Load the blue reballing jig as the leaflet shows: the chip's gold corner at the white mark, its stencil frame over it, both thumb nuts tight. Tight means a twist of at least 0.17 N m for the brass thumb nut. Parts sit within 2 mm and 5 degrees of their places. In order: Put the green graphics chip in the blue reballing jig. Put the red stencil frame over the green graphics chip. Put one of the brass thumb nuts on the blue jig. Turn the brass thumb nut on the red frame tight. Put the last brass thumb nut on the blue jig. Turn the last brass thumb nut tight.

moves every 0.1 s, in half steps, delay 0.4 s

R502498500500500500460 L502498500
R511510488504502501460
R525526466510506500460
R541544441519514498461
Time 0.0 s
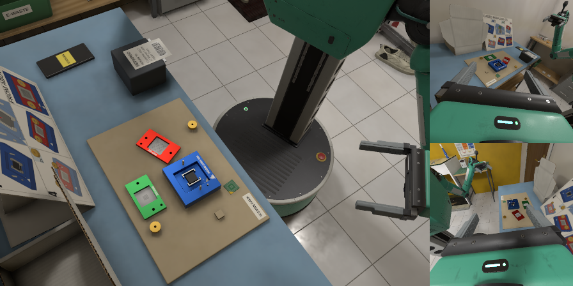C559 R461625441552532421417496444110e455686528 L572649326406522525524492597110e663706360

R550558422529522498500
R556566413533528499500
R559568412533532499500e458424504
R559570410533536499500e451440461
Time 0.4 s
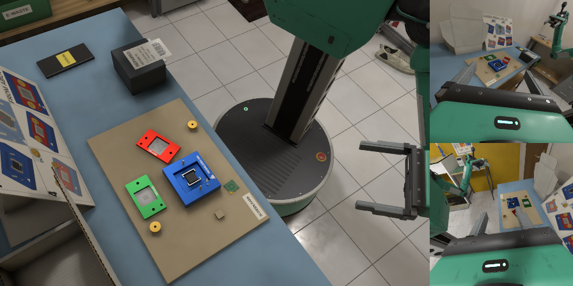C559 R464629436550536421416499446054e455685528 L572649326406522525524492597110e663706359

R557568411531538500500e452474407
R557566410527538499500e462508364
R559566410524540501500e476528338
R559566412522542502500e497538324
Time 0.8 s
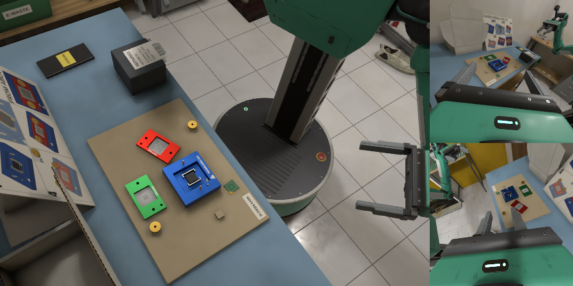C559 R476643417534555424407511466043e450674531 L572648326406522525524492597110e663706359

R559566412520542502500
R559566412516544503500
R557564411513544505500
R559564412511544504500e535494356
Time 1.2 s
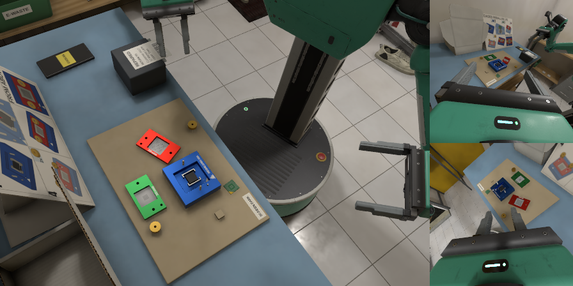C559 R487658398514569429401514495043e442674506 L572649326406522525524492597110e662706359

R559566412511544506500e521452366
R556566413507546507500e520430369 L501498504
R556566415504544509500e532426370
R556566415502544509500e547424371
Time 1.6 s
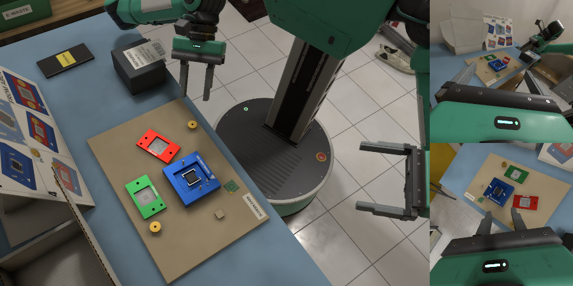C559 R499672379491577437404511527043e448682471 L573649326406522525524492597110e663706360

R554564415500544510500e565422370
R548562424496538509500e572432388
R539558439496528509500e566448413
R526548460497518505500e548462442
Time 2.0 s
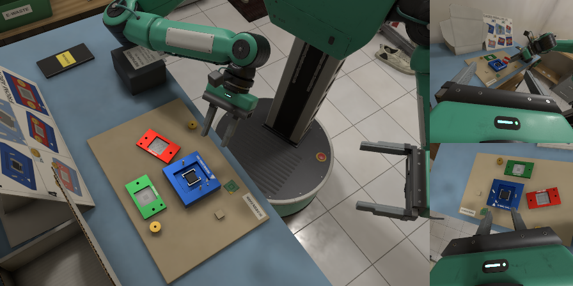C559 R511687361467579448418504557043e453670443 L573649326406522525524492597110e663706360

R514536480e527472469
R505522495e511480486
Re503488495
hold
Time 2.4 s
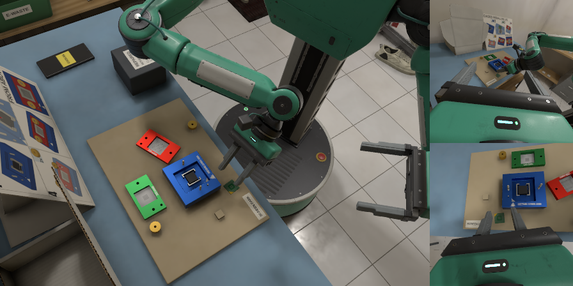C559 R520700346450575456434499575043e467656420 L573649326406522525524492597110e663706360

hold
R500498502500502500500
hold
hold
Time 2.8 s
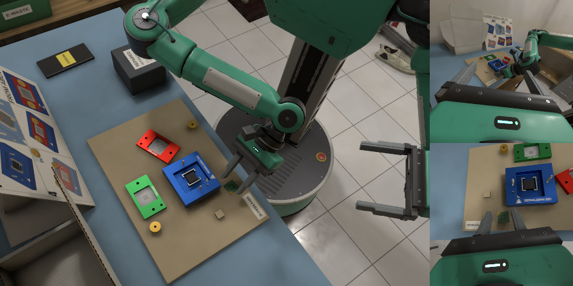C559 R521704344449574457435500576043e470652416 L573649326406522525524492597110e663706360

hold
hold
hold
hold
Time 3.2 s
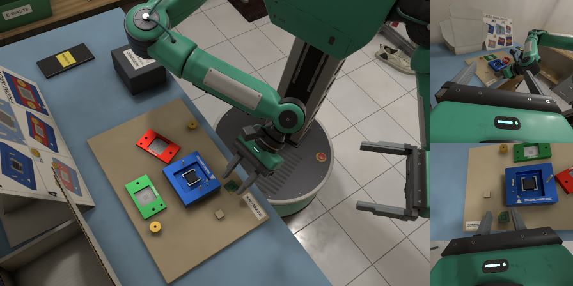C559 R521704344448574457436500577043e471652416 L573649326406522525524492597110e663706360

hold
R499498504
R499496506
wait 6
R500510502e500496498
R498520502e500494498
R498522502e503494496
R500516502e503488495
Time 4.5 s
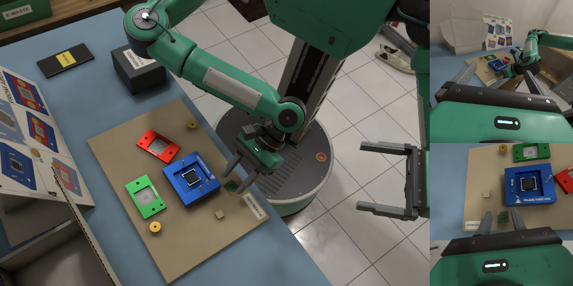C559 R521704344448574457436500577043e470652416 L573649326406522525524492597110e663706360

R501508504498500498500
hold
R499500504
hold
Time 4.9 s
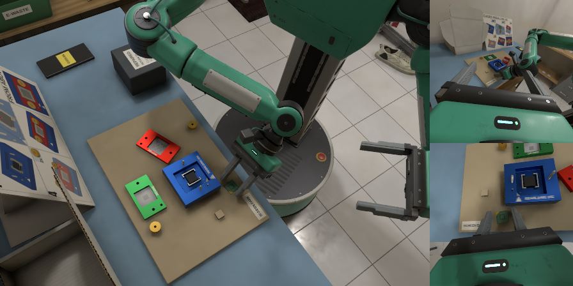C559 R520708344448574457436499577043e471651416 L573649326406522525524492597110e663706360

R500500502500500500483
hold
hold
hold
hold
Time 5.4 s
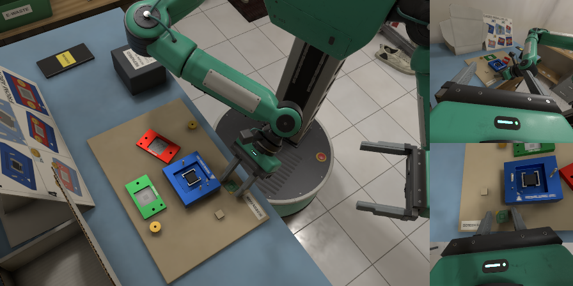C559 R520708344449574457436501577043e471649415 L573649326406522525524492597110e663706360

hold
R499474504500490500500
R499448504500478500500
R495430503498462500500
R491430504498448500500
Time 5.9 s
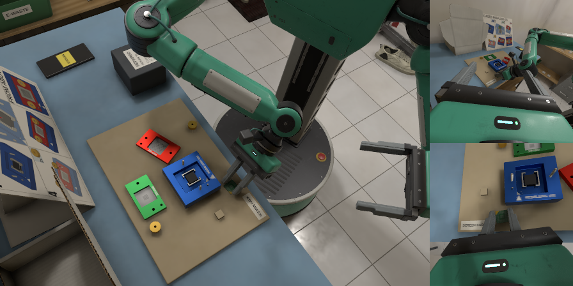C559 R520708344449574457436500577029e471649415 L573649326406522525524492597110e663706360

R483428505498438500500
R474430505500436498500e428440575
R462440507500436498500e424446591
R449454508498436500500e426460603 Le496498499
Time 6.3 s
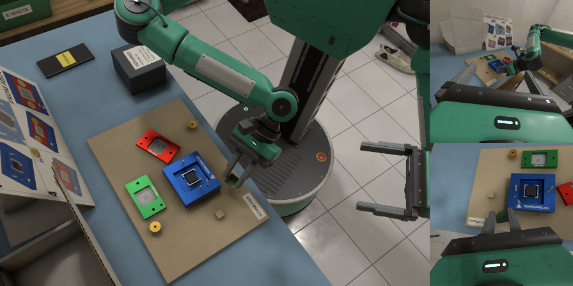C559 R520698344458574447422500562029e465643418 L573649326406522525524492597110e663706360

R437480510498436500500e433474607 Le496500501
R434506511500436498500
R441530508500436498500
R454546505500438498500
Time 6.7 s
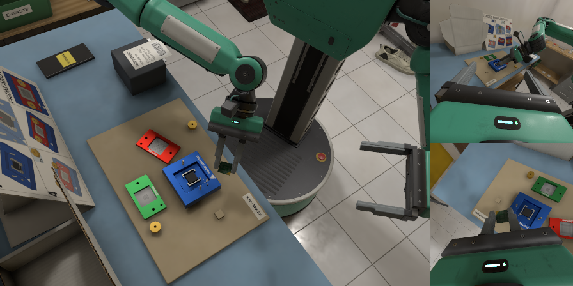C559 R514685345487575435402501521029e450631434 L573649326406522525524492597110e663706359

R471554504498444500500
R483550503498452500500
R491544502498466500500
R496534501500478500500
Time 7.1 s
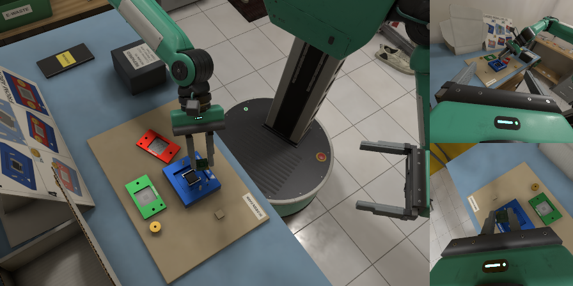C559 R502688347518575436403502475029e439627454 L573649326406522525524492597110e662706360

R499520504e504516493
Re500500498
hold
hold
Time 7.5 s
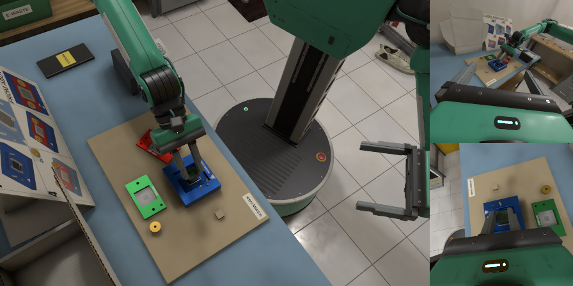C559 R498698347537574444415502447029e437631458 L573649326406522525524492597110e662706360

hold
hold
hold
hold
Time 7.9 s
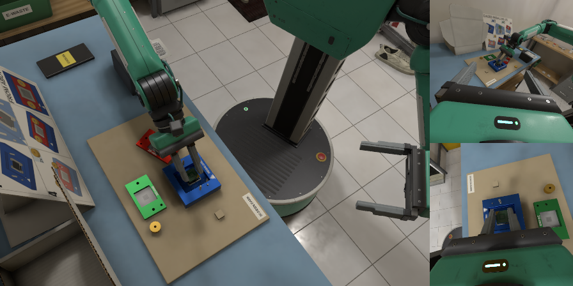C559 R498700347538575445417502445029e437633457 L573649326406522525524492597110e662706360

hold
R502502502500498502500
R502506502
R502508502
R500508502500500502500
R500508502
R502506502
R501504504
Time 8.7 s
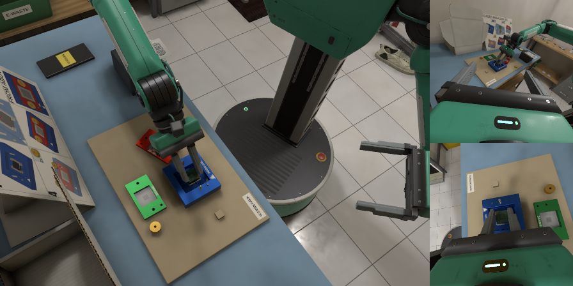C559 R498701347538575446417501444029e438633457 L573649326406522525524492597110e662706360

R501504504
hold
hold
hold
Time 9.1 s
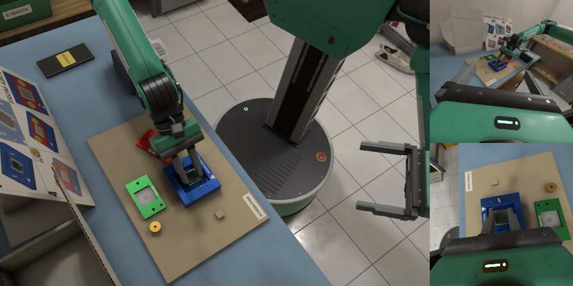C559 R498703347537575446417501444029e438634457 L573649326406522525524492597110e662706360

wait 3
R500498502500500500509
hold
hold
R502498502
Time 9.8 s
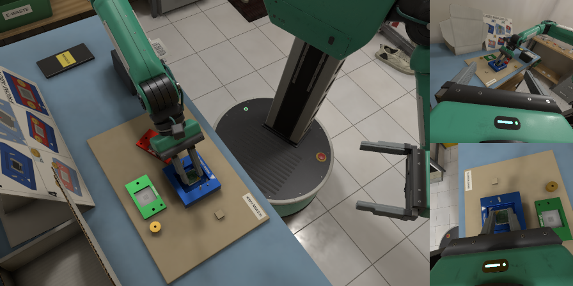C559 R498703347537575446417501444029e438634457 L573649326406522525524492597110e662706360

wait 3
R497476505504508501500
R492454511508520502500
R479450522511536504500
R468466538513548505540
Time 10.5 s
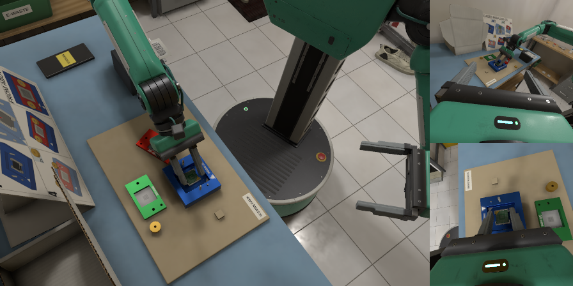C559 R498703347537575446417501444038e438634457 L573649326406522525524492597110e662706360

R458482547511556504540
R451496549509560504540
R451502549505560503540e490500529
R451504549499560504524e493506523
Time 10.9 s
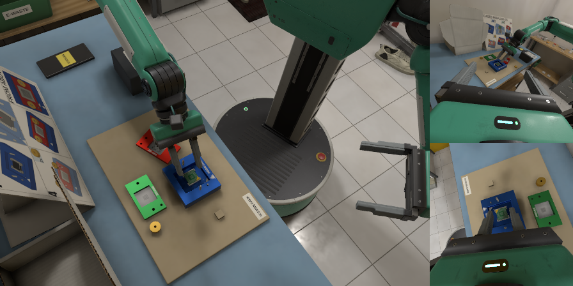C559 R495696350525579445408502461038e437627458 L573649326406522525524492597110e662706360

R453510550495560505500
R455516550493560505500
R461522541489554502500
R469528532487546502500
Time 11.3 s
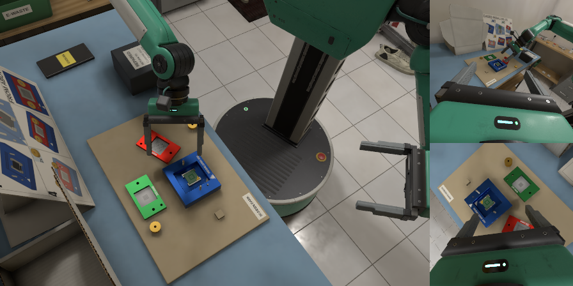C559 R485695360499582443400501502110e435623464 L573649326406522525524492597110e662706360

R482532521491534502500e502532492
R492530511493520503500
R497516504
R499506504
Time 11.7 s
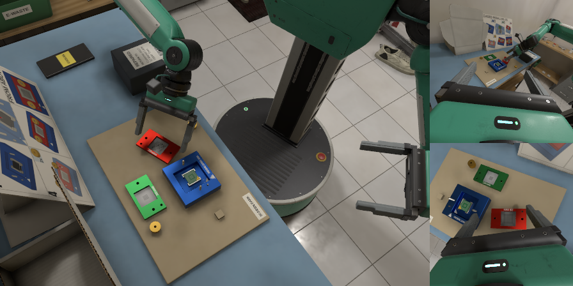C559 R476698369474578444409500542110e434629469 L573649326406522525524492597110e662706360

R499498504500502500500
hold
hold
hold
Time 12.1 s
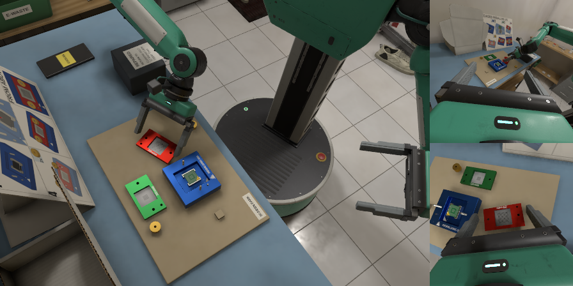C559 R474703371466576444415500553110e434635468 L573649326406522525524492597110e662706360

hold
R500508502
R500518500502498502500
R500522500
R502516502500500500500
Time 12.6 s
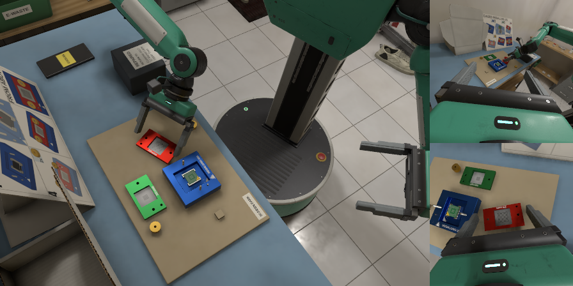C559 R474703371465576445416500554110e434635468 L573649326406522525524492597110e662706360

R501508504
hold
hold
R500498500500500500486
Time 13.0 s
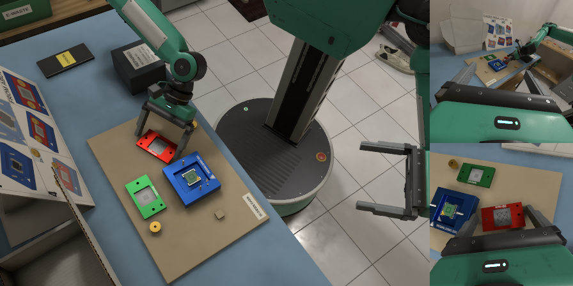C559 R474707371465576445415499553110e434637467 L573649326406522525524492597110e662706360

hold
hold
hold
hold
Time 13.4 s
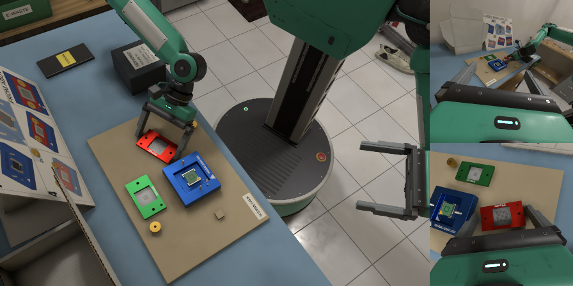C559 R474708371465576445415500553110e435638467 L573649326406522525524492597110e662706360

R502498502500500500495
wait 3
R502480502498488500500
R502462500498474500500e492468529
R504458499500458500500e490454539
R509466496500444500500e491456545 Le498498500
R512472490500438500500e494460540
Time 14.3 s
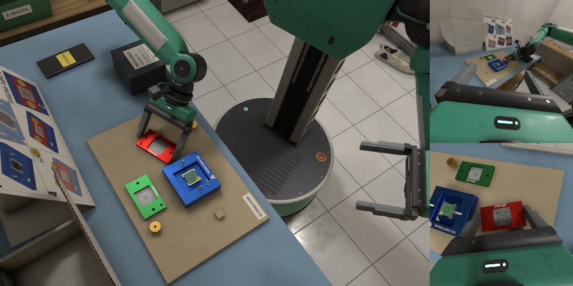C559 R474708371465576445415500553099e435638467 L573649326406522525524492597110e662706360

R513476486500436500500e496454528
R515478485500434500500e502444511
R520480484500436500500e509434487
R519486486500442500500e514434472
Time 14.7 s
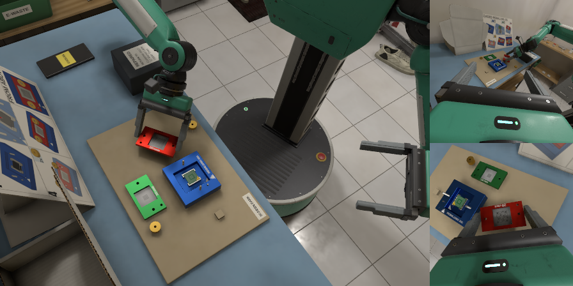C559 R476701370482576438404500527099e433630475 L573649326406522525524492597110e662706360

R515486485498450500500e511454474
R513488484498452500500e501512486
R513490484500448500500e494558491
R517492485500444500500e495574483
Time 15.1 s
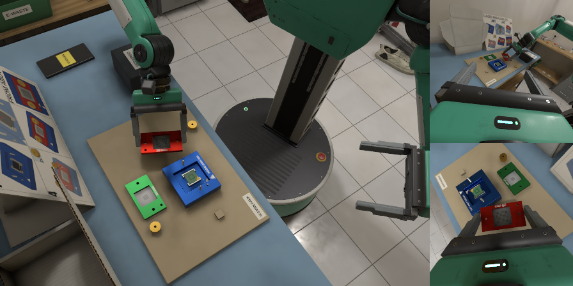C559 R479697367512576437402500481099e433619478 L573649326406522525524492597110e662706360

R522490484498438500500
R524490482498436500500
R524490480500434500500
R522492480500434500500
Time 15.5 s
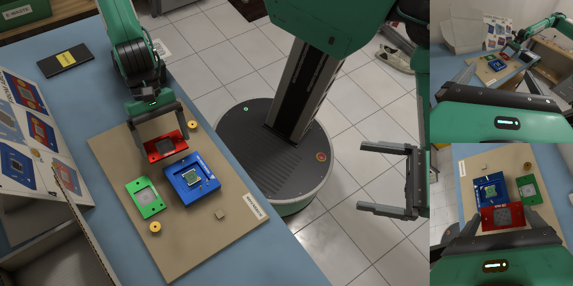C559 R482695363534576445415500447099e433618474 L573649326406522525524492597110e662706360

R522492480500436500500
R522494480500436500500e537516408
R522494480500436502500e544508403
R522494480500436502500e553508400 Le502496500
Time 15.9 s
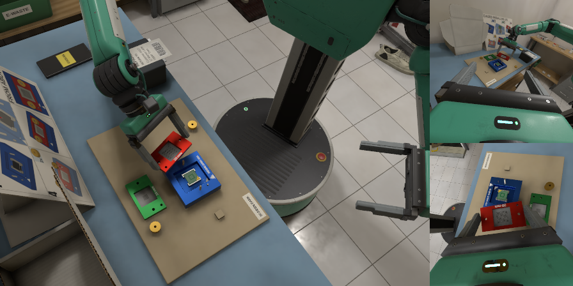C559 R486693359555576466448501415099e435631466 L573649326406522525524492597110e662707359

R522496480500434500500e564510397
R522498482500436500500e569504400 Le500496502
R521506486500442502500e569498410
R517510487500448502500e570498418
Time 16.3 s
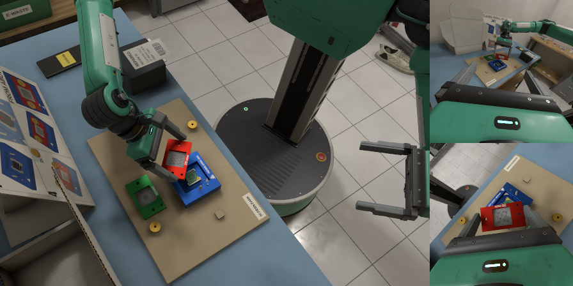C559 R490692354565576496492501400099e442634448 L573649326406522525524492597110e662707359

R510512490500460502500e560504437
R507518497500474502500
R502512502
R500502502500496500500
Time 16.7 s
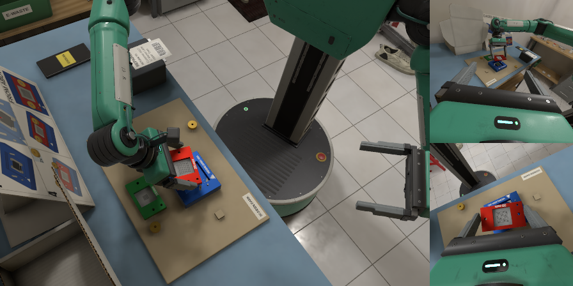C559 R495693350561576525537501407099e455635428 L573649326406522525524492597110e663706360

R500498502
hold
hold
hold
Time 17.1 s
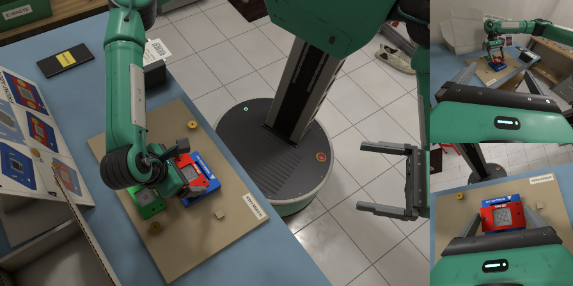C559 R497695348553576537555502417099e463636420 L573649326406522525524492597110e663706360

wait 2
R510500512498502500500
R516500520
R513500517
R505502507
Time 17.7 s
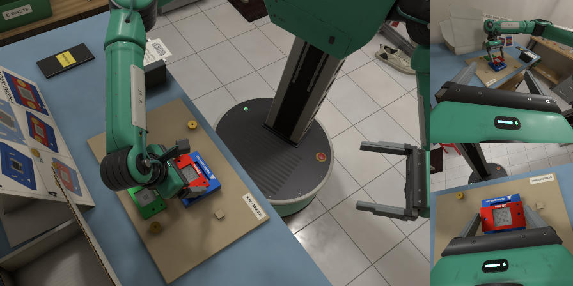C559 R497695348553576537556502417099e463636419 L573649326406522525524492597110e663706360

R501504504500500498500
R500504502
R499510504
R499516504
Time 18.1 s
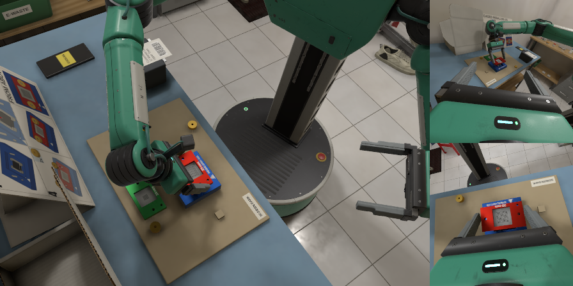C559 R499696350554576536555501417099e461636422 L573649326406522525524492597110e663706360

R499520504
R500520502
R500512502
hold
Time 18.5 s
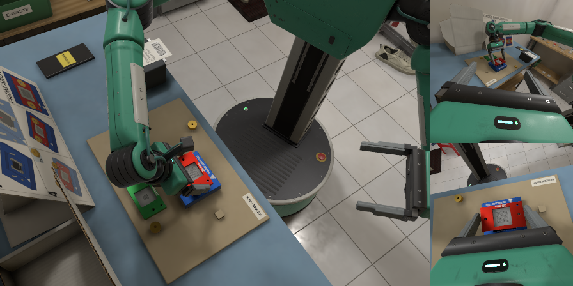C559 R499698350554576537555501417099e461637422 L573649326406522525524492597110e663706360

R499500504
hold
hold
R499500504500500500511
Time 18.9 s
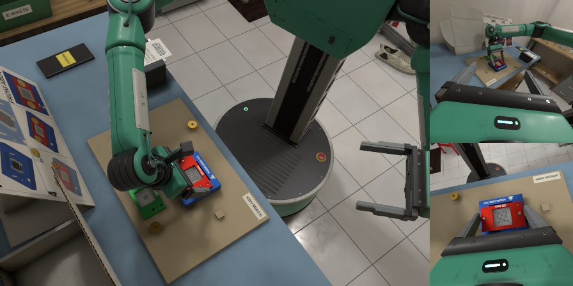C559 R499702350554575537555501417099e462640421 L573649326406522525524492597110e663706360

hold
hold
R502498502
hold
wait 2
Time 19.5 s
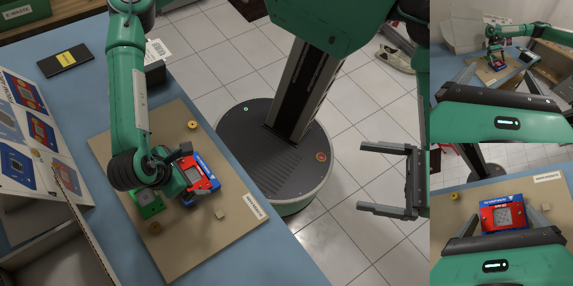C559 R499702350554575537555501416110e462640421 L573649326406522525524492597110e663706360

R495476495491494504500
R487458485482488507500
R473464464471476512500
R461488443462466519460
R453502429456460526460
R451508429458458528460
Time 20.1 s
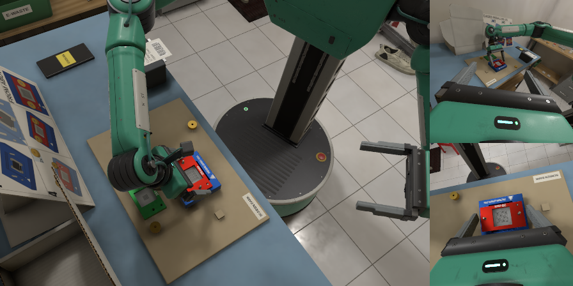C559 R499701350553577536556500417110e462639421 L573649326406522525524492597110e663706360

R451508429460456529464
R451508429463454531500
R455512438467458530500e534488474 Le499500496
R465518450474464527500
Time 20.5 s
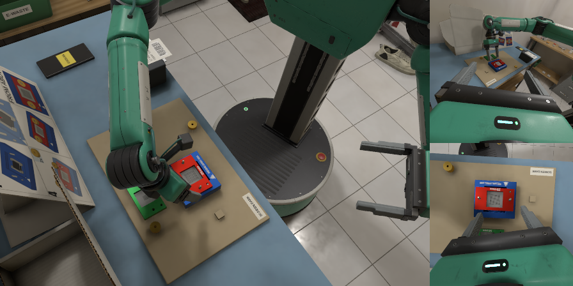C559 R491697339536590525574489433076e465633417 L573649326406522525524492597110e663706360

R474524466482474521500
R486526481489484512500
R493518494494494507500
R498506502497498504500
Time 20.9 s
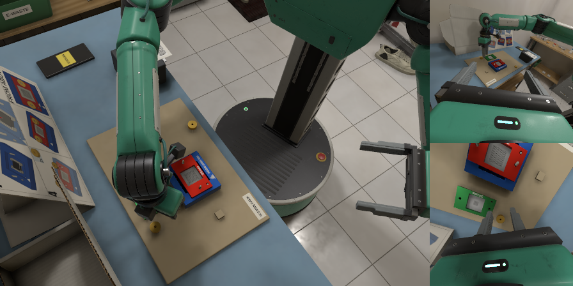C559 R481699324511599508592493463040e472630412 L573649326406522525524492597110e663706360

hold
hold
hold
R501508504
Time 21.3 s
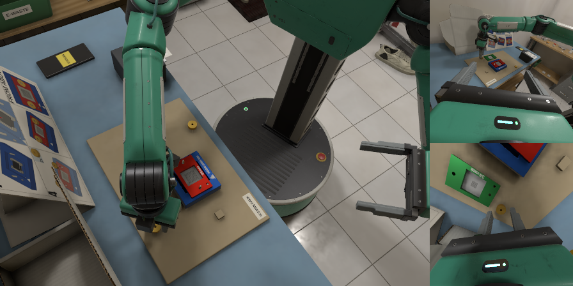C559 R478704318500600500597500476040e474631410 L573649326406522525524492597110e663706360

R501516504502500498500
R501520504
R499518504500500500500
R499510504
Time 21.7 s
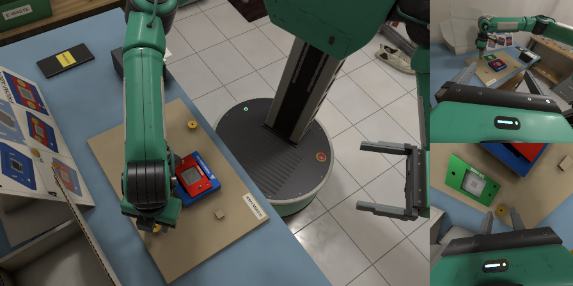C559 R478704318500600500597500476040e474631411 L573649326406522525524492597110e663706360

hold
hold
R501498504500500500476
hold
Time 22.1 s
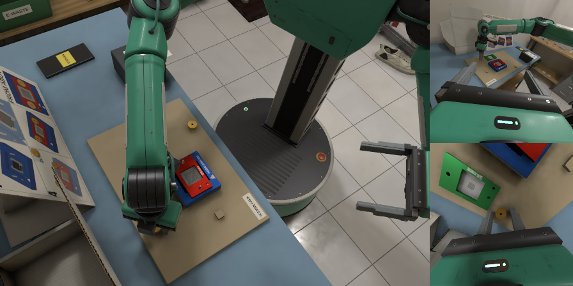C559 R478709319500600500597500476040e475633410 L573649326406522525524492597110e663706360

hold
hold
hold
hold
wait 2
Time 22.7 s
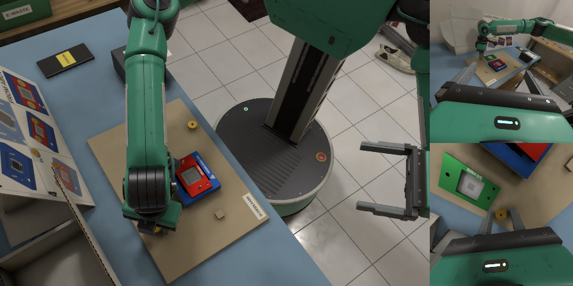C559 R478709319500600501597500476034e475634410 L573649326406522525524492597110e663706360

R499496504500500500490
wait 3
R505472507498494500500
R513448515498488500500
R536442536500478500500
R558456557500470500500
R572466570500464500500
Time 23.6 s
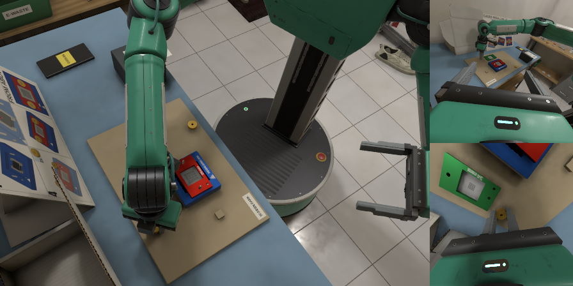C559 R478709319500600501597500476023e475634410 L573649326406522525524492597110e663706360

R573472572500464498500
R570478567502468498500
R562484557502472498500e489478512
R547496542502480500500e494488509
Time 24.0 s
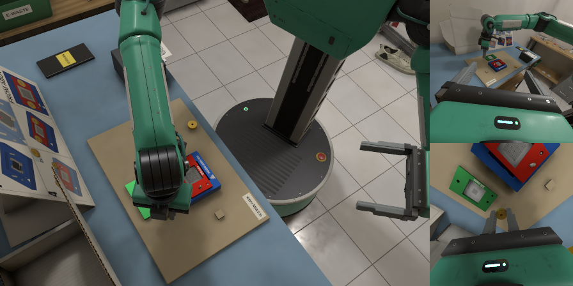C559 R485699325500600500600500490023e468626415 L573649326406522525524492597110e663706360

R529506528500488500500e497498504
R513508515500494498500e500506498
R503502507e500506498
hold
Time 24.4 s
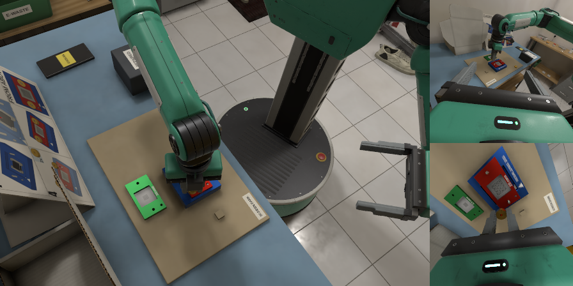C559 R499695338500600500599500514023e462619421 L573649326406522525524492597110e663706360

hold
hold
hold
hold
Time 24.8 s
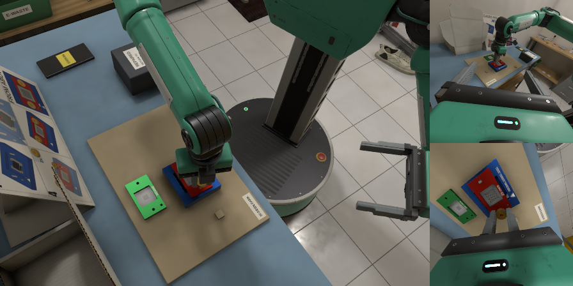C559 R503696341500600500598500520023e461619422 L573649326406522525524492597110e663706360

R498498500
R498500500500500502500
R498504500
R500506502
R499508504
R499508504
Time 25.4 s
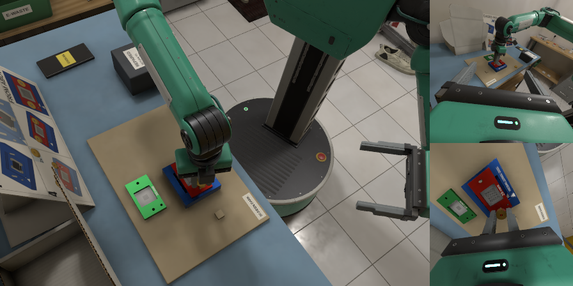C559 R503696341500600500598500520023e461619422 L573649326406522525524492597110e663706360

R500512502
R500514502
R502510502
hold
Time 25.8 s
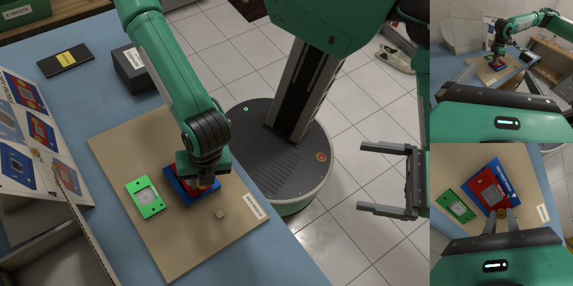C559 R502698341499600500598500520023e462620422 L573649326406522525524492597110e663706360

hold
hold
hold
R499498504498530500500
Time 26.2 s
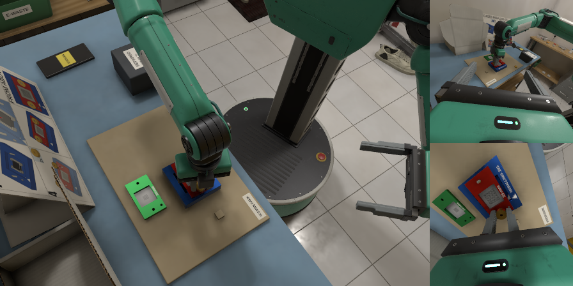C559 R502700341499600500598501520023e462621421 L573649326406522525524492597110e663706360

R502498502498562500500
R502500502500588498500
R502500502500602498500
R502500502500606498500e507490495
R502500502498606500500
R502500502500608500500
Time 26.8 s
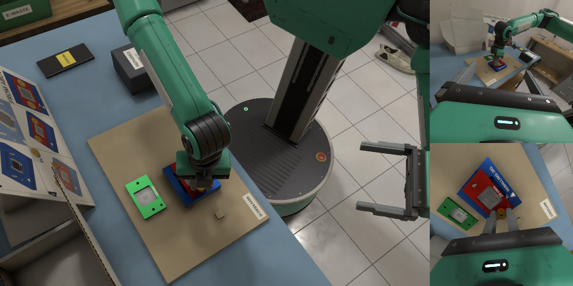C559 R502700341499600500600501499023e462621421 L573649326406522525524492597110e663706360

R502500502500608498500
R502500502498608498500
R500500502498608500500e507490493
R500500502500608500500
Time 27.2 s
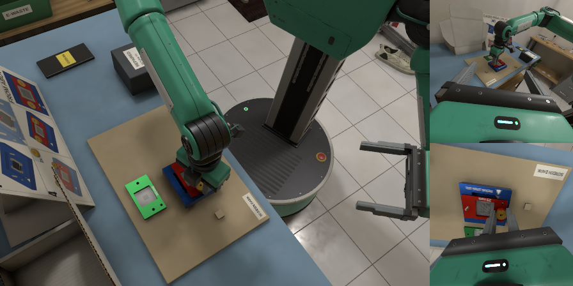C559 R502700341499600500572501431023e463619421 L573649326406522525524492597110e663706360

R500500502500608500500
R500500502500610500500e509486496
R500500502498608500500
R500500502498608500500
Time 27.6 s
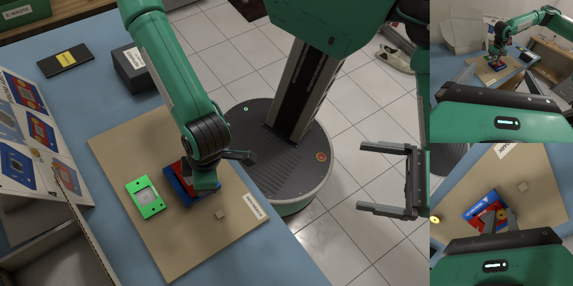C559 R502700341500600500502500400023e463616420 L573649326406522525524492597110e663706360

R500500502500608500500
R500500502500608500500e514482493
R500500502500608500500
R500500502500608500500
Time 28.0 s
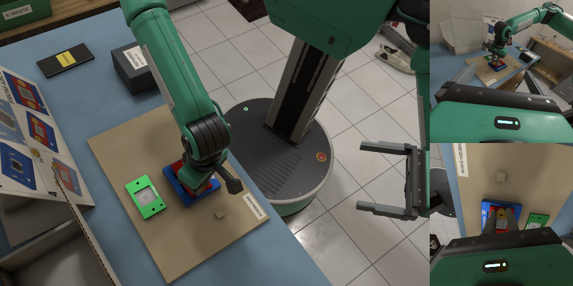C559 R502700341499600500430500428023e465613420 L573649326406522525524492597110e663706360

R499500504500608498500
R499500504500608500500
R499500504500608500500e518480491
R499502504500608500500
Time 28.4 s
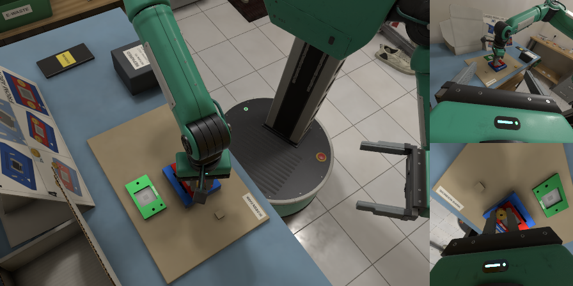C559 R502700341499600500400499499023e467609419 L573649326406522525524492597110e663706360

R499502504500608500500
R499502504500608500500
R499502504500608500500e514490493
R501502504500610500500e507498495
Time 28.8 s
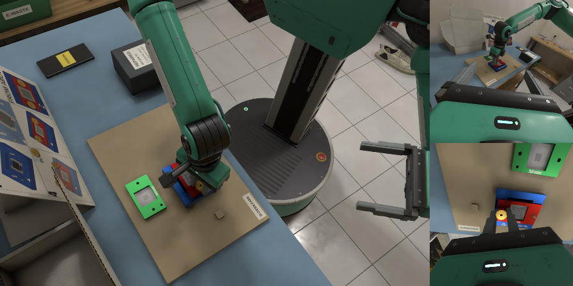C559 R502700341500600500428500570023e469605418 L573649326406522525524492597110e663706360

R501502504500606500500
R501502504500594500500
R501502504500578500500
R501502504500546500500
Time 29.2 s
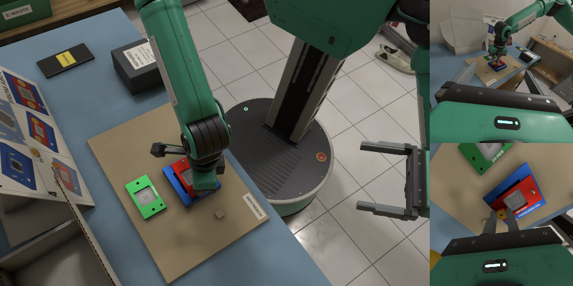C559 R502700341500600500499500600023e473600417 L573649326406522525524492597110e663706360

hold
R499502504500502500500
hold
hold
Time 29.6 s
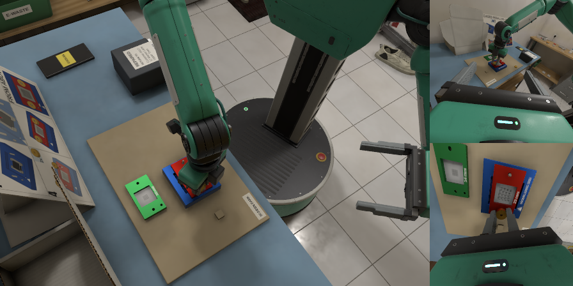C559 R502700341499600500562501578023e475597417 L573649326406522525524492597110e663706360

R499502504500480500510
R499502504500456500500
R500500502500428500500
R500496502500406500500
R500498502500396500500
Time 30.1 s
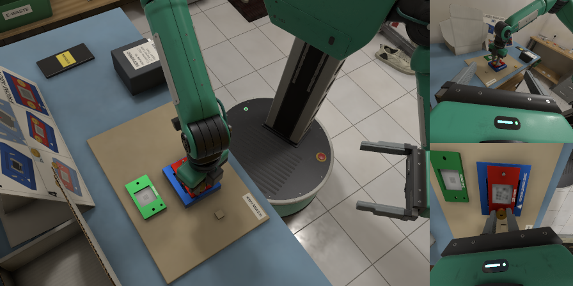C559 R502700341499600500568501573023e476597416 L573649326406522525524492597110e663706360

R500498502500394500500
R500498502498394500500
R500498502498392500500
R500498502500394502500e489524502
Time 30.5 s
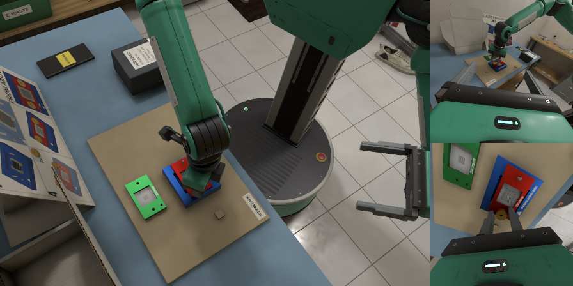C559 R502701341500600500527500596033e473601417 L573649326406522525524492597110e663706360

R502498502500394502500
R502498502500394500500
R500498502498392500500e492520500
R498498502498394500500
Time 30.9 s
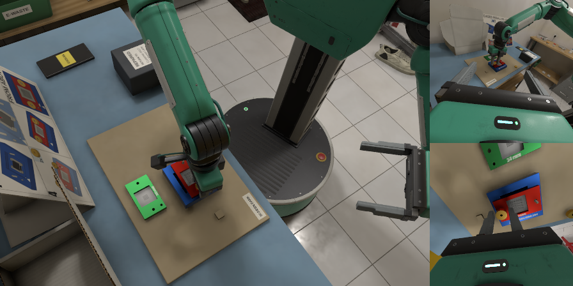C559 R502701341500600500452500588033e468606419 L573649326406522525524492597110e663706360

R502498502500394500500
R501500504500394500500
R502498502500392500500
R500498502500394500500
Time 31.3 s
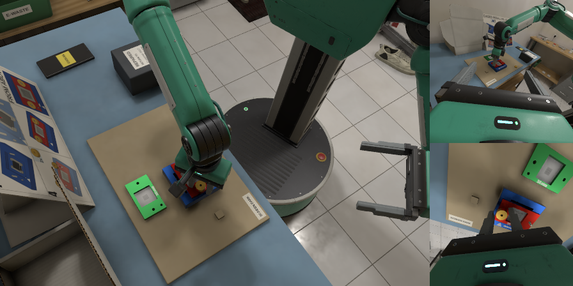C559 R502701340499600500404499529033e466610419 L573649326406522525524492597110e663706360

R500498502498394500500e498514498
R499498504498394500500
R501498504500392500500
R501498504500392502500
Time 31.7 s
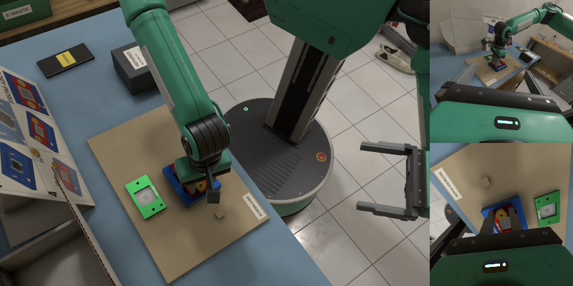C559 R503701340500600500411500454033e464614420 L573649326406522525524492597110e663706360

R499498504500394502500
R499498504500394500500
R500498502500394500500e498512502
R500498502500394500500
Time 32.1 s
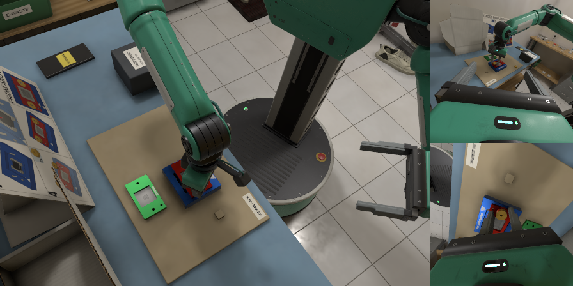C559 R503700341500600500469500405033e463617420 L573649326406522525524492597110e663706360

R499498504500392500500
R499500504500392500500
R499498504500396500500
R500498502500406500500e503506496
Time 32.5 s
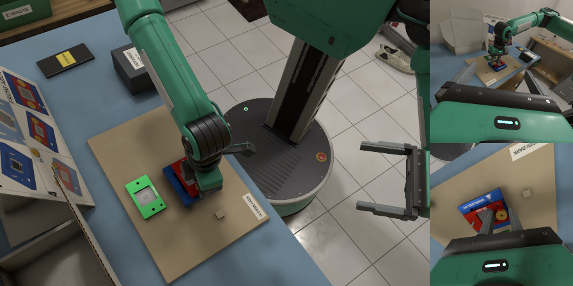C559 R503701341500600500544500410033e462620421 L573649326406522525524492597110e663706360

R499498504500422502500
R500498502498454502500
hold
hold
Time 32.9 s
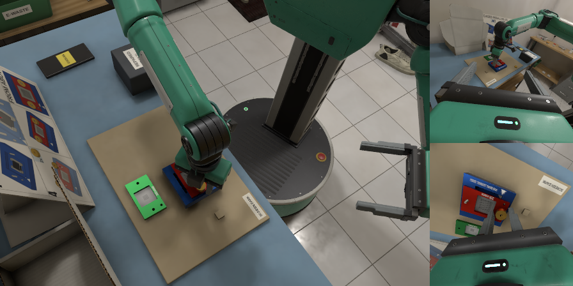C559 R503700341500600500594500466033e461622421 L573649326406522525524492597110e663706360

R499498504
hold
hold
R500496502500500500486
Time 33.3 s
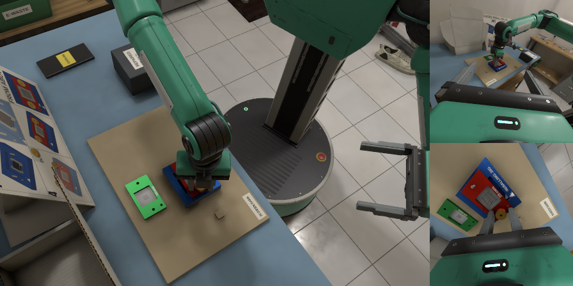C559 R503701341499600500600501503033e461623421 L573649326406522525524492597110e663706360

R500496502500506500500
R500496502500532498500
R500496502500562498500
R500496502500590500494
R500496502500604500500
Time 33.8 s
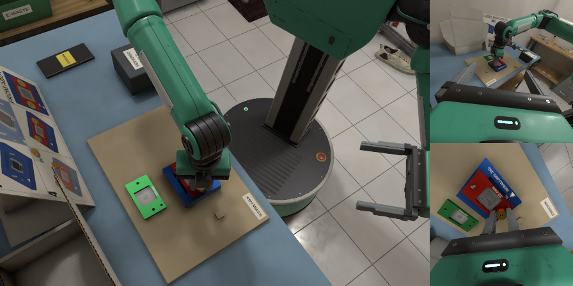C559 R502700341499600500600501502024e461622421 L573649326406522525524492597110e663706360

R500496502500610500500e507486495
R500496502500614500500
R500496502500614500500
R499498504498612500500
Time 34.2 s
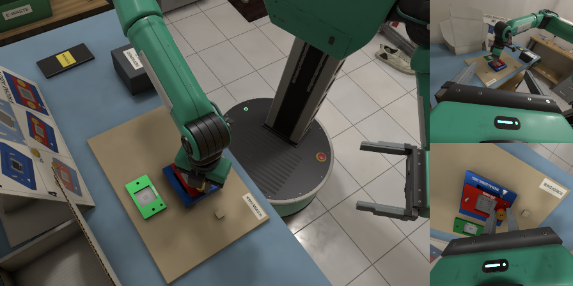C559 R502700341500600500589501454023e462622421 L573649326406522525524492597110e663706360

R499498504498612500500
R499498504500612500500e507486497
R499498504500612500500
R499498504500614500500
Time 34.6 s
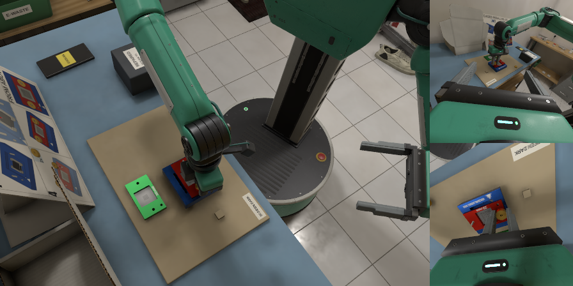C559 R503700341500600500527500404023e462619421 L573649326406522525524492597110e663706360

R499498504500614498500
R499498504500612498500e509486494
R499498504500612500500
R499498504500612500500
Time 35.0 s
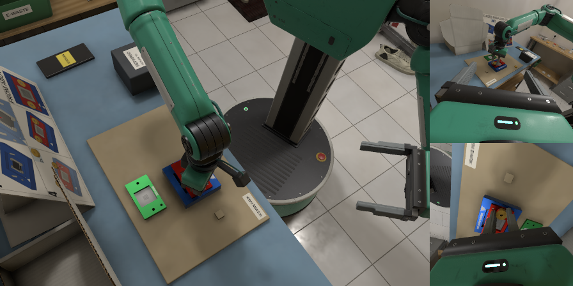C559 R502700341499600500449500414023e463616420 L573649326406522525524492597110e663706360

R499498504500612500500
R499498504500612500500
R499498504500614498500e514482493
R499498504500614498500
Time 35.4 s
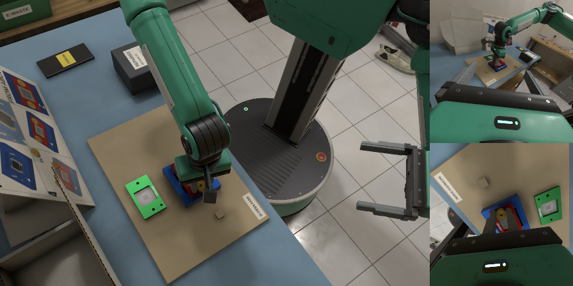C559 R502700341500600500402500479023e465613420 L573649326406522525524492597110e663706360

R499498504500612500500
R499498504500612500500
R499498504500612500500
R499498504500614500500
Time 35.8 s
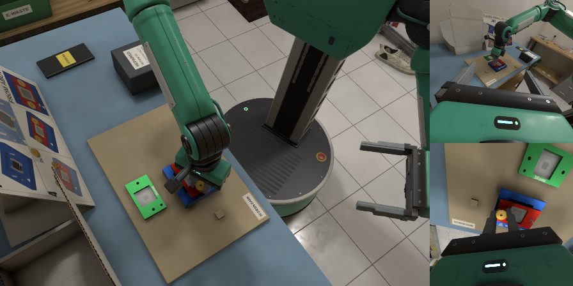C559 R502700341500600500418500557023e467609419 L573649326406522525524492597110e663706360

R499498504500614500500e522476490
R499500504500610498500
R499500504500598498500
R499500504502582500500
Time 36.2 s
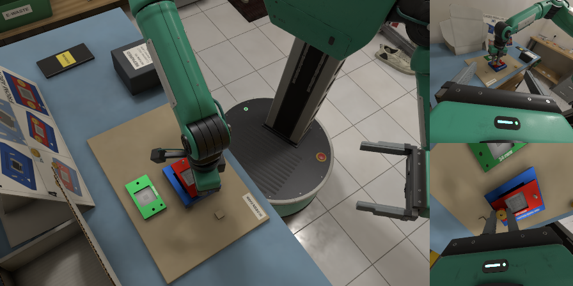C559 R502700341500600500485500599023e469605418 L573649326406522525524492597110e663706360

R499500504502548500500
R499500504500518500500
hold
hold
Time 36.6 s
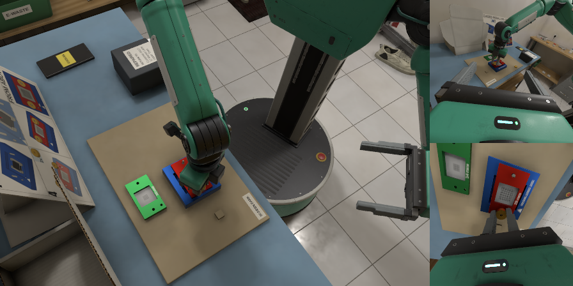C559 R502700341500600499557501582023e473599417 L573649326406522525524492597110e663706360

R499498504500478500510
R499498504500454500500
R499498504500424500500
R502498502500400500500
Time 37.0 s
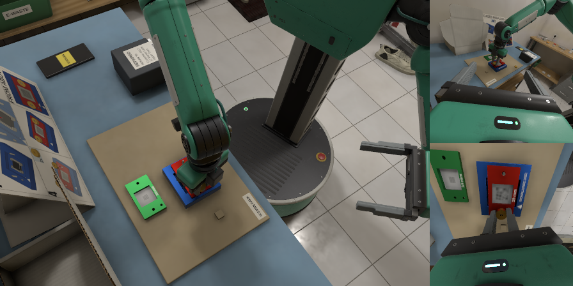C559 R502700341499600500568501573023e475598417 L573649326406522525524492597110e663706360

R500498502500388500500
R500498502500386500500
R502498502498386500500e487524502
R501498504498388500500
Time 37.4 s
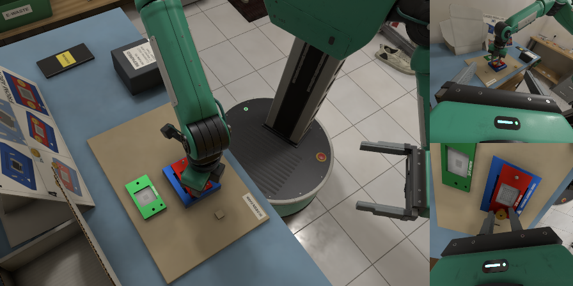C559 R502701341500600500534500594033e473600417 L573649326406522525524492597110e663706360

R499498504498388502500
R500498502500386502500
R500498502500386500500
R500498502500386500500
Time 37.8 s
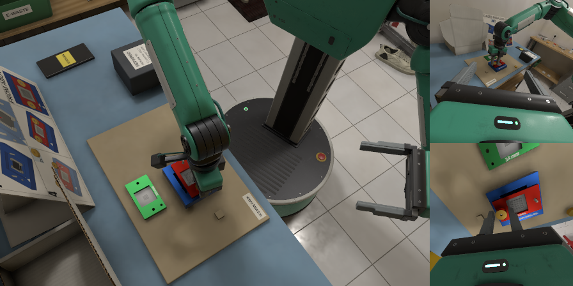C559 R502701341500600500454500589033e469606418 L573649326406522525524492597110e663706360

R500498502498388500500
R499498504500388500500e496518499
R499498504500386500500
R502498502500386500500
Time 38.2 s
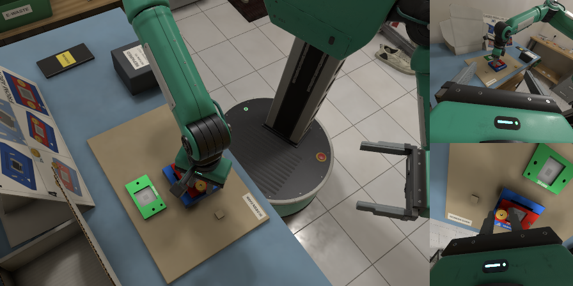C559 R502700341500600500404500527033e466610419 L573649326406522525524492597110e663706360

R500500502498386500500
R500498502498386500500
R499498504500386500500e498514500
R499498504500388502500
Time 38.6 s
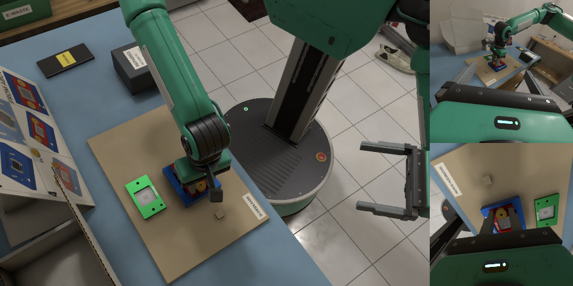C559 R502700341500600500415500448033e464614420 L573649326406522525524492597110e663706360

R500498502500386502500
R500498502500386500500
R500498502500386500500
R500498502500388500500e500512498
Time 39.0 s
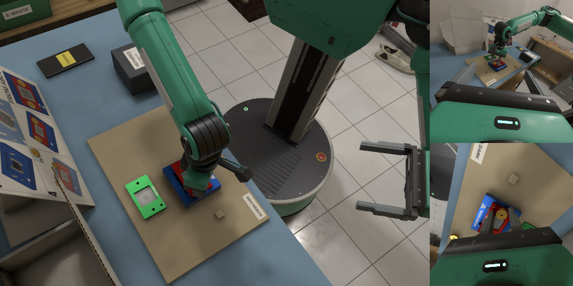C559 R502701341500600500480500402033e463618421 L573649326406522525524492597110e663706360

R501498504500386500500
R502498502500388500500
R500498502498400500500
R497498504500418500500
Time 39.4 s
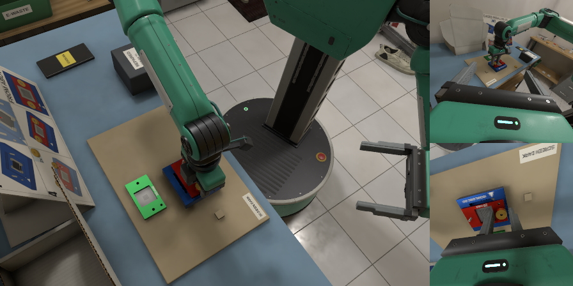C559 R502701341500600500559500419033e462621421 L573649326406522525524492597110e663706360

R499498504500452502500
hold
R502498502500498500500
hold
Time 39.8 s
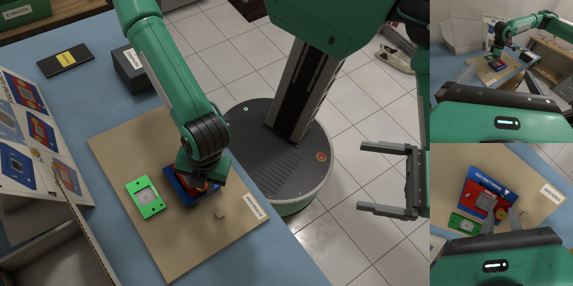C559 R502700341500600500598500481033e461623421 L573649326406522525524492597110e663706360

hold
hold
R500498502498500500487
hold
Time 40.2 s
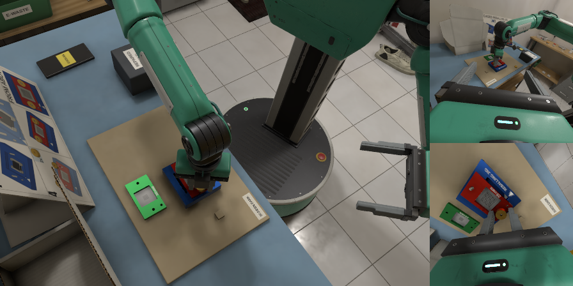C559 R503701341499600500600501495033e461623421 L573649326406522525524492597110e663706360

hold
hold
R500498502500516500494e505492497
R500498502500546500500
R500498502500578500500
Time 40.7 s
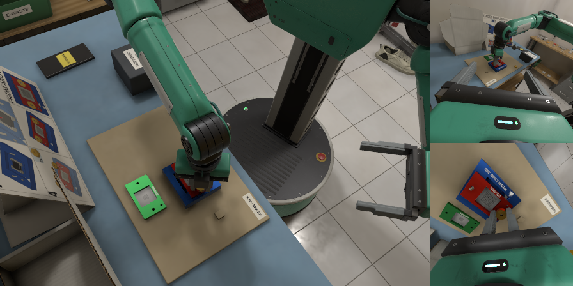C559 R502701341500600500600500495024e461623422 L573649326406522525524492597110e663706360

R499498504500598500500
R499498504500606498500
R499498504500610498500
R500498502500612500500e507488495
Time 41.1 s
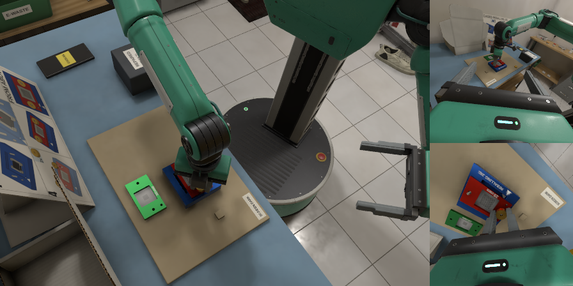C559 R502701341500600500596500474023e462622421 L573649326406522525524492597110e663706360

R500498502500612500500
R500498502500612500500
R499498504500612500500
R499498504500612500500
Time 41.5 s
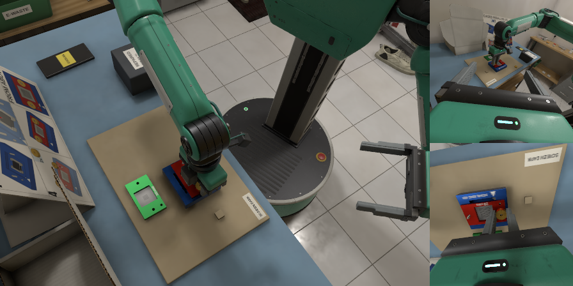C559 R502701341500600500551500414023e462621421 L573649326406522525524492597110e663706360

R499498504500610500500e507486497
R499498504500612500500
R499498504500612498500
R499498504500612498500e509486494
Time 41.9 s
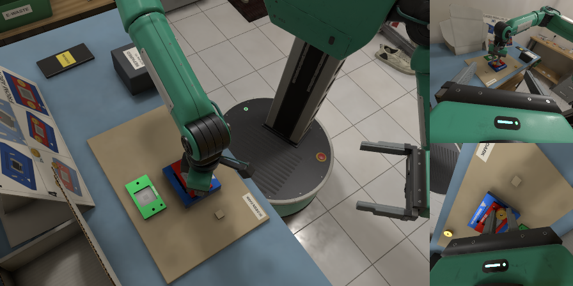C559 R502701341500600500472500404023e463618421 L573649326406522525524492597110e663706360

R499498504500610500500
R499498504500612500500
R499498504500612500500
R499498504500612500500
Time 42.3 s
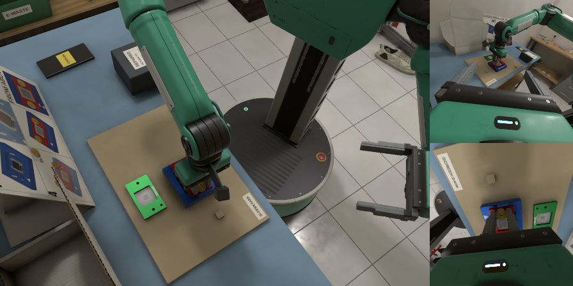C559 R502701341500600500412500453023e464615420 L573649326406522525524492597110e663706360

R499500504500612500500e516480491
R499500504500612500500
R499500504500610500500
R499500504502610498500
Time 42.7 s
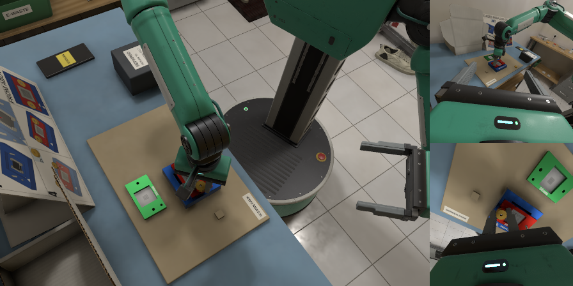C559 R502701341500600500405500532023e465611420 L573649326406522525524492597110e663706360

R499500504500612498500
R499500504500612500500
R499500504502612500500
R499500504502604500500e525478489
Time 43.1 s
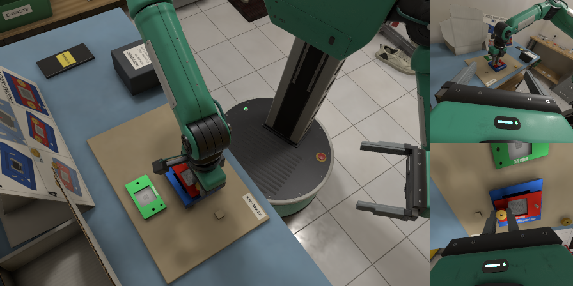C559 R502701341499600500458500591023e468607419 L573649326406522525524492597110e663706360

R499500504500590500500
R499500504500564500500
R499500504500530500500
R499500504500508500500
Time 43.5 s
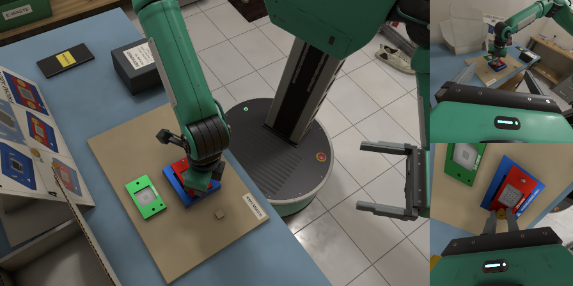C559 R502701341500600500536500593023e471602418 L573649326406522525524492597110e663706360

hold
hold
R500500502500480500510
R500500502500456500500
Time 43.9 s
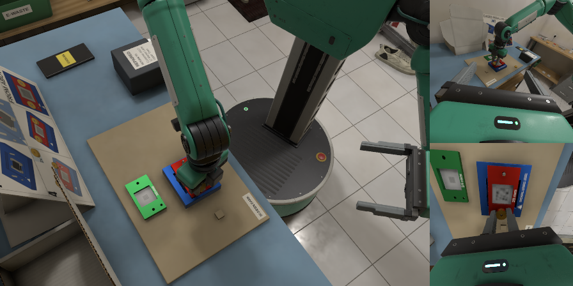C559 R502701341500600500568500573023e474599417 L573649326406522525524492597110e663706360

R500500502500426500500
R502496502500406500500
R499496504500396500500
R499498504498392500500
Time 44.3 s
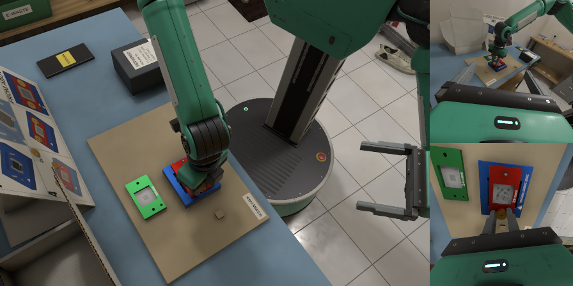C559 R502701341500600500562500579033e474599417 L573649326406522525524492597110e663706360

R500498502498392500500
R500498502500394502500
R500498502500394502500e494520501
R502498502500392500500
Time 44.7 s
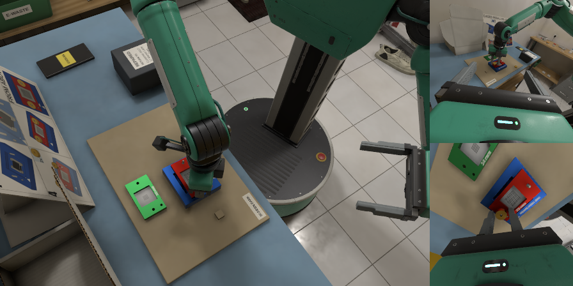C559 R502701341500600500499500600033e470603418 L573649326406522525524492597110e663706360

R502498502498392500500
R499498504498394500500
R497498504500394500500
R500498502500394500500e496520497
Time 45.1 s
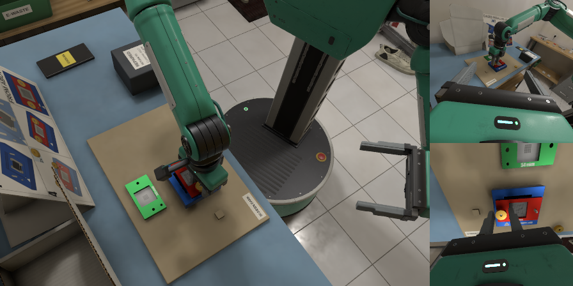C559 R502701341499600500429499570033e468608419 L573649326406522525524492597110e663706360

R500498502500392500500
R502498502498392500500
R499500504498394500500
R499498504500394502500
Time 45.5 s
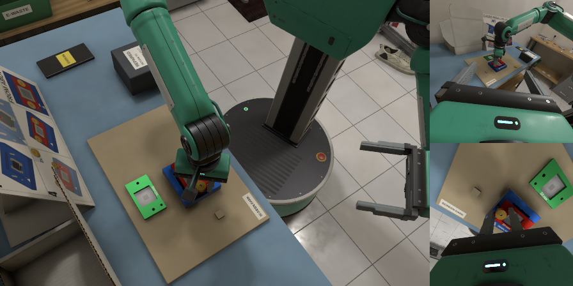C559 R502701341500600500400500500033e465613420 L573649326406522525524492597110e663706359

R500498502500392502500e500510498
R500498502500392500500
R500498502500394500500
R499498504500394500500
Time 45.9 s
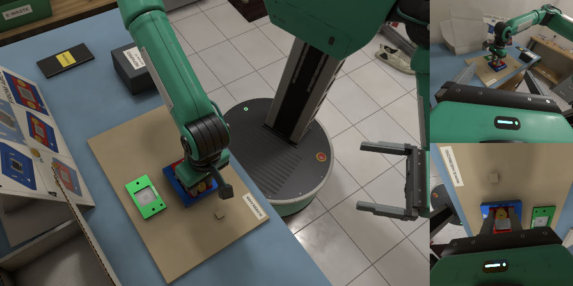C559 R502701341500600500428500430033e463616420 L573649326406522525524492597110e663706360

R500498502500392500500
R502498502500394500500
R500498502500394500500e500508500
R499498504498394500500
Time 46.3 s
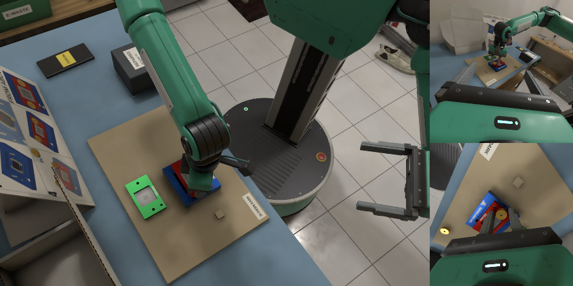C559 R502701341500600500498500400033e463618421 L573649326406522525524492597110e663706360

R499498504498394500500
R499498504500396502500
R500498502500406502500
R500500502500422500500
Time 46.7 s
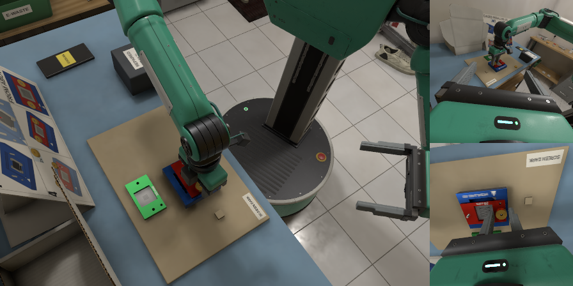C559 R502701341500600500569500428033e462621421 L573649326406522525524492597110e663706360

R500498502500454500500
hold
R502498502500498500500
hold
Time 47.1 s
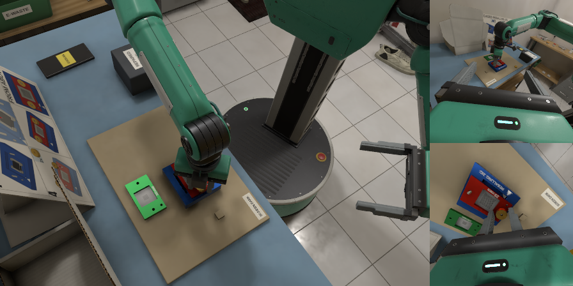C559 R502701341500600500599500490033e461623421 L573649326406522525524492597110e663706360

R499498504
hold
hold
hold
R500498502500500500487
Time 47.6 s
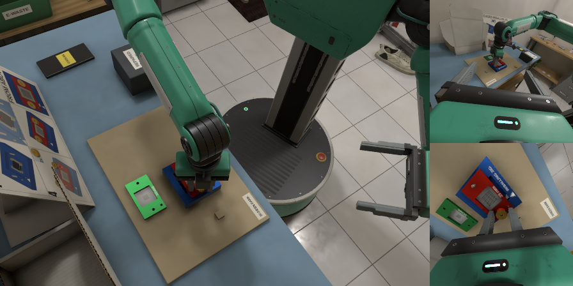C559 R502701341500600500600500504033e461624421 L573649326406522525524492597110e663706360

hold
hold
R499496504
R499496504498518500500
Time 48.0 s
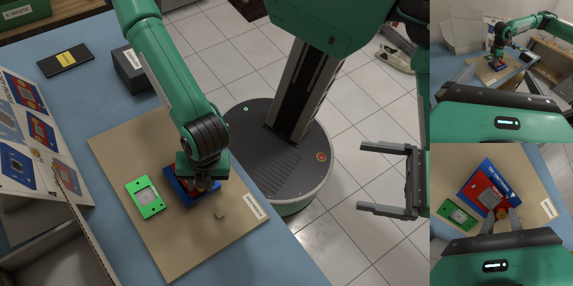C559 R502701341500600500600500504033e461624422 L573649326406522525524492597110e663706360

R500496502498548500495e505490495
R500496502500578500500
R500498502500598500500
R499498504500610500500
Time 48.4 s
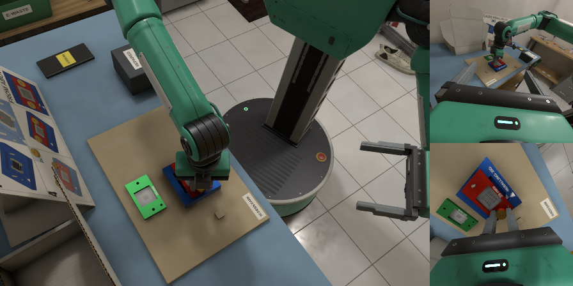C559 R502701341500600500600500503023e461624421 L573649326406522525524492597110e663706360

R499498504500612500500
R499498504500612500500
R499498504500612498500e507486495
R499498504500614498500
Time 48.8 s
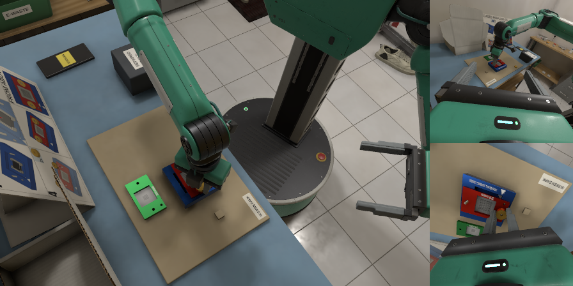C559 R502701341500600500584500447023e462622421 L573649326406522525524492597110e663706360

R499498504500614500500
R499498504500614500500
R499498504500614500500
R499498504500612498500
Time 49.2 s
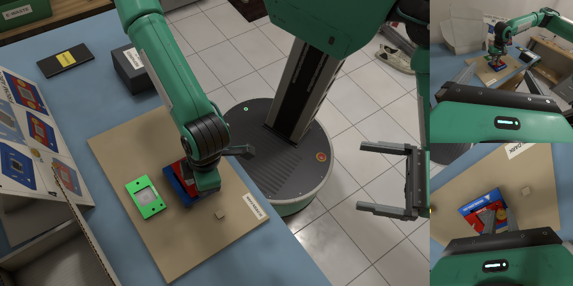C559 R502701341500600500519500402023e462620421 L573649326406522525524492597110e663706360

R499498504500612498500
R499498504500614498500e512482492
R499498504502614498500
R499498504502612498500
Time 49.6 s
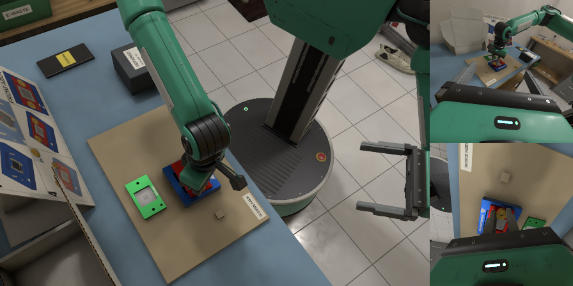C559 R502701341499600500441499420023e463617421 L573649326406522525524492597110e663706360

R499498504500614500500
R499498504500614500500
R499498504500612500500
R501498504500614500500
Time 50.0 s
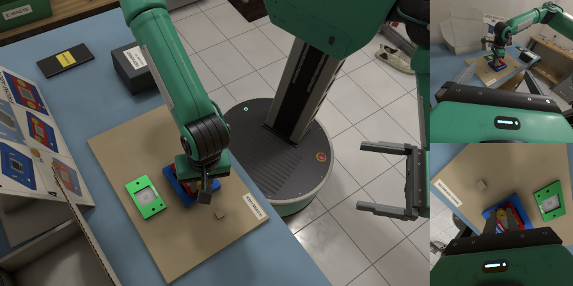C559 R502701341500600500401500489023e465613420 L573649326406522525524492597110e663706360

R501498504500614500500
R501498504500612498500e516482491
R501500504500612498500
R501500504500614500500
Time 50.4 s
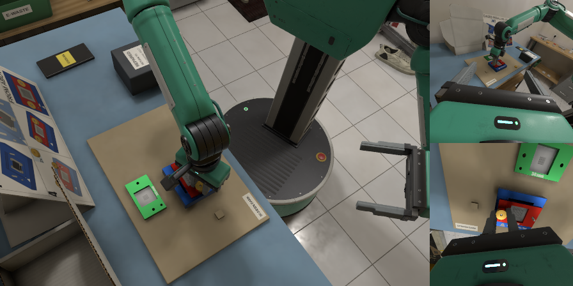C559 R502701341500600500424500565023e466610419 L573649326406522525524492597110e663706360

R499500504500614500500
R499500504500604498500
R499500504500592498500
R499500504500566500500
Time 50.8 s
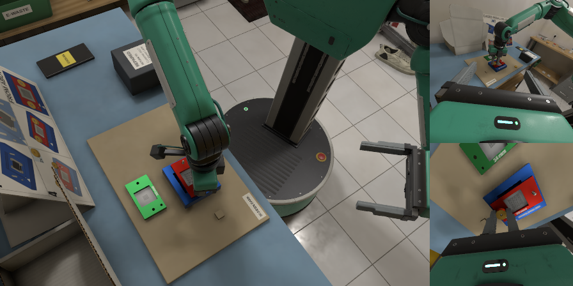C559 R502701341500600500496500600023e469605418 L573649326406522525524492597110e663706360

R499500504502532500500
hold
hold
R501500504500480500510
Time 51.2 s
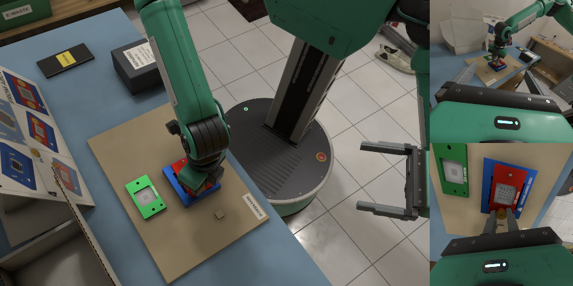C559 R502701341500600499562501578023e472601417 L573649326406522525524492597110e663706360

R501500504500458500500
R500498502500428500500e492516500
R498496502500406500500
R500496502500396500500
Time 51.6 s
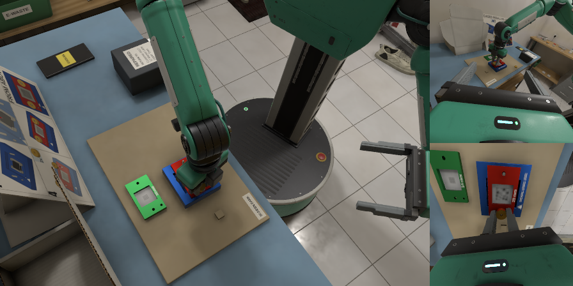C559 R502701341499600500568500574023e473600417 L573649326406522525524492597110e663706360

R499498504500394500500
R500498502498392500500
R500500502498394500500
R502498502498394500500
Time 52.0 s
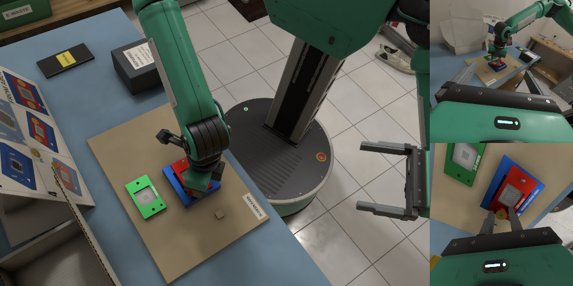C559 R502701341500600500519500598033e471602418 L573649326406522525524492597110e663706360

R501498504500394502500
R500498502500394502500e494520501
R500498502500394500500
R500498502500394500500
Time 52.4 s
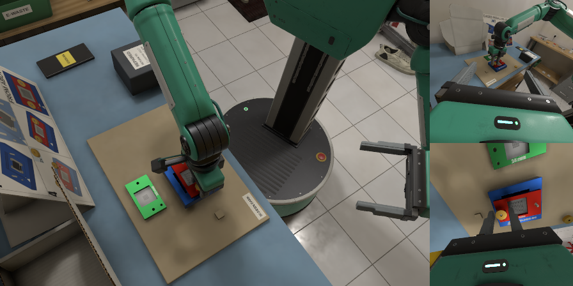C559 R502701341500600500445500583033e468608419 L573649326406522525524492597110e663706360

R499498504498396500500
R499498504498394500500e496514499
R500498502500394500500
R500498502500394500500
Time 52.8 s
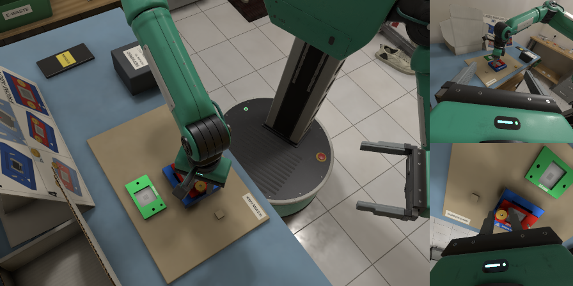C559 R502701341500600501402500521033e466612419 L573649326406522525524492597110e663706360

R500498502500394500500
R499498504498394500500
R499498504498396500500
R499498504500406500500
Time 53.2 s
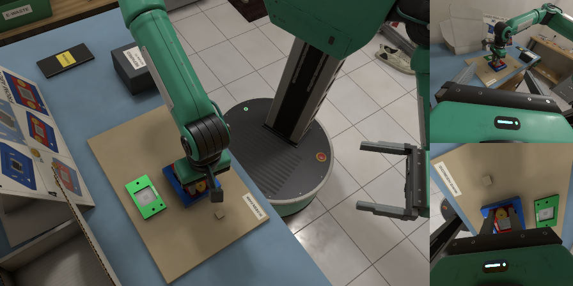C559 R502701341500600500415500447033e464615420 L573649326406522525524492597110e663706360

R500498502500424502500e503506496
R502500502500454500500
R502498502
R500498502500498500500
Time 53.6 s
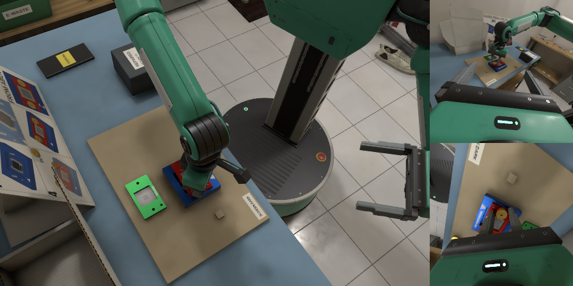C559 R502701341500600500475500403033e462619421 L573649326406522525524492597110e663706360

R500498502
hold
hold
R501498504500500500485
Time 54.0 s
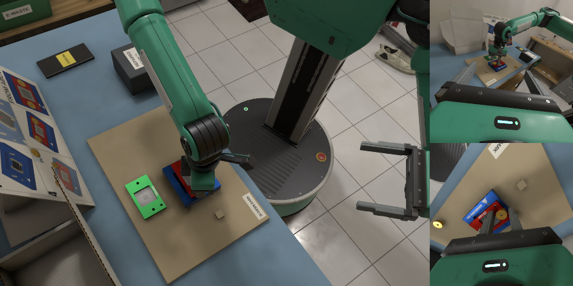C559 R502701341500600500503500400033e462619421 L573649326406522525524492597110e663706360

hold
R500496502
hold
R500496502500516500500
R500496502500544500493
R500496502500572500500
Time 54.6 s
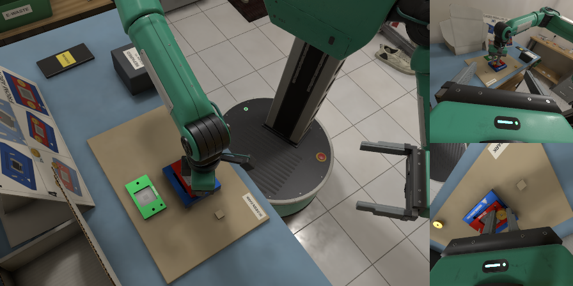C559 R502701341500600500503500400023e462619421 L573649326406522525524492597110e663706360

R500496502500592500504
R500496502500602500500e509486494
R500496502500604500500
R500496502500604500500
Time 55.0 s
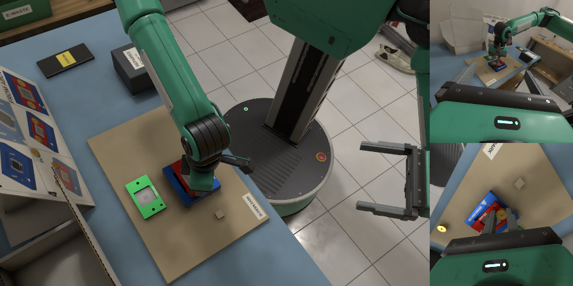C559 R502701341500600500488500401023e463619421 L573649326406522525524492597110e663706360

R499496504500604500500
R499496504500604500500
R499496504500604500500
R500496502500604500500e511482494
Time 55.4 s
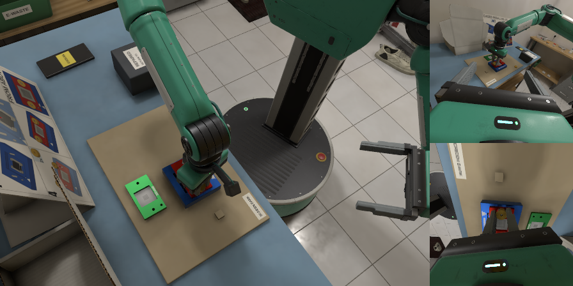C559 R502701341499600500427500432023e464616420 L573649326406522525524492597110e663706360

R500496502500604500500
R502496502498606500500
R501498504498606500500
R501498504500604500500
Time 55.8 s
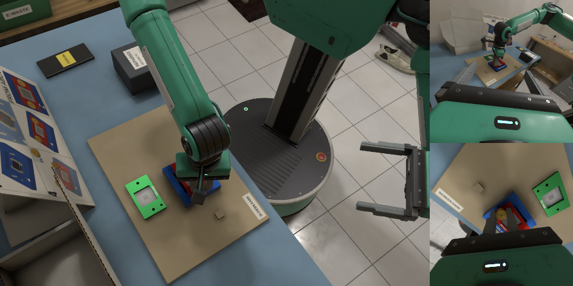C559 R502701341499600500400499501023e465614420 L573649326406522525524492597110e663706360

R501498504500602498500e516480493
R501498504500604498500
R502500502500606500500
R500500502500590500500
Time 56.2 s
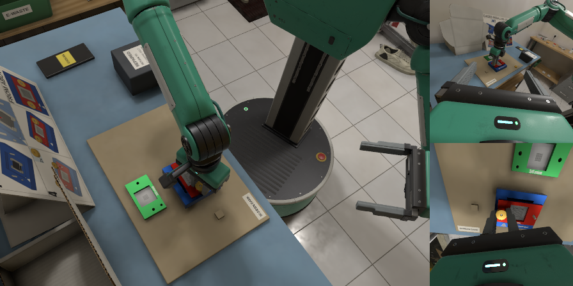C559 R502701341499600500428500570023e467609419 L573649326406522525524492597110e663706360

R500500502500564500500
R499500504500538500500
hold
hold
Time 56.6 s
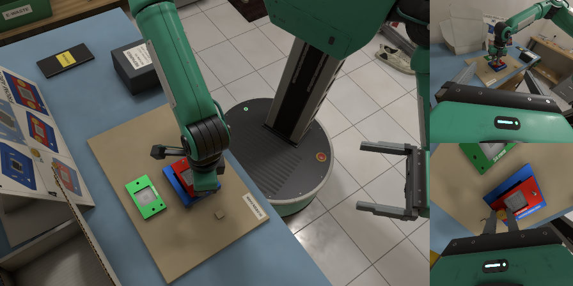C559 R502701341499600500495500600023e470604418 L573649326406522525524492597110e663706360

hold
R500500502500502500515
hold
hold
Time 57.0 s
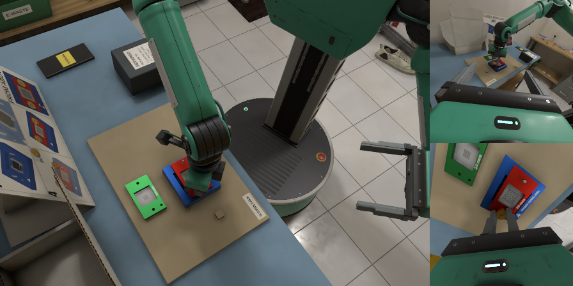C559 R502701341499600500525500597023e471603417 L573649326406522525524492597110e663706360

hold
hold
hold
R500476512500486500500
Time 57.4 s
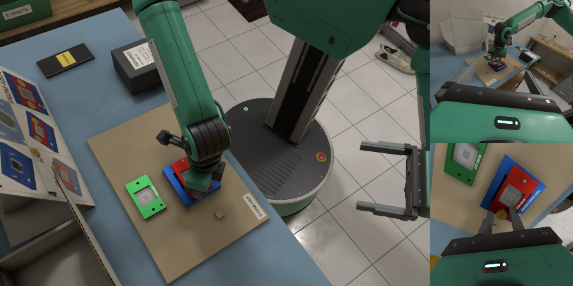C559 R502701340499600500526500596038e471603417 L573649326406522525524492597110e663706360

R498458520500468500500
R495460536498442500500
R494480552500420500503
R492492560500408500500
R492500560500406500500
R492502560500406500500
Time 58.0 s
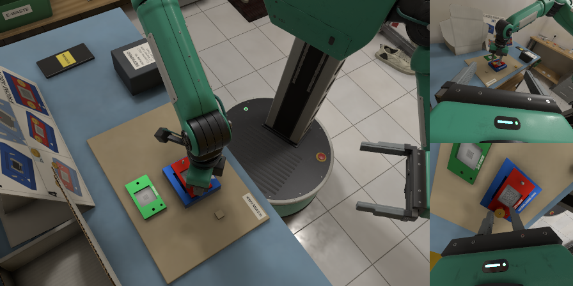C559 R502697342499600500516500599038e470600419 L573649326406522525524492597110e663706360

R494502560500406500500
R494502562500404500500e466508538
R494502562500406500500e468508538
R492500560500406500500e470508539
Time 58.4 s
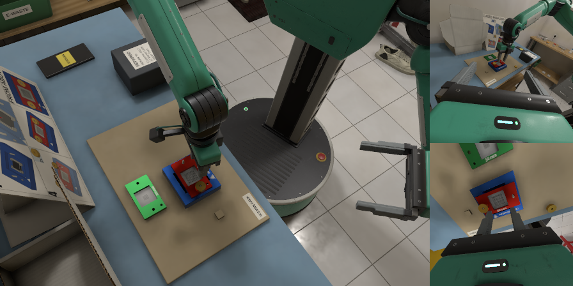C559 R501695353499600500455500589041e461600428 L573649326406522525524492597110e663706360

R492502562500404500500e469510541
R492502562500404500500
R492504562502406500500
R492508560500406502500
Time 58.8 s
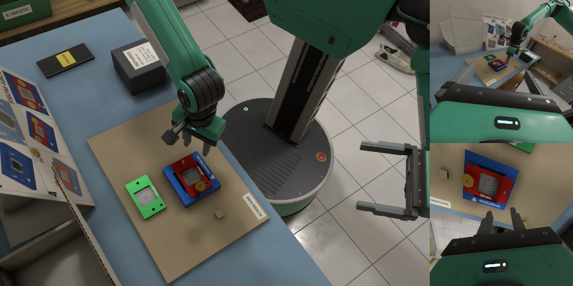C559 R499695365500600500408500540041e454601437 L573649326406522525524492597110e663706360

R492512558500406500500e476514538
R494518550500416500500e482514529
R496524538500428500500e486516520
R499530526500448500500
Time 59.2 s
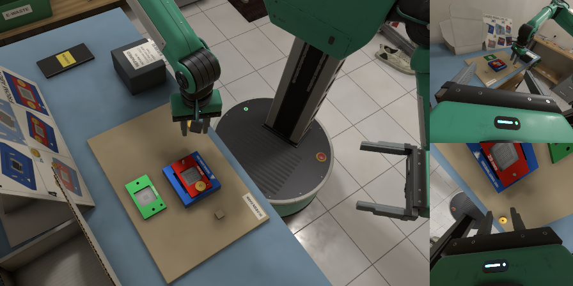C559 R498696378500600500404500472041e447603446 L573649326406522525524492597110e663706360

R499528516502468500500
R498518508500486500500
R500506502500496500500
hold
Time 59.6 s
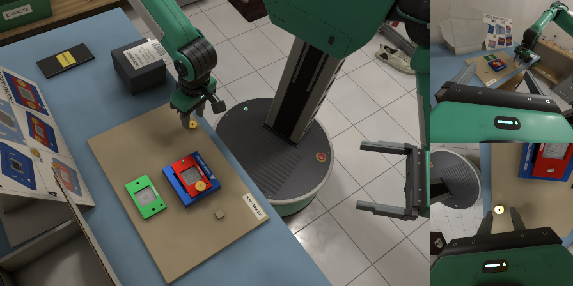C559 R497700388500600499438499422041e443606453 L573649326406522525524492597110e663706360

hold
hold
R502506500
R504516499
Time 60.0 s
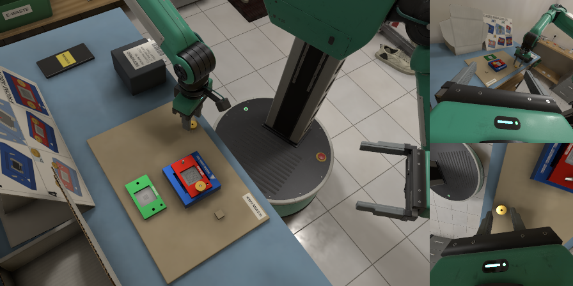C559 R496704389500600500450500413041e442608453 L573649326406522525524492597110e663706360

R502520500
R500516502
R500510502
hold
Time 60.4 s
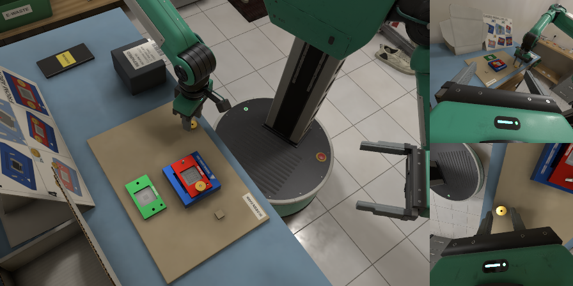C559 R497705389500600500450500413041e442608452 L573649326406522525524492597110e663706360

hold
R500498502500500500475
hold
hold
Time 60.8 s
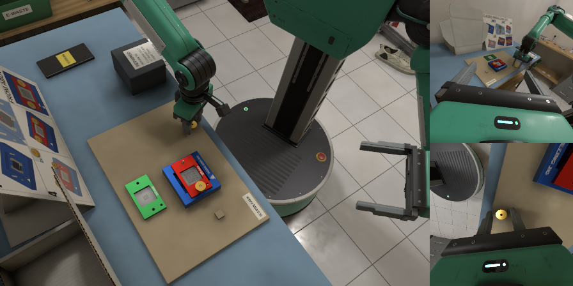C559 R497709389500600500450500413041e442611451 L573649326406522525524492597110e663706360

hold
hold
hold
R500476500498484500490
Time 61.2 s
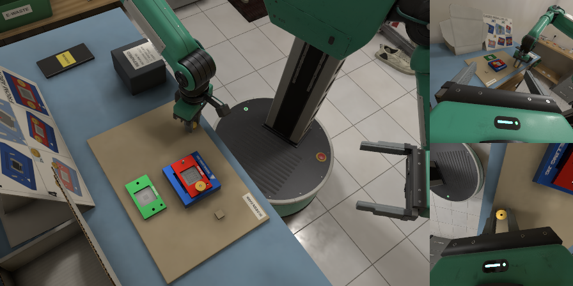C559 R497709389500600500450500414023e442611451 L573649326406522525524492597110e663706360

R499456494498464500500
R498454481500438500500e507478497
R496464469500416500500e509490487
R494474460500406502500e510500480
R493482456500404502500e511508474
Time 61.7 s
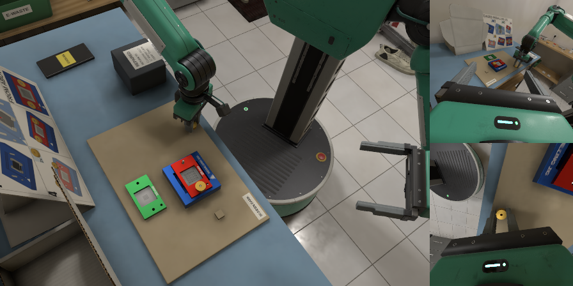C559 R497707389500600500453500412023e442610451 L573649326406522525524492597110e663706360

R493486454500402500500e512510472
R493488454500402500500e512514472
R493488452498402500500e511514474
R493488454498402502500e511516474
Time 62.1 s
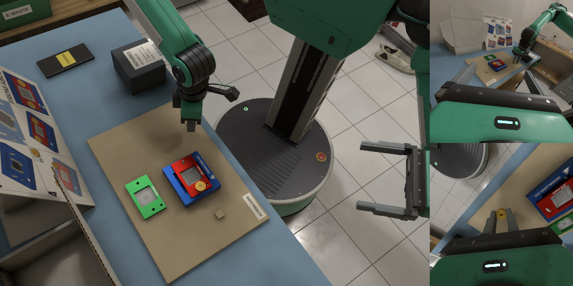C559 R496699382500600500507500400022e444607450 L573649326406522525524492597110e663706360

R493488454498402502500e511516474
R493488454500404502500e514516470
R495490456500410500500e514516472
R495494462500422500500e513516474
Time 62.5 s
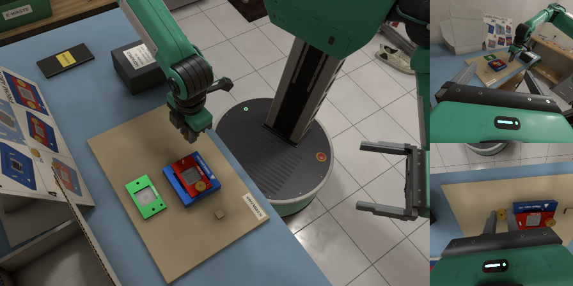C559 R494697372500600500570500429022e446609445 L573649326406522525524492597110e663706360

R496500471498442500500e510514482
R496506481498462502500
R498506491498480502500
R498502498
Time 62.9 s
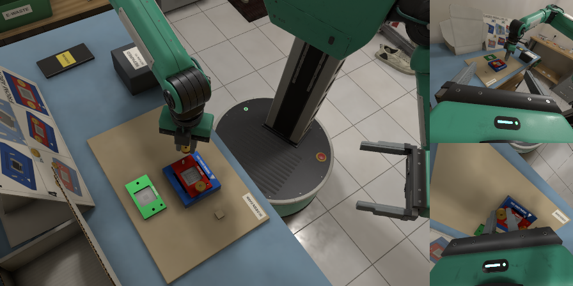C559 R493695362500600500599500490022e449612439 L573649326406522525524492597110e663706360

hold
hold
hold
hold
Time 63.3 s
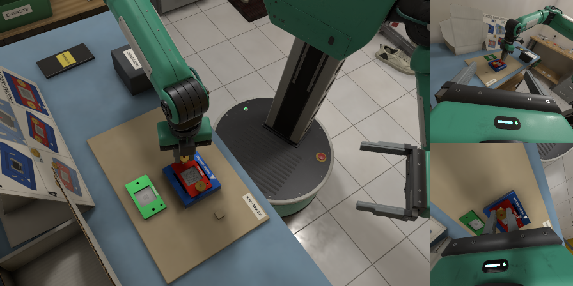C559 R492696357500600500598500520022e450615436 L573649326406522525524492597110e663706360

hold
R499500506502500498500
R496500507
R497502505
R499504504
R499504504
R500504502
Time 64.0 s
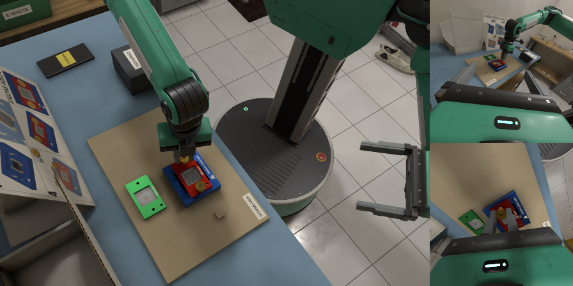C559 R492696357500600500598500521022e450615436 L573649326406522525524492597110e663706360

R500510502
R500516502
R501512504
hold
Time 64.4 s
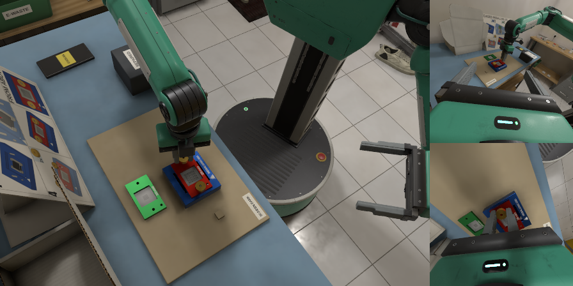C559 R492697357500600501598500521022e450616436 L573649326406522525524492597110e663706360

hold
hold
hold
R501500504500530500500
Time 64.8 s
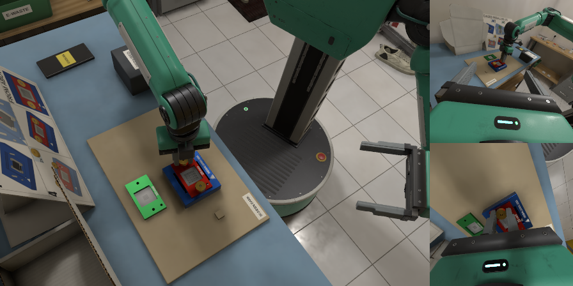C559 R492700357500600500598500521023e450617436 L573649326406522525524492597110e663706360

R501500504500562500500
R501500504500586500500e505492495
R502500502500600500500
R502500502502608498500
R502500502502610498500e508490491
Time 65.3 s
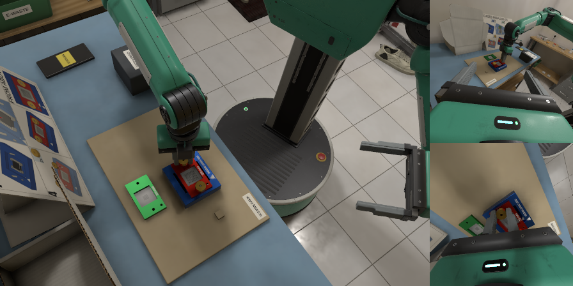C559 R492700357500600500600500507022e450617436 L573649326406522525524492597110e663706360

R502500502500608500500
R502500502500608500500
R502500502500608500500
R502500502500608500500e507486495
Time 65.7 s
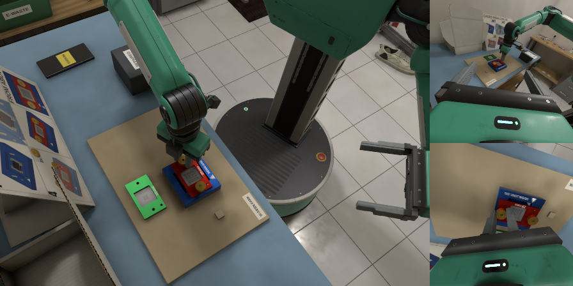C559 R492700357500600501579500439022e451615435 L573649326406522525524492597110e663706360

R502500502500608500500
R500500502502608500500
R500500502502608498500e510486492
R500500502500608500500
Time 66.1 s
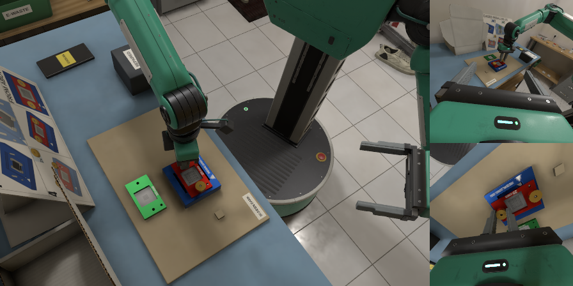C559 R492700357500600500512500401022e452612435 L573649326406522525524492597110e663706360

R500500502500608500500
R500500502500608500500
R500500502502608500500e514482491
R500502502502608500500
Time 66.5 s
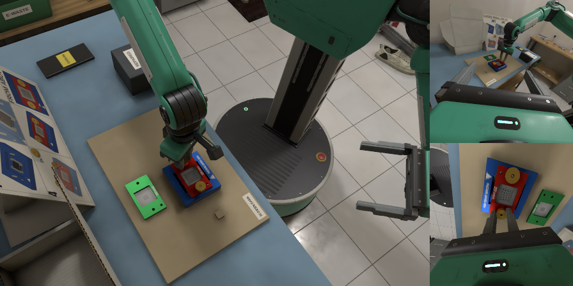C559 R492700357500600501439501421022e453608434 L573649326406522525524492597110e663706360

R500502502500608500500
R499502504500608500500
R499502504500608500500e516478491
R499502504502608500500
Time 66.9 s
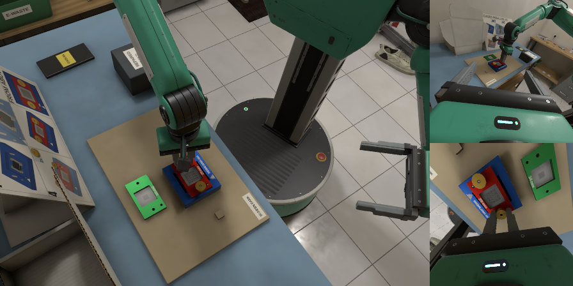C559 R492700357500600501401500487022e455604433 L573649326406522525524492597110e663706360

R499502504502608500500e507496493
R499502504500608500500
R499502504500608500500e498508498
R499502504502608500500e496510499
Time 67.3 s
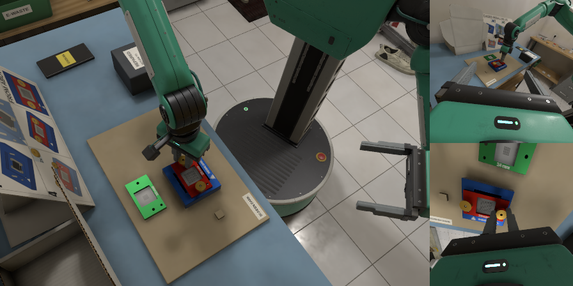C559 R492700357500600500421500561022e458600431 L573649326406522525524492597110e663706360

R499502504500608498500
R501502504500606500500
R501502504502596500500
R501502504502578500500
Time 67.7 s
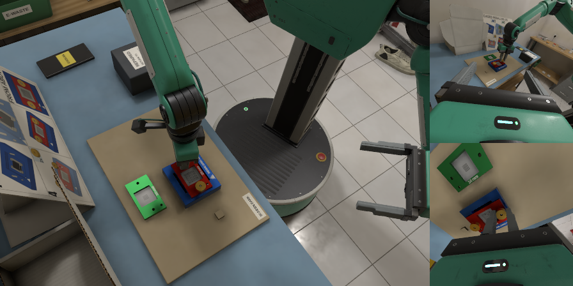C559 R492700357500600500487500599022e460598431 L573649326406522525524492597110e663706360

R501502504502546500500
hold
R499502504500502498500
hold
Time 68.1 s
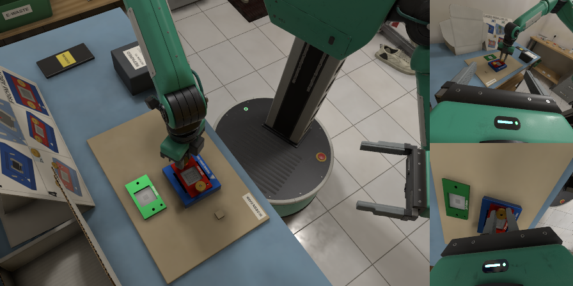C559 R492700357500600500556500583022e461595430 L573649326406522525524492597110e663706360

hold
R499502504500478500511
R499502504500454500500
R500500502500424500500
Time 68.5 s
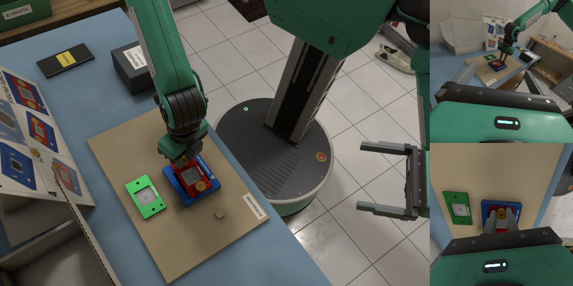C559 R492700357500600500567500574022e463594430 L573649326406522525524492597110e663706360

R500498502500400500500
R500498502500388500500
R500498502498384500500
R500498502498384500500e485528505
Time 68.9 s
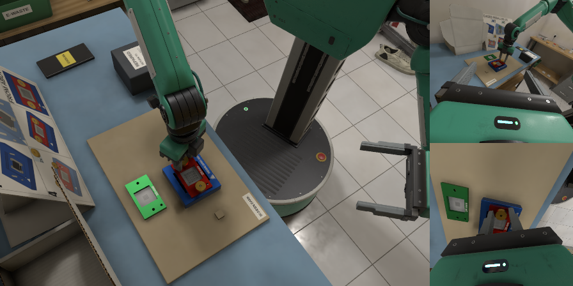C559 R492701357500600501549500587033e462595430 L573649326406522525524492597110e663706360

R500498502498386500500
R500498502500388500500
R500498502500386500500
R502498500498386500500e491522502
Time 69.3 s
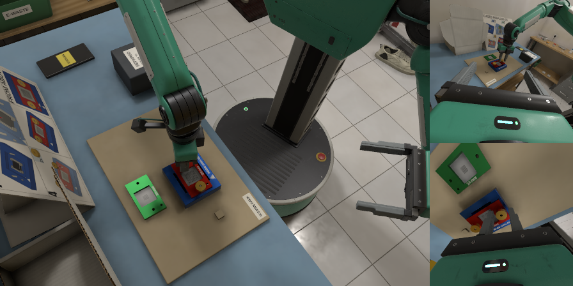C559 R492700357500600500470500596033e457601432 L573649326406522525524492597110e663706360

R502498502498386500500
R502498502498386500500
R500500502500384500500e494520501
R500500502500386500500
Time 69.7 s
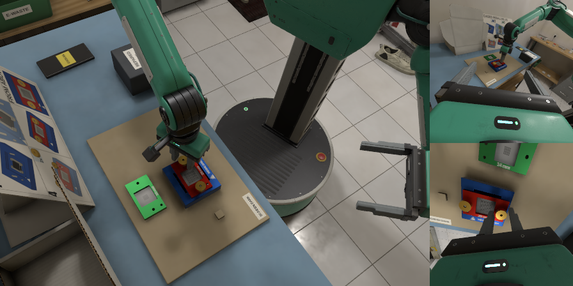C559 R492700357500600501410499543033e455606433 L573649326406522525524492597110e663706360

R502498502498386500500
R501498504498386500500
R501498504500386500500e496516501
R500498502500386500500
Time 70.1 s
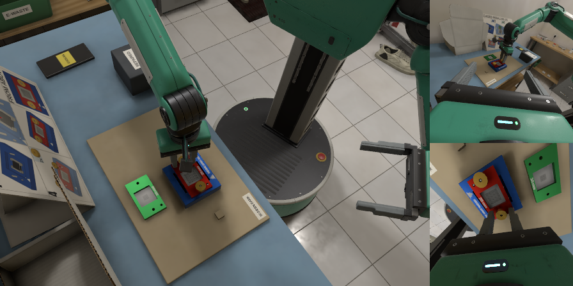C559 R492700357500600501407500462033e453610434 L573649326406522525524492597110e663706360

R499498504500384500500
R499500504498386500500e495514503
R499498504498386500500
R501498504500386500500
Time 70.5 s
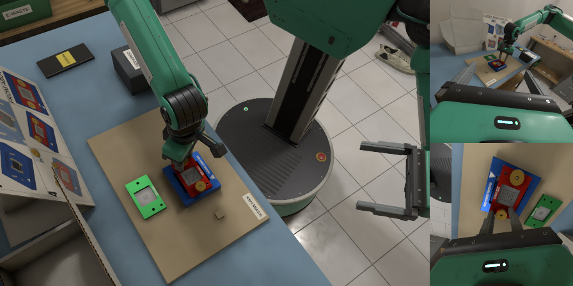C559 R492700357500600501465501406033e451613434 L573649326406522525524492597110e663706360

R501498504500386500500
R500498502500386500500e498510502
R497498504500388500500
R500498502500400500500
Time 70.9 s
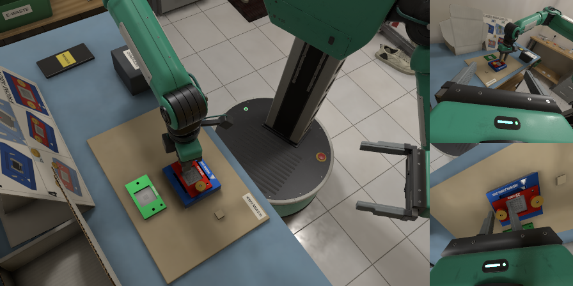C559 R492700357500600500546500411033e450616435 L573649326406522525524492597110e663706360

R499500504498416500500
R499498504498450500500
R499498504500482500500
hold
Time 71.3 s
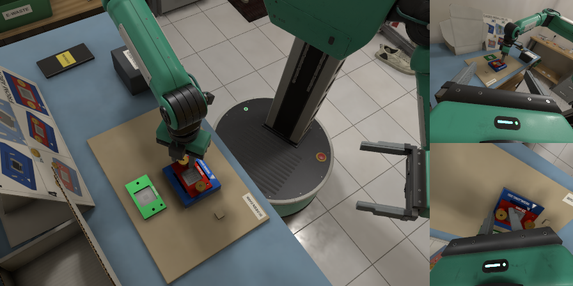C559 R492700357500600501596500472033e450618436 L573649326406522525524492597110e663706360

hold
hold
hold
R500498502500500500486
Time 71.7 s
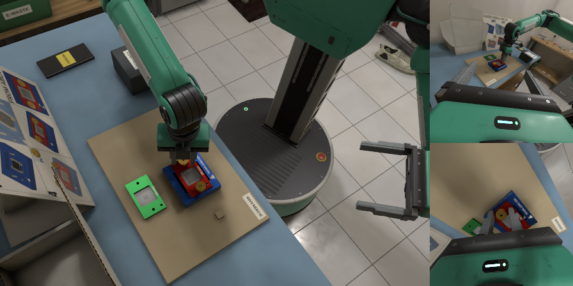C559 R492700357500600501600500502033e449620436 L573649326406522525524492597110e663706360

R500498500500504500500
R500498500500532500500
R500498500500564500500e505490495
R500498502500590500500
R500498502500604500495
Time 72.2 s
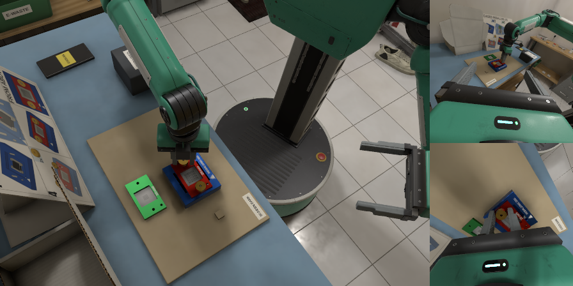C559 R492700357500600501600500502023e449620436 L573649326406522525524492597110e663706360

R500500502500610500500
R500500502500612500500
R500500502500612500500e508488491
R500500502502612500500
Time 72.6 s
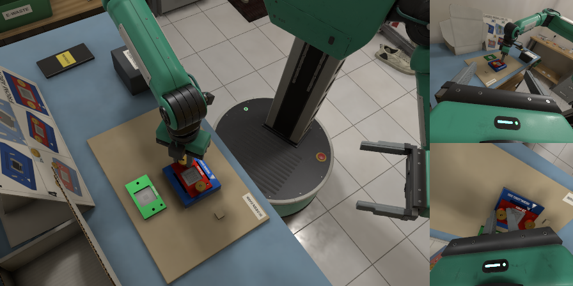C559 R492700357500600501589500454023e450618436 L573649326406522525524492597110e663706360

R500500502502612500500
R500500502500612500500
R500500502500612500500e507486493
R500500502500612500500
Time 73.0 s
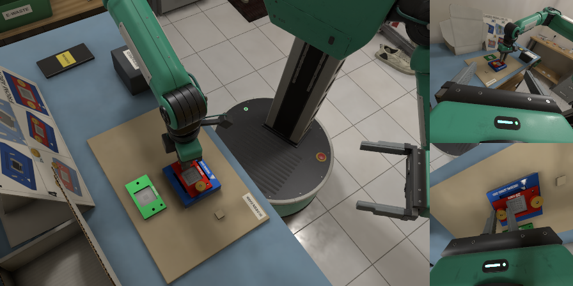C559 R492700357500600500528500404023e450616435 L573649326406522525524492597110e663706360

R500500502500614500500
R500500502502612500500
R499500504502612500500e510486492
R499500504500612500500
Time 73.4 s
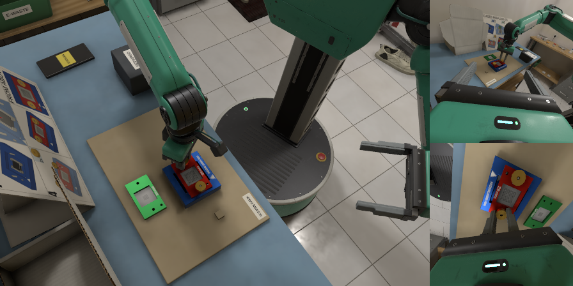C559 R492700357500600500449500414023e451614435 L573649326406522525524492597110e663706360

R499500504500612500500
R499500504500612500500e509484494
R501500504500612500500
R502500502502612500500
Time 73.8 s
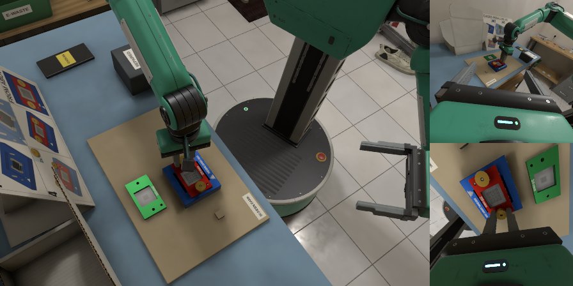C559 R492700357500600501402500478023e453610434 L573649326406522525524492597110e663706360

R502500502502612498500e514482491
R502500502500614500500
R502500502500612500500
R502500502500612500500
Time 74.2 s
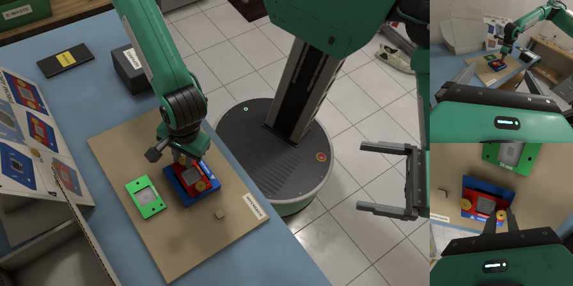C559 R492700357500600500417500556023e454606433 L573649326406522525524492597110e663706360

R502500502502612500500
R502500502502610500500
R502500502500600500500e521478488
R502500502500582500500
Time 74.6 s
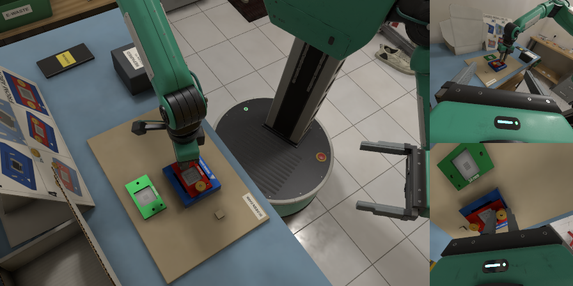C559 R492700357500600500484500599023e457601432 L573649326406522525524492597110e663706360

R502500502500548500500
hold
hold
hold
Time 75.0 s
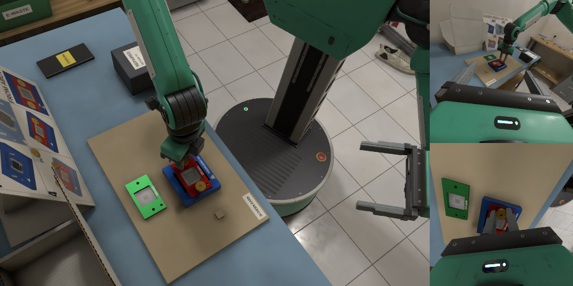C559 R492700357500600500556500583023e461596430 L573649326406522525524492597110e663706360

R502500502500480498510
R502500502500456498500
R498500502498428500500
R498498502498406500500
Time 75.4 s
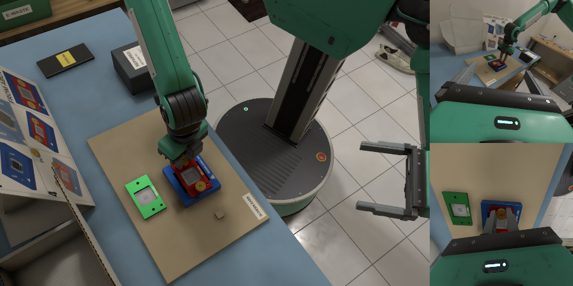C559 R492700357500600501567500574023e462595430 L573649326406522525524492597110e663706360

R499498504498396500500
R500498502498394500500e487522504
R500498502498394500500
R502498502498394502500
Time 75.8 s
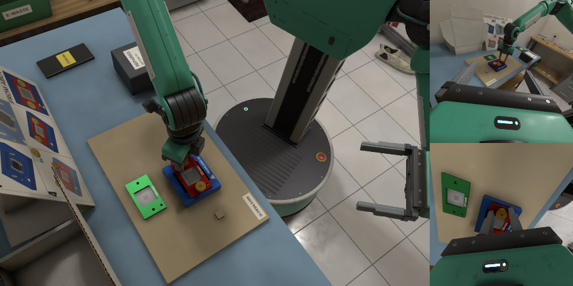C559 R492701357500600501534499594033e460597430 L573649326406522525524492597110e663706360

R499498504498392502500
R500498502500392500500
R500498502500394500500
R500500502498394500500e491522502
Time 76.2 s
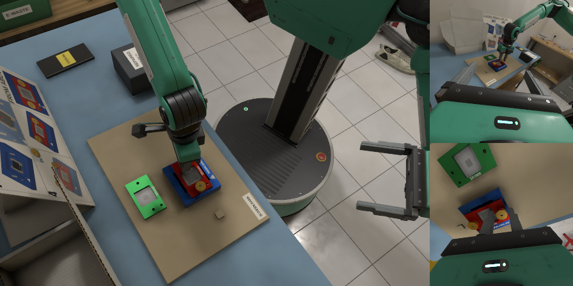C559 R492700357500600501460500591033e457602432 L573649326406522525524492597110e663706360

R499498504498394500500
R499498504500392500500
R501498504500392500500
R500498502498394500500e496514501
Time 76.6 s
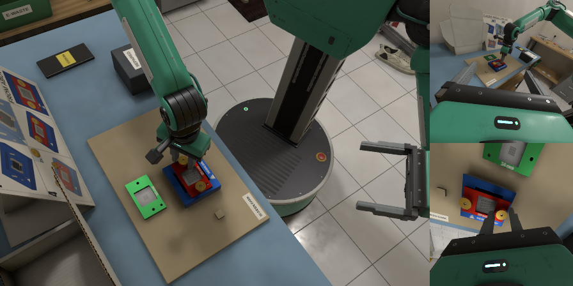C559 R492701357500600501407500537033e454607433 L573649326406522525524492597110e663706360

R500498502498394500500
R500498502500394500500
R499500504500392500500
R500498502498392500500
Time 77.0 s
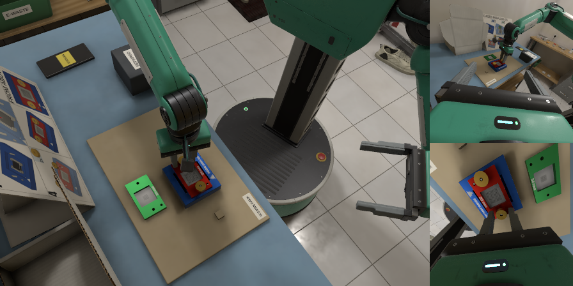C559 R492701357500600501408500461033e452611434 L573649326406522525524492597110e663706360

R499500504498394500500e498512500
R500498502500394500500
R502498502500394500500
R502498502500392500500
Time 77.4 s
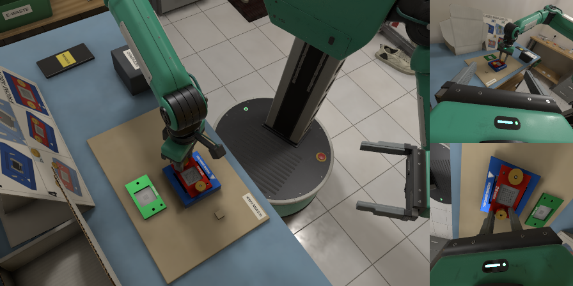C559 R492701357500600501462500407033e451614435 L573649326406522525524492597110e663706360

R499498504500392500500e498512500
R500498502498394500500
R500498502498394500500
R500500502500396500500
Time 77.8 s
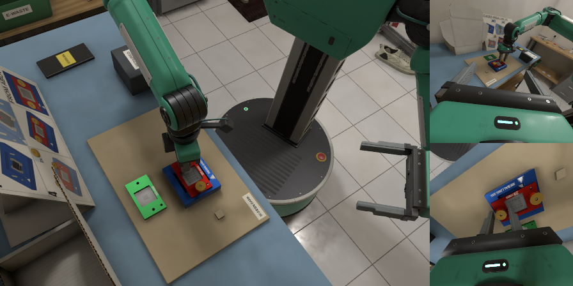C559 R492701357500600501537501407033e451616435 L573649326406522525524492597110e663706360

R500498502500406500500e500506498
R499500504500422500500
R499498504500454500500
hold
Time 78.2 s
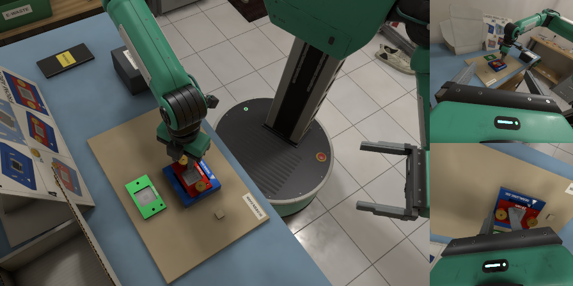C559 R492701357500600500592500460033e450619436 L573649326406522525524492597110e663706360

hold
hold
R500498502498500500487
hold
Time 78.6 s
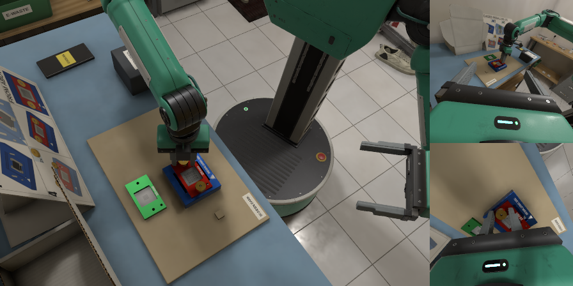C559 R492701357500600501600500505033e449620436 L573649326406522525524492597110e663706360

R499496504500500500500
hold
R499496504500518500500
R499496504500548500495
R499496504500578500500
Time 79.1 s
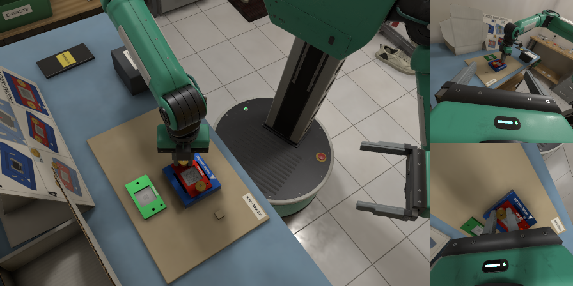C559 R492701357500600500600500505023e449620436 L573649326406522525524492597110e663706360

R499498504500598500500e505490495
R501498504502610500500
R501498504502614500500
R501498504502612500500
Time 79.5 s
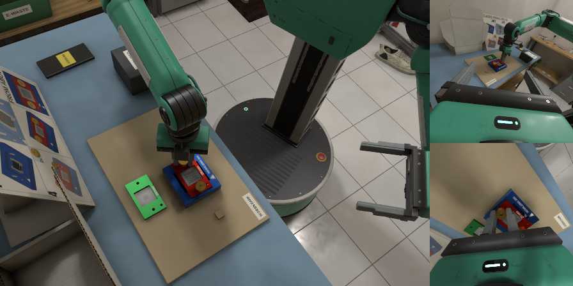C559 R492701357500600501599500490023e449620436 L573649326406522525524492597110e663706360

R502498502500612500500e505486497
R502498502500614500500
R502498502502614500500
R502498502502614500500
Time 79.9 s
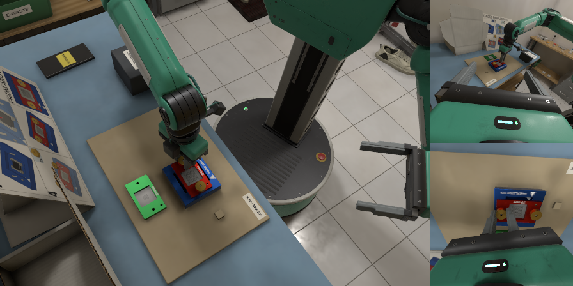C559 R492701357500600500565500424023e450618436 L573649326406522525524492597110e663706360

R502498502500612498500e507486493
R502498502500614498500
R502498502500612500500
R500498502500612500500
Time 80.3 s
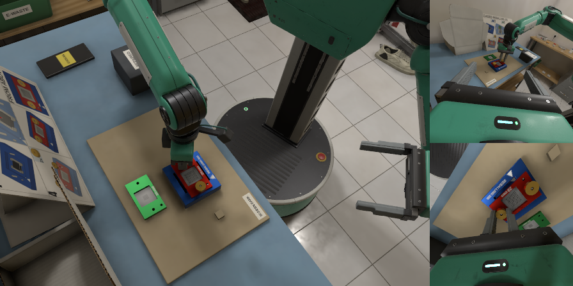C559 R492701357500600500489500401023e451615435 L573649326406522525524492597110e663706360

R500498502500614500500
R500498502502612500500e509484494
R500498500502612500500
R500498500500614500500
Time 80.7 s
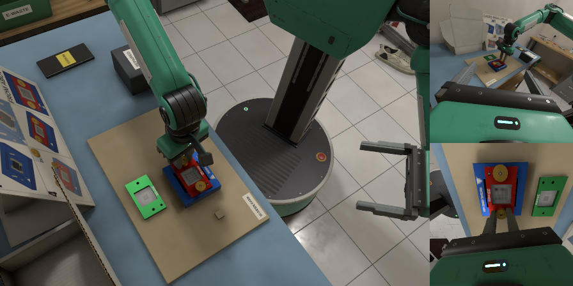C559 R492701357500600500420500440023e452612434 L573649326406522525524492597110e663706360

R500498502500614500500e512482492
R500498502500612500500
R500498502500612500500
R500498502502614500500
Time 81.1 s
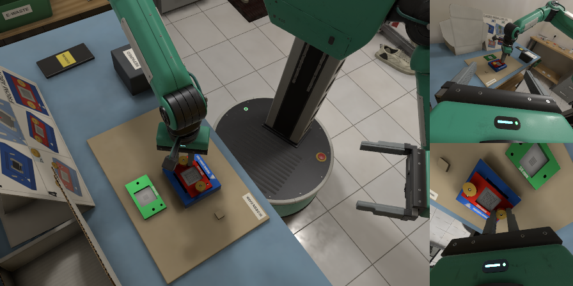C559 R492701357500600501402500517023e454608433 L573649326406522525524492597110e663706360

R500498502502614500500
R500500502502614500500e518474489
R500500502502612500500
R499500504502606500500
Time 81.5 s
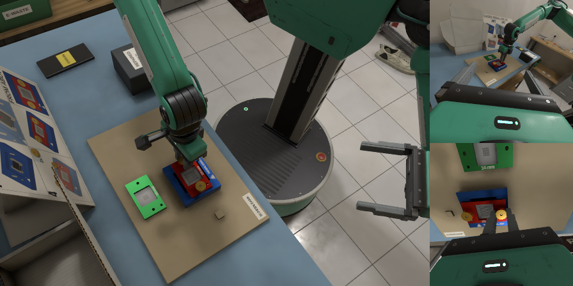C559 R492701357500600500446500584023e456604433 L573649326406522525524492597110e663706360

R499500504502594500500
R499500504502566500500
R499500504502532500500
hold
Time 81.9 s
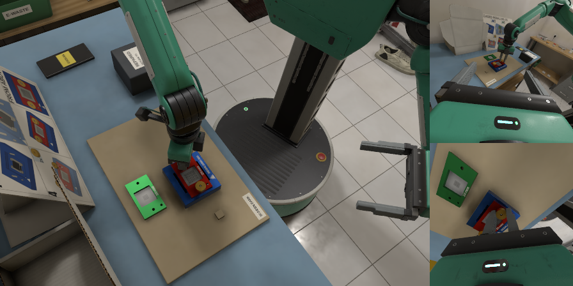C559 R492701357500600500524500597023e459599431 L573649326406522525524492597110e663706360

hold
R499500504500480500510
R499500504500456500500
R499498504500428500500
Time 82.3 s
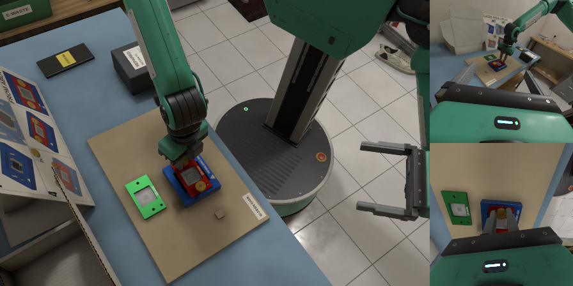C559 R492701357500600500567500574023e462595430 L573649326406522525524492597110e663706360

R500498502500406500500
R500498502498394500500
R500498502498392500500
R499498504498394500500e489520504
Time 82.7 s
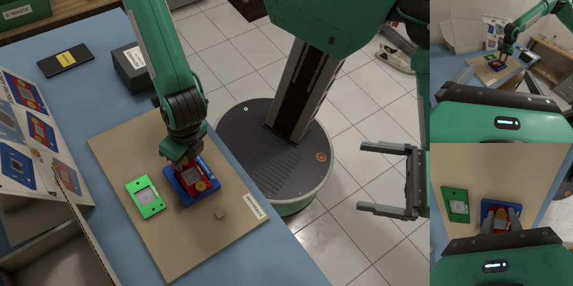C559 R492701357500600500556500583033e461597430 L573649326406522525524492597110e663706360

R500498502500394500500
R500498502500394500500
R500498502498394500500
R500498502498394500500
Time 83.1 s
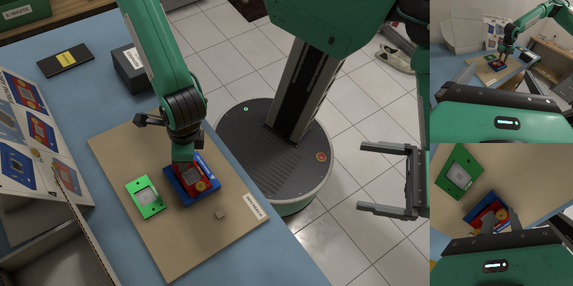C559 R492701357500600500487500599033e457602432 L573649326406522525524492597110e663706360

R499500504498394500500
R500498502498392500500e494518501
R499498504500392500500
R502498502500394500500
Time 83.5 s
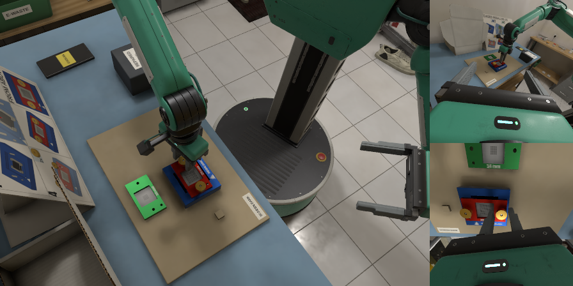C559 R492701357500600501422500562033e455606433 L573649326406522525524492597110e663706360

R500500502498394500500
R500498502498394500500
R499498504498394500500e498512500
R502498502498394500500
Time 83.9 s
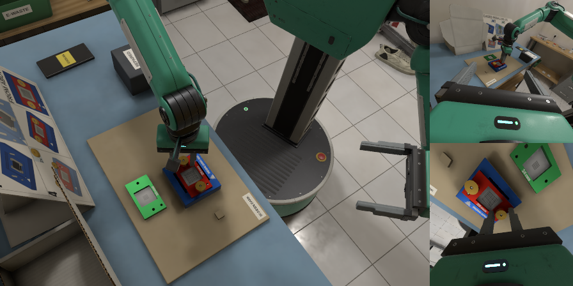C559 R492701357500600501401500489033e453610434 L573649326406522525524492597110e663706360

R500498502500392500500
R499498504500392500500
R499498504500394500500
R500498502498394500500e498510500
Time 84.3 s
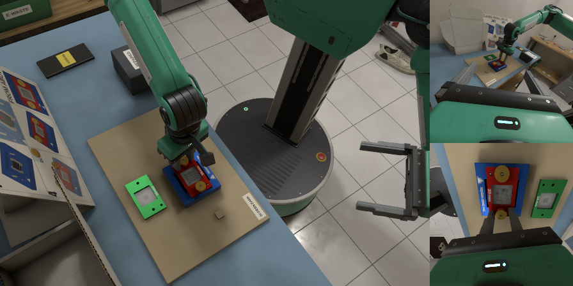C559 R492701357500600500436500423033e451613434 L573649326406522525524492597110e663706360

R500498502498394500500
R501498504500394500500
R501500504500394500500
R500500502498392500500e500508498
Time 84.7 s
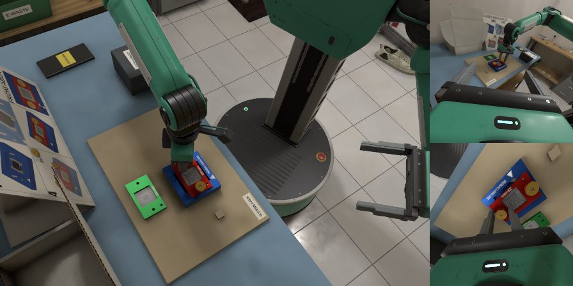C559 R492701357500600501508501400033e450616435 L573649326406522525524492597110e663706360

R500498502498396500500
R500496502500406500500
R500498502500422500500
R500500502500454500500
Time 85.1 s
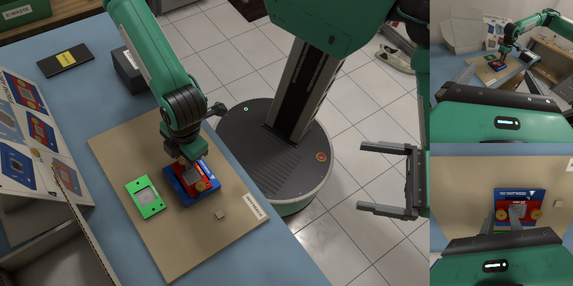C559 R492701357500600501576500435033e450619436 L573649326406522525524492597110e663706360

R499500504
hold
hold
R499498504500500500487
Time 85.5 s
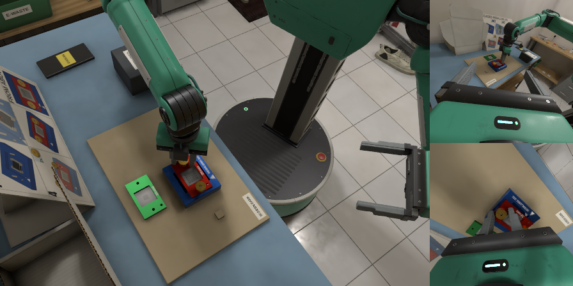C559 R492701357500600501600500497033e449620436 L573649326406522525524492597110e663706360

hold
hold
hold
R499498504500518500495
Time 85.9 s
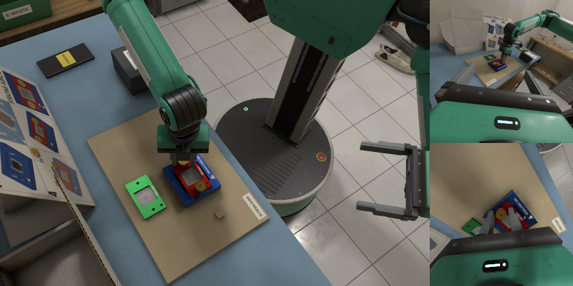C559 R492701357500600501600500504033e449620436 L573649326406522525524492597110e663706360

R499498504500548500500
R499498504500578500500
R499498504500598500500e505488495
R499498504500608500500
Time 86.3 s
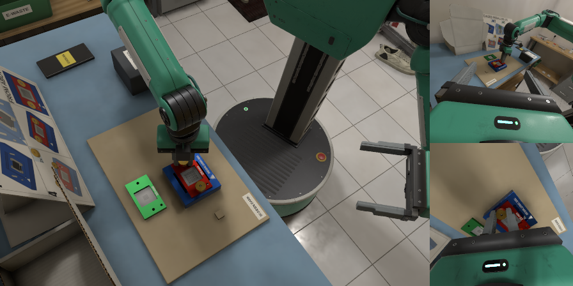C559 R492701357500600501600500503023e449620436 L573649326406522525524492597110e663706360

R499498504500612500500
R499498504502612500500
R499498504502612500500
R499498504502612500500e508488491
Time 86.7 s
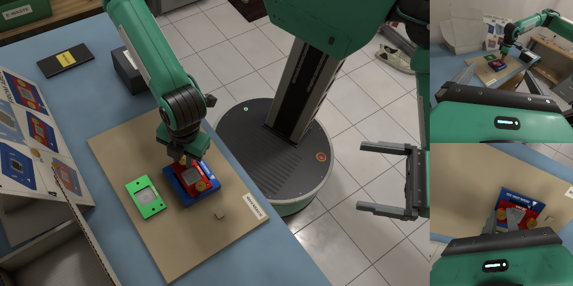C559 R492701357500600500584500447023e450619436 L573649326406522525524492597110e663706360

R499498504502614500500
R499498504502614500500
R499498504502612500500
R499498504502612500500e507488493
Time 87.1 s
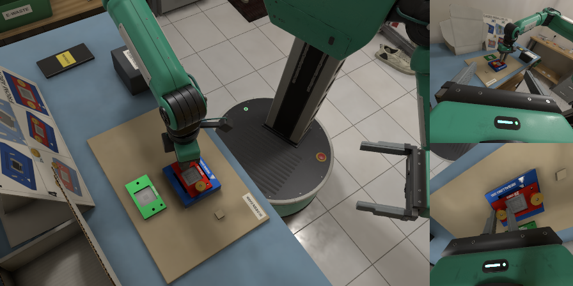C559 R492701357500600500519500402023e450617436 L573649326406522525524492597110e663706360

R499498504502612500500
R499498504500612500500
R499498504500614500500e510484492
R499498504500612500500
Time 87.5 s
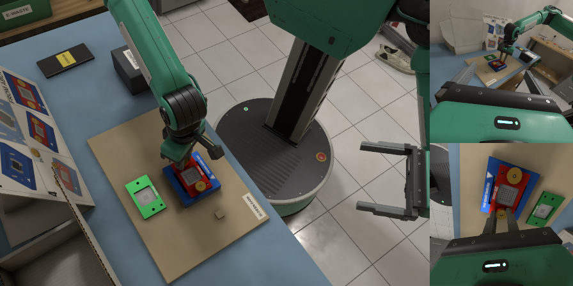C559 R492701357500600500441500419023e451614435 L573649326406522525524492597110e663706360

R499498504502612500500
R499498504502614500500e509484494
R499498504502614500500
R499498504502612500500
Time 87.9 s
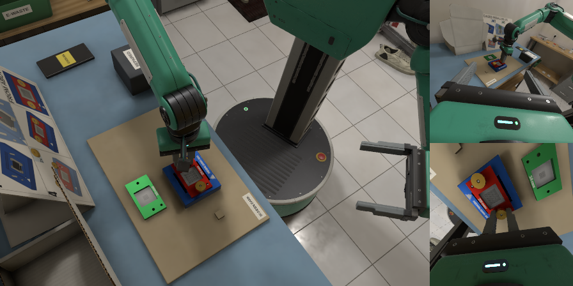C559 R492701357500600500401500488023e452611434 L573649326406522525524492597110e663706360

R499500504502614500500e514478491
R499500504502612500500
R499500504502612500500
R499500504502612500500
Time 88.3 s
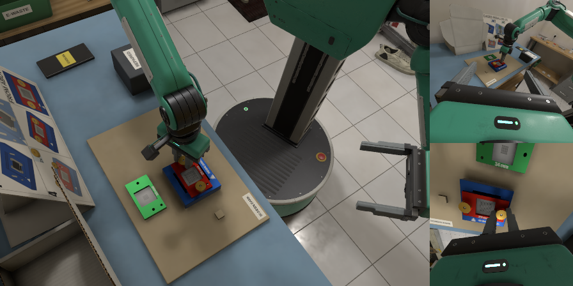C559 R492701357500600500423500564023e454607433 L573649326406522525524492597110e663706360

R499500504502614500500
R499500504502606500500e521476488
R499500504502592500500
R499500504502566500500
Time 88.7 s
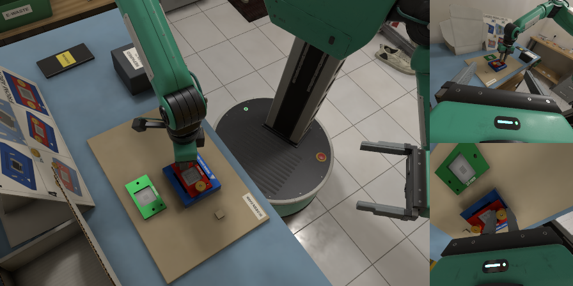C559 R492701357500600500494500600023e457602432 L573649326406522525524492597110e663706360

R499500504502532500500
hold
hold
R499500504500480500510
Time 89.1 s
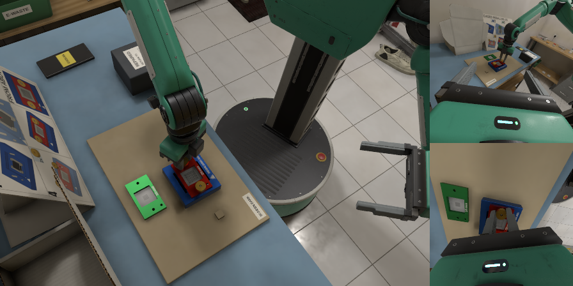C559 R492701357500600500561500579023e460597430 L573649326406522525524492597110e663706360

R499500504500458500500
R500498502500428500500
R500496502500406500500
R500498502498396500500
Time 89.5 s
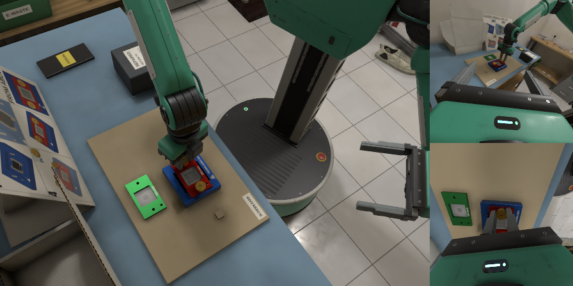C559 R492701357500600500566500575023e461596430 L573649326406522525524492597110e663706360

R500498502498394500500
R502498502500394500500
R499498504500394500500e491520502
R500498502498394500500
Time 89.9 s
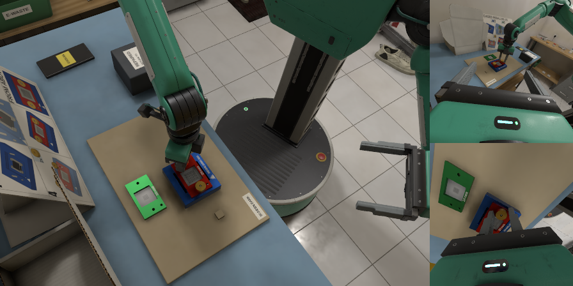C559 R492701357500600501517499599033e459600431 L573649326406522525524492597110e663706360

R500498502498394500500
R502498502498392500500
R499498504500394500500
R500498502500394500500
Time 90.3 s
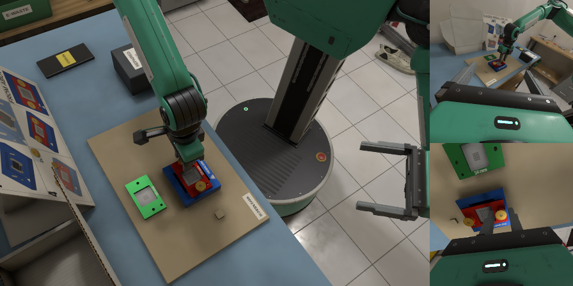C559 R492701357500600501443499582033e456605432 L573649326406522525524492597110e663706360

R500500502500394500500e496514501
R500500502498394500500
R500498502498392500500
R501498504498394500500
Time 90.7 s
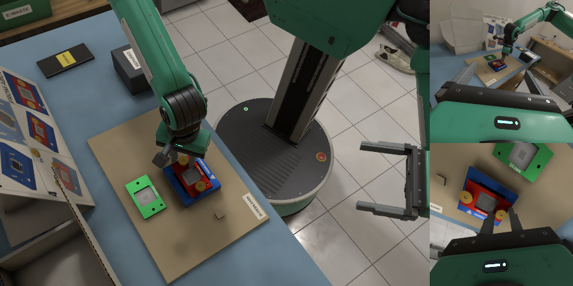C559 R492701357500600501402500519033e453609434 L573649326406522525524492597110e663706360

R499498504500394500500
R500498502500394500500e498512500
R500498502500396500500
R500498502498406500500
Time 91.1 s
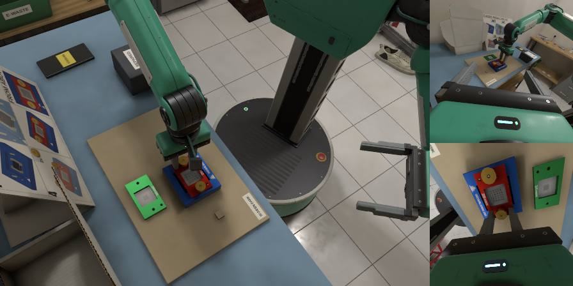C559 R492701357500600500417500445033e452612434 L573649326406522525524492597110e663706360

R499498504498424500500
R499498504500454500500
hold
hold
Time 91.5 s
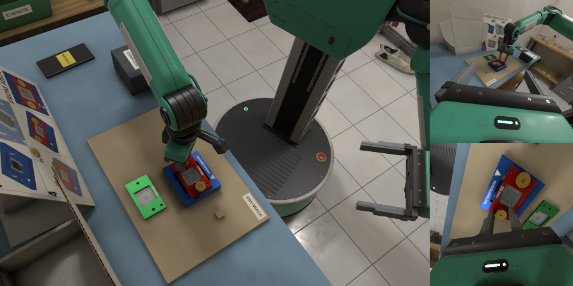C559 R492701357500600501477501403033e451615435 L573649326406522525524492597110e663706360

hold
hold
R500498502500500500485
hold
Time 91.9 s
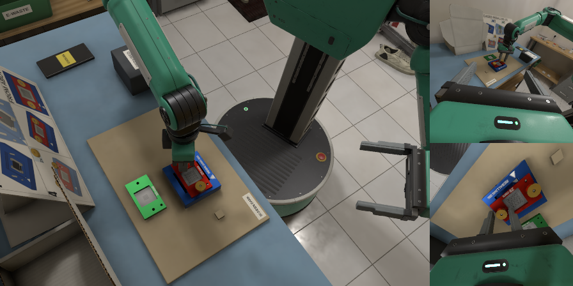C559 R492701357500600501505501400033e450616435 L573649326406522525524492597110e663706360

R502498502
hold
R502498502500506500493
R502498502500532500500
R502498502500562500504e505492495
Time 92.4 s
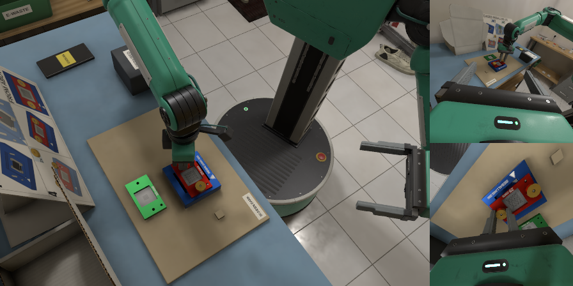C559 R492701357500600501505501400023e450616435 L573649326406522525524492597110e663706360

R502498502500588500500
R502498502500602500500
R502498502500608500500
R502498502500612500500e507486493
R502498502500612500500
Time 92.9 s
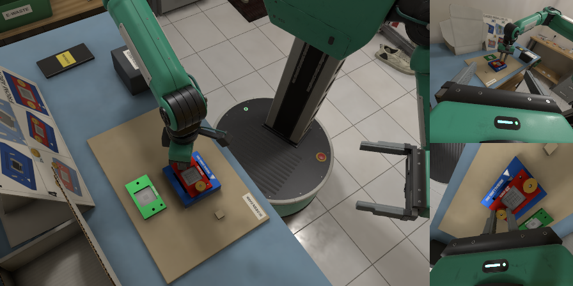C559 R492701357500600501483501401023e451616435 L573649326406522525524492597110e663706360

R502498502500612500500
R502498502500612500500e510486492
R500498502502612500500
R500498502502610500500
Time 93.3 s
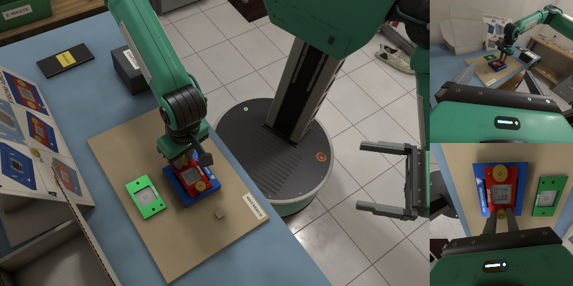C559 R492701357500600501419500441023e452613434 L573649326406522525524492597110e663706360

R500498502500610500500e509484494
R500500502500612500500
R500500502500612500500
R500500502502612500500e517480487
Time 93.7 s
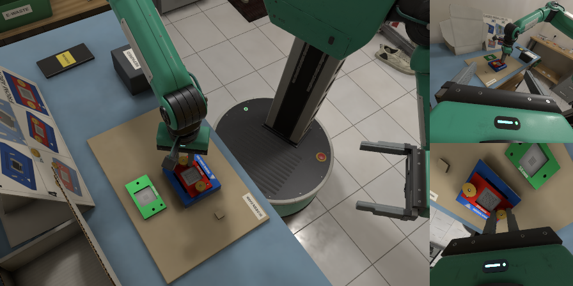C559 R492701357500600500402500518023e453609434 L573649326406522525524492597110e663706360

R500502502502610500500
R500502502502610500500
R500502502502606500500
R500502502502584500500
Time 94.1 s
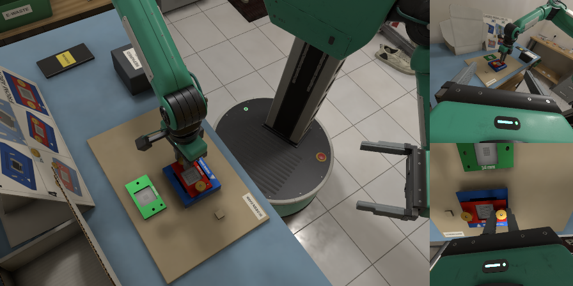C559 R492701357500600500445500583023e455606433 L573649326406522525524492597110e663706360

R500502502500554500500
R500502502500528500500
hold
hold
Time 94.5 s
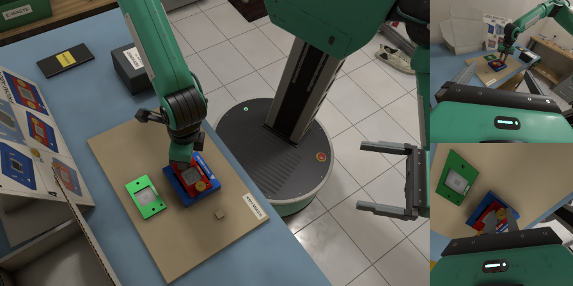C559 R492701357500600500520500598023e458601431 L573649326406522525524492597110e663706360

hold
hold
hold
R499502504500500500515
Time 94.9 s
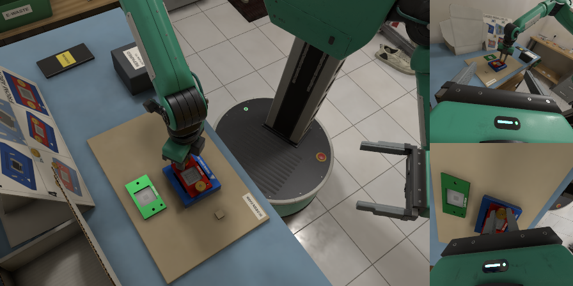C559 R492701357500600501543500590023e459599431 L573649326406522525524492597110e663706360

hold
hold
R500498502
hold
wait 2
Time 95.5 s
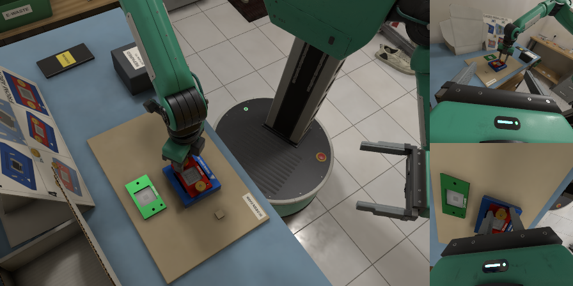C559 R492701357500600501544499590038e459599431 L573649326406522525524492597110e663706360

R501474504498500500500
R502446511496500501500
R507426528489500502500
R511424547485500503522
R516428564485500505500
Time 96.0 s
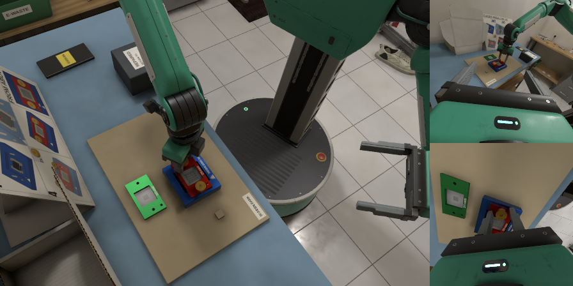C559 R492701357500600501544499590038e459599430 L573649326406522525524492597110e663706360

R519436575485500505500e496432571
R523444580485500505500
R522450582485500503500
R519456575485500503500
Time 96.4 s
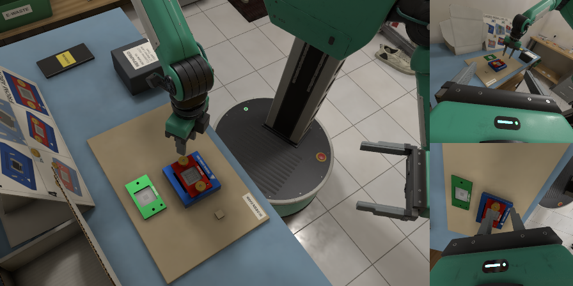C559 R494687363498600492544508590050e457589439 L573649326406522525524492597110e663706360

R518462565487500504500
R512472549
R509480535498500502500
R504490519
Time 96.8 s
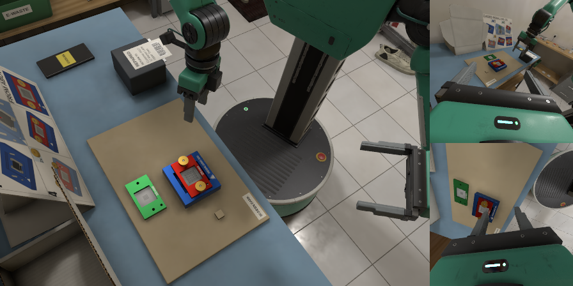C559 R498675379495598481543520588060e457576455 L573649326406522525524492597110e663706360

hold
R500498502
hold
hold
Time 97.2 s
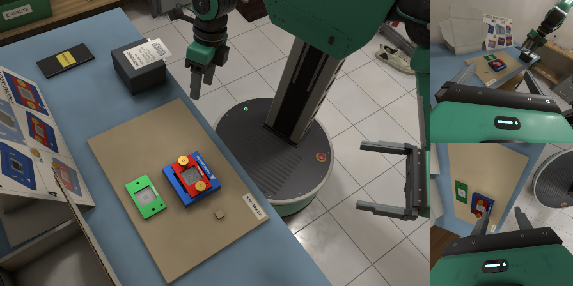C559 R501670389493597476543525587060e456570466 L573649326406522525524492597110e663706360

hold
hold
hold
hold
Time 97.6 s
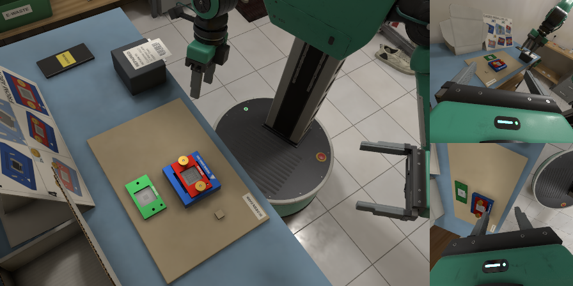C559 R501670389493597476543525587060e456570466 L573649326406522525524492597110e663706360

hold
hold
hold
hold
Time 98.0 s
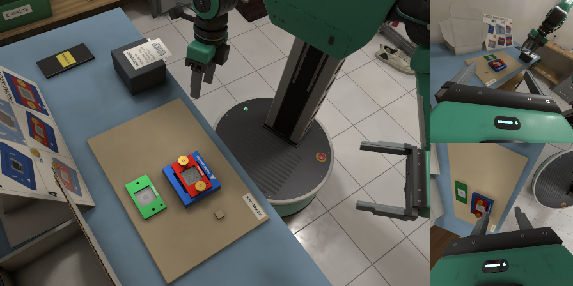C559 R501670389493597476543525587060e456570466 L573649326406522525524492597110e663706360

hold
hold
hold
hold
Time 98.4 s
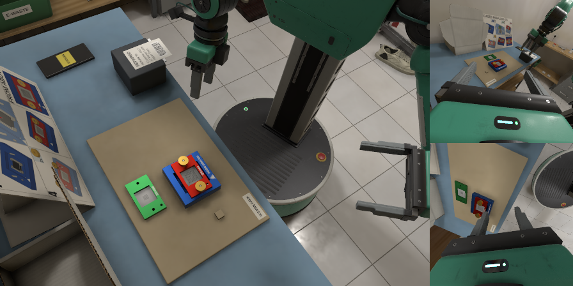C559 R501670389493597476543525587060e456570466 L573649326406522525524492597110e663706360

done
